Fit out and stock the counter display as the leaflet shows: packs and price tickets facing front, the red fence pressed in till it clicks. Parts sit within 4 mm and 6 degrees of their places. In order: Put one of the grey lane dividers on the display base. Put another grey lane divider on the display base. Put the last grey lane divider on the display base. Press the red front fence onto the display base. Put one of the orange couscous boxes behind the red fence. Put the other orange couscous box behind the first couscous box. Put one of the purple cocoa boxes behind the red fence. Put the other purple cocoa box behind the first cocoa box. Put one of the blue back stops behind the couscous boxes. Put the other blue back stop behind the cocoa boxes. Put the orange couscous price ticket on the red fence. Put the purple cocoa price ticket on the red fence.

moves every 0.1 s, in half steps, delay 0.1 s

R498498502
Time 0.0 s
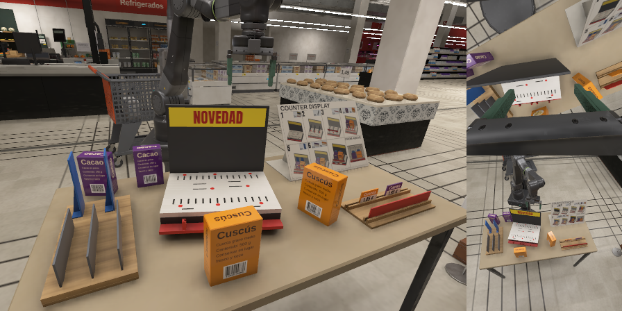C523 R513518442500600500600500505110e458455516

B503503504
B510511515
B518522530
B526532543
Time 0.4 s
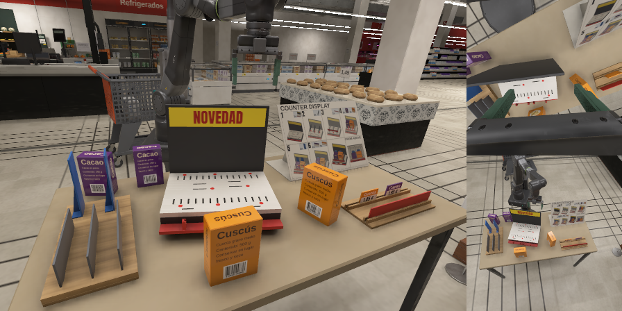C523 R522517443500600500600500509110e465455514

B532540553
B536545560
B537546562
B535545560
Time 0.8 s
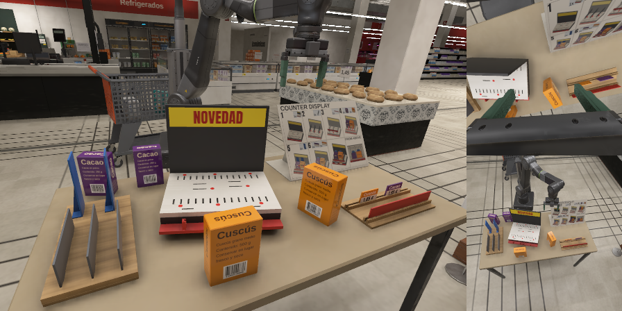C523 R563518448500600500596500527110e493455508

B532540554
B527533544
B519523532
B510512517
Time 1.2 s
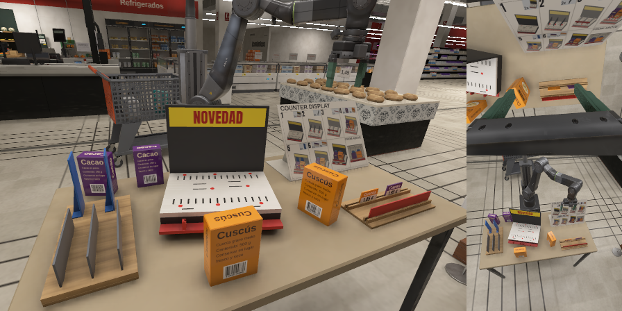C523 R594518458499600500592500540110e515455508

hold
hold
hold
hold
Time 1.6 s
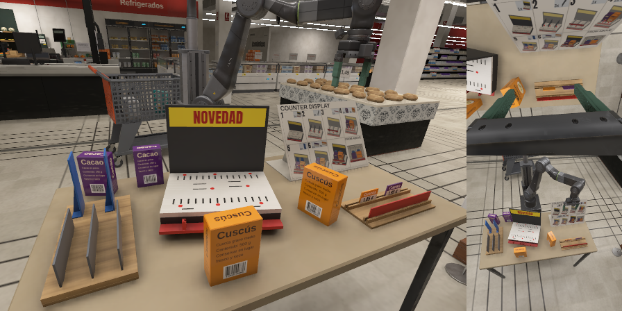C523 R594518459500600500591500540110e516455508

hold
hold
hold
R482504493
R463512482
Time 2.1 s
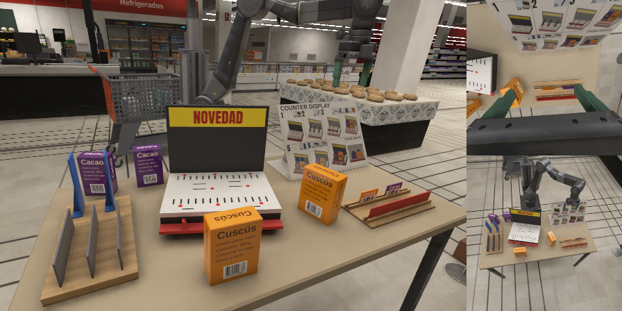C523 R594518458500600500591500540110e516455508

R438520469
R418526457
R407530451
R405532451500500500490
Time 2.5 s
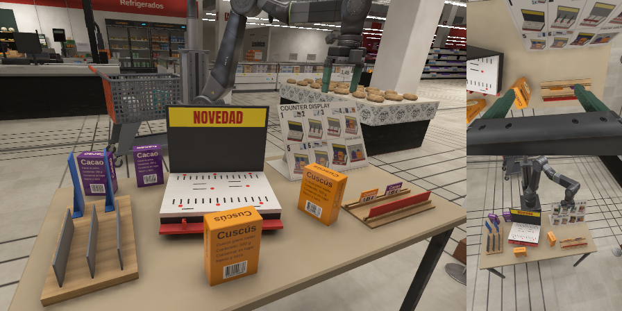C523 R580523450500600500591500540110e506452507

R406532453
R407532451500500502480
R405532451
R405534451498500500470
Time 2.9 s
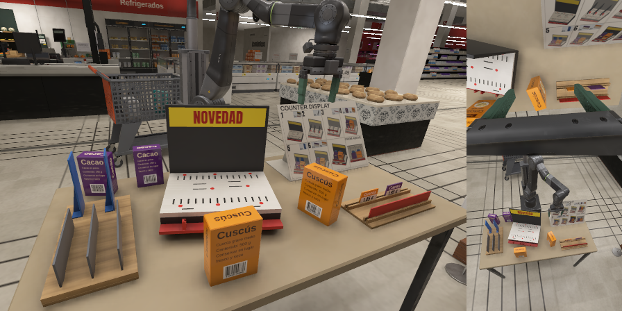C523 R562530441500600501591500540110e500450506

R407534451
R407532451500502500490
R407532451
R407534451498500502490
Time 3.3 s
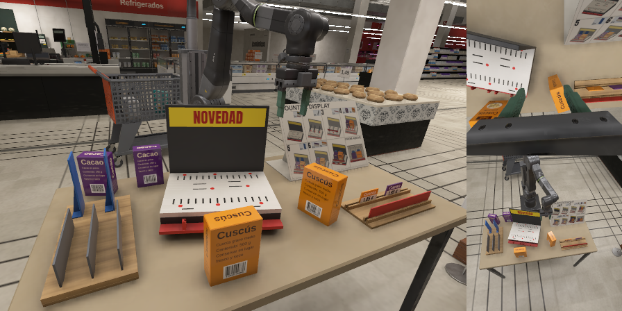C523 R539539428501600501592499540070e493449502

R407534451
R407532451500500502490
R407534451
R409534451498500500491
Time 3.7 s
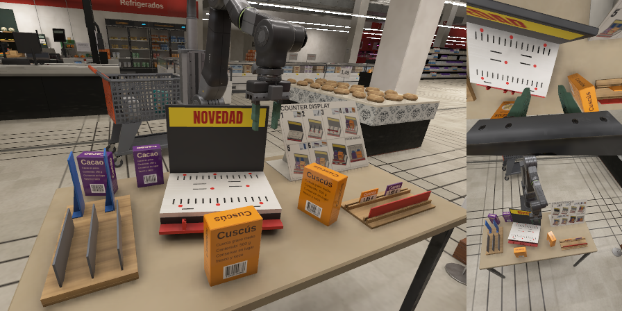C523 R521545418500600501592500540050e491450498

R408532453
R406532453498500502492
R407534451
R409534449
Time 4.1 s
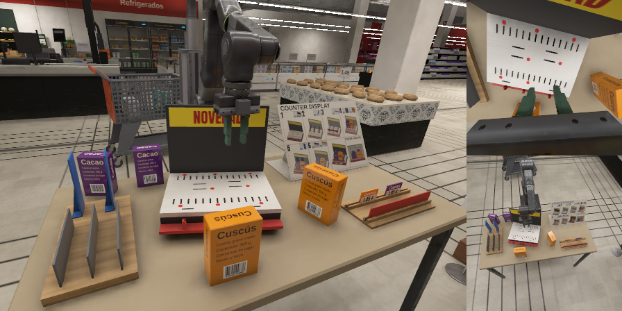C523 R498554406500600500592500540033e486453486

R409532451
R409532451
R409532451500502500500
R408534453
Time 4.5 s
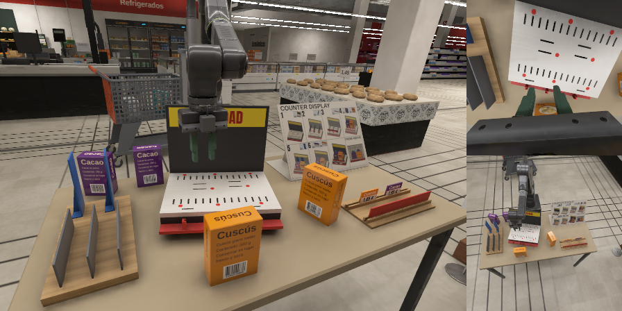C523 R477562395500600500592500540033e481458473

R408534453
R408532453
R408532453
R408532453
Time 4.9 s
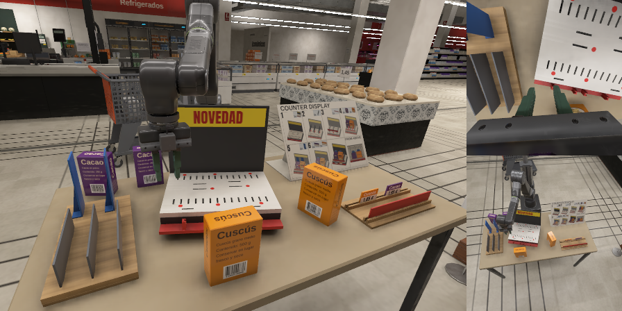C523 R457570384501600501592499539033e472466461

R410532453
R416530455
R436524466
R457514480
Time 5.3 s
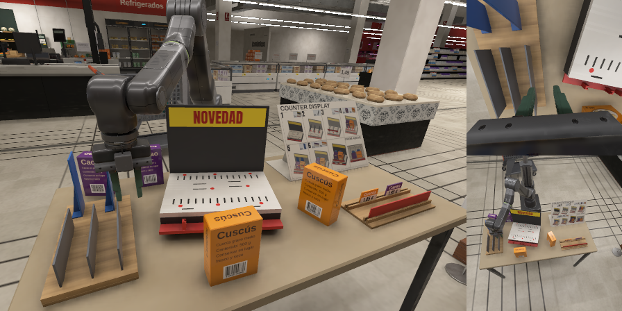C523 R437577373501600501592499539033e464476450

R480504493
R496500500
hold
hold
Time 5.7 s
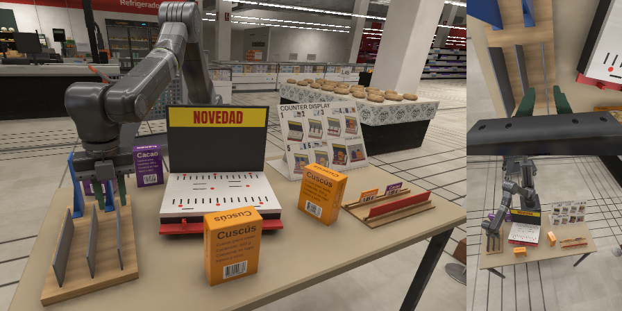C523 R433578371500600500592500539033e462478449

hold
hold
R502496504
hold
R502496504
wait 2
R509510490
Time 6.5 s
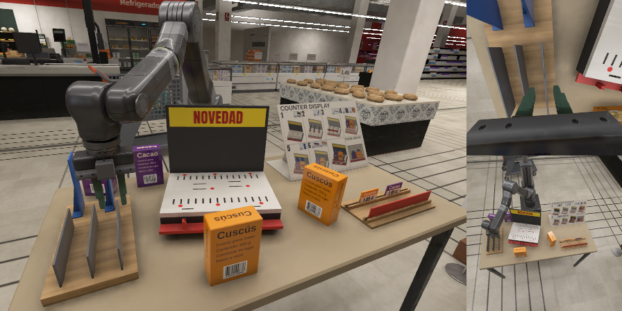C523 R434578371500600500592500539033e462477449

R515526479
R518540473
R515550475
R511556485
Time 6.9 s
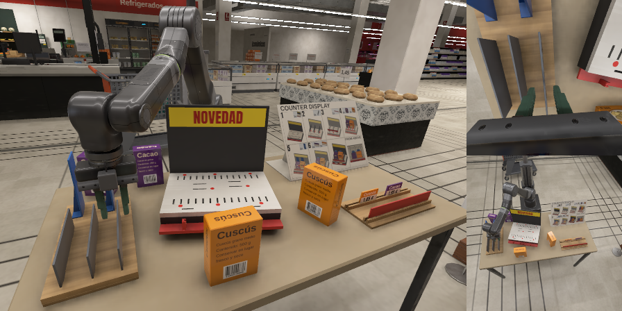C523 R436583367500600501592500539033e463482445

R504554496
R502540502
R500524504
hold
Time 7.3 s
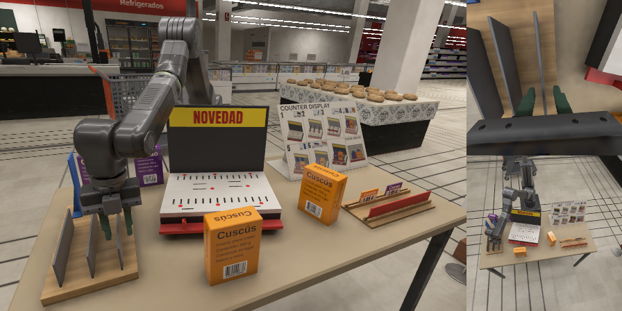C523 R437596365500600501592500539033e463488439

R500500502
R502498500498500500467
hold
hold
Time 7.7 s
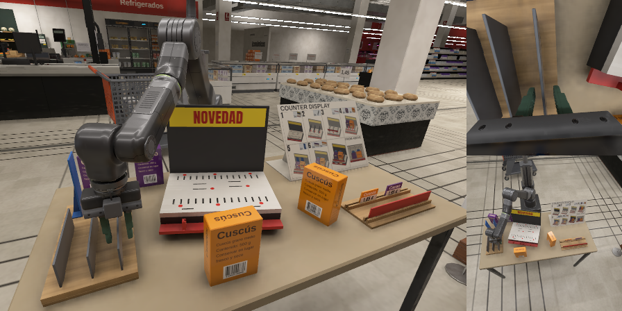C523 R437596365500600500592500539033e463488439

hold
hold
hold
hold
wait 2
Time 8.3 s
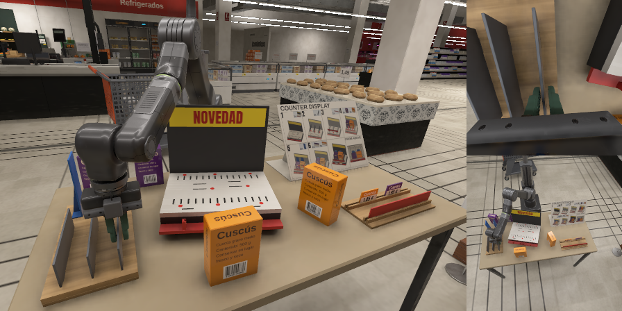C523 R437596365500600500592500539004e463488439

hold
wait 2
R500488504
R502478504
R502458502
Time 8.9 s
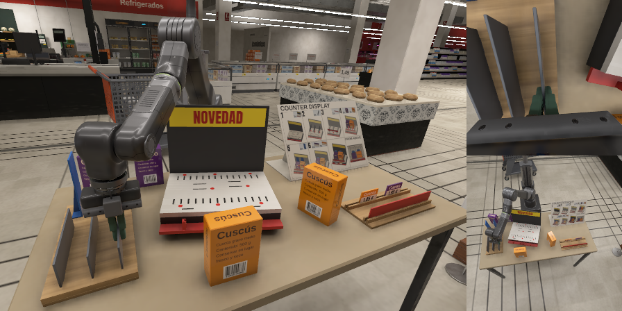C523 R437595365500600500592500539003e463488440

R506442504
R521434513502502500500
R541434526502504500500
R564440538500506502500
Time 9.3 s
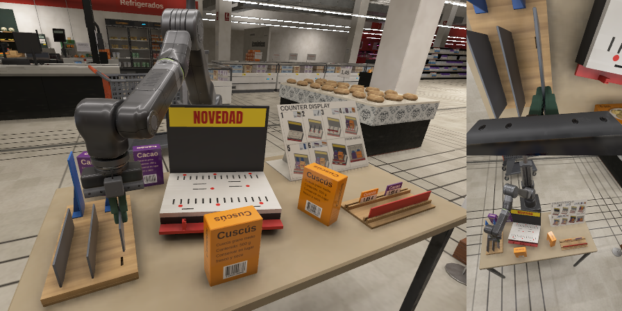C523 R441583367500600500592500538003e465482444

R579448548500508500500
R589462553500510500500
R591474555500510500500
R595484555500510500500
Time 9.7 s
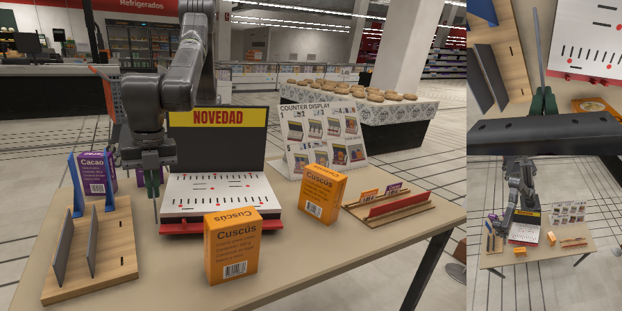C523 R461573378499600500595501531003e476468458

R597488557500510498500
R597490557500508498500
R595490557500508500500
R595490557502510500500
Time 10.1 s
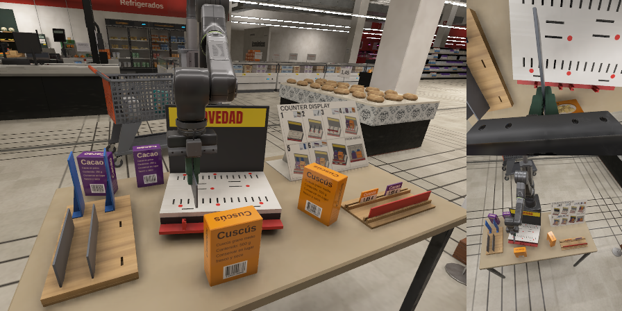C523 R482571390499600499597501525003e485461469

R595490555500510498500
R595490555500510498500
R595490557500510500500
R595492557500510500500
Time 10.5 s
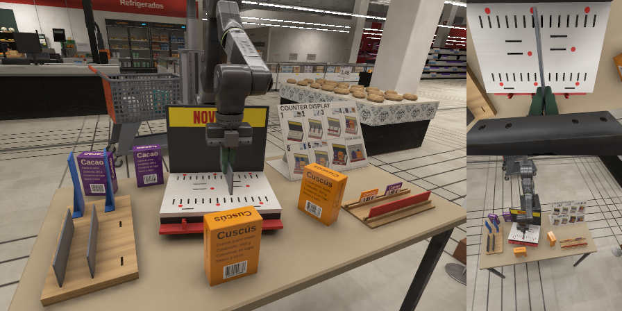C523 R501569401500600499598501518003e490458476

R591494553500510498500
R574504542500508498500
R552516531
R525520517
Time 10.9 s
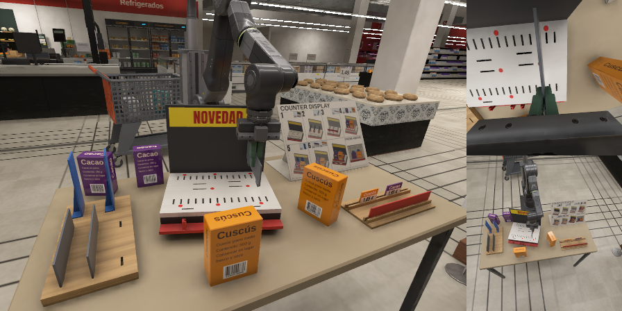C523 R519569411499600499599501511003e497456483

R506520506
R498512502
R498502502500502500500
R500498502
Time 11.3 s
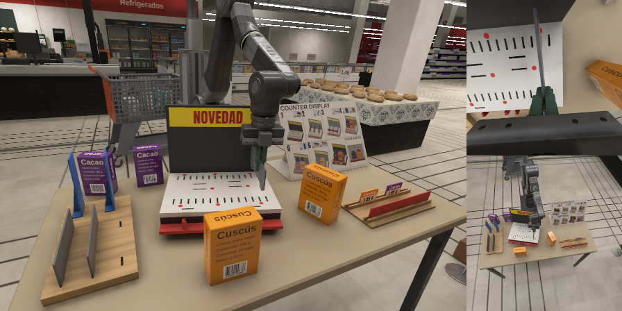C523 R521573413500600499599500511003e499457482

R500498502500500500500
hold
hold
R496498500
hold
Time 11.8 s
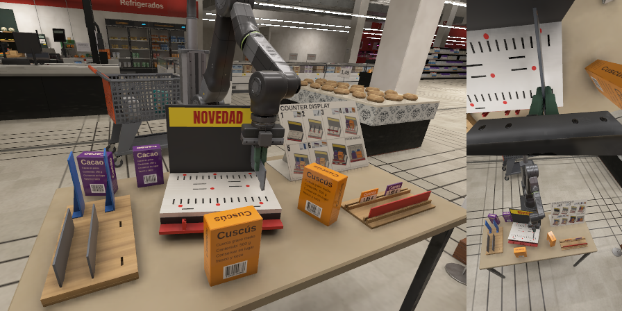C523 R521573412500600499599500511003e499457482

hold
hold
R498504504
R498512504
R498522502
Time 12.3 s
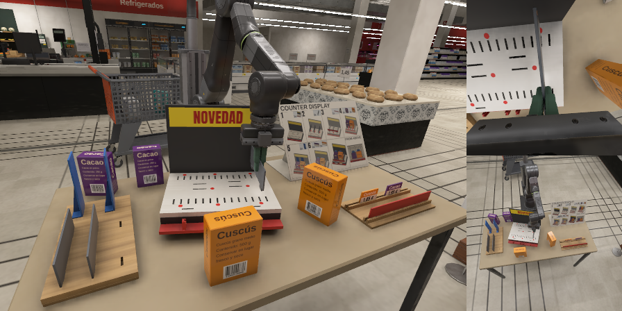C523 R520574413500600500599500511003e499457482

R500528502
R500528504
R498526504
R498522502
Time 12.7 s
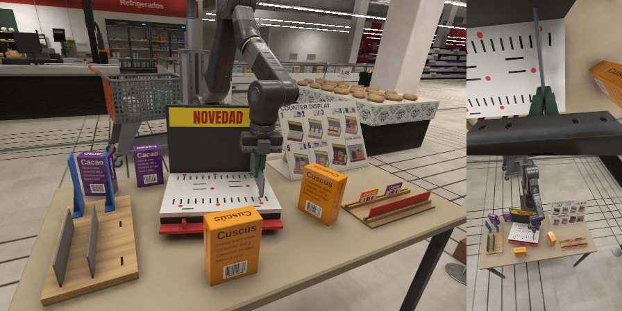C523 R520580413500600500599500511003e501459478

R500518500
R500516502
R498510502
hold
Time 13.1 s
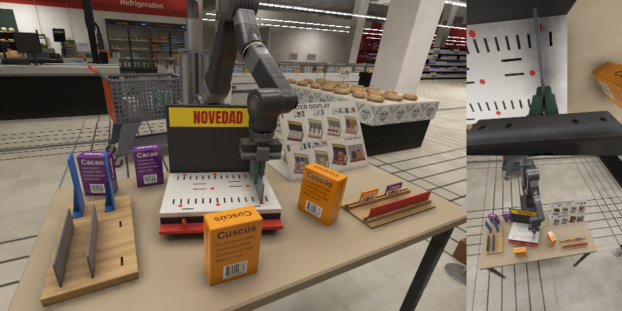C523 R520584413500600499599500511003e502461477

hold
R498504502500500500529
hold
hold
hold
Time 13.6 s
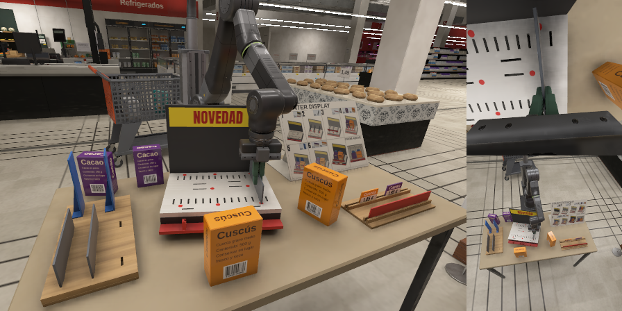C523 R520584413500600500599500511016e502461476

R500498502
hold
hold
hold
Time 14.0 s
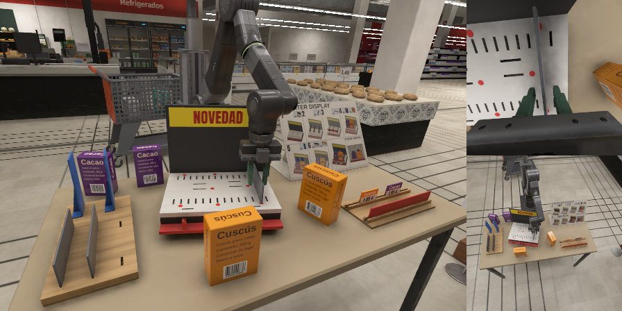C523 R520585413500600500599500511032e502461476

R498490502
R498476502
R494456500
R486440495500498500500
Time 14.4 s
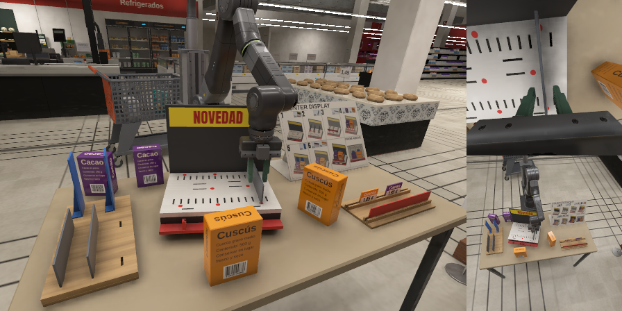C523 R520581413500600500599500511032e502460478

R465440484500496500500
R439454473500496500500
R420476462500494500500
R406494457500492500500
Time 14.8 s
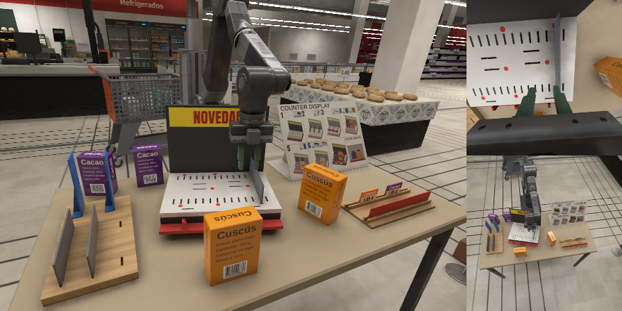C523 R508570407500600499599500514032e493457480

R400504454500492502500
R400508456500492502500
R400510454500490500500
R400510454500490500500
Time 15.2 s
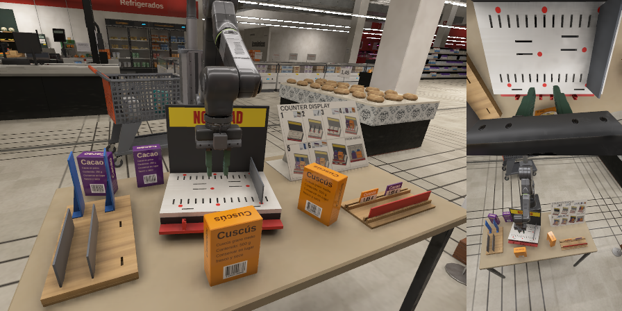C523 R489571398500600500598500520032e488459475

R400508456500492502500
R400508456500492502500
R400508454498492500500
R400508454498492500500
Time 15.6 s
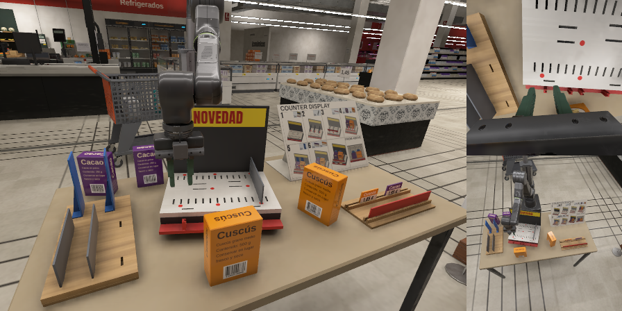C523 R464574386501600500596499527032e477465463

R402508457500492502500
R402510457500492502500
R402510457500492502500
R402508457500492502500
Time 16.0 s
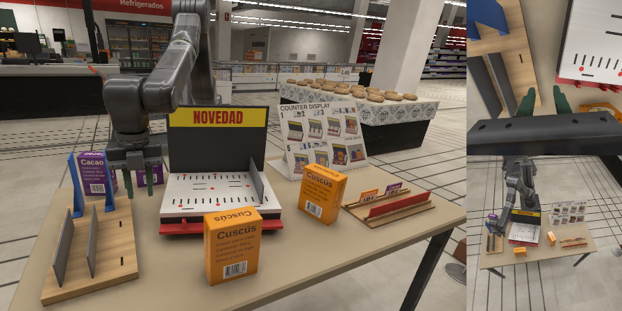C523 R442576376500600501594500534032e466473453

R408506457498492500500
R416506461498492500500
R439504475
R465502486500496502500
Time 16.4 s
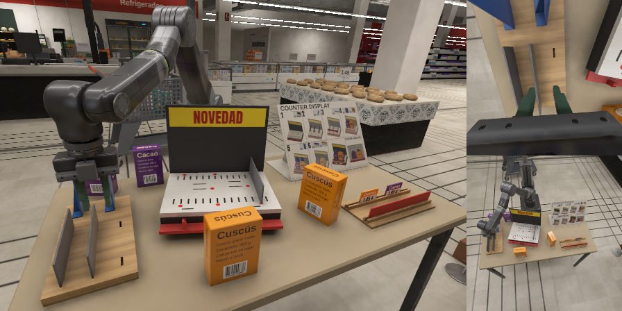C523 R423578367501600500592499538032e457482445

R484500493
hold
hold
hold
hold
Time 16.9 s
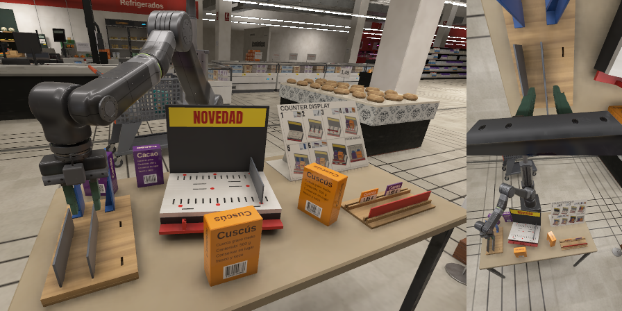C523 R421578366500600500592500540032e456484444

hold
R504496504
hold
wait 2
R507512490
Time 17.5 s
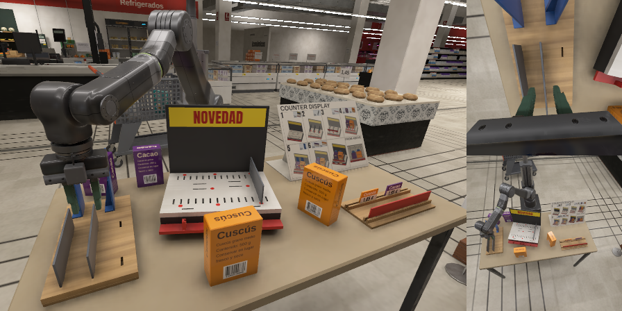C523 R422578366500600500592500540032e456483444

R511526479
R514540473
R514548473
R509556484
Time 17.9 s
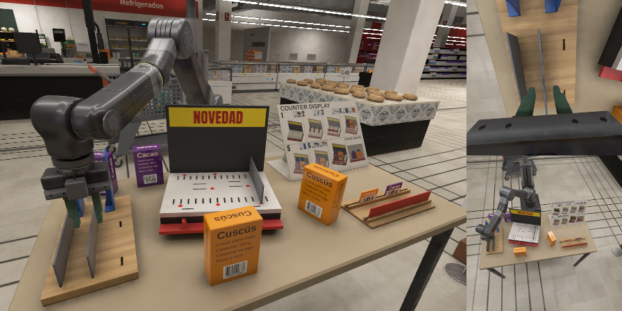C523 R424586360500600501592500540032e457490439

R504556496
R500540502
R500522504
R500508504498500500500
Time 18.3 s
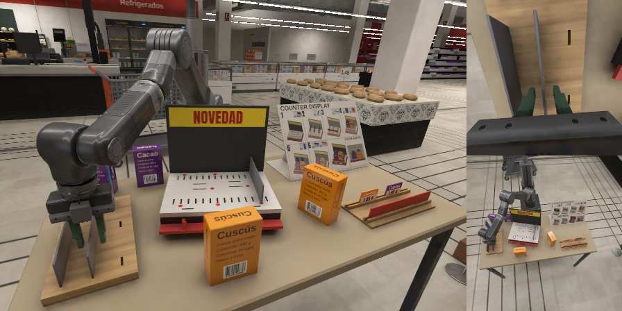C523 R425596360500600501592500540032e457495436

hold
hold
R502496502500500500468
hold
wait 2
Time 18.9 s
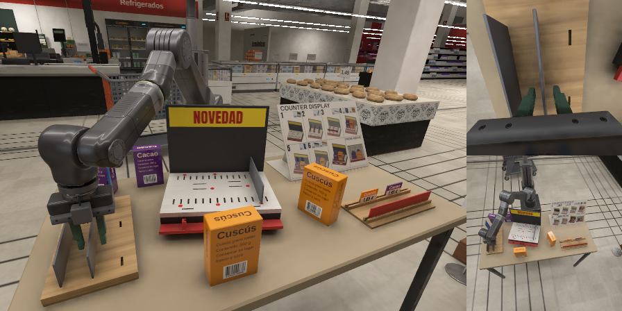C523 R425596360500600500592500540022e457495436

hold
hold
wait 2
R500492502
R500480502
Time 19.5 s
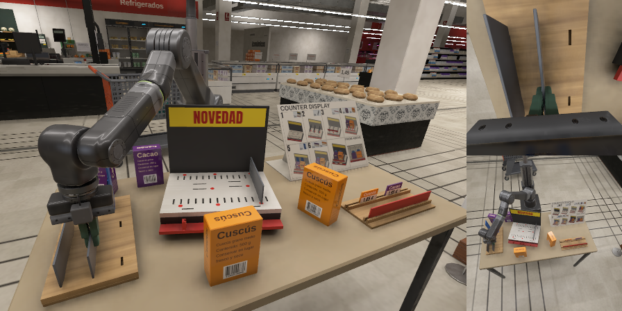C523 R425596360500600500592500540003e457494436

R502460502
R504444504
R519438517500502500500
R538440530500506500500
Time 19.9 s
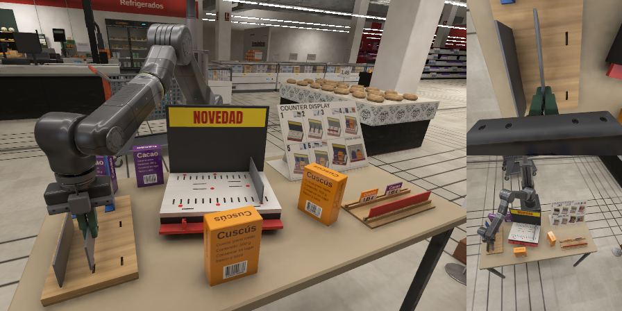C523 R425587360500600500592500539003e458489440

R559450547500508500500
R577462560500510500500
R585468565500510500500
R586468567502510500500
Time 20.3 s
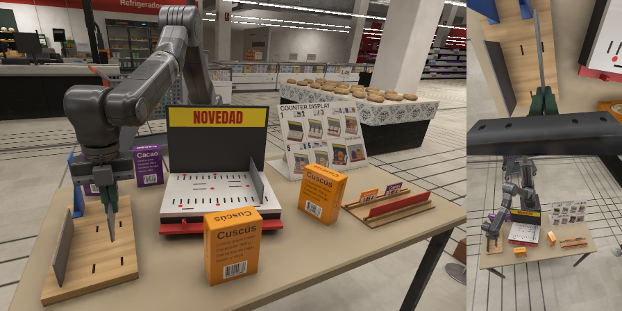C523 R437578369500600499594500534003e464478448

R586472567502512498500
R586476567500512498500
R586480567500510500500
R588482569500510500500
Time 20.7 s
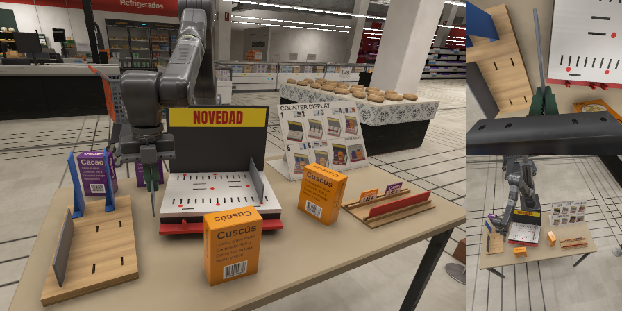C523 R458572385500600500597500525003e476464464

R588484569500512500500
R586484569502512500500
R586486567502510498500
R583490563500510498500
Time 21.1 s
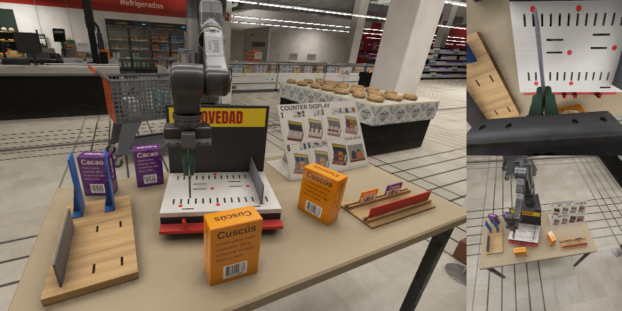C523 R478569400499600500599501516003e483457477

R565500552500510500500
R544514536
R523520519500502498500
R508518506
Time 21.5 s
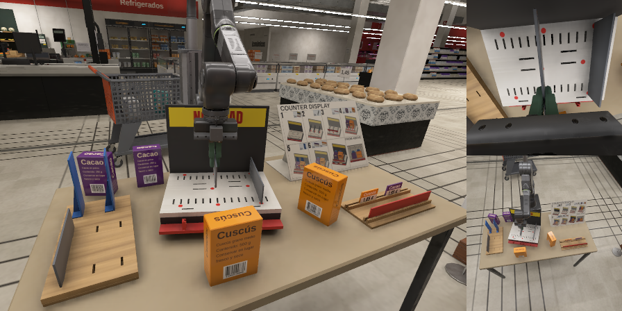C523 R490570409499600500599501511003e487455482

R500510502
hold
hold
hold
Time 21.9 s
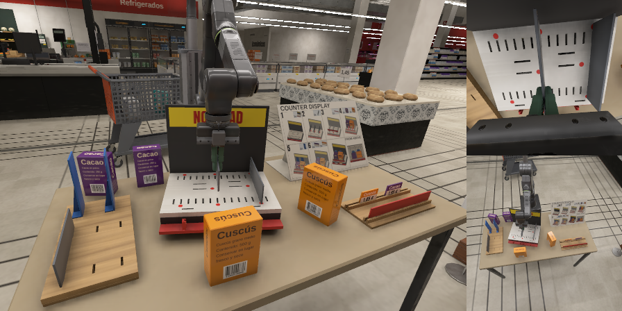C523 R491572410500600500599500511003e487455481

hold
hold
R498500500
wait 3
R500504504
R500512504
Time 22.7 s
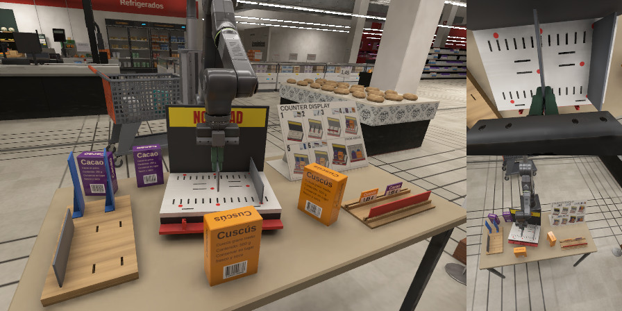C523 R491573409500600500599500511003e487455481

R500522504
R500528502
R500528502
R500526502
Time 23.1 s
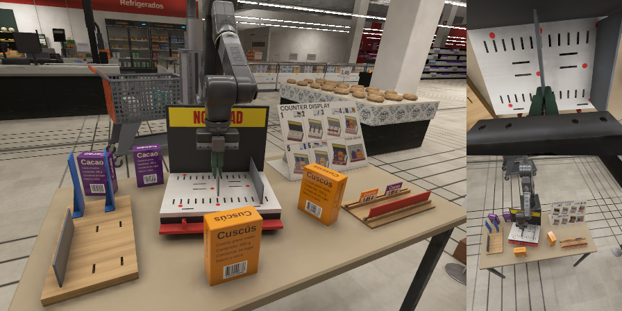C523 R491578410500600500599500511003e488457478

R500522502
R500518502
R500514502
R500510502
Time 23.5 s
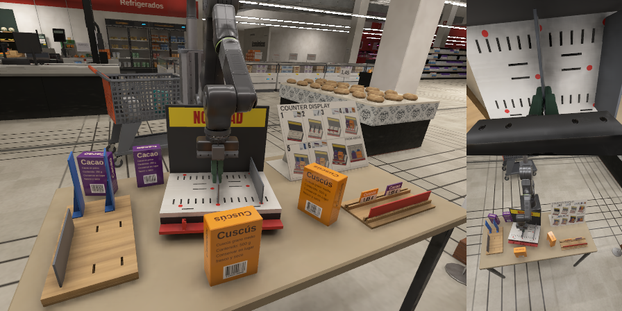C523 R491583410500600500599500511003e489458475

hold
hold
R500502502500500500529
hold
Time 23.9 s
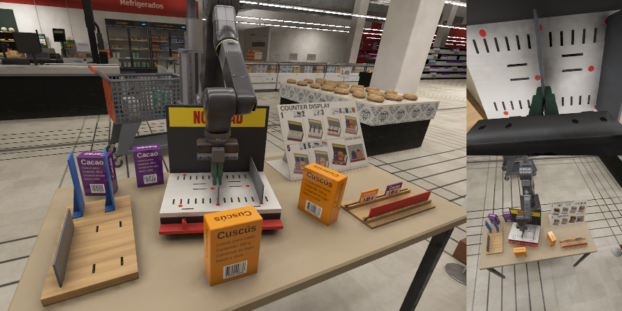C523 R491584410500600500599500511003e489459474

hold
hold
hold
hold
R500488502
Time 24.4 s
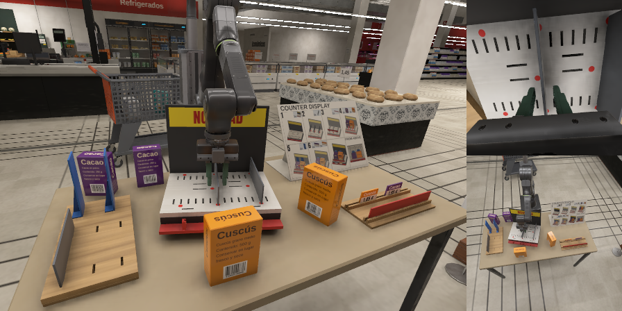C523 R491584410500600500599500511032e489459474

R498476502
R496454500
R488438495
R469434486500498500500
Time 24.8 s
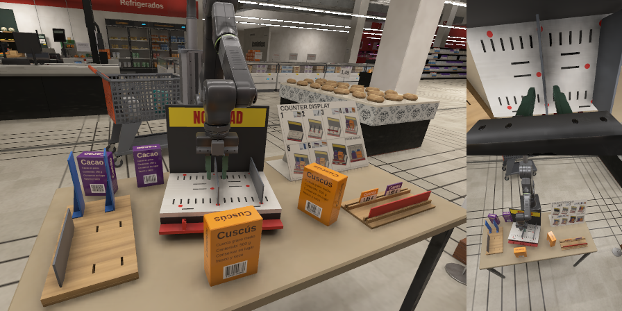C523 R490575409500600500599500511032e487456479

R449442473500494500500
R428466458500492500500
R415490449500490500500
R409506445500490500500
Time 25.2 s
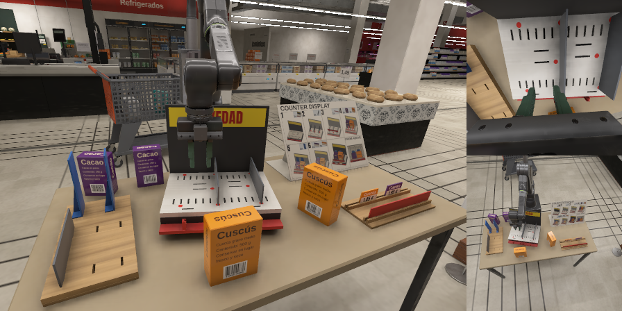C523 R475567400501600500599499516032e481457477

R407512445500490502500
R405514445500490502500
R407514447500490500500
R407514447498490500500
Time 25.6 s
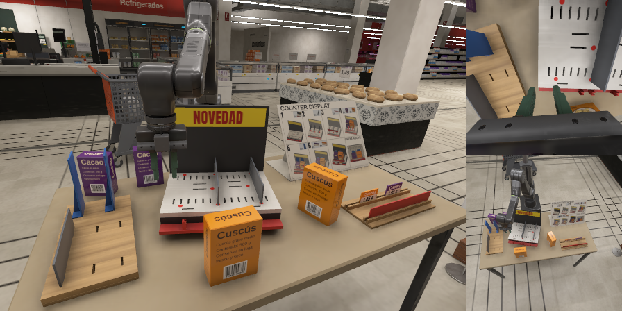C523 R454571388501600501597499524032e472464464

R407514447498490502500
R407512447500490502500
R409512447500492502500
R409514447498492502500
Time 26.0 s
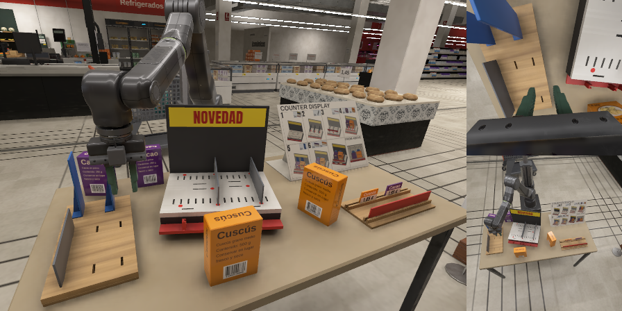C523 R436573377500600501595499531032e465471455

R409514447498490500500
R413512449500490500500
R422512454500492502500
R444508467498494502500
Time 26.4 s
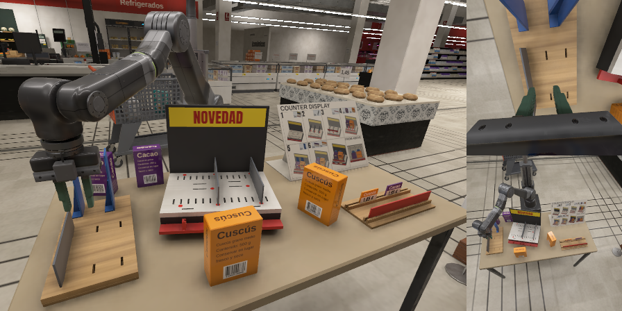C523 R414577363500600501593500538032e452487442

R465504482498496500500
R484498493
hold
R502498502
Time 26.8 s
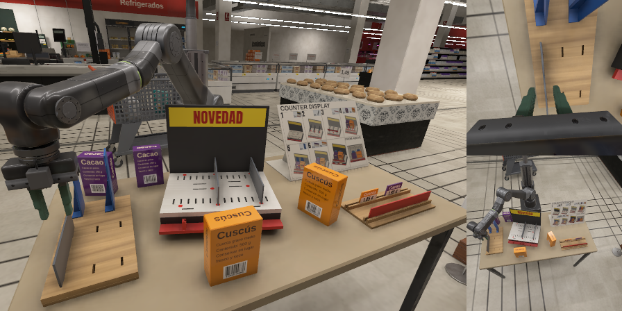C523 R409578361500600500592500539032e449492440

hold
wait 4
R502496504
hold
R502498502
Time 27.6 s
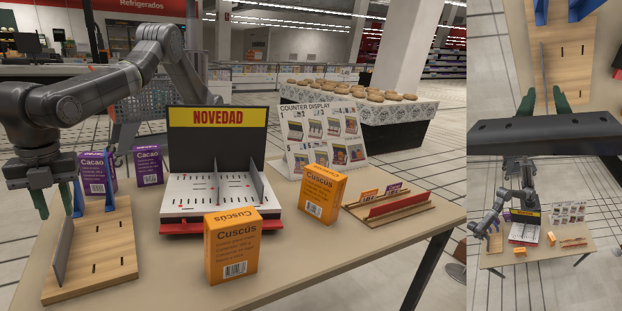C523 R409578361500600500592500539032e449491440

hold
R504506496
R509516484
R513532475
R516544471
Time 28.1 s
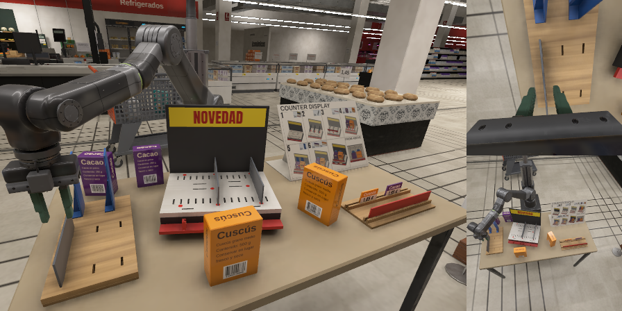C523 R410580359500600500592500539032e449494438

R511552479
R505558490
R502548500
R502532504
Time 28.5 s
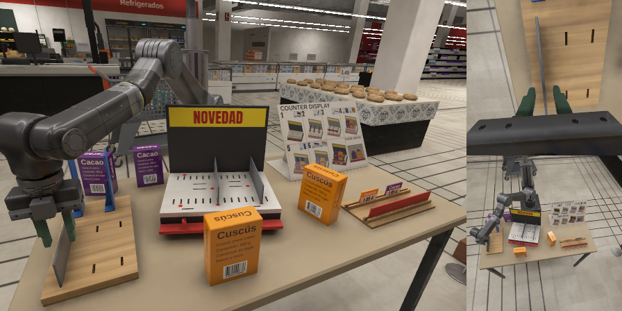C523 R412593354500600501592499539032e450503432

R500514502
hold
hold
R502498502500500500468
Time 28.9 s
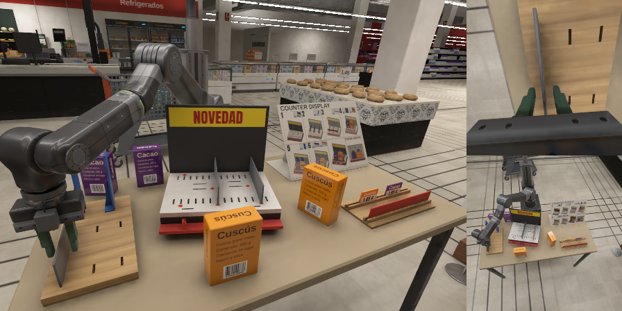C523 R412596354500600500592500539032e449504432

hold
hold
hold
hold
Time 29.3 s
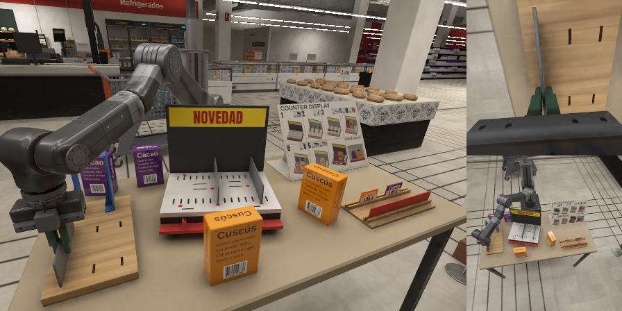C523 R412596354500600500592500539004e450504432

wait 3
R500492504
R500484504
R502468502
R504454504
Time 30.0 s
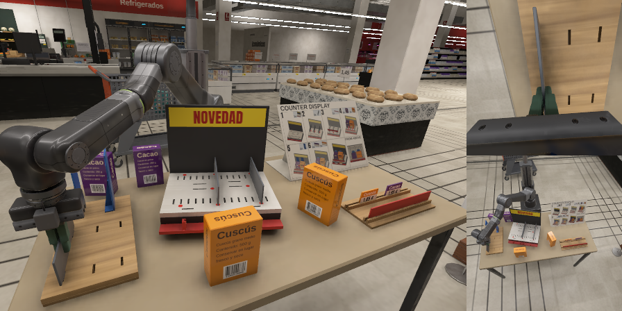C523 R412594354500600500592500539003e450502433

R515444511
R531442520500504502500
R554450533500508502500
R576462544500510500500
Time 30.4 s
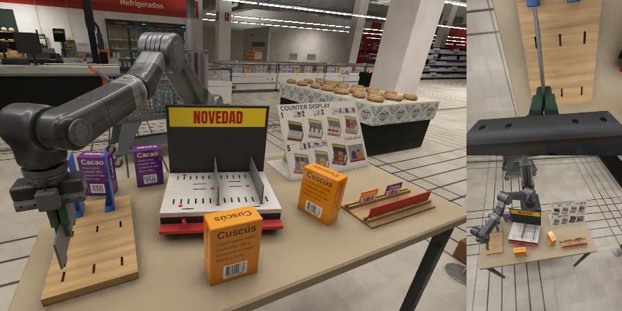C523 R415584356500600500592500538003e452496436

R585470555500510500500
R587474563500510500500
R584476569500512498500
R582476573500514498500
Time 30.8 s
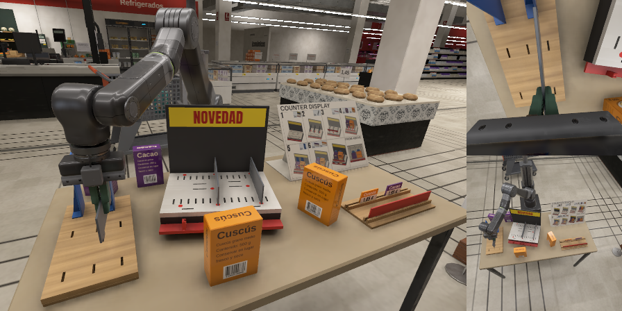C523 R433578367499600500595501531003e462480447

R578476578502512500500
R576476582502512500500
R569476584500512500500
R565476586500512498500
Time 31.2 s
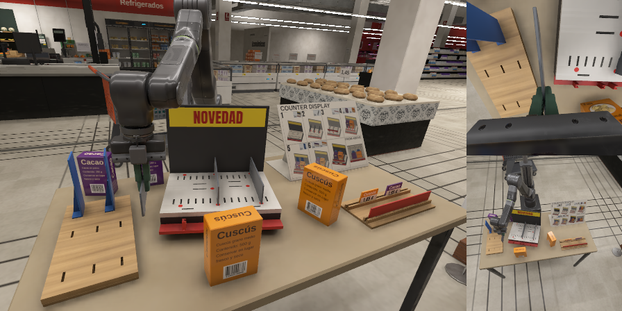C523 R450573384499600500598501521003e471466461

R557480585502512498500
R550488579502510500500
R537502560500506500500
R522512539500504500500
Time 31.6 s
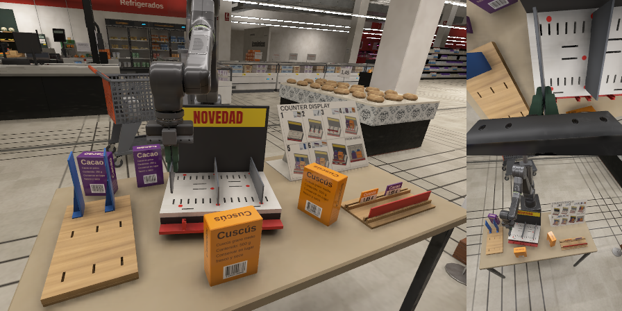C523 R463569402500600500599500513003e476457476

R509516519
R504514506
hold
R500500502
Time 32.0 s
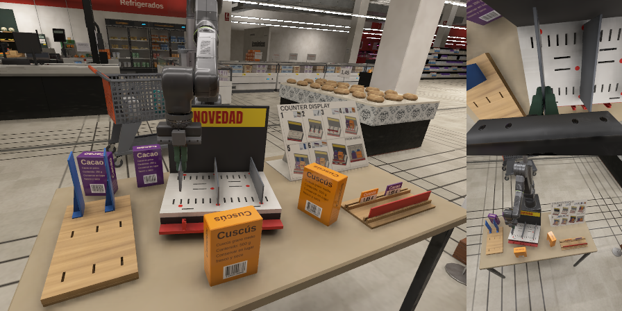C523 R466573407500600500599500511003e478456478

hold
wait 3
R500498500
hold
hold
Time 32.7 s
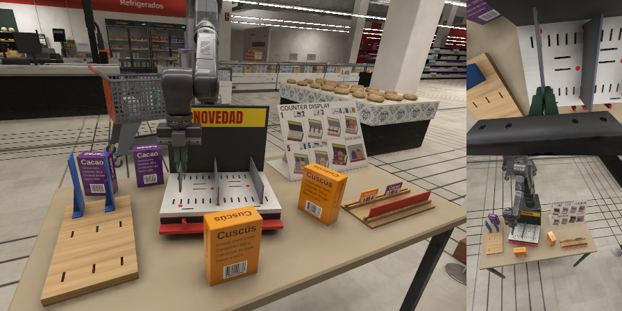C523 R466573407500600500599500511003e478456478

hold
R498506502
R498512504
R500522504
R500528502
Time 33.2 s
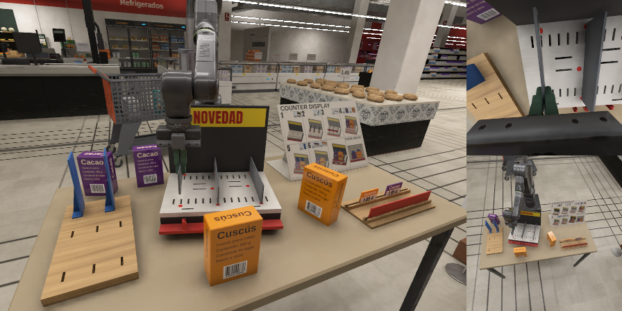C523 R466576407500600500599500511003e478457476

R500530502
R500528502
R500524502
R500518502
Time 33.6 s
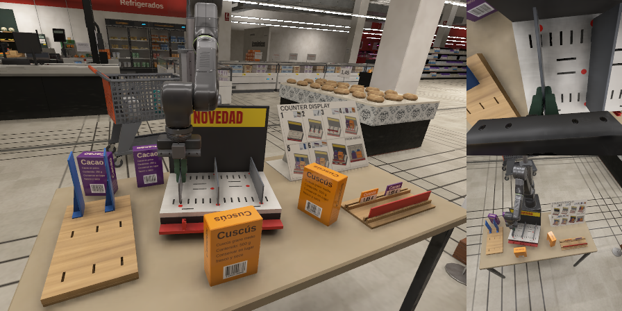C523 R466582407500600500599500511003e478459472

R500512502
R500508502
R500504504
hold
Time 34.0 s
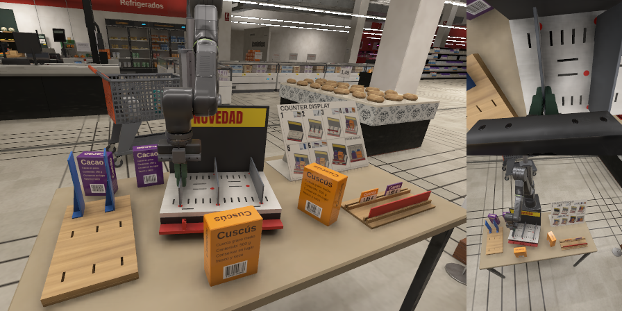C523 R466584407500600500599500511003e478460471

hold
R500502502500500500529
hold
hold
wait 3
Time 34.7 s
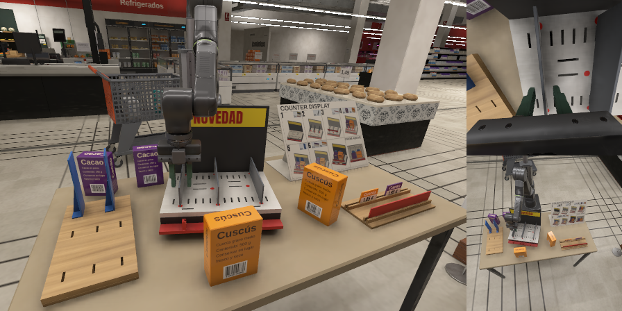C523 R466585407500600500599500511032e478460470

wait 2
R500490504
R500478504
R502454502
R502430500
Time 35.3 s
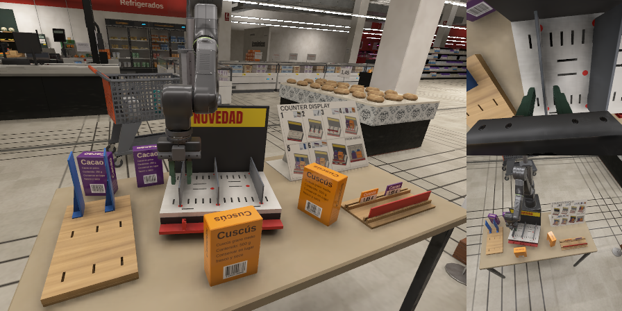C523 R466579407500600500599500511032e478458474

R500416502
R500414504
R500434504
R500458502
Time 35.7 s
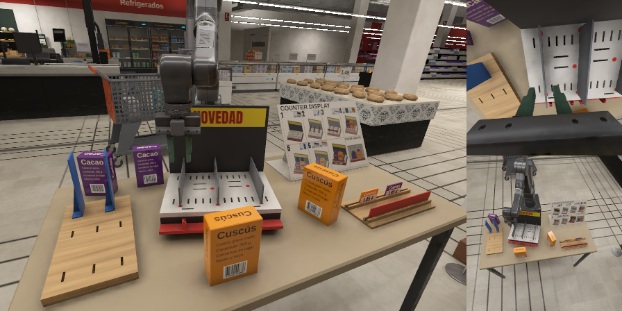C523 R466562407500600500599500511032e477453484

R500480500
hold
hold
hold
B500501500
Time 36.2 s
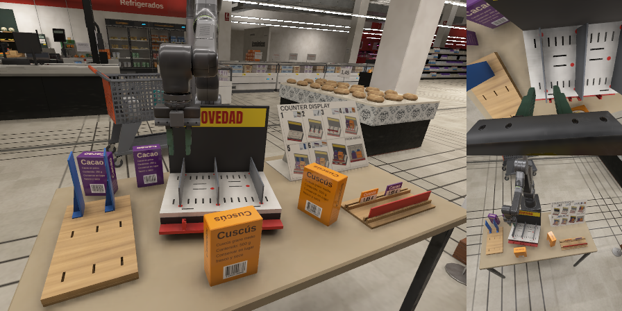C523 R466560407500600500599500511032e477453485

B500509500
B500523499
B500538499
B500548499
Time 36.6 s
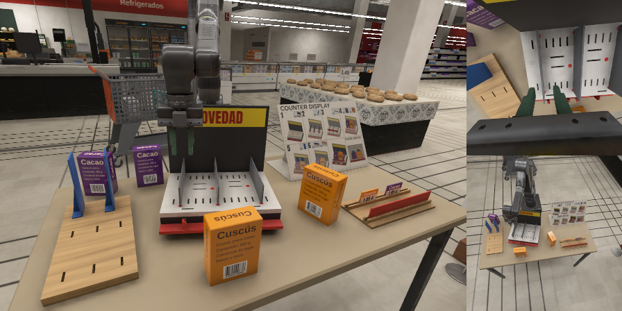C523 R471560409500600500599500510032e485453489

B500554498
B500553498
B500546499
B500535499
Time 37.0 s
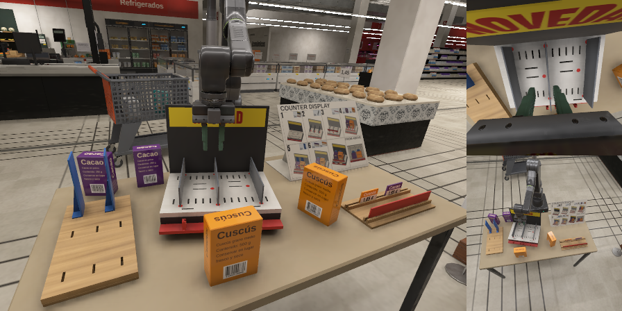C523 R492560419500600500599500510032e506453498

B500520499
hold
hold
hold
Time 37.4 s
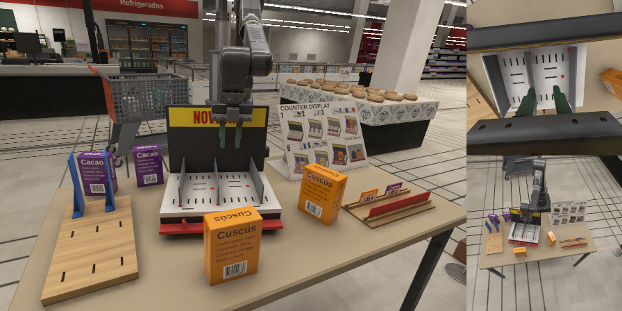C523 R499560422499600500600501510032e511453500

hold
hold
R514498501500504500500
R532500500500508500500
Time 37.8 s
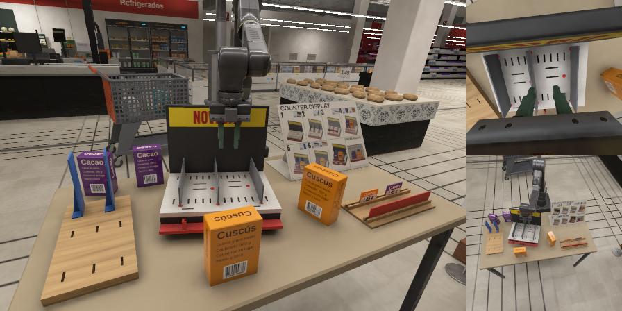C523 R499560421500600500600500509032e511453499

R558500499500516500500
R582500497500522500500
R600500496500526500500
R608502494500530500500
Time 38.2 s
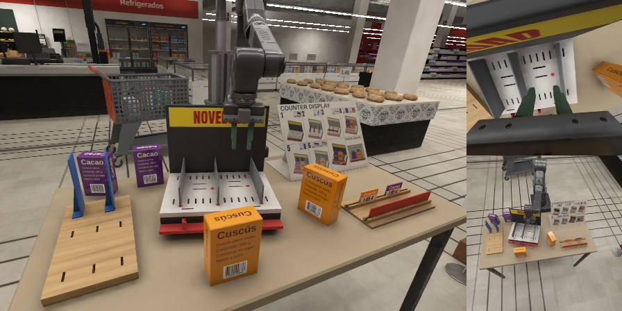C523 R513560420499600500600501496032e517453499

R610502494498530500500
R610504494498530498500
R608506496500530498500
R608508494500530498500
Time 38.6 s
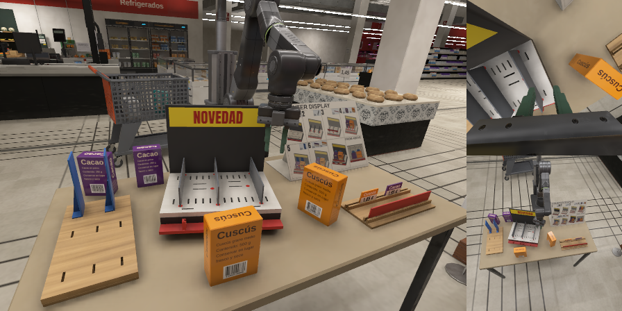C523 R535561419499600500597501476032e523455498

R608510494500530498500
R608510494500530500500
R608510494498528500500
R608510494498528498500
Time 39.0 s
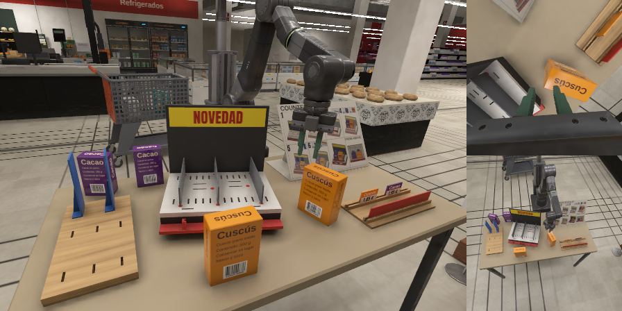C523 R559563417499600501589501454032e534459494

R607512494500530498500
R607518494500530498500
R604526496500528498500
R602532496498528498500
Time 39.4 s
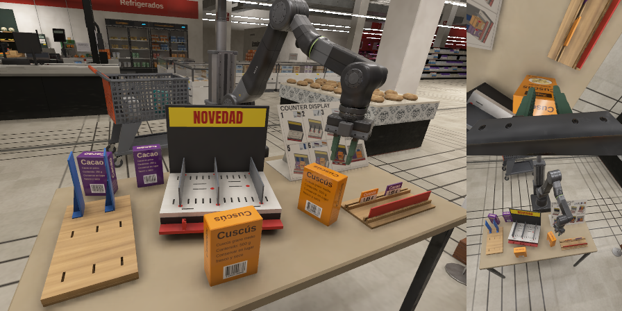C523 R586567415499600501574501433032e550468488

R601538494498528500500
R601540494500528500500
R601540494500528498500
R598538495498526498500
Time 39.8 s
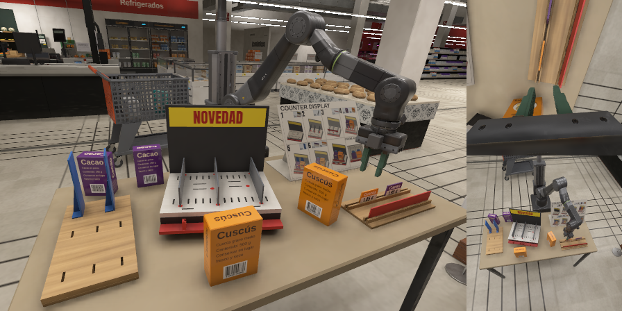C523 R609576414499600501558501419032e565480483

R592536495498524498500
R582532495500522498500
R558524497500518498500
R534514500500510498500
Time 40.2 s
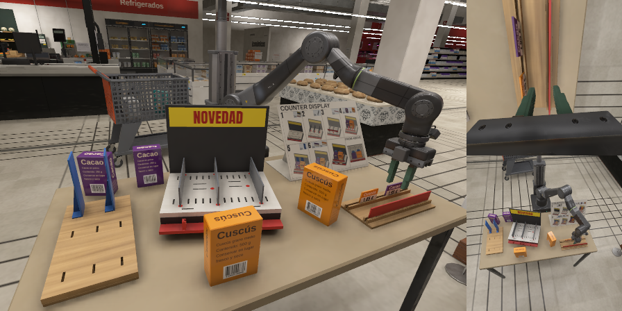C523 R627583413499600500544501410032e574491481

R514504499498504498500
hold
R498498502500500500500
hold
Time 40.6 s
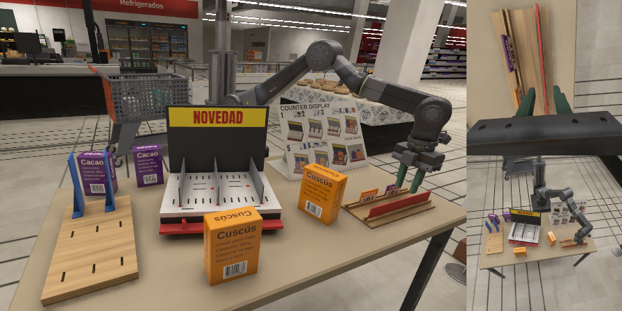C523 R632585412500600500539500408032e577495480

hold
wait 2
R494498500
hold
hold
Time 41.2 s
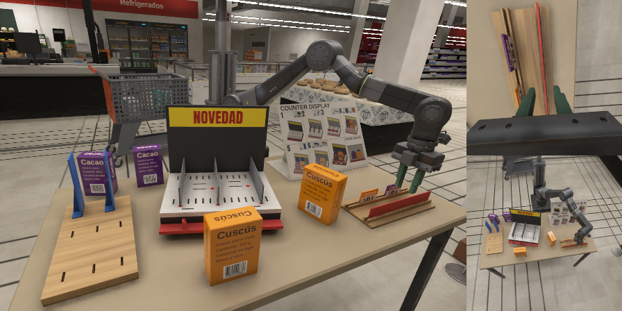C523 R632585412500600500539500408032e577495480

hold
R496518500
R496540500
R496556500
R496556500
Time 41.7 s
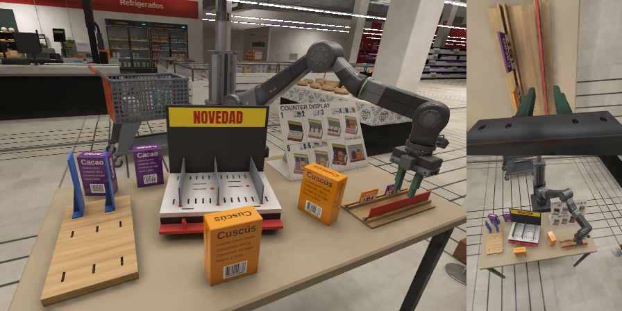C523 R631590412499600500539501408032e578497479

R496544500
R498526500
R498510502
hold
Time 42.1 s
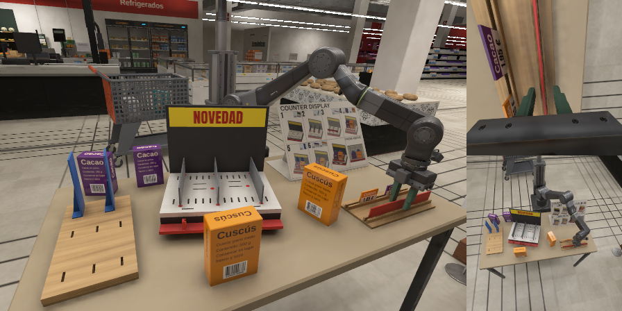C523 R631600412499600500539500408032e580501478

hold
R498498500500500500468
hold
hold
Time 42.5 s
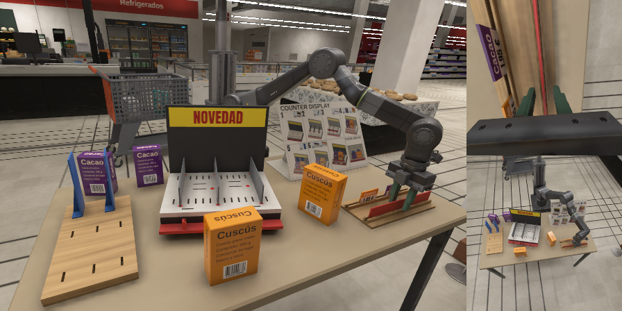C523 R631600412499600500539500408032e580501478

hold
hold
hold
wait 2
R498492502
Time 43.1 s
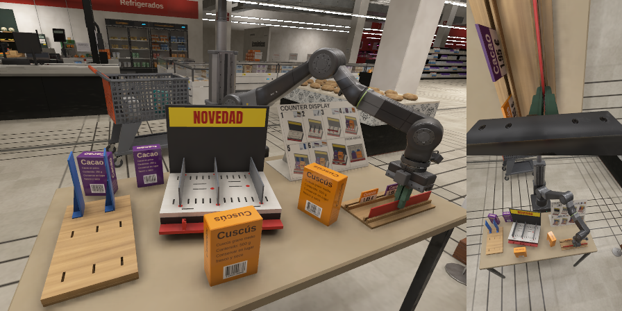C523 R631601412499600500539501408003e580502478

R498484502
R498468502
R496452500500498500500
R484438497500490500500
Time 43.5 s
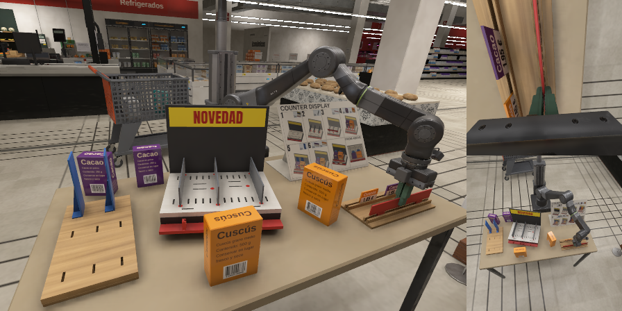C523 R631596412499600500540500408003e579499479

R466430492500482498500
R443432487500468500500
R425436482500454500500
R413440477500448500500
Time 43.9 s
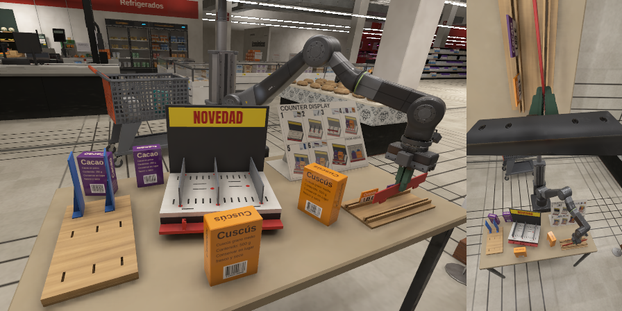C523 R625583410500600500553500415003e573491480

R407440477500444500500
R407442477502442502500
R407442475502444502500
R407446473500444500500
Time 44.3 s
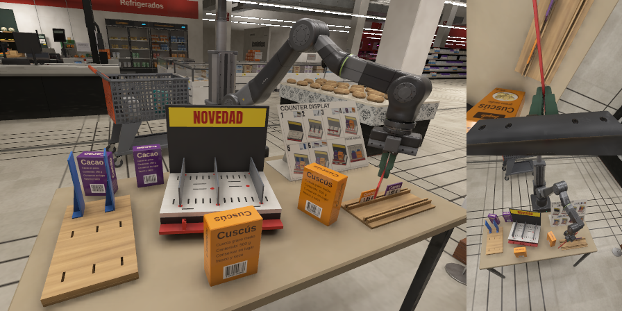C523 R603569404500600500586500449003e558478480

R403452475500442500500
R401464477500438502500
R399476474500436502500
R397488474500436500500
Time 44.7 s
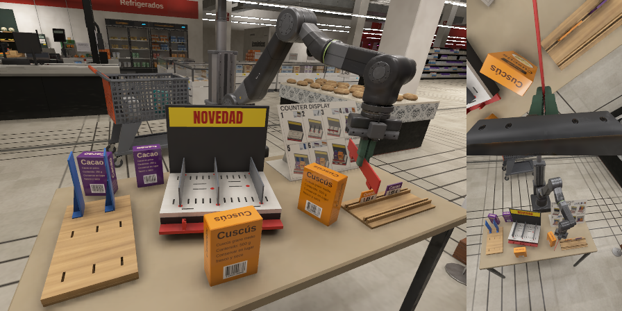C523 R581560398500600500600500492003e546472479

R395496476500436500500
R395500478500436500500
R395502480500436500500
R393504482498434500500
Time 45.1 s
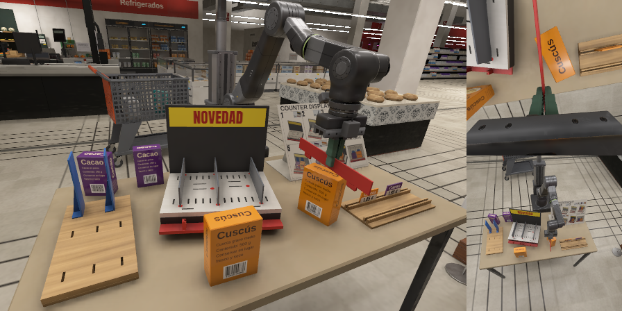C523 R561559393500600500594500535003e538470478

R393506484498434502500
R395504486500436502500
R394506490500436500500
R392506494500434500500
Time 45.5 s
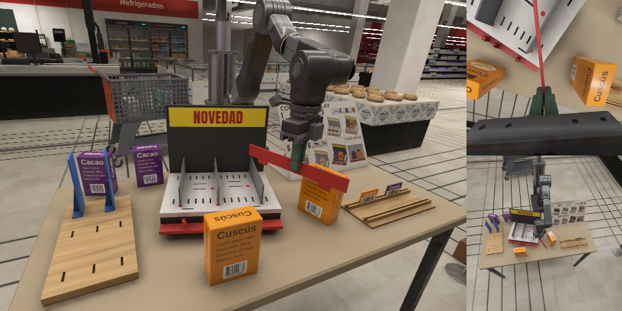C523 R535561389501600500561500579003e525468475

R392506496500434502500
R394508500500436502500
R398514504500438500500
R413526509500448500500
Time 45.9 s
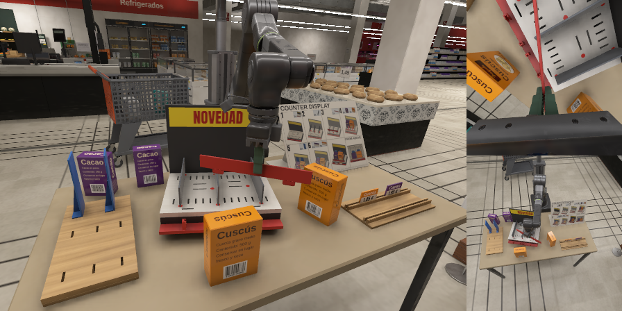C523 R514563388500600500521499598003e518468473

R433540510500460500500
R461548510498476502500
R484548507498490502500
R496534506
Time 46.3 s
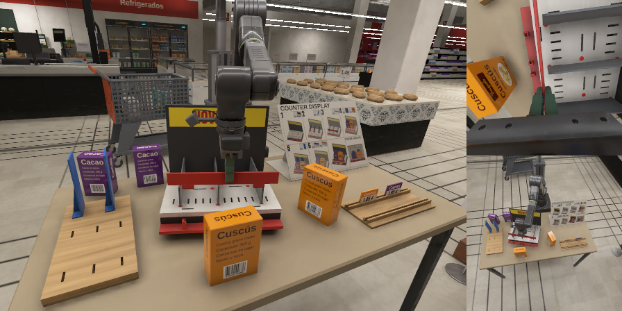C523 R498573390501600500490500600003e511471470

R500518502
R502506502500500500500
hold
hold
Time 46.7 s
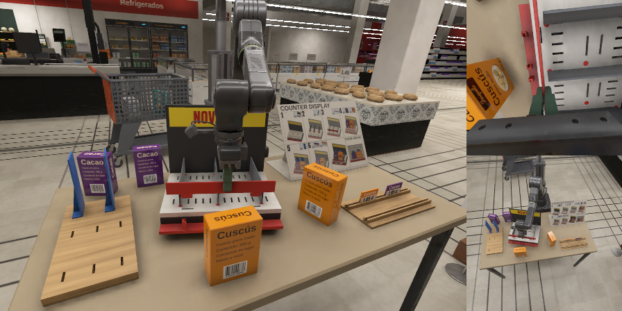C523 R498577390500600500489500599003e511471469

R500498504
hold
R502502502
R502508502
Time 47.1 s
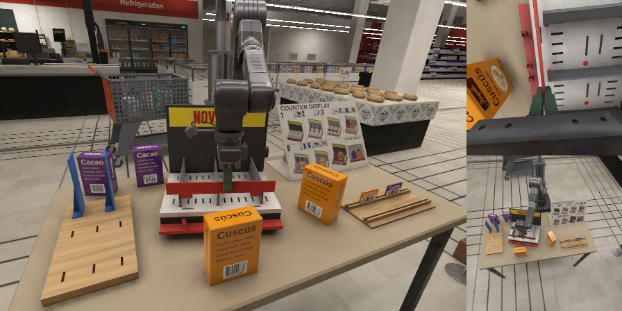C523 R498577390500600500489500599003e511472469

R502516504
R504526504
R504530504
R502528504
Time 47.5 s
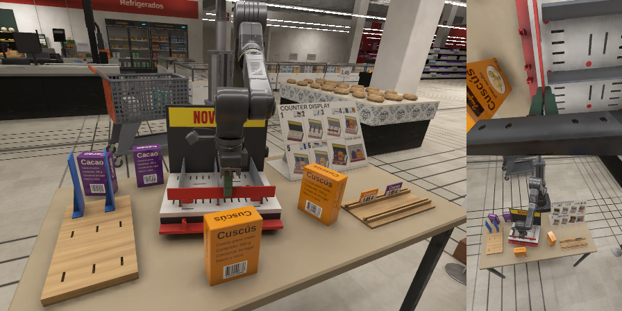C523 R499583390500600500489500599003e511473467

R500524504
R500520502
R500516502
R502514502
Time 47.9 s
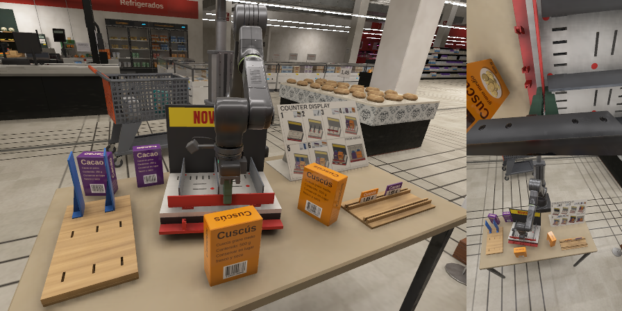C523 R498587390500600500489500599003e511475465

R502506502
hold
hold
R502514502
R502522502
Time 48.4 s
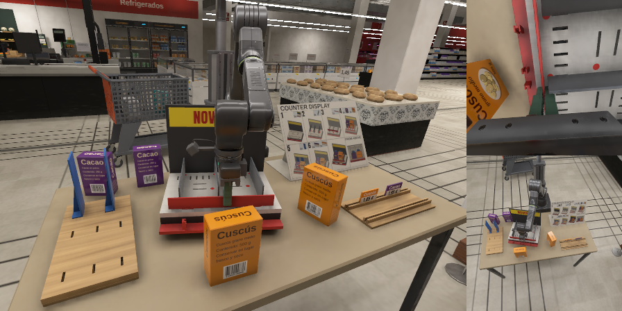C523 R498588390500600500489500599003e511475465

R502524502
R502520504
R502508504
R502496504
R502492504
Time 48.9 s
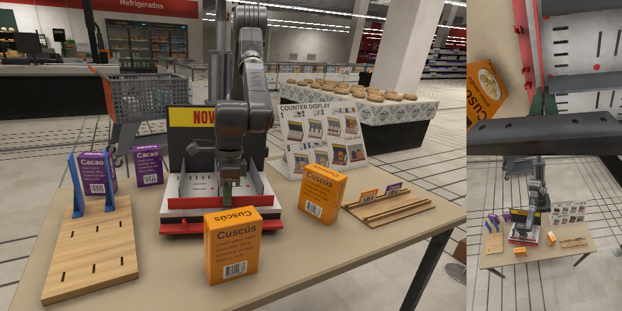C523 R498588390500600500489500599003e511475465

hold
hold
R502492504500500500529
hold
hold
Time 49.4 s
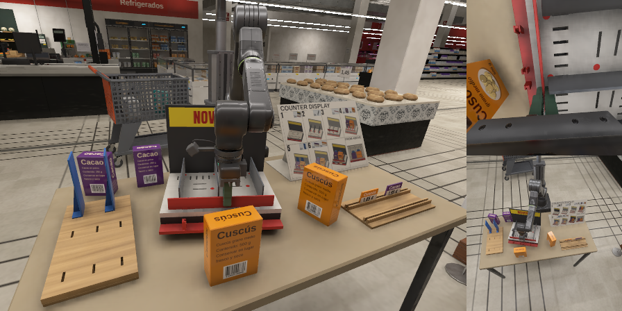C523 R498588390500600500489500599003e511475465

R502494502
hold
hold
hold
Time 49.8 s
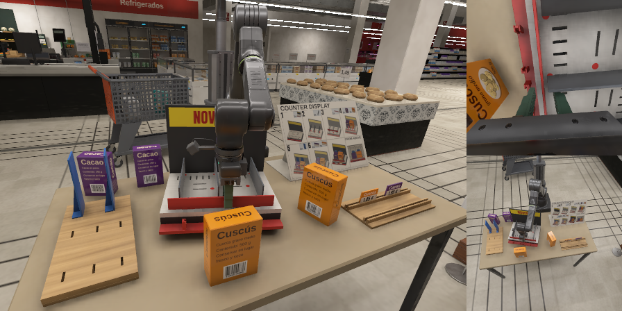C523 R499587390500600500489500599032e511475465

hold
hold
R502498502
R504498504
hold
R502498502
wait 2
R500486502
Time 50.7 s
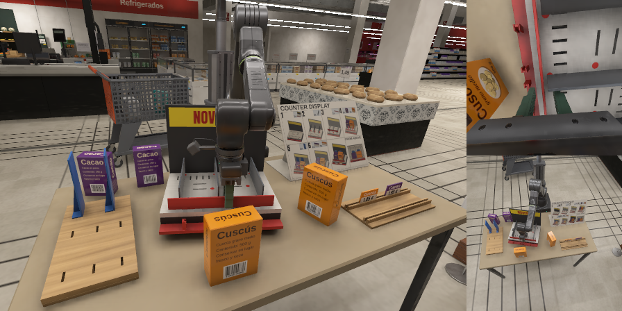C523 R499587390500600500489500599032e512475465

R504470504
R516448507500506500500
R533434512500514500506
R559436517500524500500
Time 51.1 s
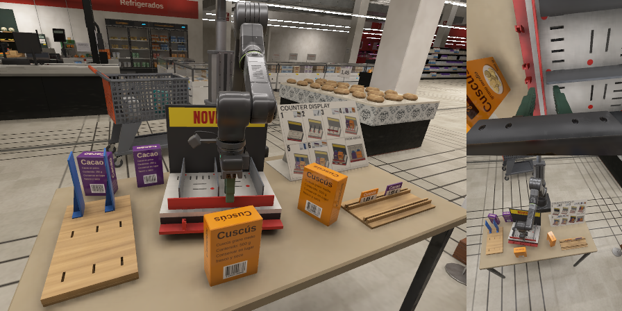C523 R500581391500600500491500600032e512472468

R581448524500532500522
R593464527500536500500
R593474527500538500517
R593482527500538500500
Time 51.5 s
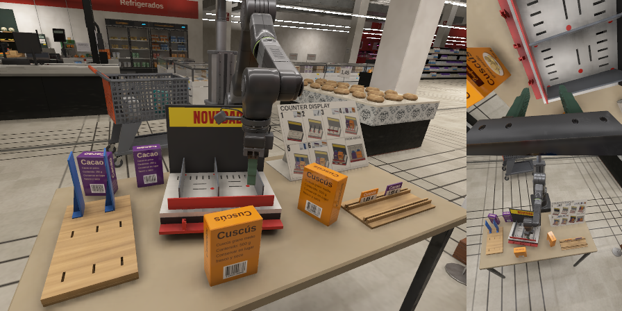C523 R519569396500600500517500598064e521465478

R593484527500538500513
R593484527500538498500
R593484527500538498503
R593484527500538500500
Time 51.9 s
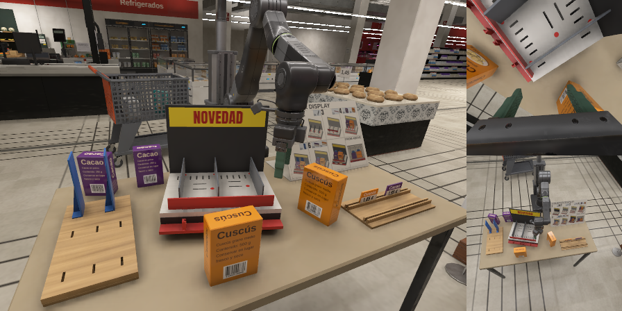C523 R537566401500600500542500591083e527464482

R591484527500538500500
R591484527500536498500
R587484525500534498500
R567488520500528500500
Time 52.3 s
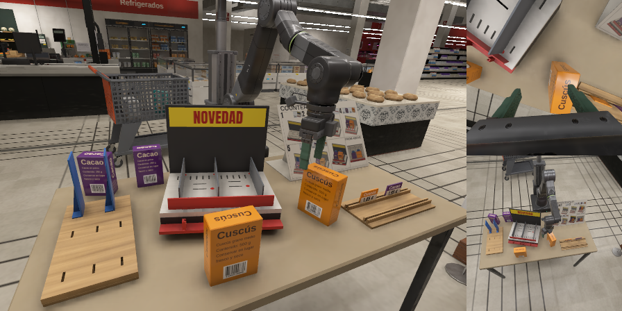C523 R558563406500600500566500575086e535463487

R541492514500518500500
R520496507500508498500
hold
hold
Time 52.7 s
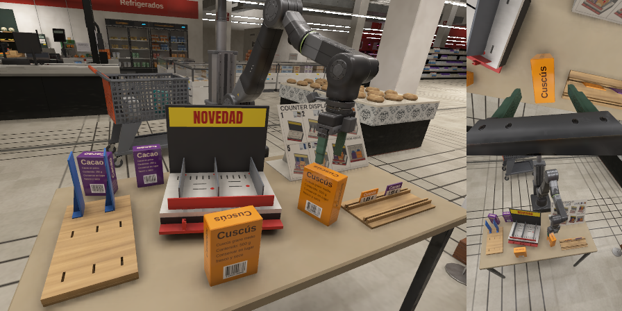C523 R568561409500600500577500564086e539463488

R498498502500500500500
hold
R498502502
R498514502500502500500
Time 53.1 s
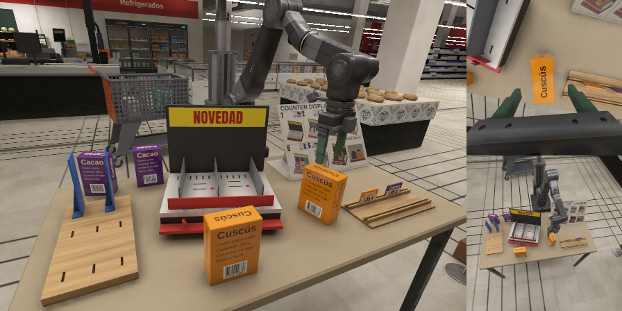C523 R568561409500600500577500564086e539463488

R496528500
R496546500
R496560502500502500500
R498562502
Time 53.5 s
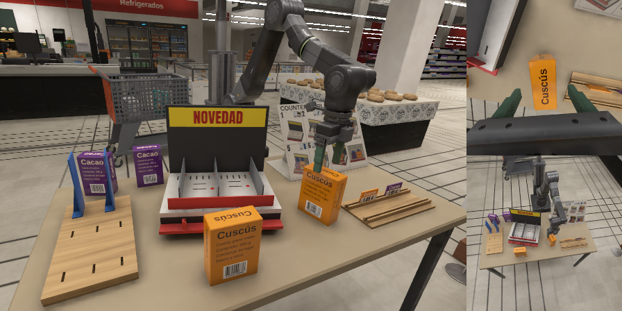C523 R568571409500600500578500563086e541466485

R500556502
R498538502
R498520502
hold
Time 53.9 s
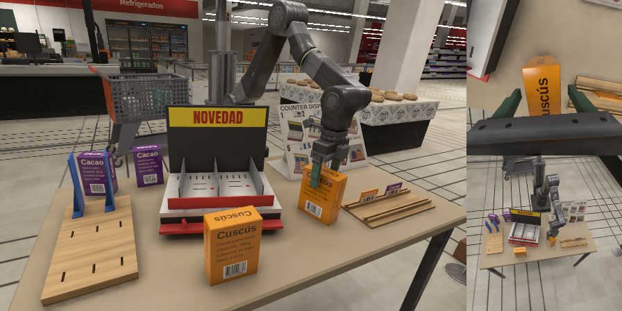C523 R568580409500600500578500563086e543469481

R500500502
R500498502500500500460
R500498502500500500460
R498498502500500500460
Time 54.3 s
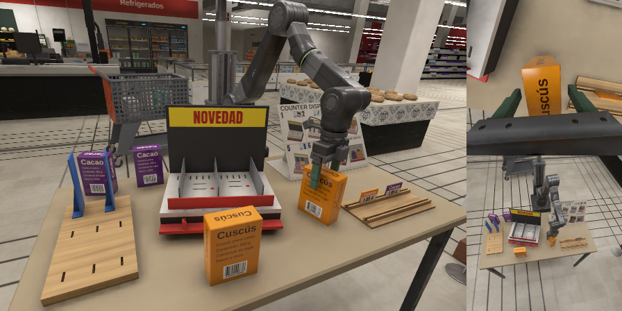C523 R568581409500600500578500563074e543469481

R498498502500500500460
R498500502500500500460
R500500502500500500490
R500500502500500500490
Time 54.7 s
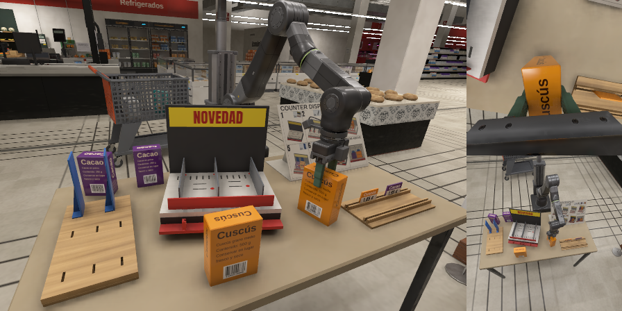C523 R568581409500600500578500563050e543469481

R500500502500500500490
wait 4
R500492502
R498484502
R490462499500508500500
R478440497498520500500
R460422494498538498500
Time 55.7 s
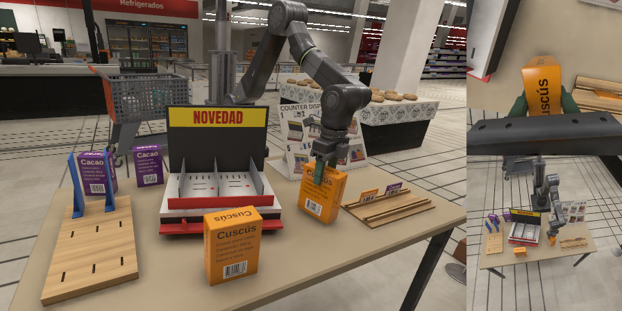C523 R566576409499600501581500559050e541467484

R446416493500554498500
R436416492500562500500
R436416492500564502500
R436416490500564500500
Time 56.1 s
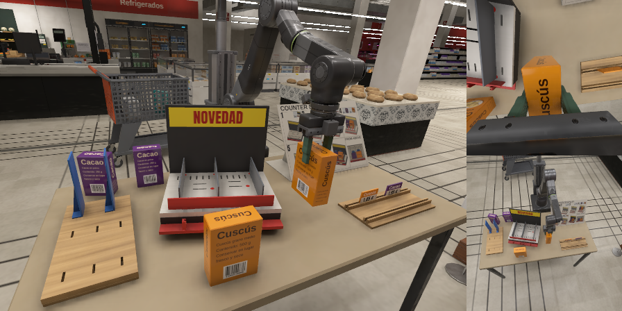C523 R554558407500600500598500521050e532461489

R434420490500564500500
R434426492500564500500
R436434492498564500500
R436456492498564500500
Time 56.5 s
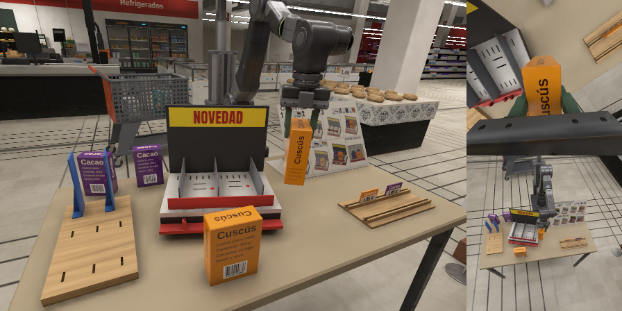C523 R540542405500600501596500472050e524457493

R436478490500564500500
R436492490500564500500
R436494492500564500500
R436494494500564500500
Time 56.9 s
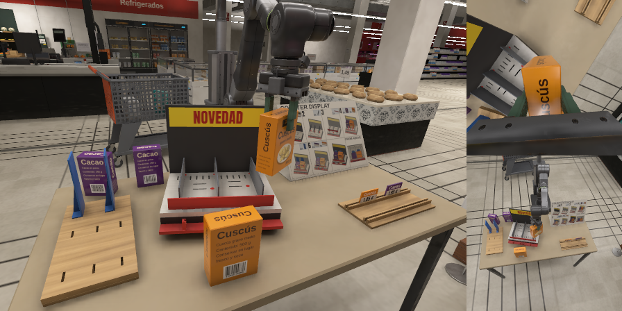C523 R526538403501600500571500429050e519457492

R436494492500564502500
R438494493500562502500
R442494493500558500500
R456494496500546500500
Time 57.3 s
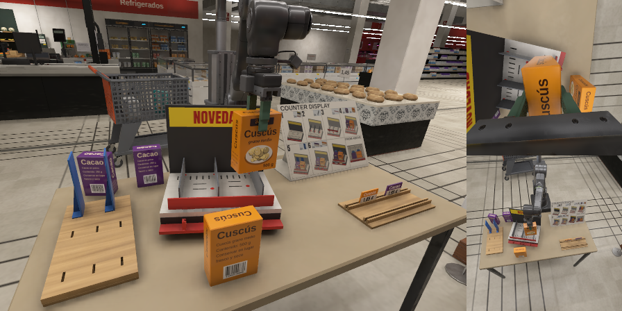C523 R514538401500600500535500406050e516457491

R472496498500530500500
R488494501
hold
R500494502498500500500
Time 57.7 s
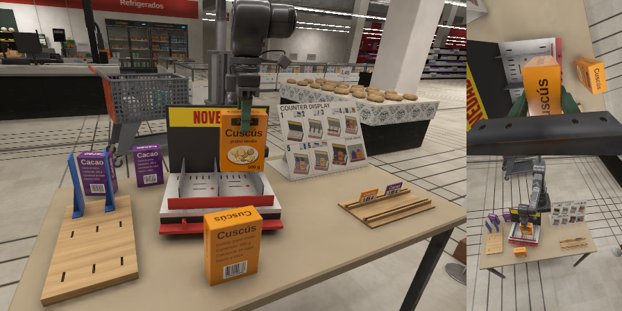C523 R507538400501600501511501401050e513458489

hold
hold
R502510504
R502528504
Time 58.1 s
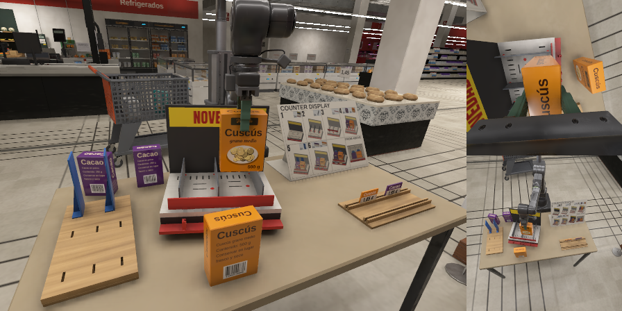C523 R507538400501600500511500401050e513458490

R502546502502500502500
R502556500
R502566498
R502568498
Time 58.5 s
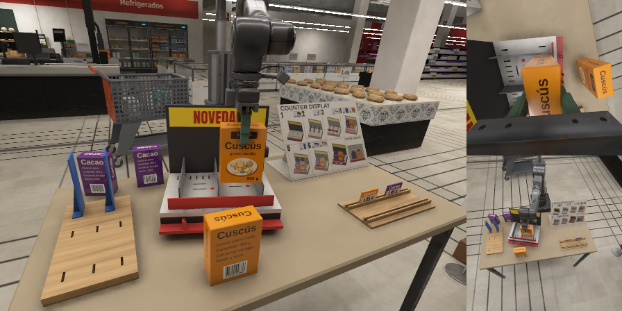C523 R507550399500600501511501401050e514460485

R500556498
R500540500
R500522502
R502512504
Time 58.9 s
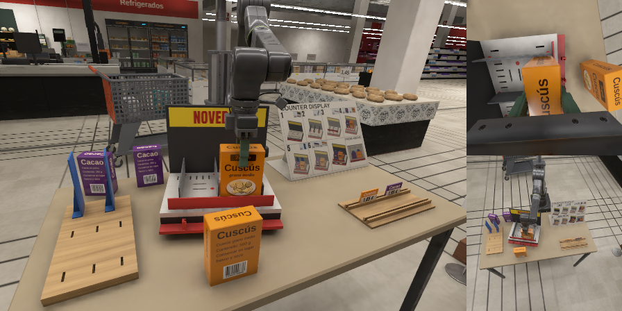C523 R507561398500600501511501401050e514462481

hold
hold
hold
R502502502500500500522
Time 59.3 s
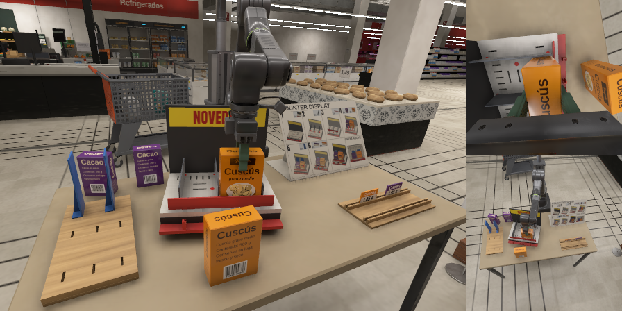C523 R507563399500600500511500401050e514463481

hold
hold
hold
hold
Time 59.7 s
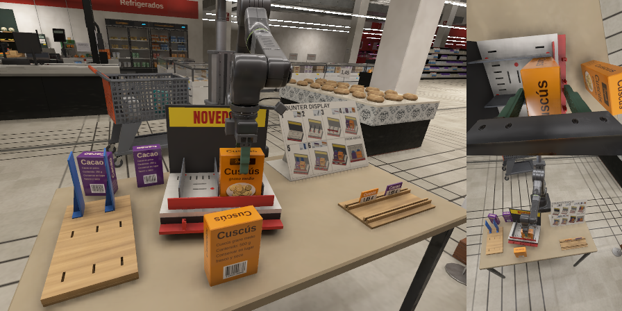C523 R507564398500600500511500401072e514463481

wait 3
R500486502
R500468502
R500442500
R498426492500498500503
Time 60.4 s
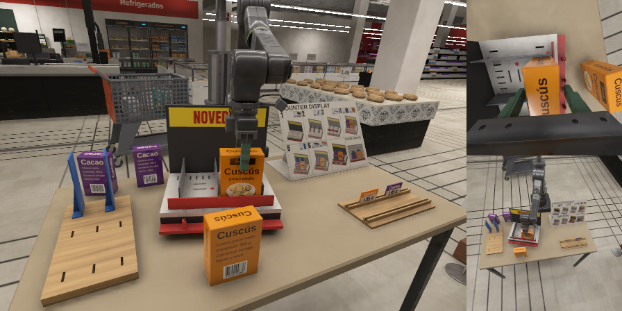C523 R507559398500600500511500401072e514461483

R496428466500494500500
R492442435500490500509
R489468411500486500500
R488492399500484500514
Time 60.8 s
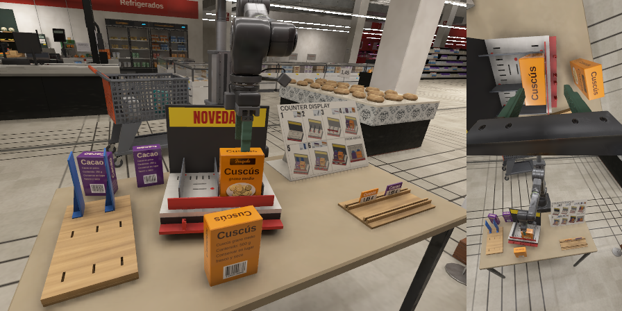C523 R506546390500600500515500401072e514463480

R489518401500484500500
R489540407500484500500
R489558415498486500500
R490568423498488500500
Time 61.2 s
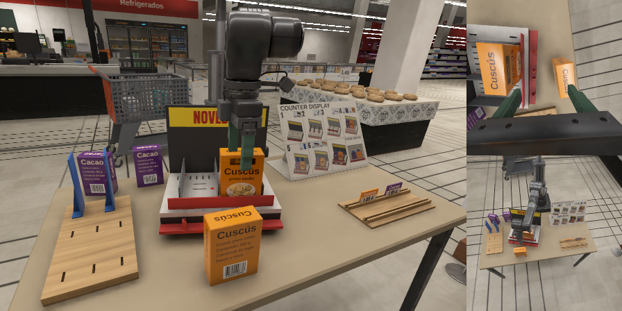C523 R503548369500600501527501404086e513480460

R493556442498490500500
R496540460498492500500
R499518484
hold
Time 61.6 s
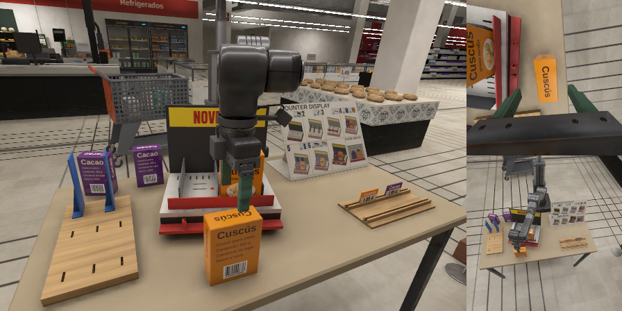C523 R501561354500600500535500406086e513499446

R502496502
hold
hold
R502520502
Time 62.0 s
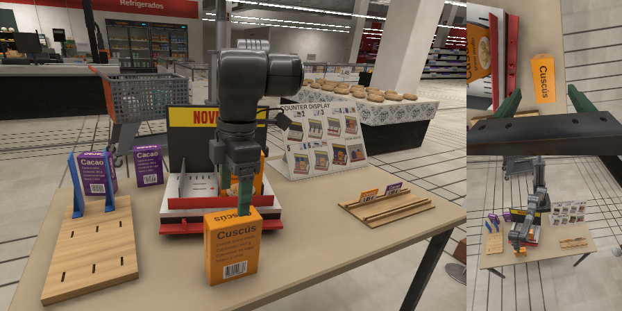C523 R502561354500600500535500406086e513499446

R502542502500502502500
R502558502
R502558502500500500500
R500544504
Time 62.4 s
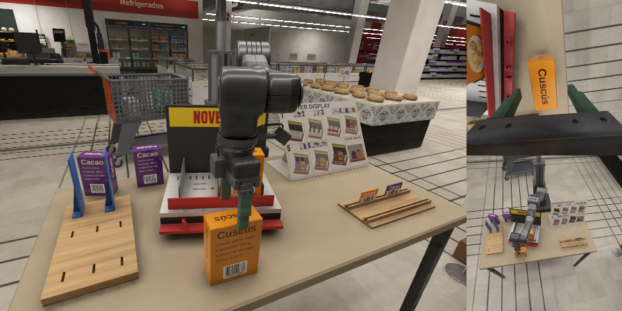C523 R502570354500600500534500406086e513500445

R500528504
hold
R502502502
hold
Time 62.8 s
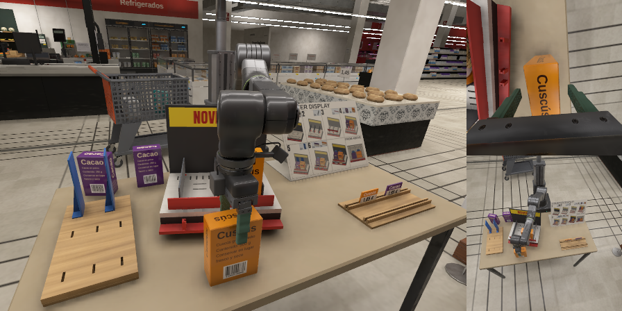C523 R502577354500600500534500406086e513502445

R500498504500500500460
R500496504500500500460
R502496502500500500460
R502498502500500500460
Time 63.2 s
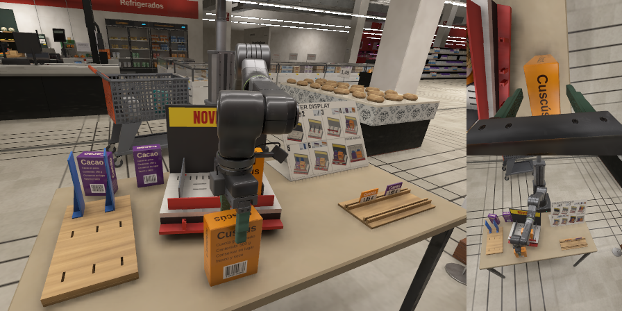C523 R502577354500600500534500406059e513502445

R502500502500500500460
R500498502500500500490
R500498502500500500490
R500498502500500500490
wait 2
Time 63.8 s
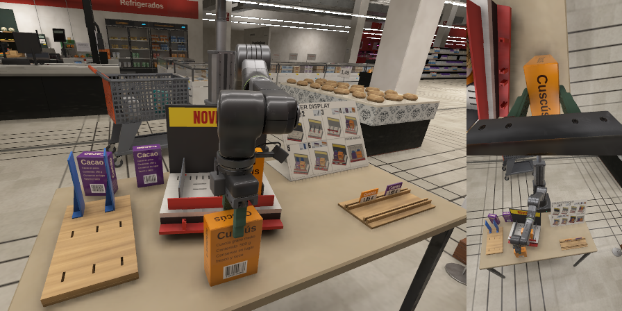C523 R502577354500600501534501406050e513502444

hold
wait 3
R500494504
R500486504
R494466508500496500500
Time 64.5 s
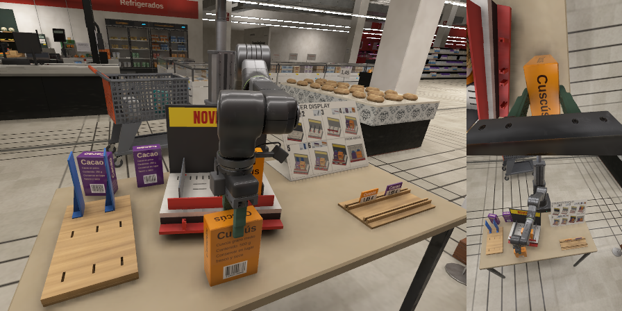C523 R502577354500600501534501406050e513502445

R485444511498490500500
R471422520500480500500
R456412530502468502500
R446410537500458502500
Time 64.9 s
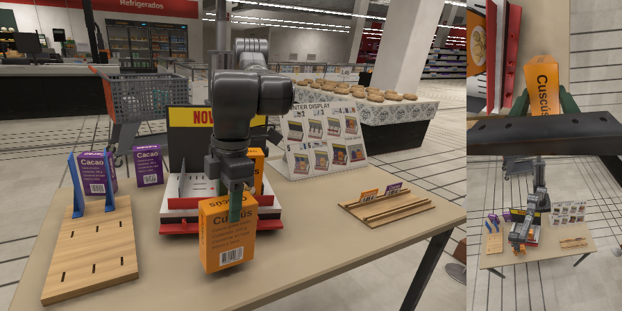C523 R497564357500600501545501411050e510495449

R446410543500452500500
R447412547502446502500
R453418551502440502500
R461424552502438502500
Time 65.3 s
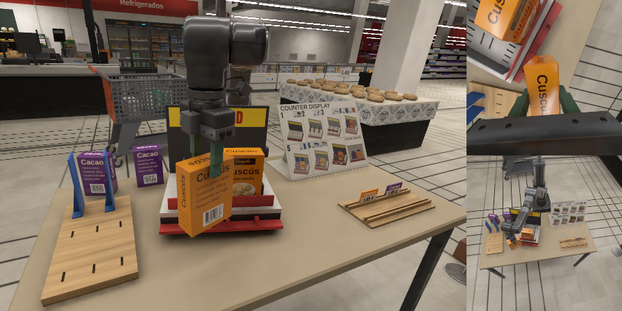C523 R486548365499600502572502430050e506486455

R471426552502436502500
R483428553502436502500
R493428554500436502500
R503428552500436504500
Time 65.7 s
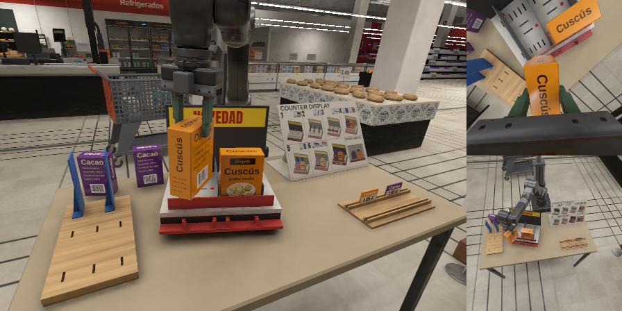C523 R479531377496600502598504478050e503472468

R511430551500436504500
R519442549500434502500
R523454549500434502500
R527470550500436502500
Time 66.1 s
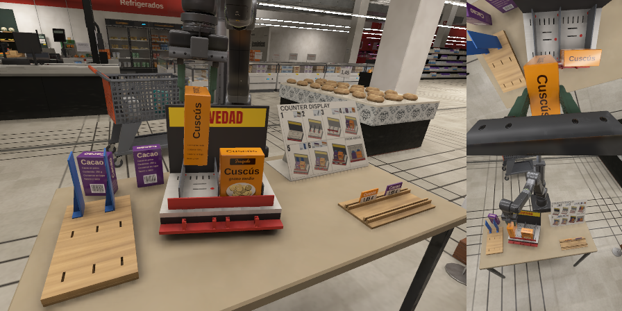C523 R481518388494600499596506528050e506463481

R533484550498436502500
R539492548498436502500
R541492548500436502500
R543494548500436502500
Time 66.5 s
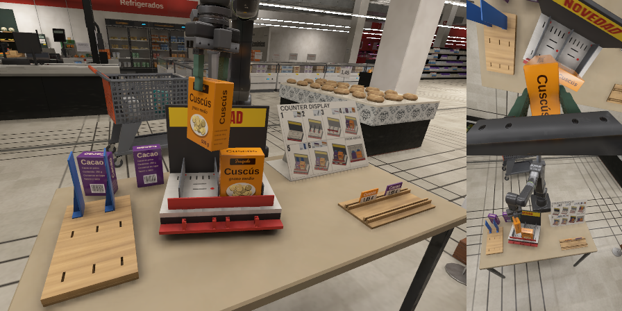C523 R488516397494600495575508566050e508457491

R543494550498436502500
R543492550496436502500
R541492548498436500500
R538494546498440500500
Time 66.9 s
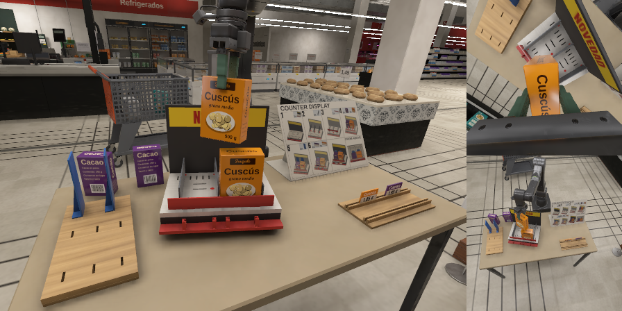C523 R498515409497600491528510595050e510450507

R534494542498446500500
R524492533498460500500
R513494521498476500500
R505496510500488500500
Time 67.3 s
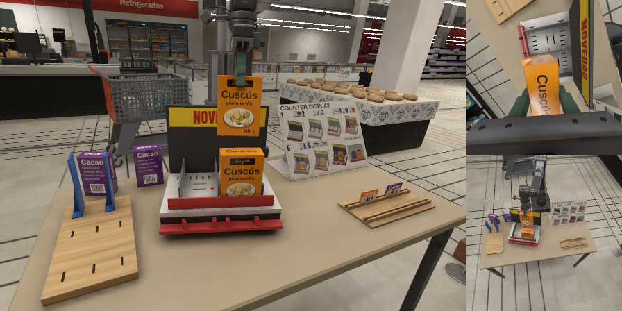C523 R504515416500599489495511599050e511448514

hold
hold
hold
R500506504
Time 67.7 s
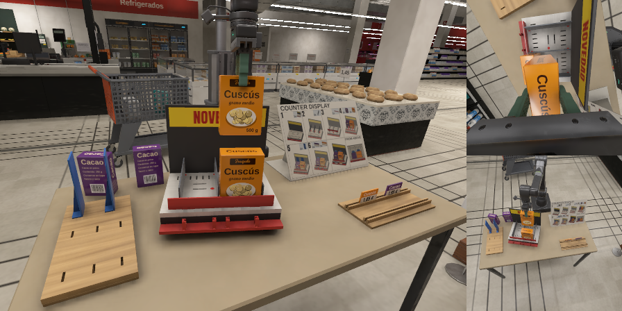C523 R505515417501599489489511599050e511448515

R500520506498500500500
R500544504
R500564502
R500578500
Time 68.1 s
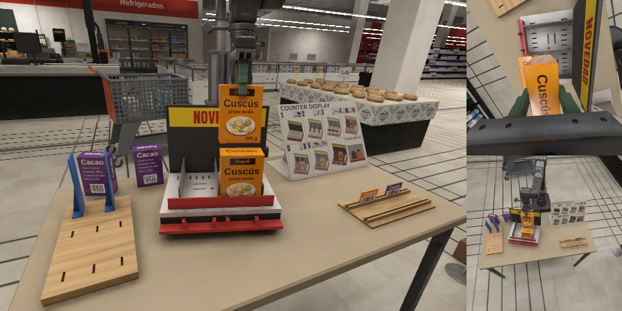C523 R505525417501599488489512599050e511448514

R500584500
R500586500
R500582498
R500576498
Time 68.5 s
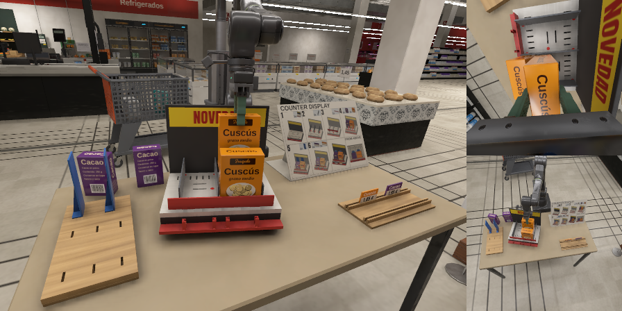C523 R505545416501599489489512599050e511450508

R500566498
R500550498
R502534500
R502518502
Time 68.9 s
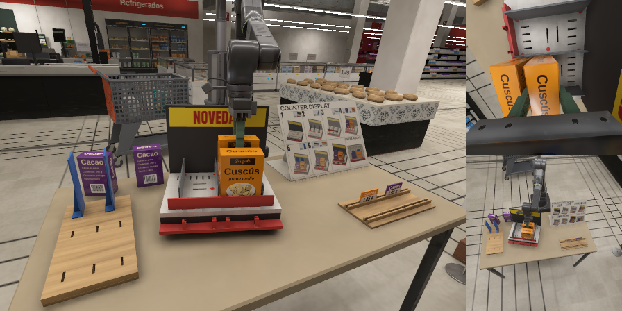C523 R505557415501599489490511599050e512452502

R500506502
R500500502498500500500
hold
hold
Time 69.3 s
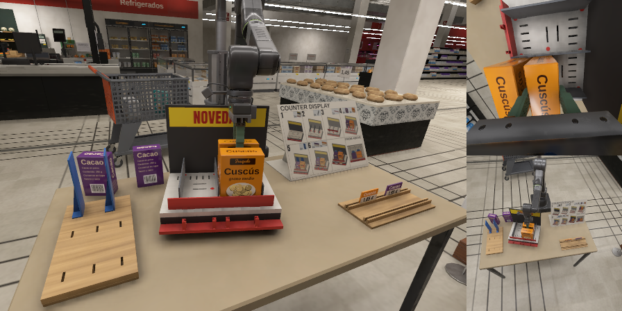C523 R505559415501599488489512599050e512452501

hold
R500502502500500500510
R500502502500500500504
hold
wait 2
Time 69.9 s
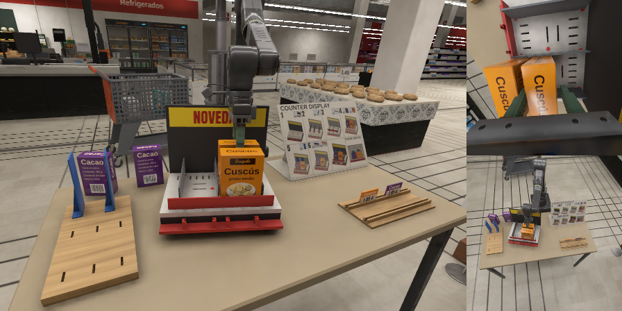C523 R505559415501599489489512599054e512453500

hold
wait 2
R500492502
R500486502
R500478504
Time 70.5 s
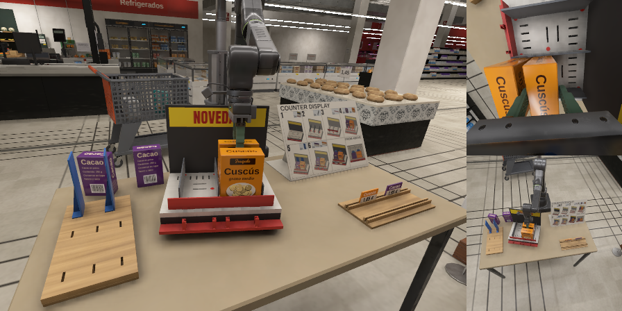C523 R505558415501599489489511599054e512453501

R500472504
R500466502
R496462498
R476464493
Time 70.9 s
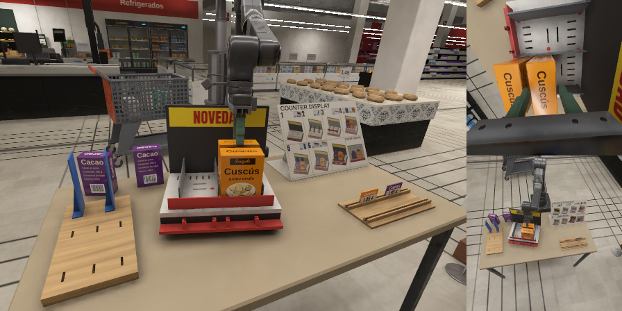C523 R505551415501599488489512599054e512451504

R453470489502502500500
R425482484
R403494483502502500506
R393500486504502502500
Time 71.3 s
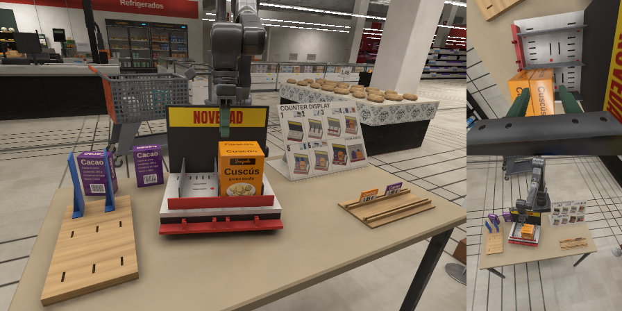C523 R492547412501599490490511599054e509452502

R390502490504502502512
R390506494
R390508500502502500512
R392508506
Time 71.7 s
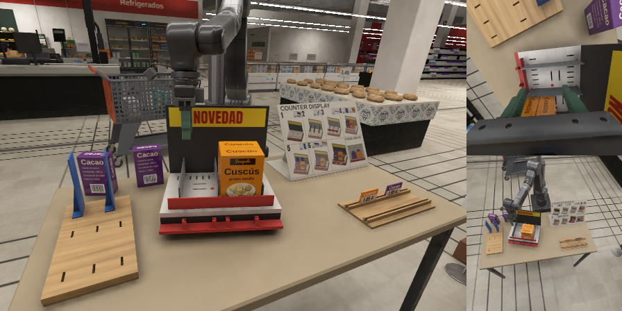C523 R464548409501600492492508599071e498456493

R393508508502502502506
R393508514504502502500
R393508520504502502503
R394510526
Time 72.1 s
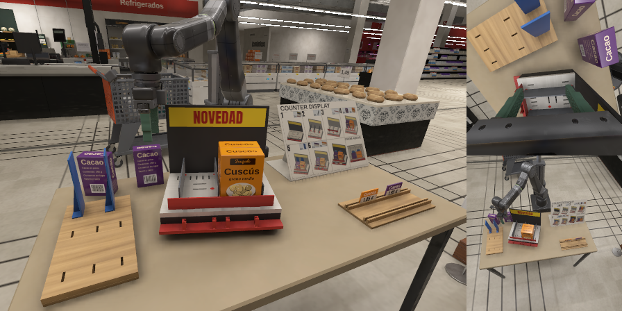C523 R440551412501600495493505600080e487460488

R396510532504502502500
R398508536
R398508538504500500500
R401510545504502500500
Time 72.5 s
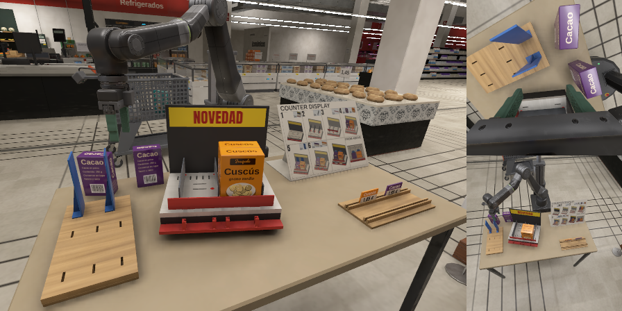C523 R417553419501600498494503600080e476465486

R405516547
R413530547502502502500
R426540542
R448538531502500500500
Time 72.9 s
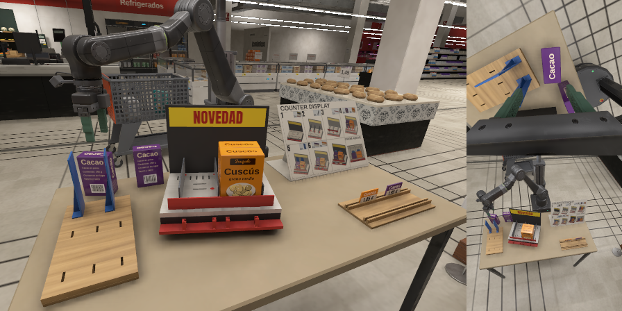C523 R398560429500600499495501600080e464470486

R469528520
R487514511
hold
hold
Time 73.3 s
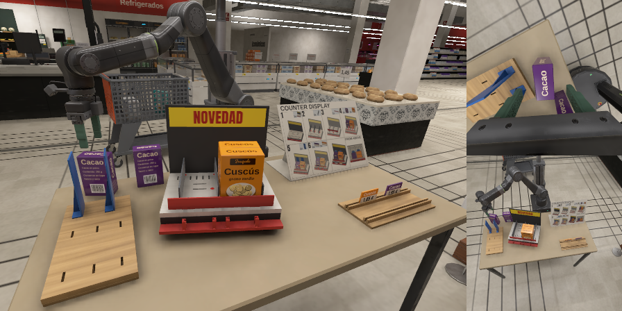C523 R393564432501600500495500600080e461472486

R502498500
hold
hold
hold
R502498500
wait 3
R504514502
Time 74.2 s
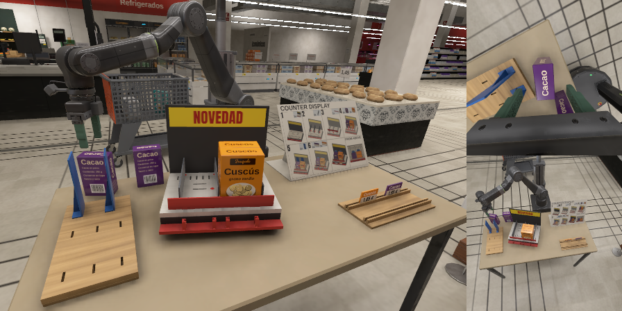C523 R393563431500600500495500600080e461472486

R504532502
R502550502
R502560502
R502562502500500502500
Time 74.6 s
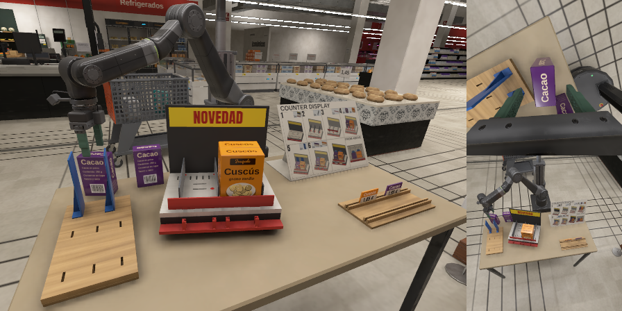C523 R393574432501600500495500600080e459475483

R502556502
R502538502
R502522502
hold
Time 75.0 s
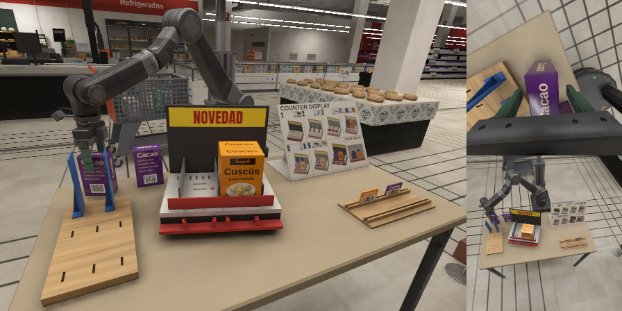C523 R394583432500600500495500600080e458477481

R502500500
R502498500500500500460
R502498502500500500460
R500498502500500500460
hold
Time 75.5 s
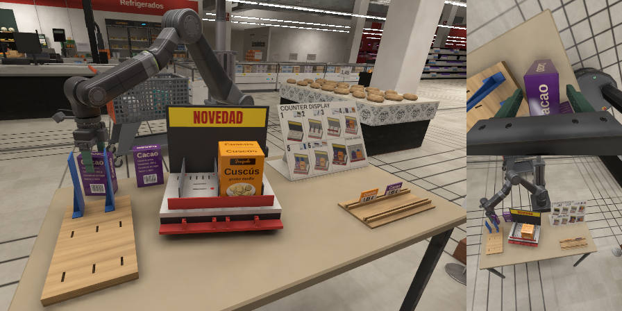C523 R394583432500600500495500600075e457478481

R502498500500500500460
R502498502500500500460
R502498502500500500490
R502498502500500500490
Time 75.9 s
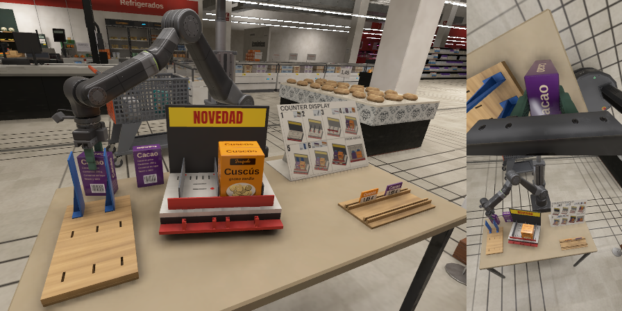C523 R394583432500600500495500600044e457478481

R502498502500500500490
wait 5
R502492500
R502480500500502500500
R510456501500510500500
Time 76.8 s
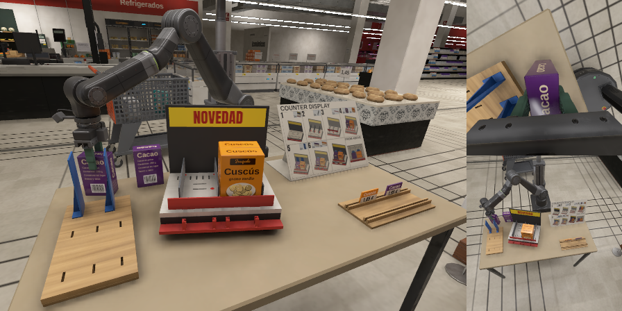C523 R394583432500600500495500600044e458477481

R522436499500520500500
R540418496500534500500
R554408493500548500500
R563404491500556500500
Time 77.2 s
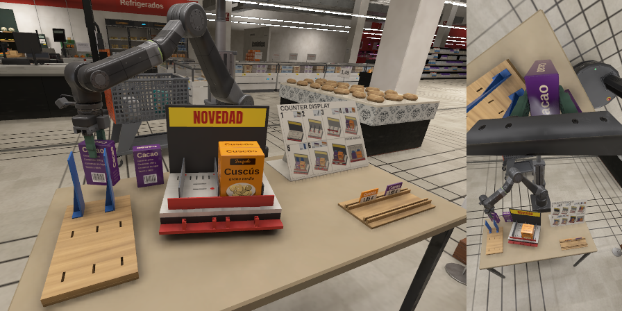C523 R400568431500600500516500599044e466469486

R563406489500558500500
R561410487500558500500
R561418487500558500500
R563436485500560500500
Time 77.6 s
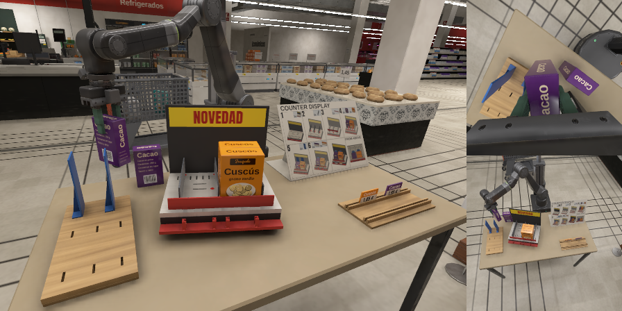C523 R413548428500600500557500582044e477461492

R565454484500562500500
R567468482500564500500
R565472480498564500500
R565472480498564500500
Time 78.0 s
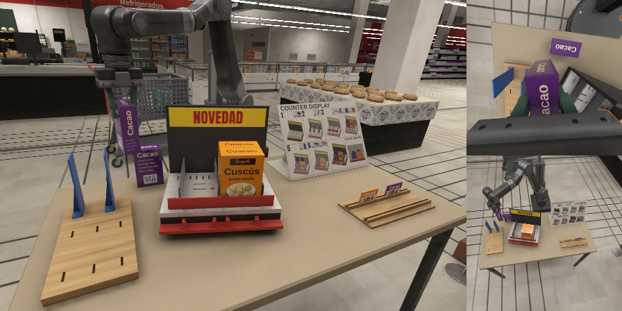C523 R428539424499600500588500547044e485458495

R565474480500566498500
R565474478500566498500
R563474475500564500500
R563472475500564500500
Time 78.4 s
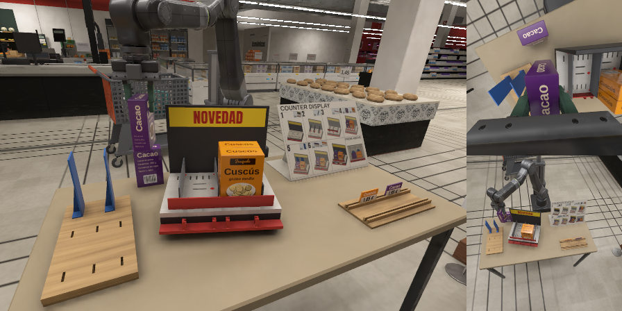C523 R440535419500600500600500504044e489457495

R562472473498566500500
R560472471498566500500
R562474471500564500500
R562474469500564500500
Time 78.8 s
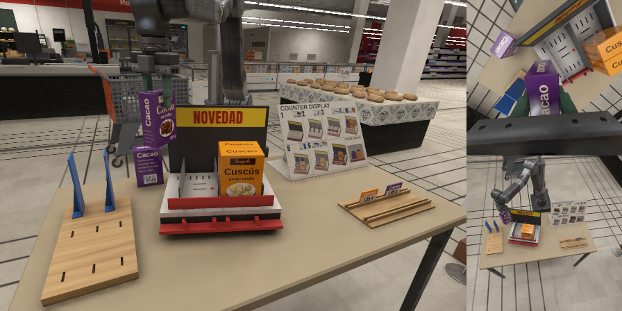C523 R454529413500600500590500456044e495456495

R560472467498564500500
R558472465498564500500
R558474465500566498500
R558474465500566500500
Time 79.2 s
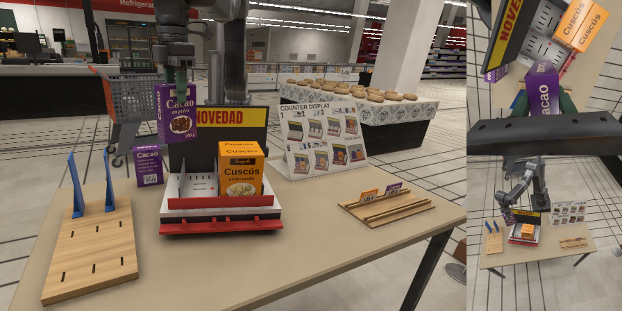C523 R468523404500600500553501415044e500458490

R556474465498560500500
R543478474498546500500
R527486483500532500500
R514490493498516500500
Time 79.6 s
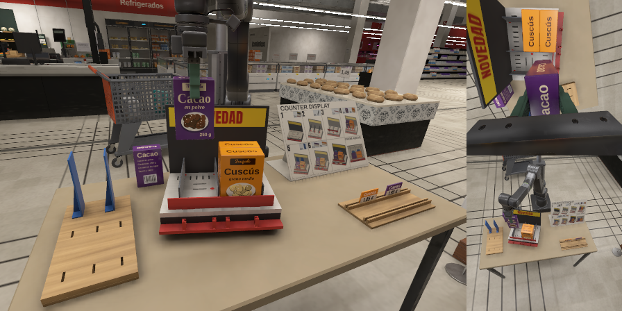C523 R479519397500600501515501401044e503460485

hold
hold
R500498504500500500500
R500500504
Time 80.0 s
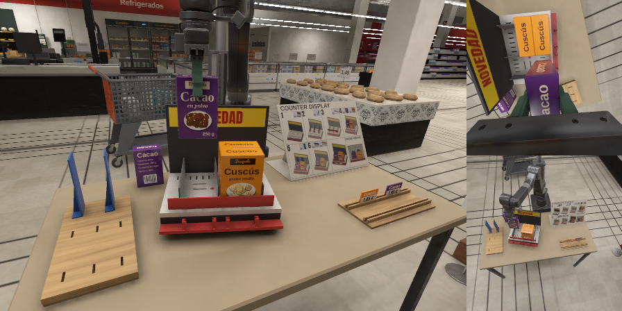C523 R480518396500600500511500401044e504460486

R502514504
R502532504
R502550502502500500500
R502562502
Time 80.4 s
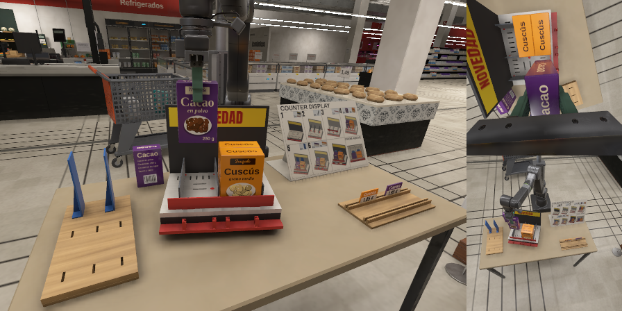C523 R480522396500600500511500401044e504460486

R502576502
R502582502
R502584502
R502584500
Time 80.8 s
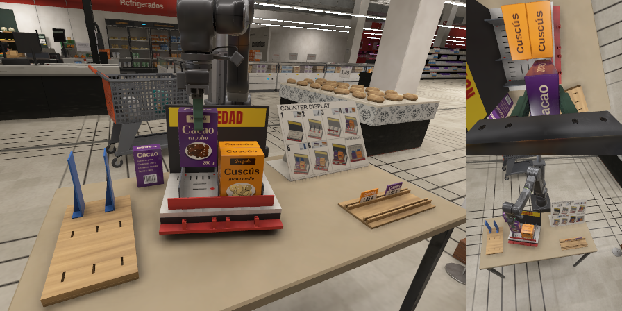C523 R480542395500600501511501401044e503462482

R500582500
R500576500
R502562502
R502544500
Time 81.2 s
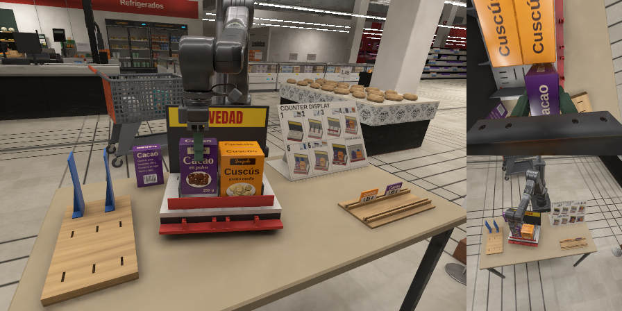C523 R480560395500600501511501401044e503466476

R502526502
R502514502
hold
hold
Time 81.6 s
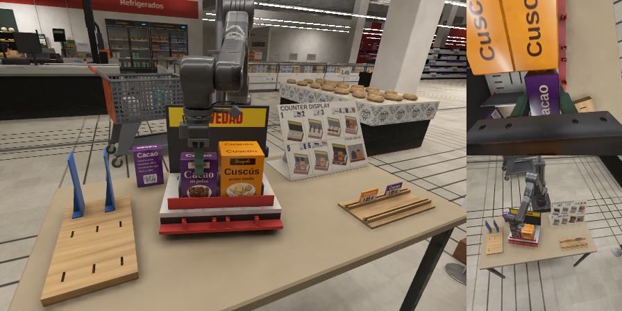C523 R480566395500600501511501401044e503467475

R500500502500500500523
hold
hold
hold
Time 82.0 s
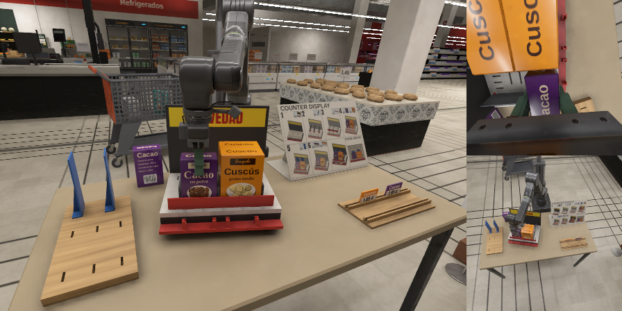C523 R480566395500600501511501401052e503467475

hold
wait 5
R500498504
hold
hold
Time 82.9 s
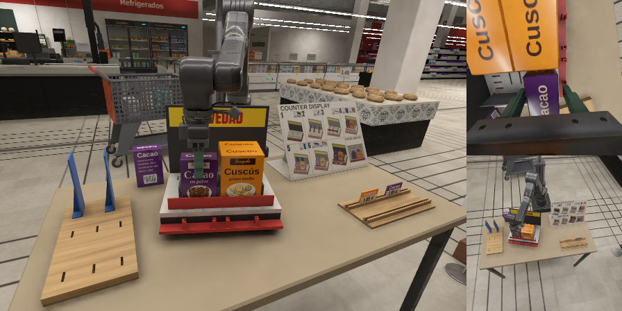C523 R480566395500600501511501401067e503467475

R502498504
hold
R502496502
R500488502
R500478504
R498458504
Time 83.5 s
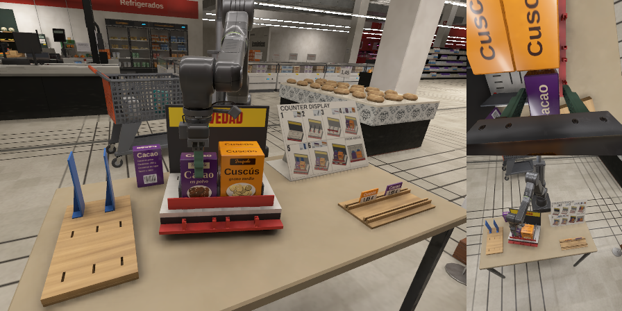C523 R480565395500600501511501401067e503467475

R490442503
R467440510500498500500
R445450519500494500500
R422470528500492500500
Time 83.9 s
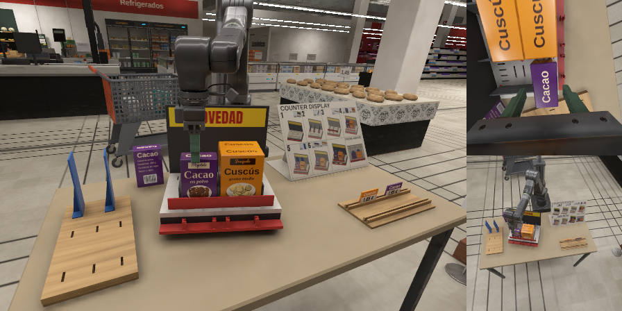C523 R475553396500600501512501401067e500463480

R406488537500490500500
R403502547500490500500
R407510555498490500500
R412516563500490502500
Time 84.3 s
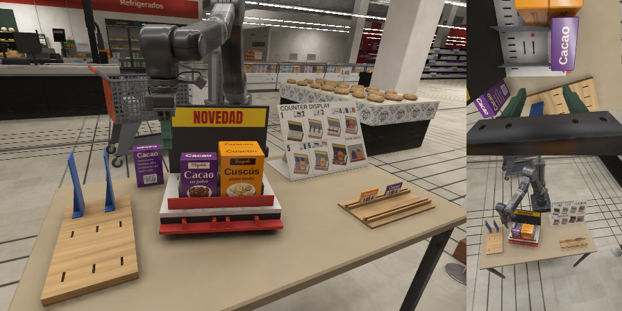C523 R454552405501600501519500402067e491462484

R420520572500490502500
R428522578500488500500
R433522584500488500500
R443520591500490502500
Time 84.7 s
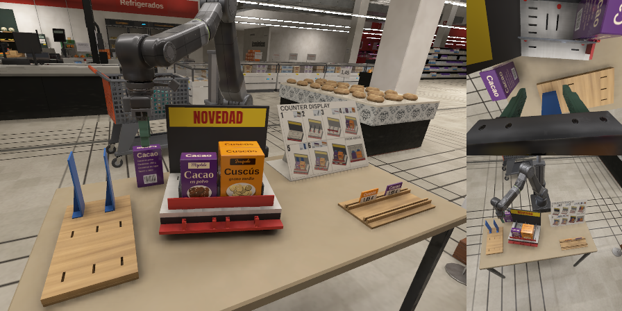C523 R439556418501600500527500404067e486460489

R451520595500490502500
R459520594500490500500
R469520586502492500500
R480514563502494502500
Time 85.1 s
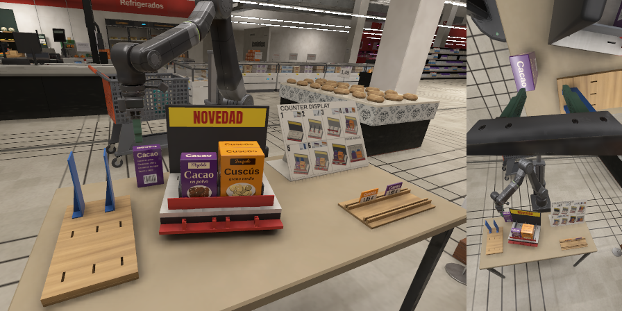C523 R427561438501600500534499406067e482457498

R490508539
R497504520
R500500506500500500500
hold
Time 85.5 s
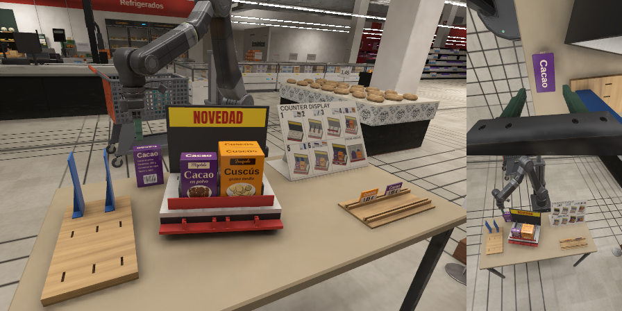C523 R424563448500600500537500407067e481456502

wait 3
R502500500
hold
hold
R502498500
hold
hold
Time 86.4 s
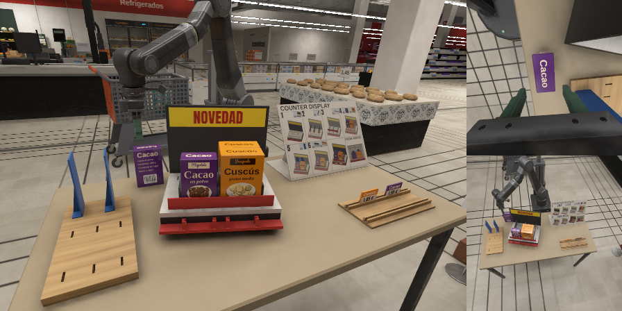C523 R424564448500600500537500407067e481456502

R502520500
R504544498500498500500
R504558498
R502560500
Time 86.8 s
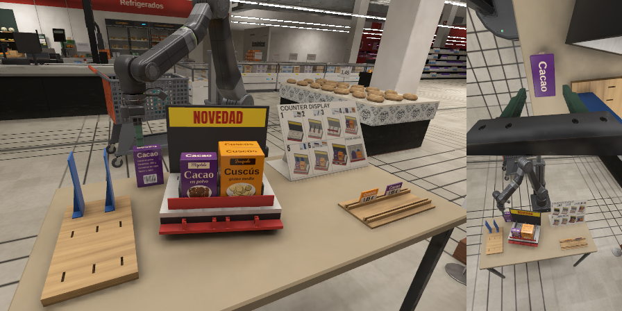C523 R424570448500600500538500407067e480457499

R502546500
R502528502
R502512502
hold
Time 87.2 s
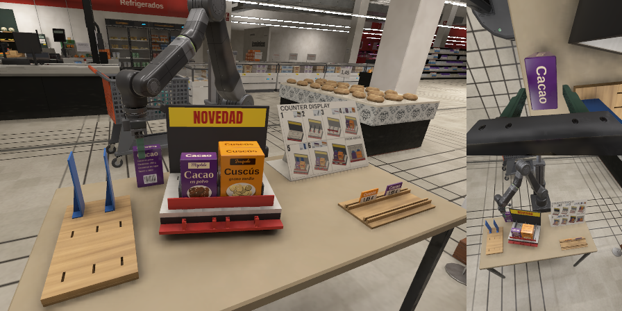C523 R424579448500600500538500407067e477460495

hold
R502498500500500500460
R502498500500500500460
R502498500500500500460
R502498502500500500460
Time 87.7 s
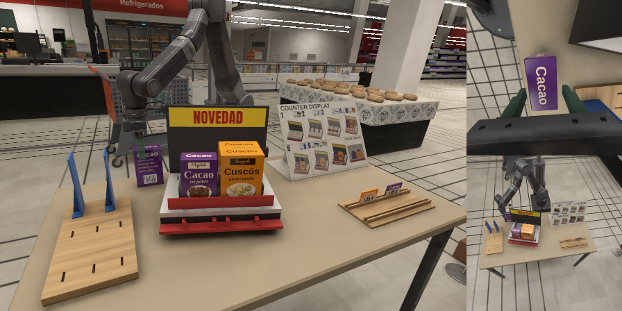C523 R424579447500600500538500407045e477460494

R502498502500500500460
R500498502500500500490
R500498502500500500490
R502498502500500500490
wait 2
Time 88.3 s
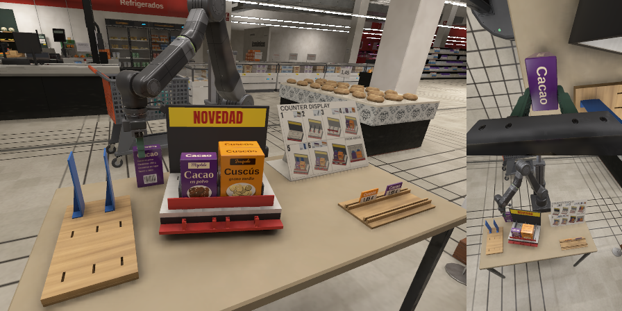C523 R424579448500600500538500407044e477460494

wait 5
R502492500
R502484498
R503464490500492500500
R503446478500482500500
R508430458500464502500
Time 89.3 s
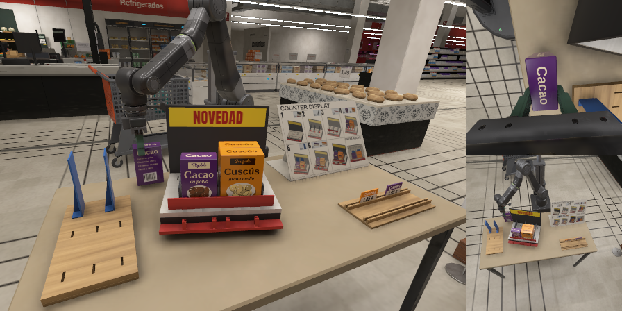C523 R424574446500600500542500409044e479459496

R513424441502450502500
R518428433502442502500
R520438431502438502500
R524444435502436502500
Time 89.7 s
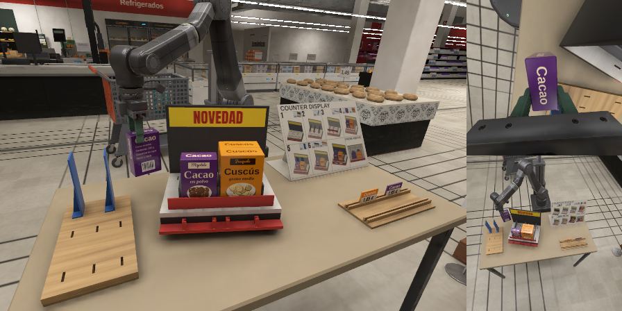C523 R427560434499600501569502428044e482458495

R525446441502436500500
R529446448500436500500
R533446452500436502500
R536446456500436504500
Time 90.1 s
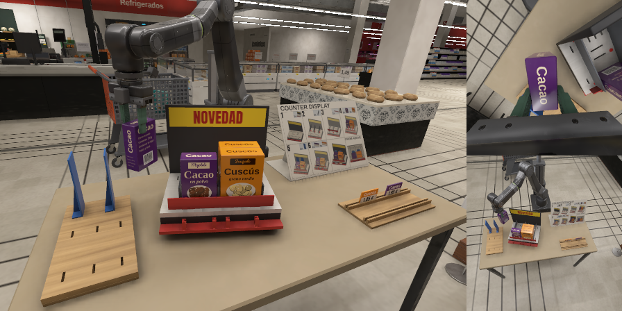C523 R433547419497600501597504475044e486460490

R538446462500436502500
R542446468500434502500
R546446472498434502500
R549446479498436502500
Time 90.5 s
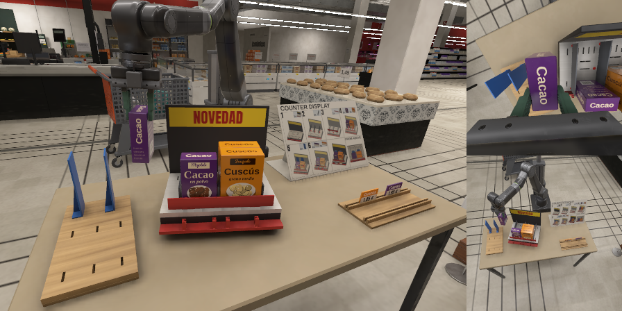C523 R440537411495600500598505519044e490459490

R551448485500436502500
R555448489498436502500
R558450493498436502500
R562460499498436502500
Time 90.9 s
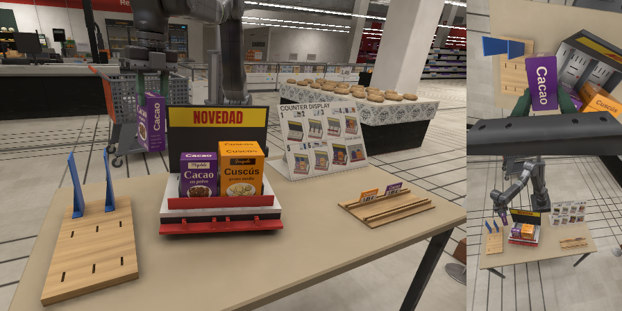C523 R453525407494600495573508568044e496456494

R566472504498436502500
R569480512498436502500
R571484516498436500500
R573486520498438500500
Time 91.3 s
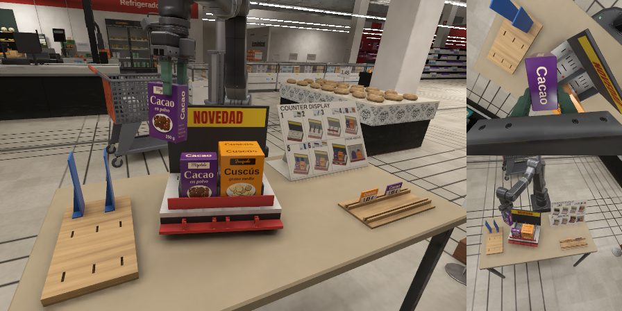C523 R468520408497600491531509595044e502453501

R571488522498442500500
R555490521498456500500
R535492516498472500500
R518494509498486500500
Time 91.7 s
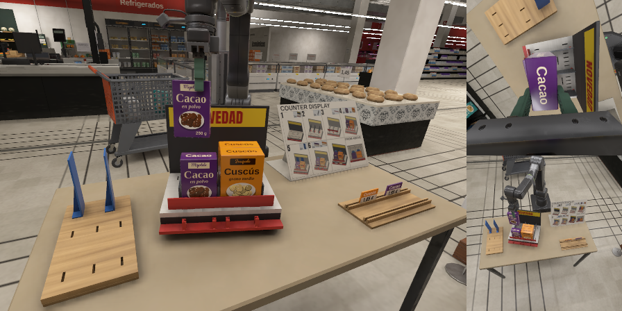C523 R481518411501599489493511599044e505450507

hold
hold
hold
hold
hold
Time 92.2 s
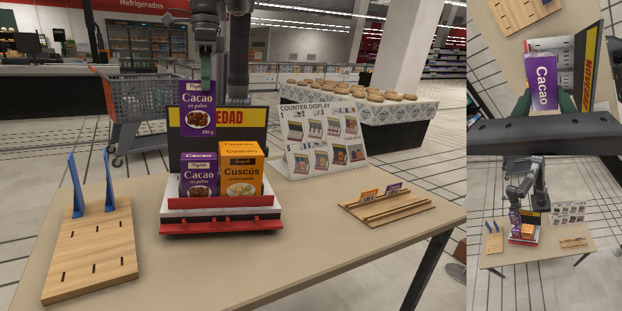C523 R482518412501599489490511599044e505450508

R500496504
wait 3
R502508504
R502522506
R502544506
R502564504
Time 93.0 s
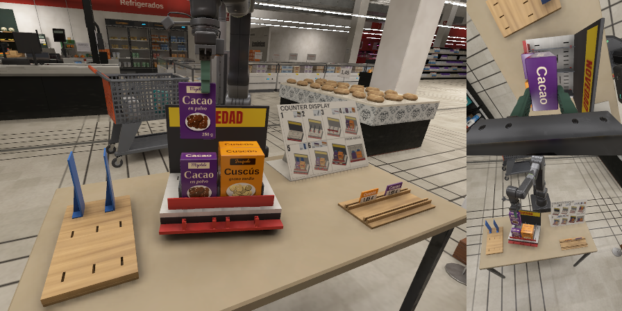C523 R483520412501599489490511599044e505450508

R502578500
R502586498
R502588498
R502584498
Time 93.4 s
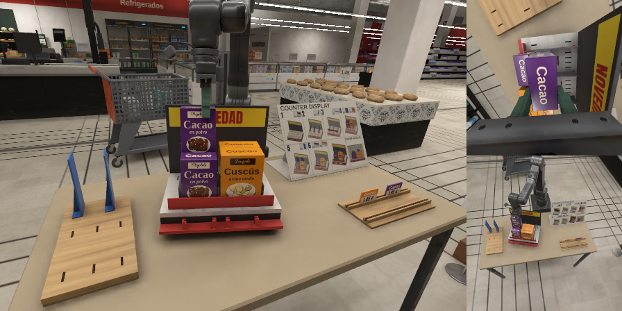C523 R483540412501599489490511599044e505452502

R502576498
R500566498
R500550498
R502534500
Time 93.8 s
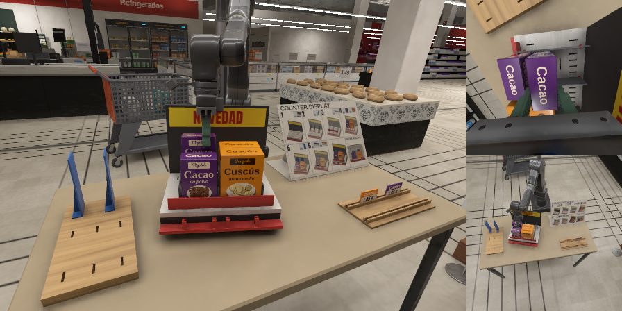C523 R483557411501599489490511599044e505455495

R502518502
R502508504
R500502504
hold
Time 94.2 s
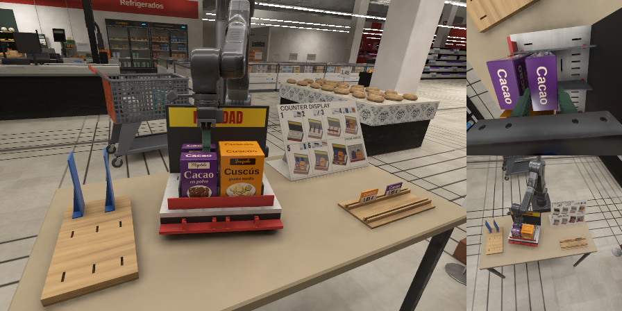C523 R483561411501599489490511599044e504455494

hold
R500498502500500500510
R500498502500500500505
hold
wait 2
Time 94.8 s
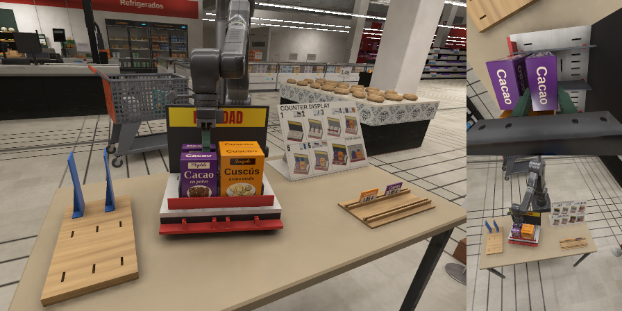C523 R483561411501599489490511599054e504455494

hold
R502500502
hold
hold
hold
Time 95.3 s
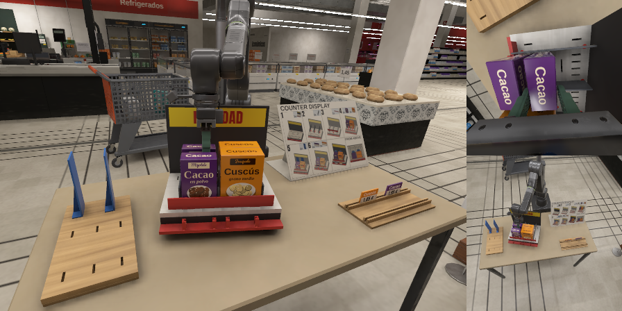C523 R483561410501599489490511599049e504456494

R500494504
R500488504
R502478502
R502470502
R500466502
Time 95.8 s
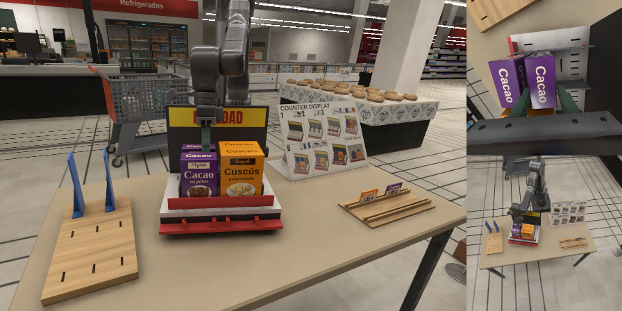C523 R483558411501599489490511599049e505455496

R498464500
R486464499500508500500
R470468498502516500500
R450480497504526500500
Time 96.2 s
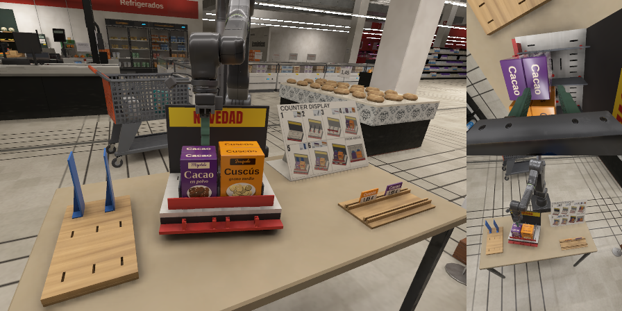C523 R482552410501599489492511599049e504454497

R438492497504534500496
R432500498502536500500
R430500500502536500492
R430498500504538500500
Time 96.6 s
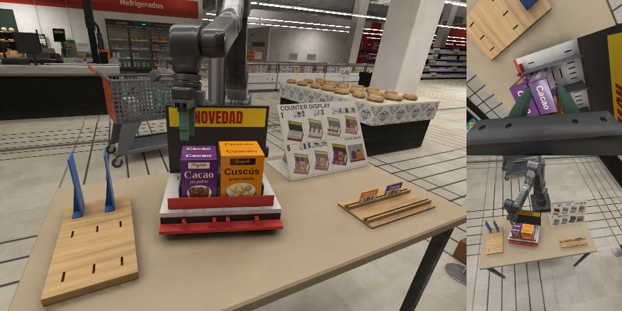C523 R467549409499600492519509598041e499456493

R432498498504538500496
R432500498502538500500
R430500498502538500496
R430498500502538498500
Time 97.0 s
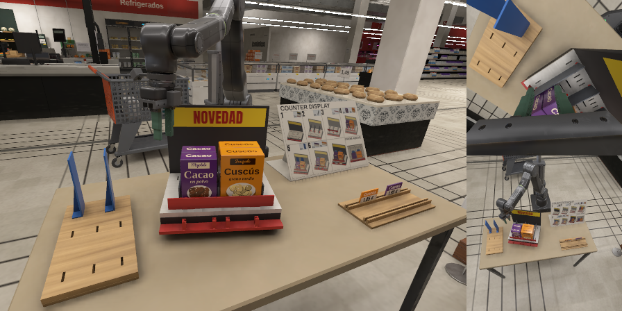C523 R453549408497600495543506590037e494459489

R432498498502538498500
R434498498502536498500
R432500498502536498500
R432500500502538500500
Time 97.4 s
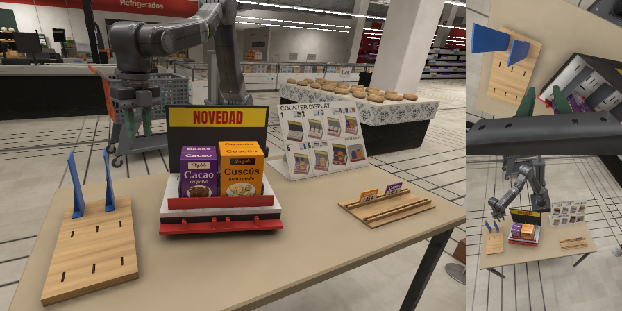C523 R438550408498600497567503574033e486463484

R432500500502538498500
R436498498502536498500
R438498499502534498500
R454498499500526500500
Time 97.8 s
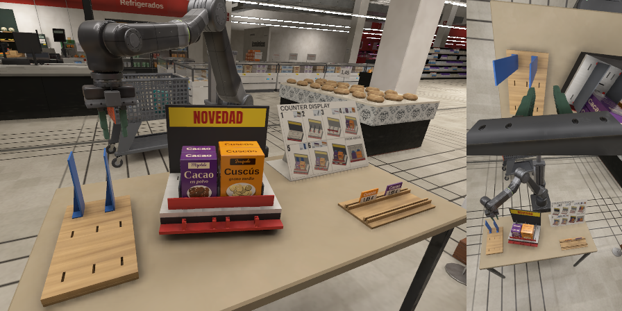C523 R421550407499600500587501549033e475471478

R472500500500516500500
R490498501
R498498502
hold
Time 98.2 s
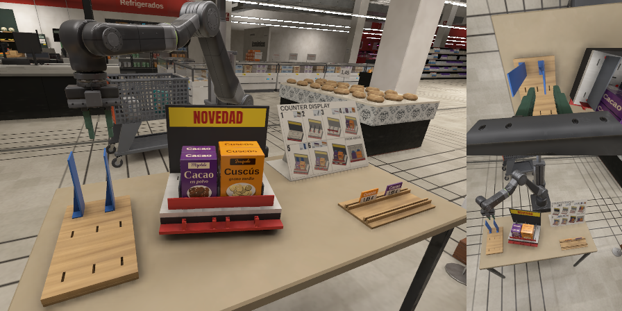C523 R415550407500600501592500540033e473473477

hold
R502518502
R504540500
R504554500
R502556502
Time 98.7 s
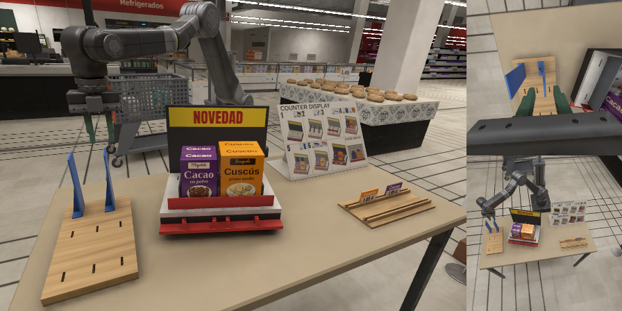C523 R415554406500600501592500540033e473473476

R502542502
R502524502
R502508502498500500500
hold
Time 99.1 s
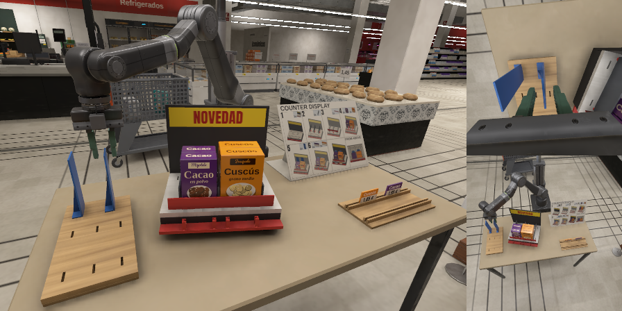C523 R415564406500600500592500540033e472475474

hold
R500498502500500500467
hold
hold
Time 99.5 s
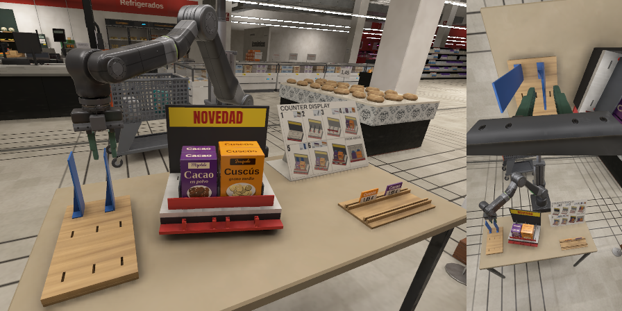C523 R415564406500600500592500540033e471475474

hold
hold
hold
hold
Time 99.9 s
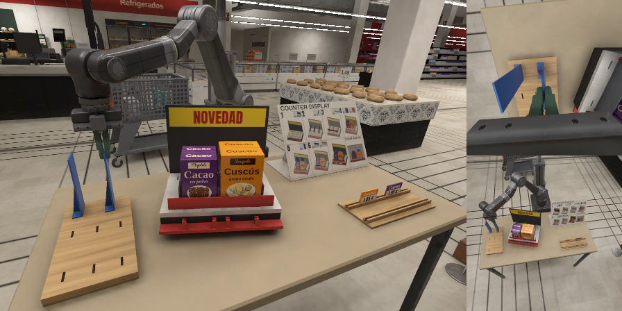C523 R415564406500600500592500540003e471476474

hold
R502494502
R502486502
R502468502
R504452504500502500500
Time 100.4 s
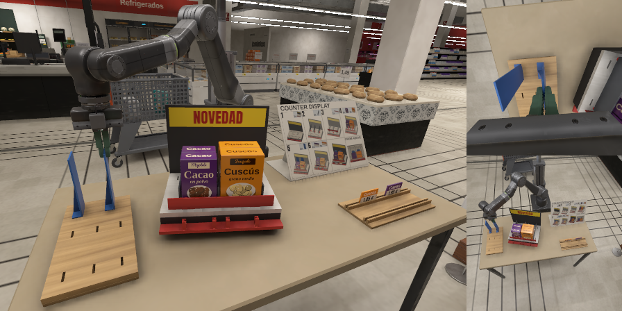C523 R415561406500600500592500540003e472475475

R516440509500510500500
R529436516500518500500
R551434525500532500500
R570440532500544500500
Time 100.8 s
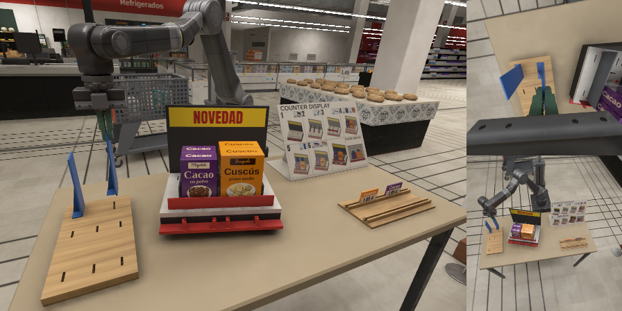C523 R420550408500600500595500530003e475471478

R586442535500550500500
R592446533500554500500
R592446531500558500500
R595448529500558498500
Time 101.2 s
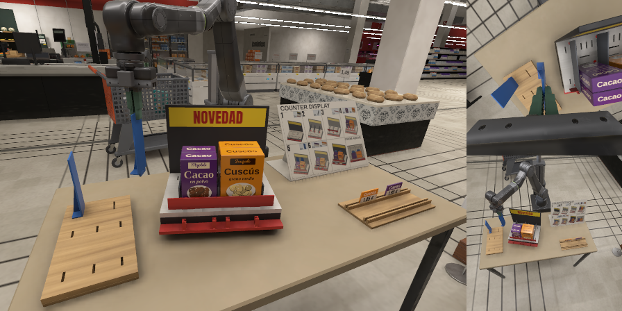C523 R441536416499600500599501485003e490457493

R597456527500558498500
R601466524500560500500
R605478520500562500500
R607486518500564498500
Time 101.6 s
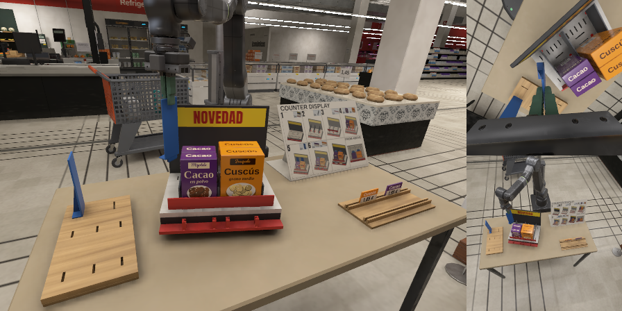C523 R463529421499600500582501442003e500451504

R609492514500566498500
R610496510500566498500
R610496504500564498500
R608498500498562500500
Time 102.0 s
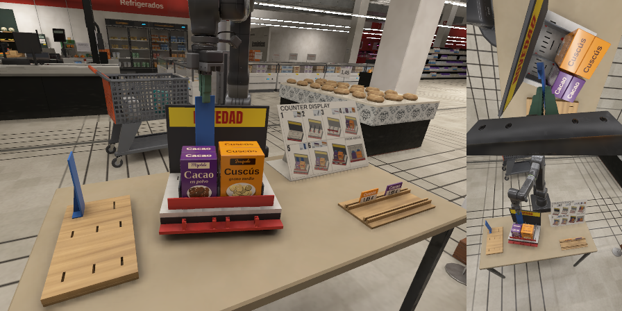C523 R484528423500600500549500413003e505449510

R594510495500554500500
R575522488500544498500
R547540483498528498500
R525554483498512500500
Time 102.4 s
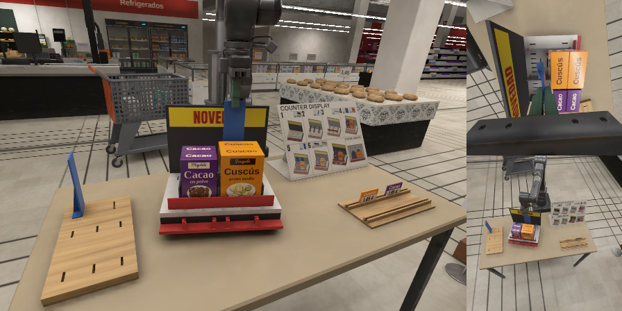C523 R504533420500600500513500401003e511450509

R509554490500504500500
R502544496
R500532500
R500518502
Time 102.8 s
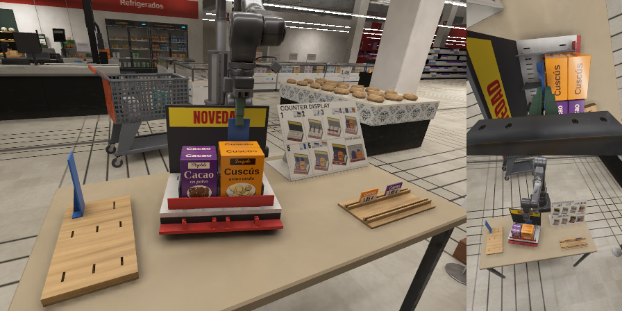C523 R505543418500600500511500401003e512451505

hold
R500500502
hold
hold
R500506502
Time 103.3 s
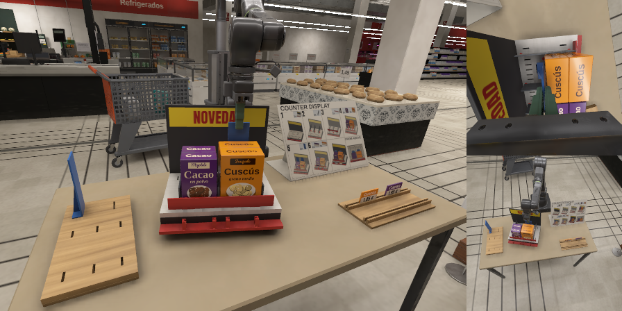C523 R505544418500600500511500401003e512451504

R500514500
R500520500
R498524502500502500500
R500522502
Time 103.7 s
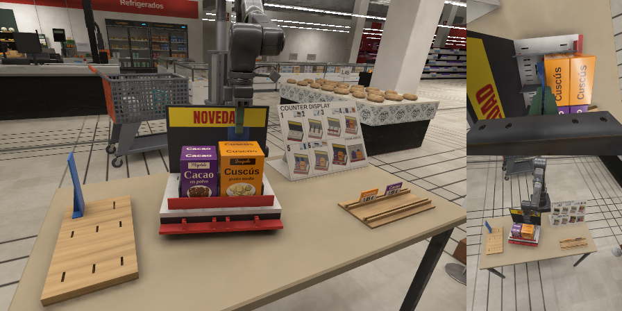C523 R505548418500600500511500401003e512452503

R500518502
R500514502
R500510502
R500506502
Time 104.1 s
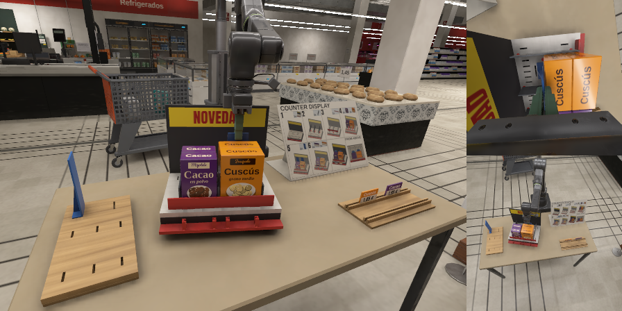C523 R505552418500600500510500401003e512452501

hold
hold
R502502502500500500529
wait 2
R500502502
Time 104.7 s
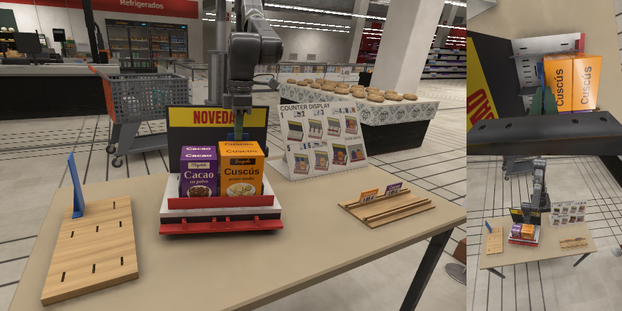C523 R505552418500600500510500401022e512453501

hold
hold
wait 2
R500484502
R496468502500496500500
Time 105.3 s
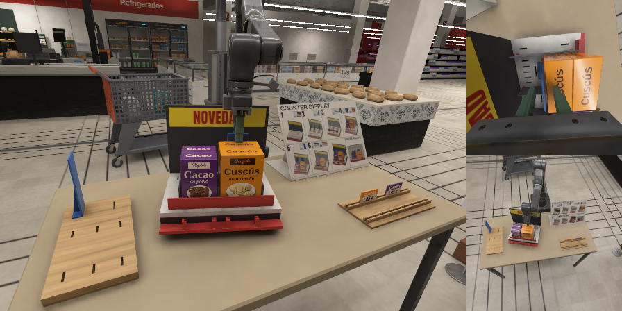C523 R505552418500600500510500401032e512453501

R474454499500486500500
R448450493500474500500
R421468488500462500500
R401488482500452500500
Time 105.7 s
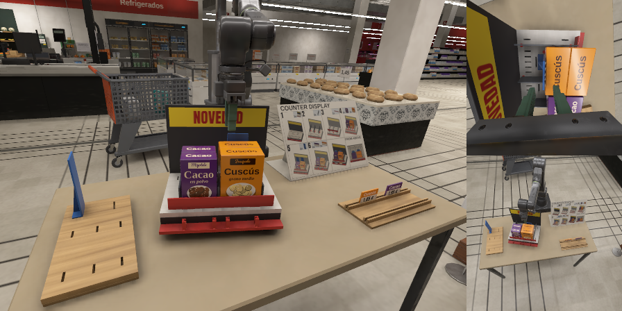C523 R494543416500600500529500404032e509452502

R393502482500446500500
R391506482500446500500
R393508482500446502500
R393508482500446502500
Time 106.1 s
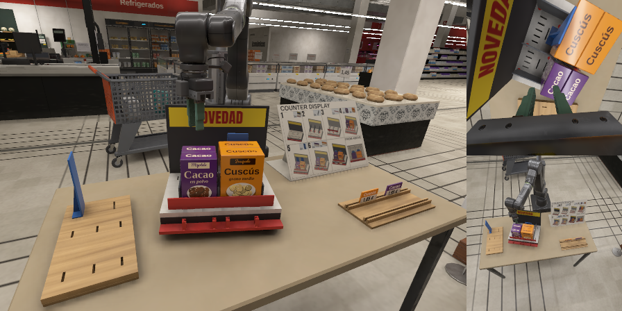C523 R473543412501600500561500420032e502454496

R393508484500446502500
R393508484498446500500
R393508482498446500500
R393508482500446502500
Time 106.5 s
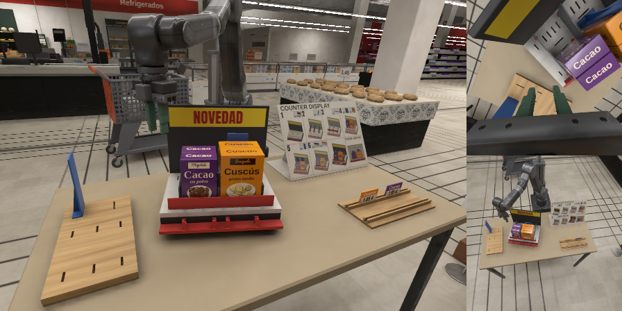C523 R446546407501600500590499456032e489462485

R395508482500446502500
R395506482500446502500
R393508484500446502500
R395508484498446500500
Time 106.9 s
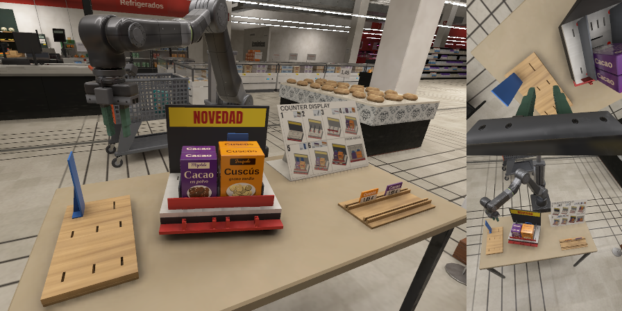C523 R422548403500600501600500496032e476472476

R395508484498446500500
R399506484500448502500
R421506488500458502500
R446504491500472502500
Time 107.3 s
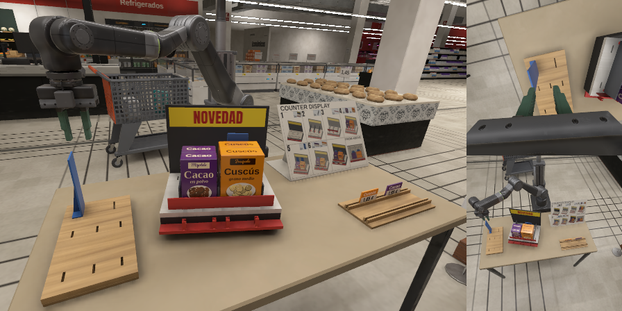C523 R400550399501600501594499534032e463486468

R474500499498486502500
R494498502
R502496502500500500500
hold
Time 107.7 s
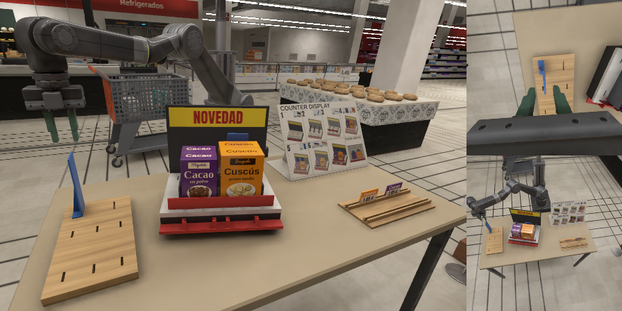C523 R397550399500600500592500540032e460490466

R502500502
R502500504
R502508502
R502522502
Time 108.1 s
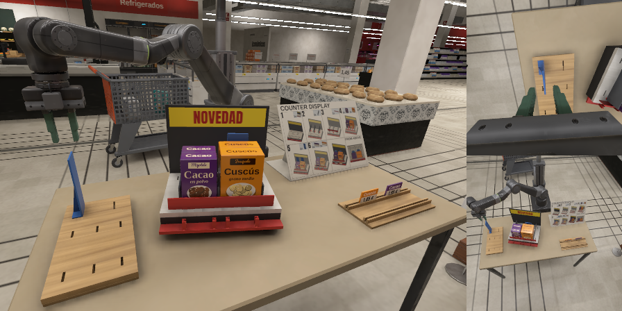C523 R397550399500600500592500539032e460490466

R502542502
R502556502
R502556500
R502548500
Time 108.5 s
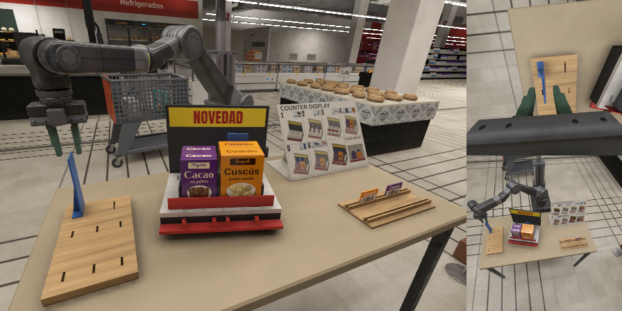C523 R397562398500600500592500539032e460491465

R502530502
R502514504
R500504502
hold
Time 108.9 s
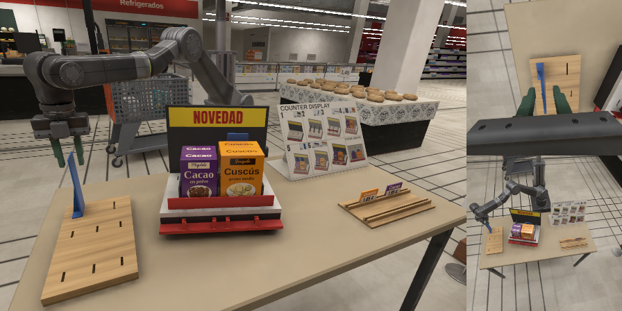C523 R397567398500600500592500539032e460492465

hold
R502498504500500500468
hold
hold
hold
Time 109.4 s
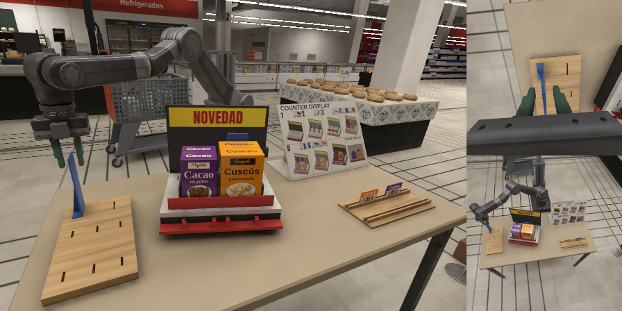C523 R397567398500600500592500539029e459492465

hold
hold
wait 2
R502492502
R502484502
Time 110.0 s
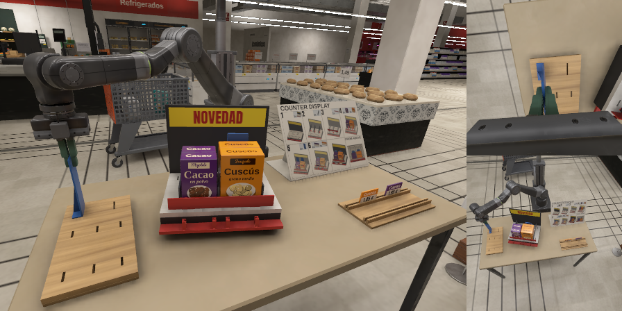C523 R397567398500600500592500539003e460492465

R502466502
R504452504498502500500
R515440511498510500500
R531436518500520500500
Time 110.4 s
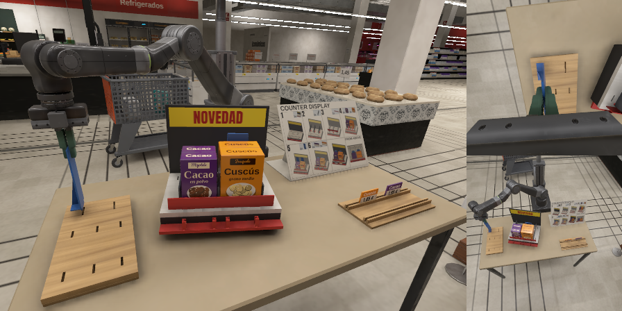C523 R397559399500600500593500538003e460490466

R556442529502538500500
R576452538500552500500
R588456543500560500500
R592458541500564500500
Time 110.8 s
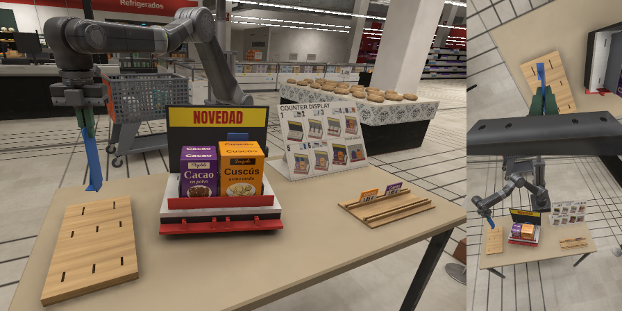C523 R413547406500600500600500501003e472473477

R594460535500564500500
R596460531500564498500
R597460527500566498500
R597460525500566498500
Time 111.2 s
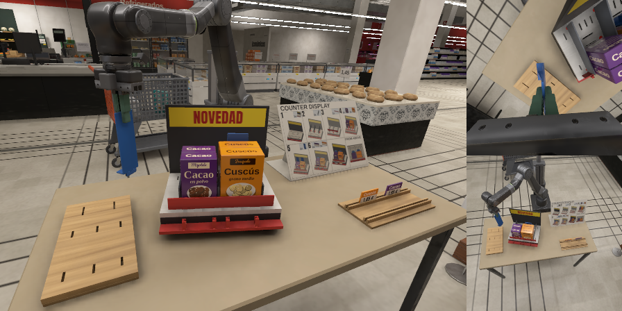C523 R434538413500600500588500452003e485461488

R599462521500564498500
R599464518502564498500
R600472512502566500500
R600480508500564500500
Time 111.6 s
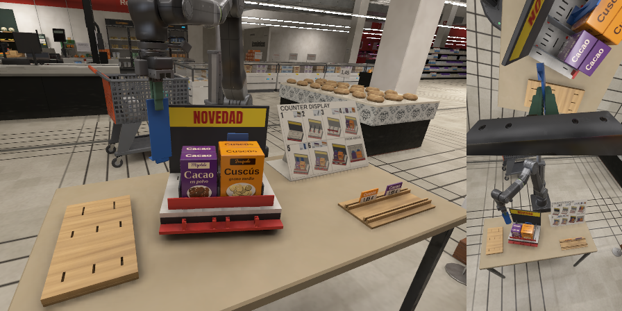C523 R456531416500600501554501416003e496454498

R598492503498562498500
R588506497498556498500
R569526490500542500500
R545544484500528500500
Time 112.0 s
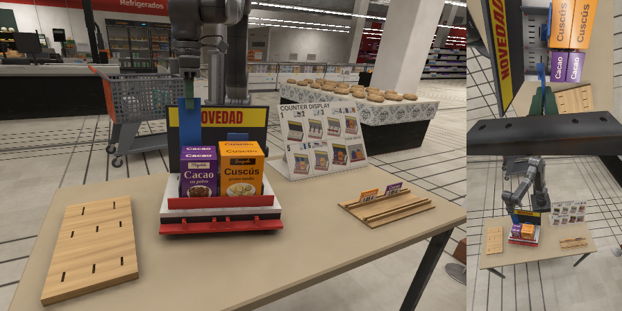C523 R475533415500600500517500401003e503452501

R523552487500514498500
R506550492
R500534496
R500520500
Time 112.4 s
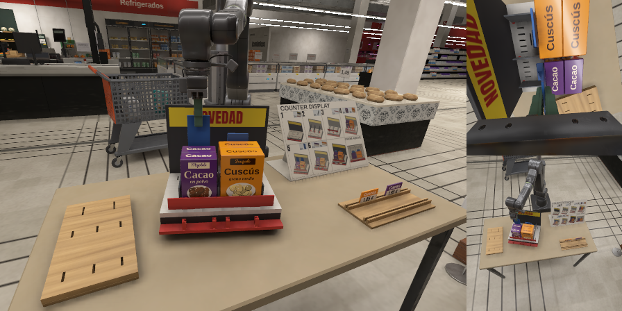C523 R478543413501600500511500401003e503454496

hold
hold
hold
R500502502
R500510502
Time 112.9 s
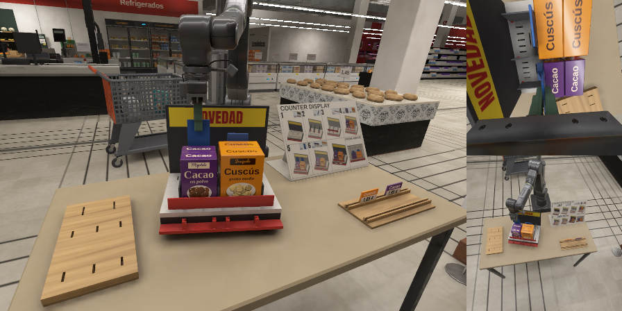C523 R478544413501600500511500401003e503454496

R500520502
R500526504
R500528504
R500526502
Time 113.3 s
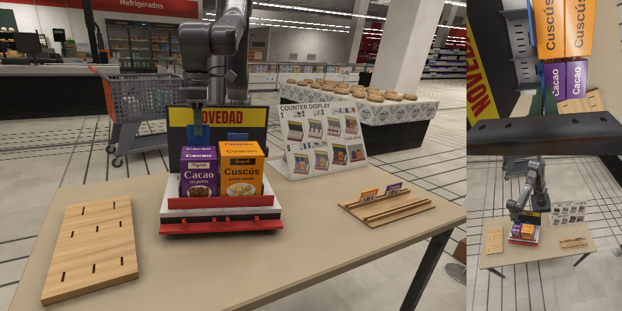C523 R477550413501600500511500401003e503455494

R502522502
R502518502
R500512502
R500506502
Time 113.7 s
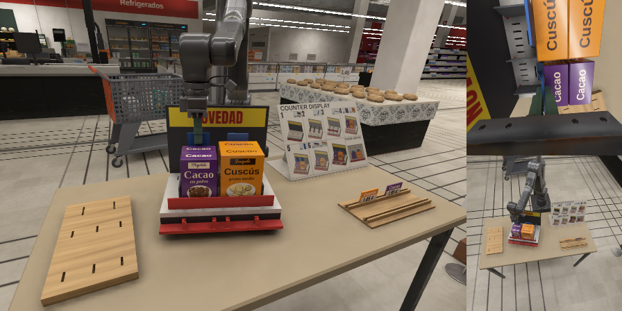C523 R477555413501600500511500401003e502456492

hold
hold
R500502502500500502529
hold
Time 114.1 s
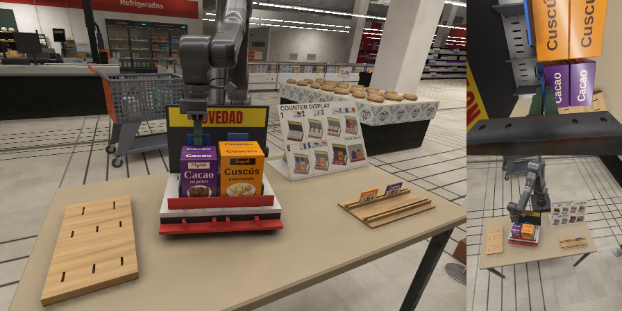C523 R477555413501600500511500401003e502456492

hold
hold
hold
hold
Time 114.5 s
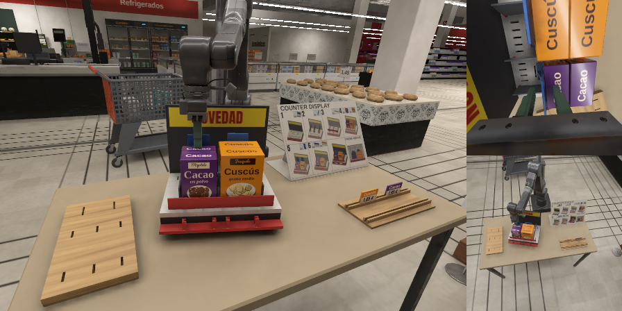C523 R477555413500600500511500401032e503456492

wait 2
R502488504
R502474504
R502454502
R502440502
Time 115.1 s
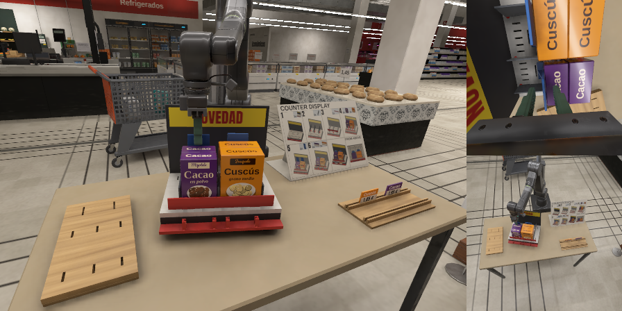C523 R477552413500600500511500401032e503456493

R502446502
R500460502
R500480502
hold
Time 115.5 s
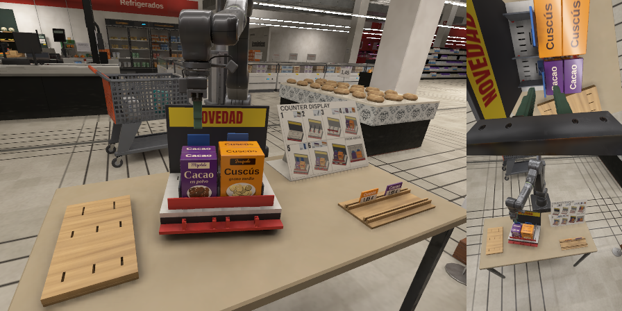C523 R477541413500600500511500401032e503454497

R502498502
hold
hold
B499507499
B499517498
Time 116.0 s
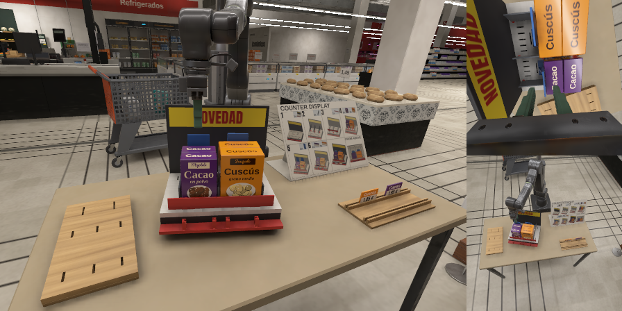C523 R478541413500600500511500401032e504454498

B499521498
B499514499
hold
hold
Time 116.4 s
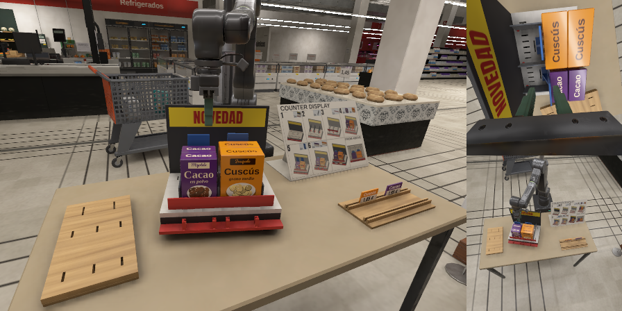C523 R484541416500600500510500401032e509454500

hold
hold
hold
R516498505500500502500
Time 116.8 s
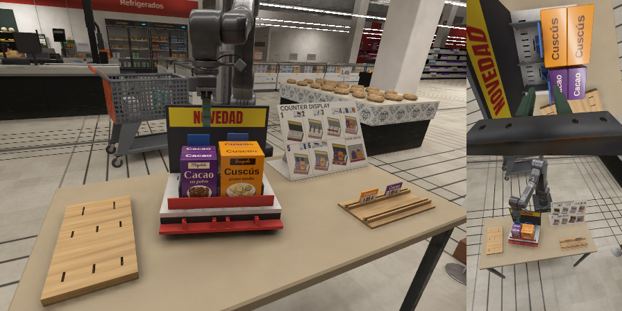C523 R483541416500600500510500401032e509454500

R532498506500498506500
R560500507497496510500
R584500509497494512500
R600498512497494514500
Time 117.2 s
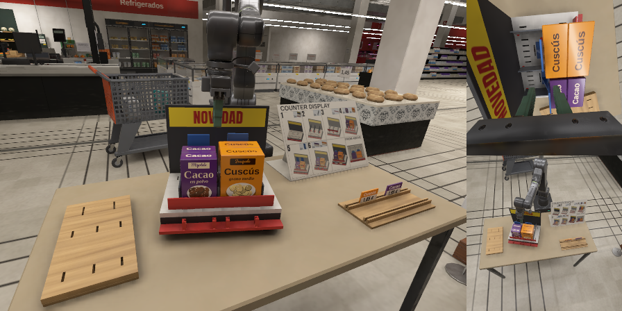C523 R495541417493600499513500401032e514453504

R606500512497494516500
R608502510497492516500
R606504510497492516500
R604514510497494514500
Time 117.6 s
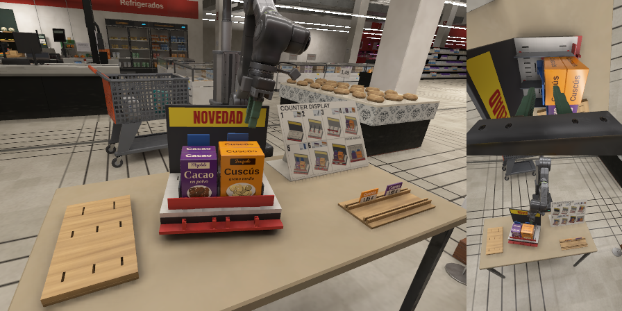C523 R518542419481598496518500402032e523452507

R602524510497494514500
R598534509497494514500
R598540511497494514500
R598542509497494514500
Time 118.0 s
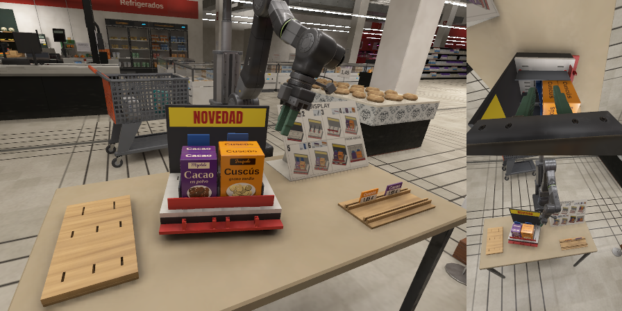C523 R538548420471596494522500402032e531453505

R596542509495494514500
R596542509495494512500
R596540509495492512497
R596540509495494514500
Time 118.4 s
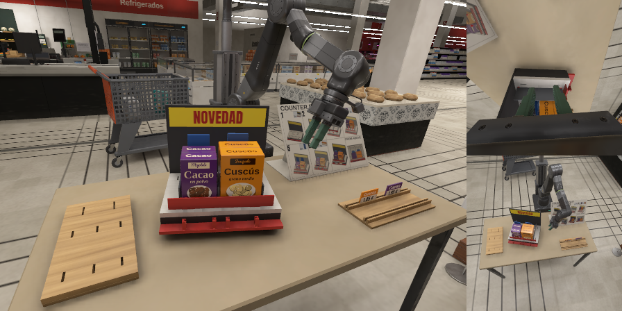C523 R560558422462592489527500404032e544458501

R596540509495494514500
R596542507495494514500
R596542509495494514500
R596540509495492512500
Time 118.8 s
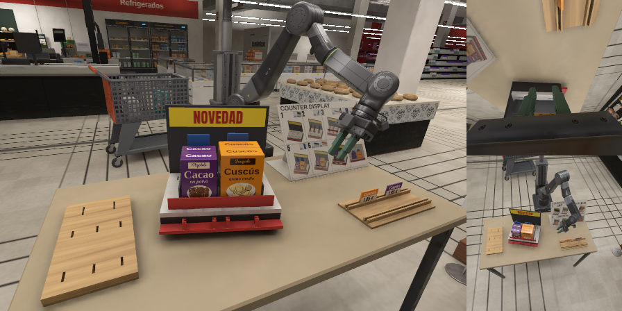C523 R581567424452586484531500405029e561468497

R596540509495492512500
R596540507495494514500
R596542507495494514500
R590538507495494512500
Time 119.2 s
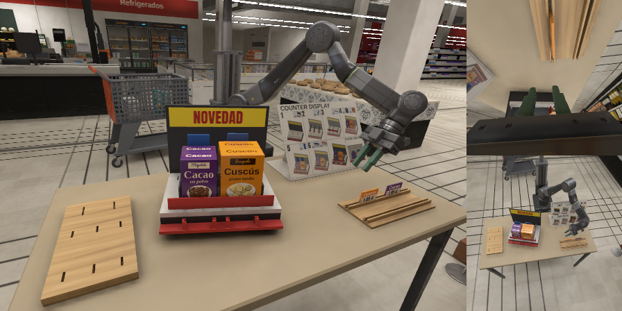C523 R603576425444580479536500407029e579481495

R580534506495494510500
R558524505496496508500
R536514504496498506500
R514506501
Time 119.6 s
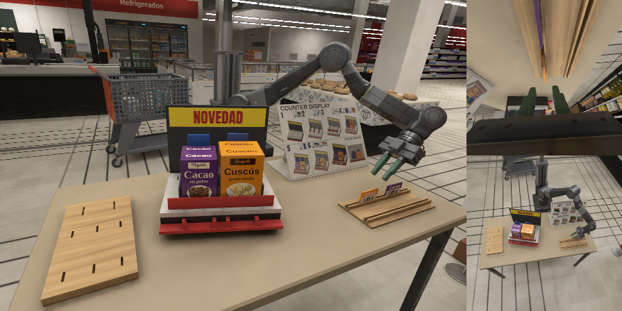C523 R619583426439575474539500408029e592496495

hold
hold
hold
hold
R498498502
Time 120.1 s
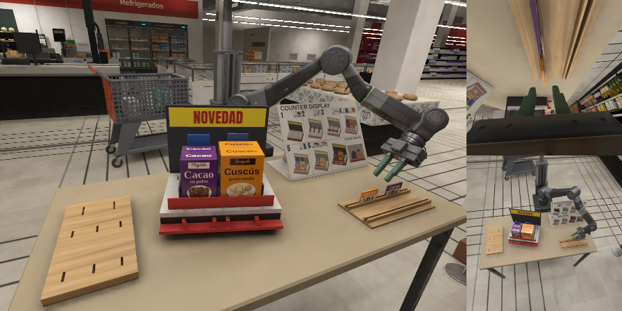C523 R621584426438574474539500408029e594499495

R496496502
hold
R496498500
hold
hold
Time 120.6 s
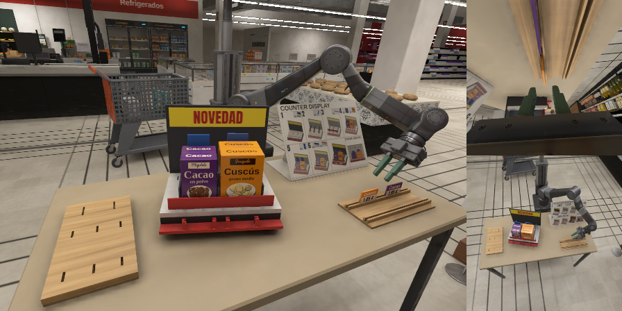C523 R620584426438574474539500408029e594499495

hold
R496514502
R496534500
R496548500
R496552502
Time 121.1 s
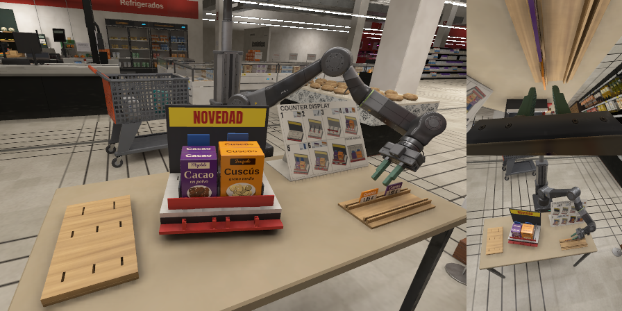C523 R620590426438574474539500408029e595502494

R498540502
R498522502
R498508500
hold
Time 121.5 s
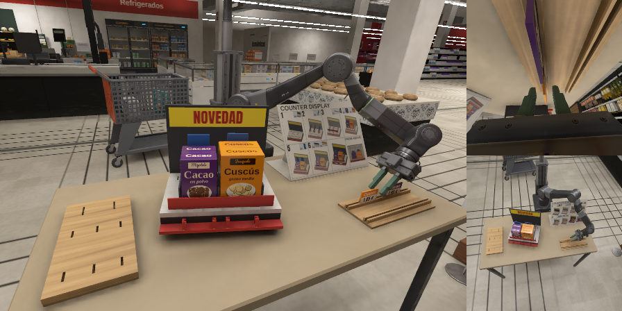C523 R620596426438574474539500408029e597505493

R498498500
R498498502500500500471
hold
hold
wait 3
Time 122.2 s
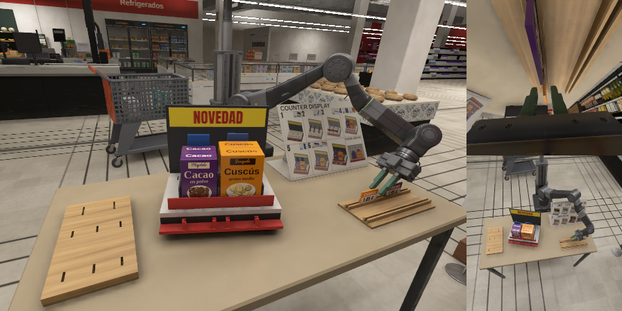C523 R620597426438574474539500408013e597505493

hold
hold
R498492500
R498484500
R496468502
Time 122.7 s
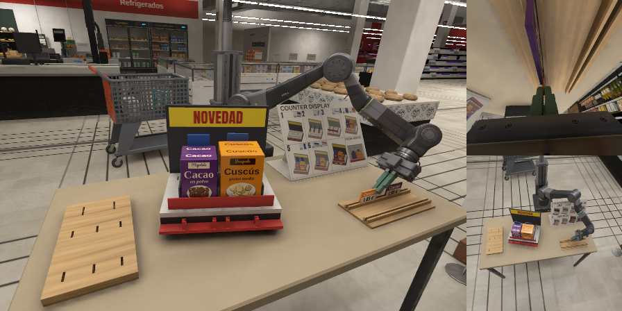C523 R620596426438574474539500408003e597505493

R494454500
R482446493
R465446484500504500500
R442458471500506500500
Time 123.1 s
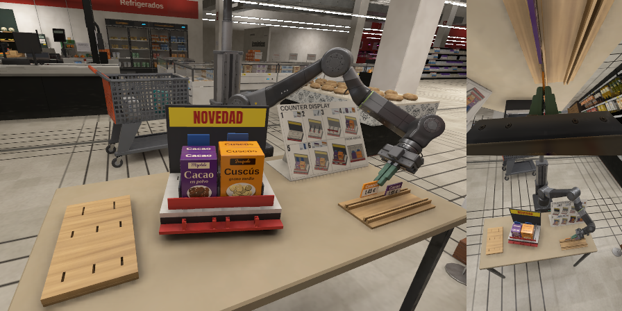C523 R618586425438574474539500408003e592498493

R420474458500506500500
R409482449500508500500
R405486449500508500500
R403486449500508500500
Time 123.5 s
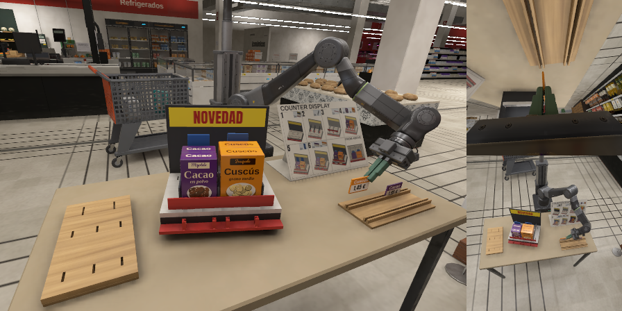C523 R600581415437574478534500406003e582491487

R403486449500508500500
R403486447500508500500
R401488448500508502500
R401486450498508500500
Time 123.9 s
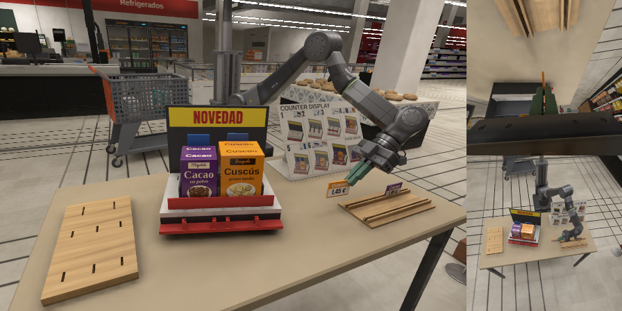C523 R579578403436574482528501404003e572488479

R400486454498508500500
R398488456500508500500
R398490458500508502500
R398490462500508502500
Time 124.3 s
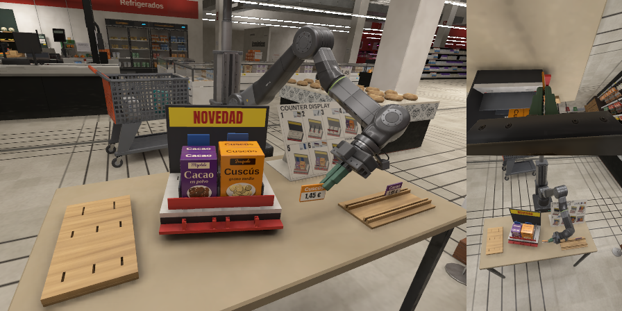C523 R557576393435574486522500402003e560486472

R396492468500508500500
R393492472498508500500
R393492476498508500500
R399496482500508500500
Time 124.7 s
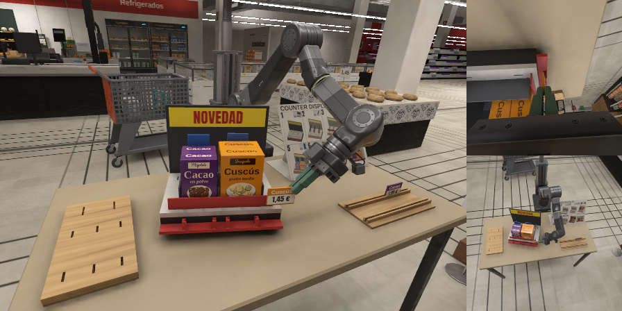C523 R533574386434574490515500401003e548484467

R409502487500506500500
R434512492500504502500
R460520498
R484522501
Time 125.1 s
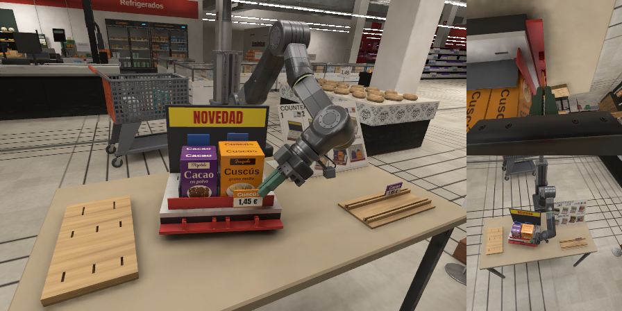C523 R516576383433574493511501401003e541485463

R496516502
hold
hold
hold
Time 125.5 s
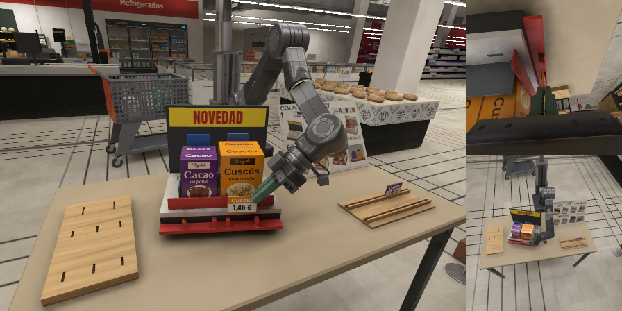C523 R515579383433574493511501401003e541486462

hold
hold
R502500502
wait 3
R500502502
R502506504500502500500
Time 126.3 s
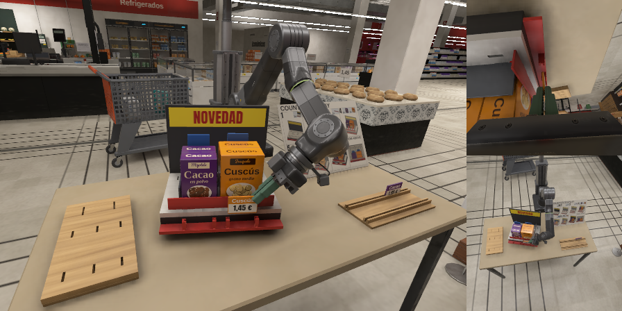C523 R515579383433574493511500401003e541486462

R502514504
R502520504
R500522502
R500522502
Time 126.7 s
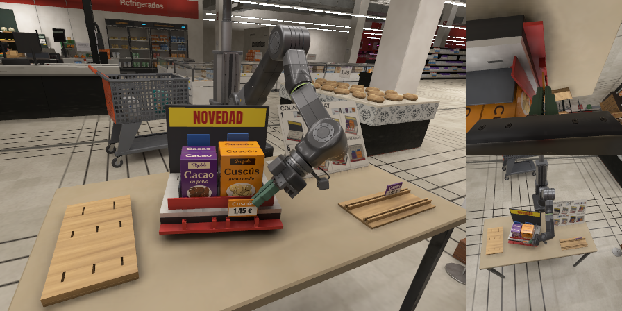C523 R515583383433574494510501401003e542488461

R500524502
R500524502
R500518502
R500510502
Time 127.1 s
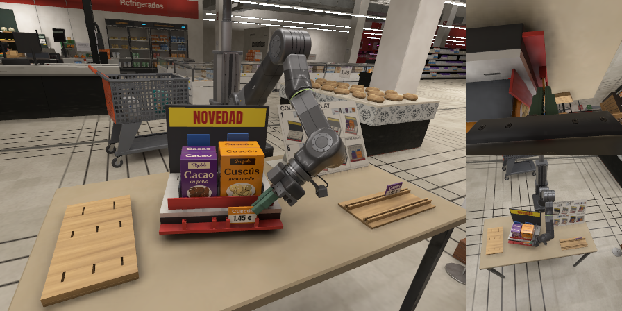C523 R515589383433574494510501401003e543491459

R500504502
hold
hold
R500500502500500498510
hold
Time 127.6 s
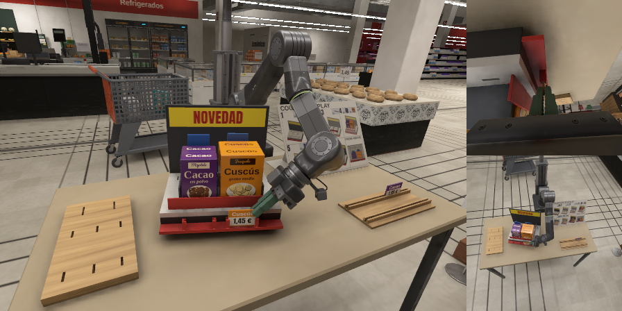C523 R516590383433574493510501401003e543491459

hold
hold
hold
hold
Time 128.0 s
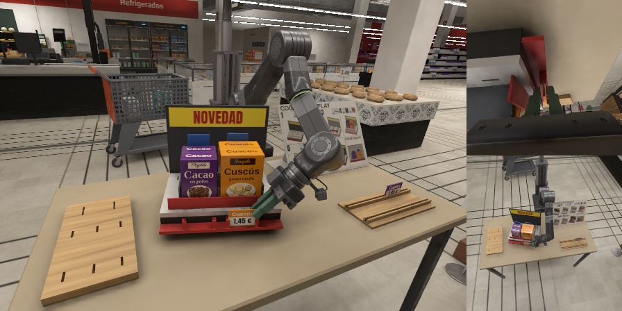C523 R516590383433574494510501401013e543491459

hold
hold
R500482502
R506462502
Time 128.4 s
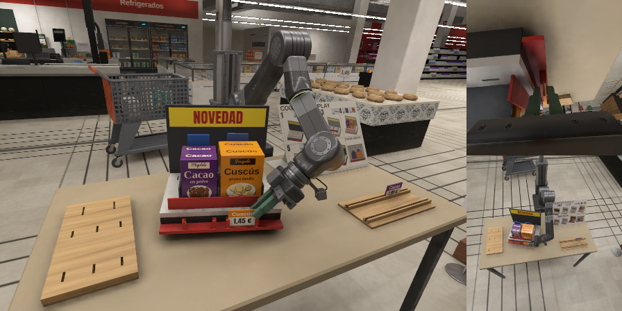C523 R516589383433574494510501401013e542491459

R528440506500498492500
R552430509501496484500
R577446514501496476500
R599476520504494470503
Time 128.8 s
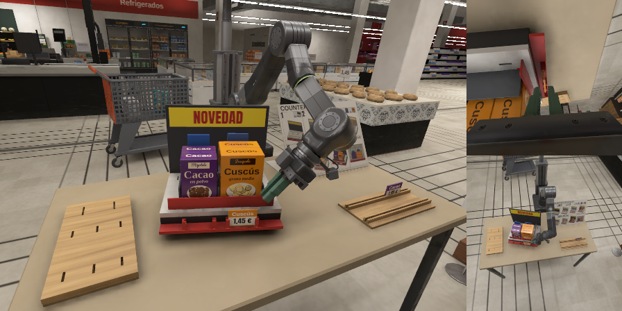C523 R524577384440580492512500401013e543484464

R611496524506492466500
R613504528506492464507
R612510534506492464500
R612512540508494464503
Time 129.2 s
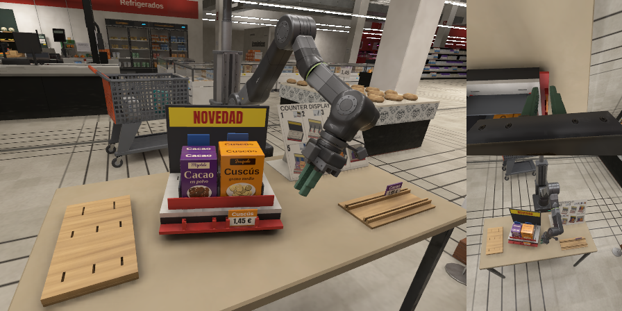C523 R551577390465594493519500402020e549479473

R612512544508494464500
R610510546508492462504
R607510550508492462500
R607510552510492464503
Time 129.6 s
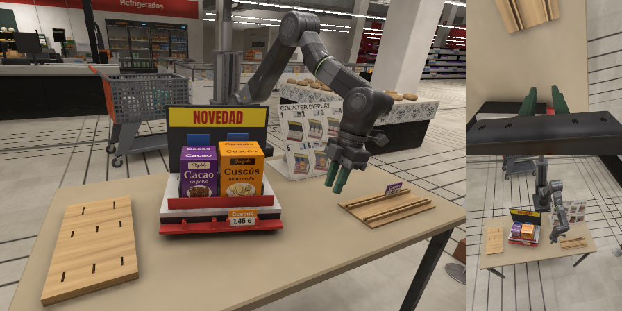C523 R573579399489599497524500403027e552477477

R605510554510492464500
R605508556510492464500
R603506560512492465500
R603506560512492463500
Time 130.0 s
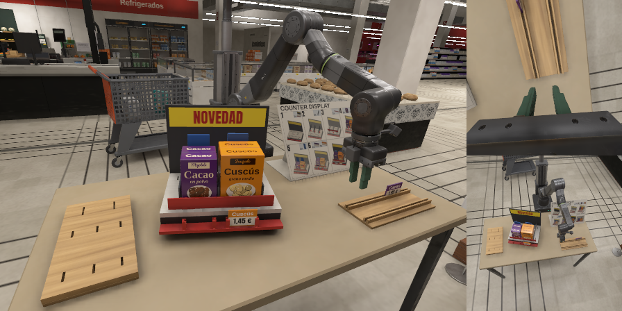C523 R599581412517598506531500405030e557475482

R603506560512492463500
R601506560512492465500
R601506560512494465500
R597504557514494467500
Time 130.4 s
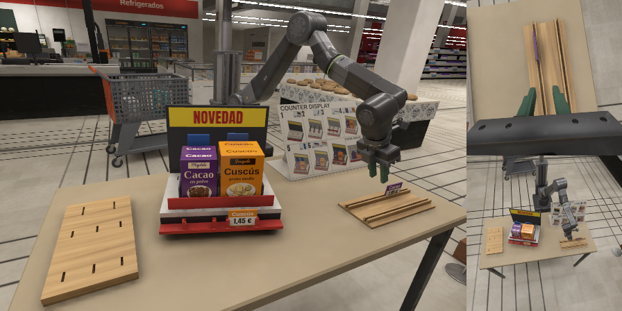C523 R622583425542589516536500407030e561476484

R578502546512494473500
R554502533509496480500
R527500516505498490500
hold
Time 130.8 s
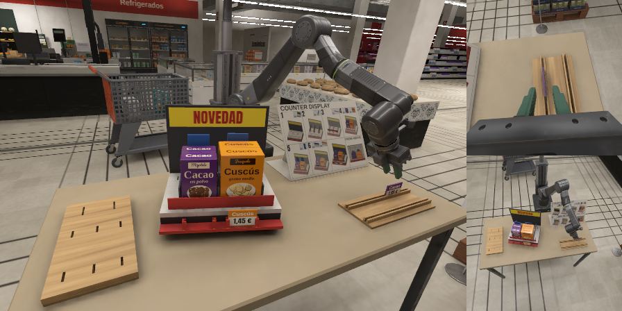C523 R635583432554581523539500408030e565479483

R498500502500500498500
hold
hold
hold
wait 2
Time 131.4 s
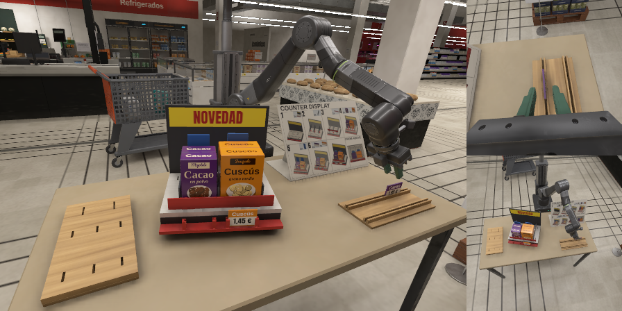C523 R635583433554581523539500408030e565479483

R496500500
hold
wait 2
R498514502
R498532502
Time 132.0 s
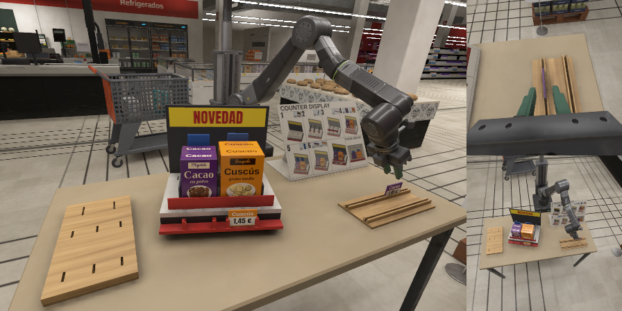C523 R635585432554581523539500408030e565479483

R498548502
R496552502500500500500
R496540502
R498522500
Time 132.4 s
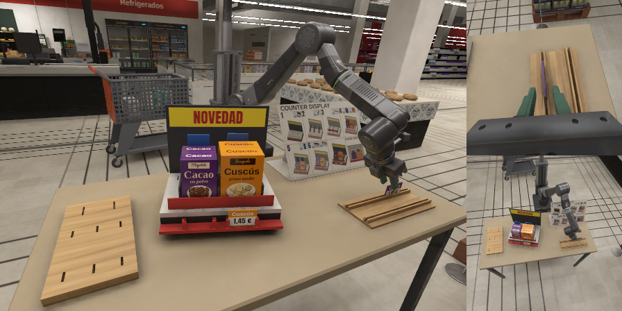C523 R635595433554581523539500408030e568484479

R498508502
hold
hold
R498498502500500500470
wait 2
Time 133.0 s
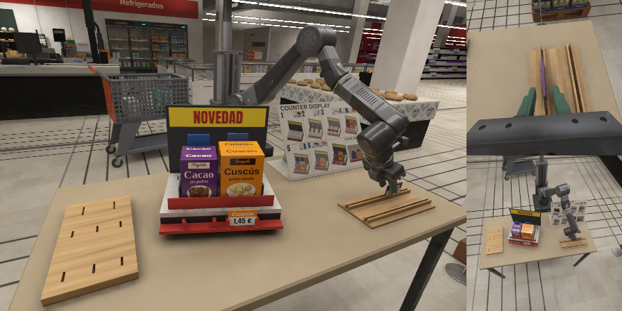C523 R635596433554581523539500408030e568485479

hold
R498498500
hold
hold
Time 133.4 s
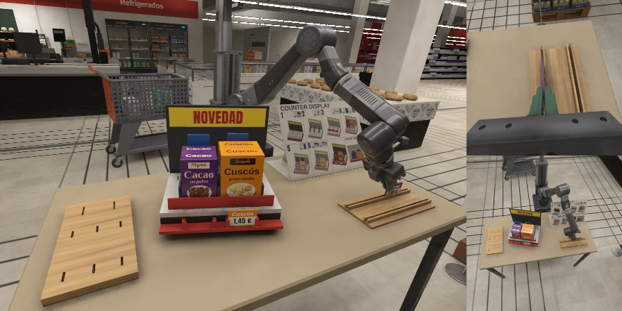C523 R635596433554581523539500408003e568485479

hold
R498492502
R498482502
R498462502
R496446500
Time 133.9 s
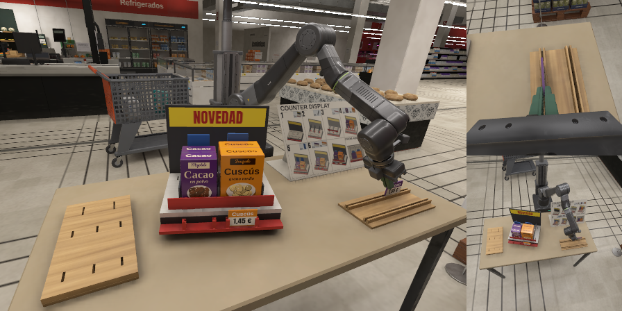C523 R635593433554581523539500408003e567483480

R480440491
R459442482500502500500
R434450468500504500500
R414462459500504500500
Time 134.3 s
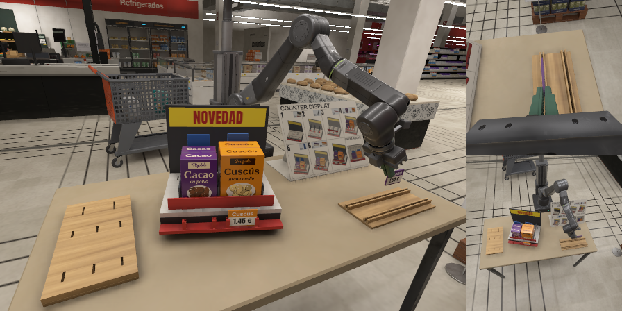C523 R626580428554581522537500407003e560476482

R404470453500504500500
R405470451500506500500
R405470451500506500500
R405470451500504500500
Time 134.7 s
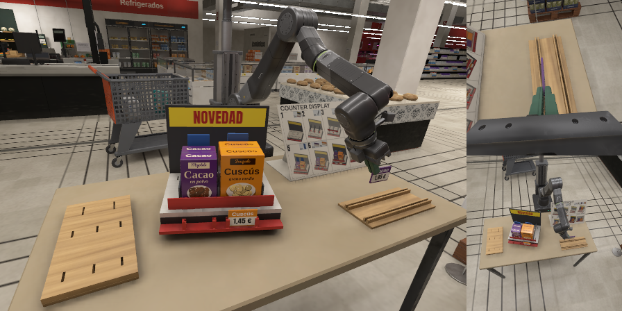C523 R608575419555581520534500406003e551473480

R405470451500504500500
R406470453500506500500
R406472453500506500500
R404472453500504500500
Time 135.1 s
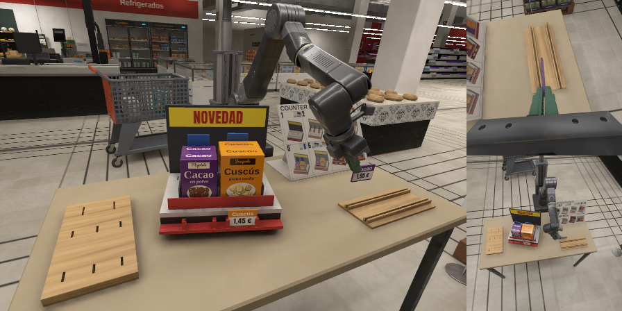C523 R587568408556581518530500405003e540472477

R404472453500504500500
R404470455500506502500
R404472457500506502500
R402476459500506500500
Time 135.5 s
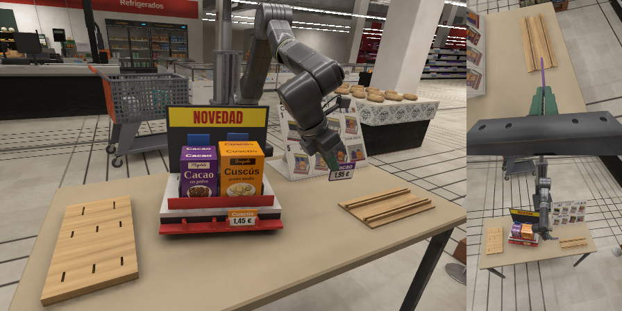C523 R566562397557581516526500404003e530473473

R400484460
R400490462500504500500
R400496464500506500500
R398498466500506500500
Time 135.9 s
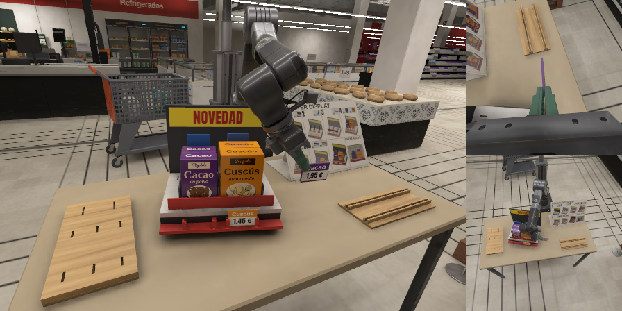C523 R541559387558581513522500403003e517477466

R395502470500506500500
R395502474500506500500
R393504478500506502500
R393508482500506502500
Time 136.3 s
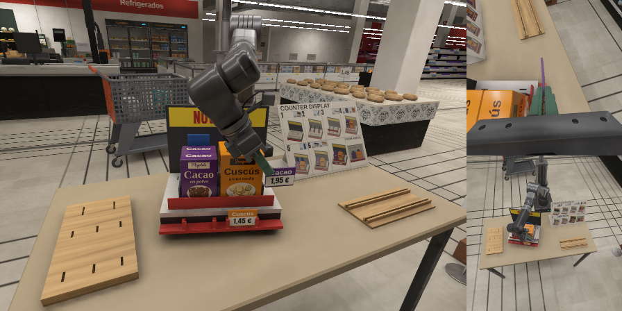C523 R520560381558581511518500402003e508482462

R395510486498506500500
R394510492
R394512498500504500500
R396516500500506500500
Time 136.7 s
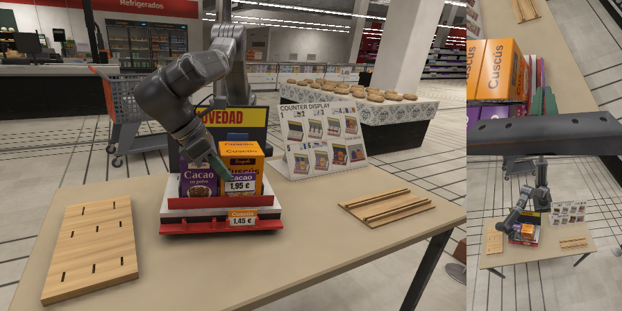C523 R493563378559581509514500401003e493491457

R406530503500506500500
R422544506
R450556507500502502500
R474558505
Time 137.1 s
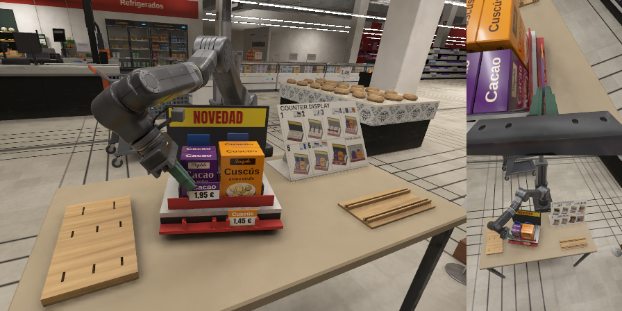C523 R476570378559580507511500401003e485497455

R492542504
R498524504
R502510504
hold
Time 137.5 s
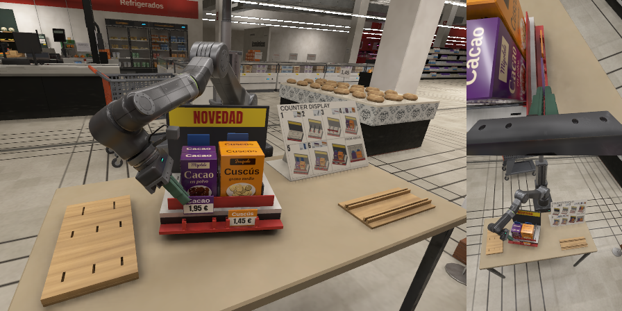C523 R474579379558581507511500401003e482501453

hold
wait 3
R504496504
hold
hold
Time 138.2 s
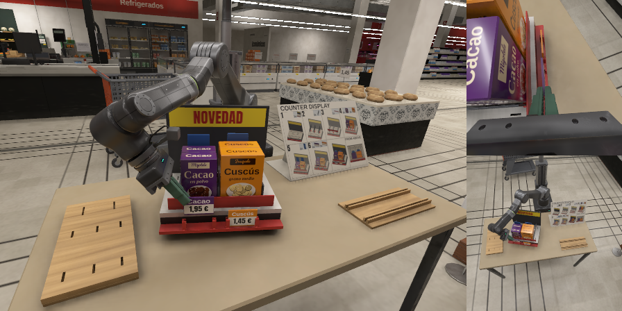C523 R475579379558581507511500401003e483501453

hold
R500502502
R500508502
R500514500500502500500
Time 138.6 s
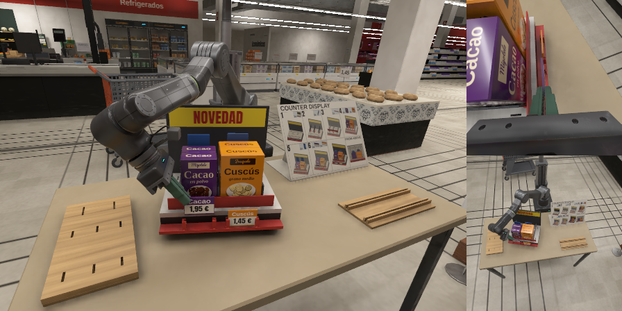C523 R475580379558581507511500401003e482501453

R500518500
R500522502
R500524502
R500524502
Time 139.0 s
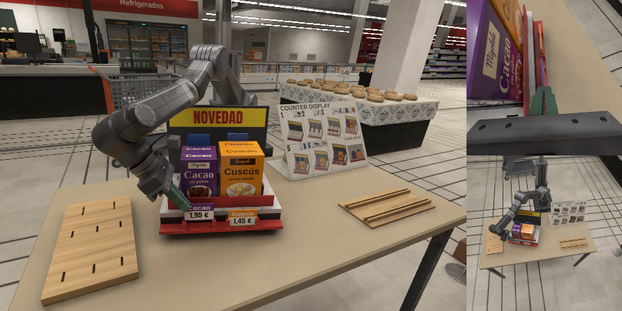C523 R474584378558581506510501401003e482503452

R502524502
R502518502
R502510502
R500504504
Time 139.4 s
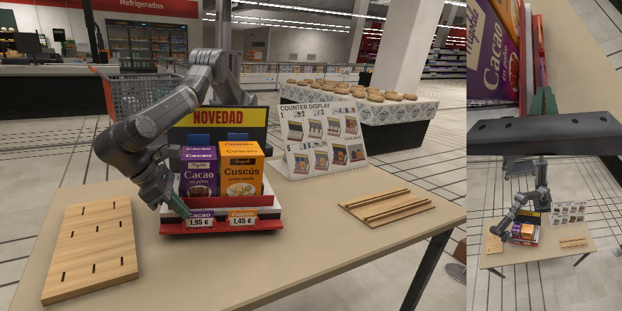C523 R474590378558581506510501401003e482506451

hold
hold
hold
R502500502500500500510
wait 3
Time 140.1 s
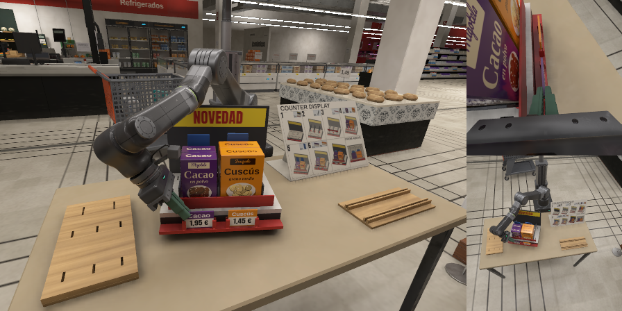C523 R474590378559581506510500401003e481506451

hold
hold
hold
hold
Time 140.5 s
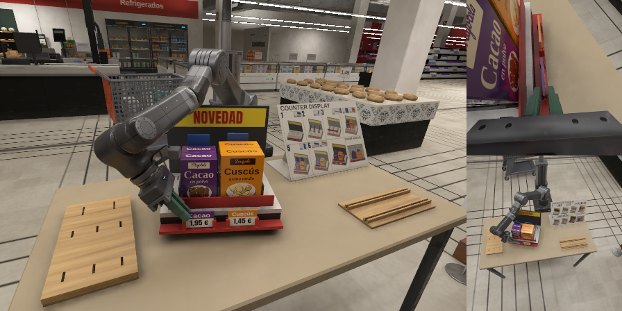C523 R475590378559581506510500401013e482506451

R500488504
R500474504
R502450504500500502500
R502428504500500504500
R502406508498500508500
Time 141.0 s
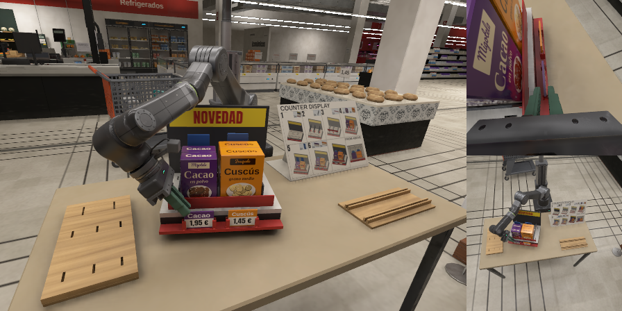C523 R474584379558581506510500401013e482503452

R499394510500500508504
R499390510499500510500
R501396510499500512529
R501402516497500516500
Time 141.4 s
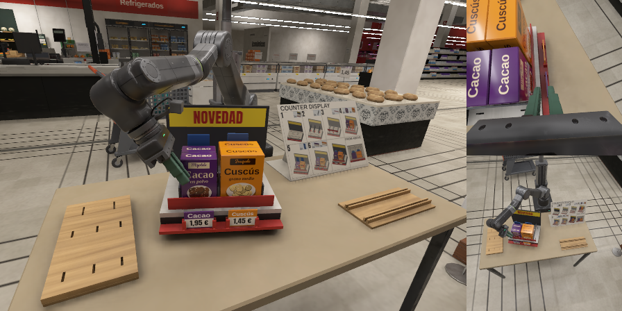C523 R474559380552585505510500400015e487489460

R501414520497500522540
R499426526498500528540
R500434528498500534540
R500438530496498538525
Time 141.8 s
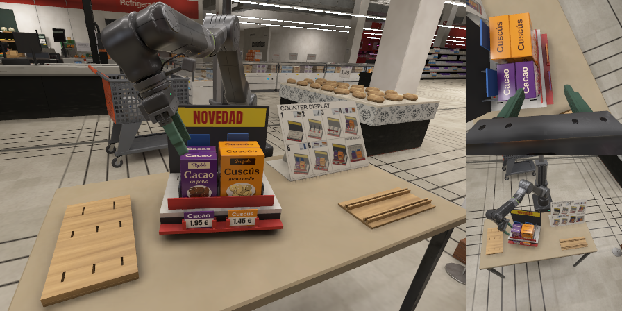C523 R474542384535593504510500400092e494478468

R498442532496498538507
R496446532496500534500
R499452526496500530500
R499464518499500522500
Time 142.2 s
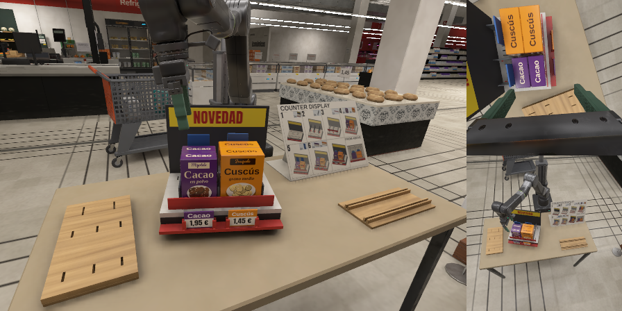C523 R473530391509600501510500401110e502468478

R501478512499500514500
R500490506
R502494506500500502500
hold
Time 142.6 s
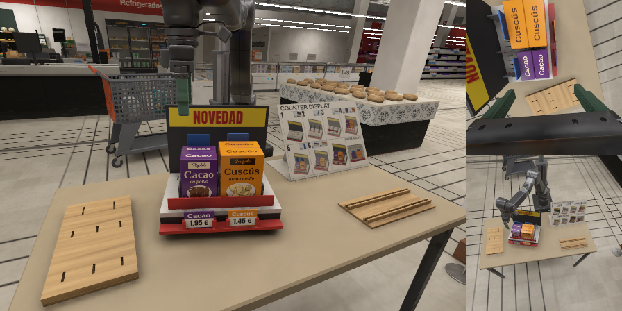C523 R473526392500600500510500401110e504466480

R502500502
hold
hold
hold
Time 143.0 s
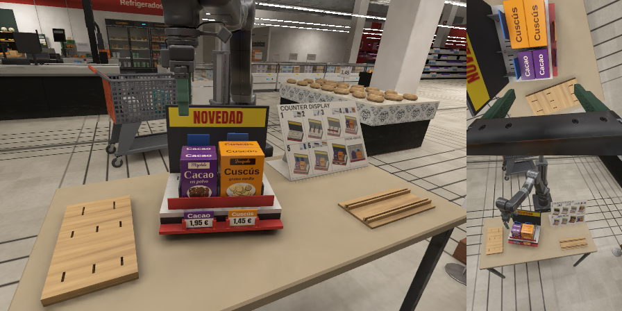C523 R473526392500600500510500401110e504466480

hold
R502500504
hold
hold
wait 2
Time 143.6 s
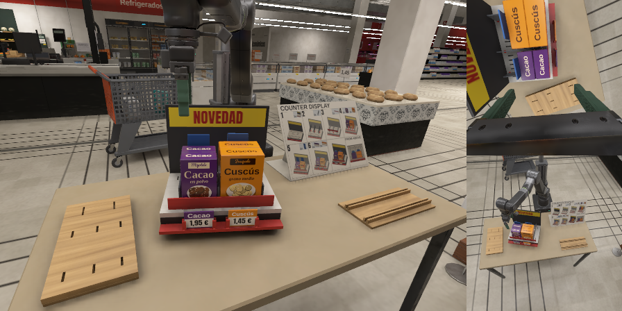C523 R473526393500600500510500401110e504466480

hold
hold
hold
hold
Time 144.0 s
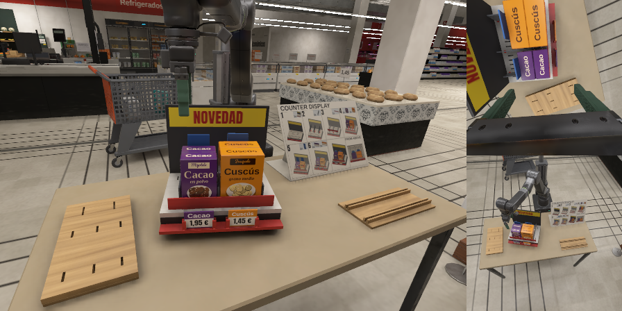C523 R473526393500600500510500401110e504466480

hold
hold
hold
hold
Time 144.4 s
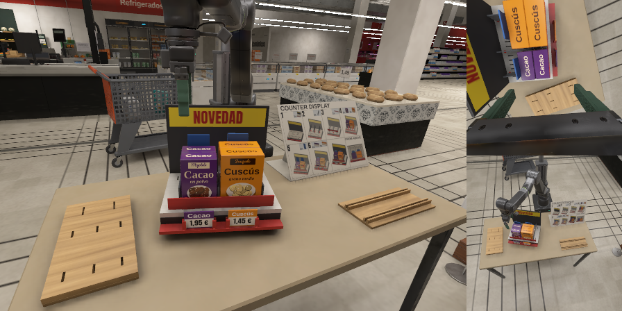C523 R473526393500600500510500401110e504466480

done
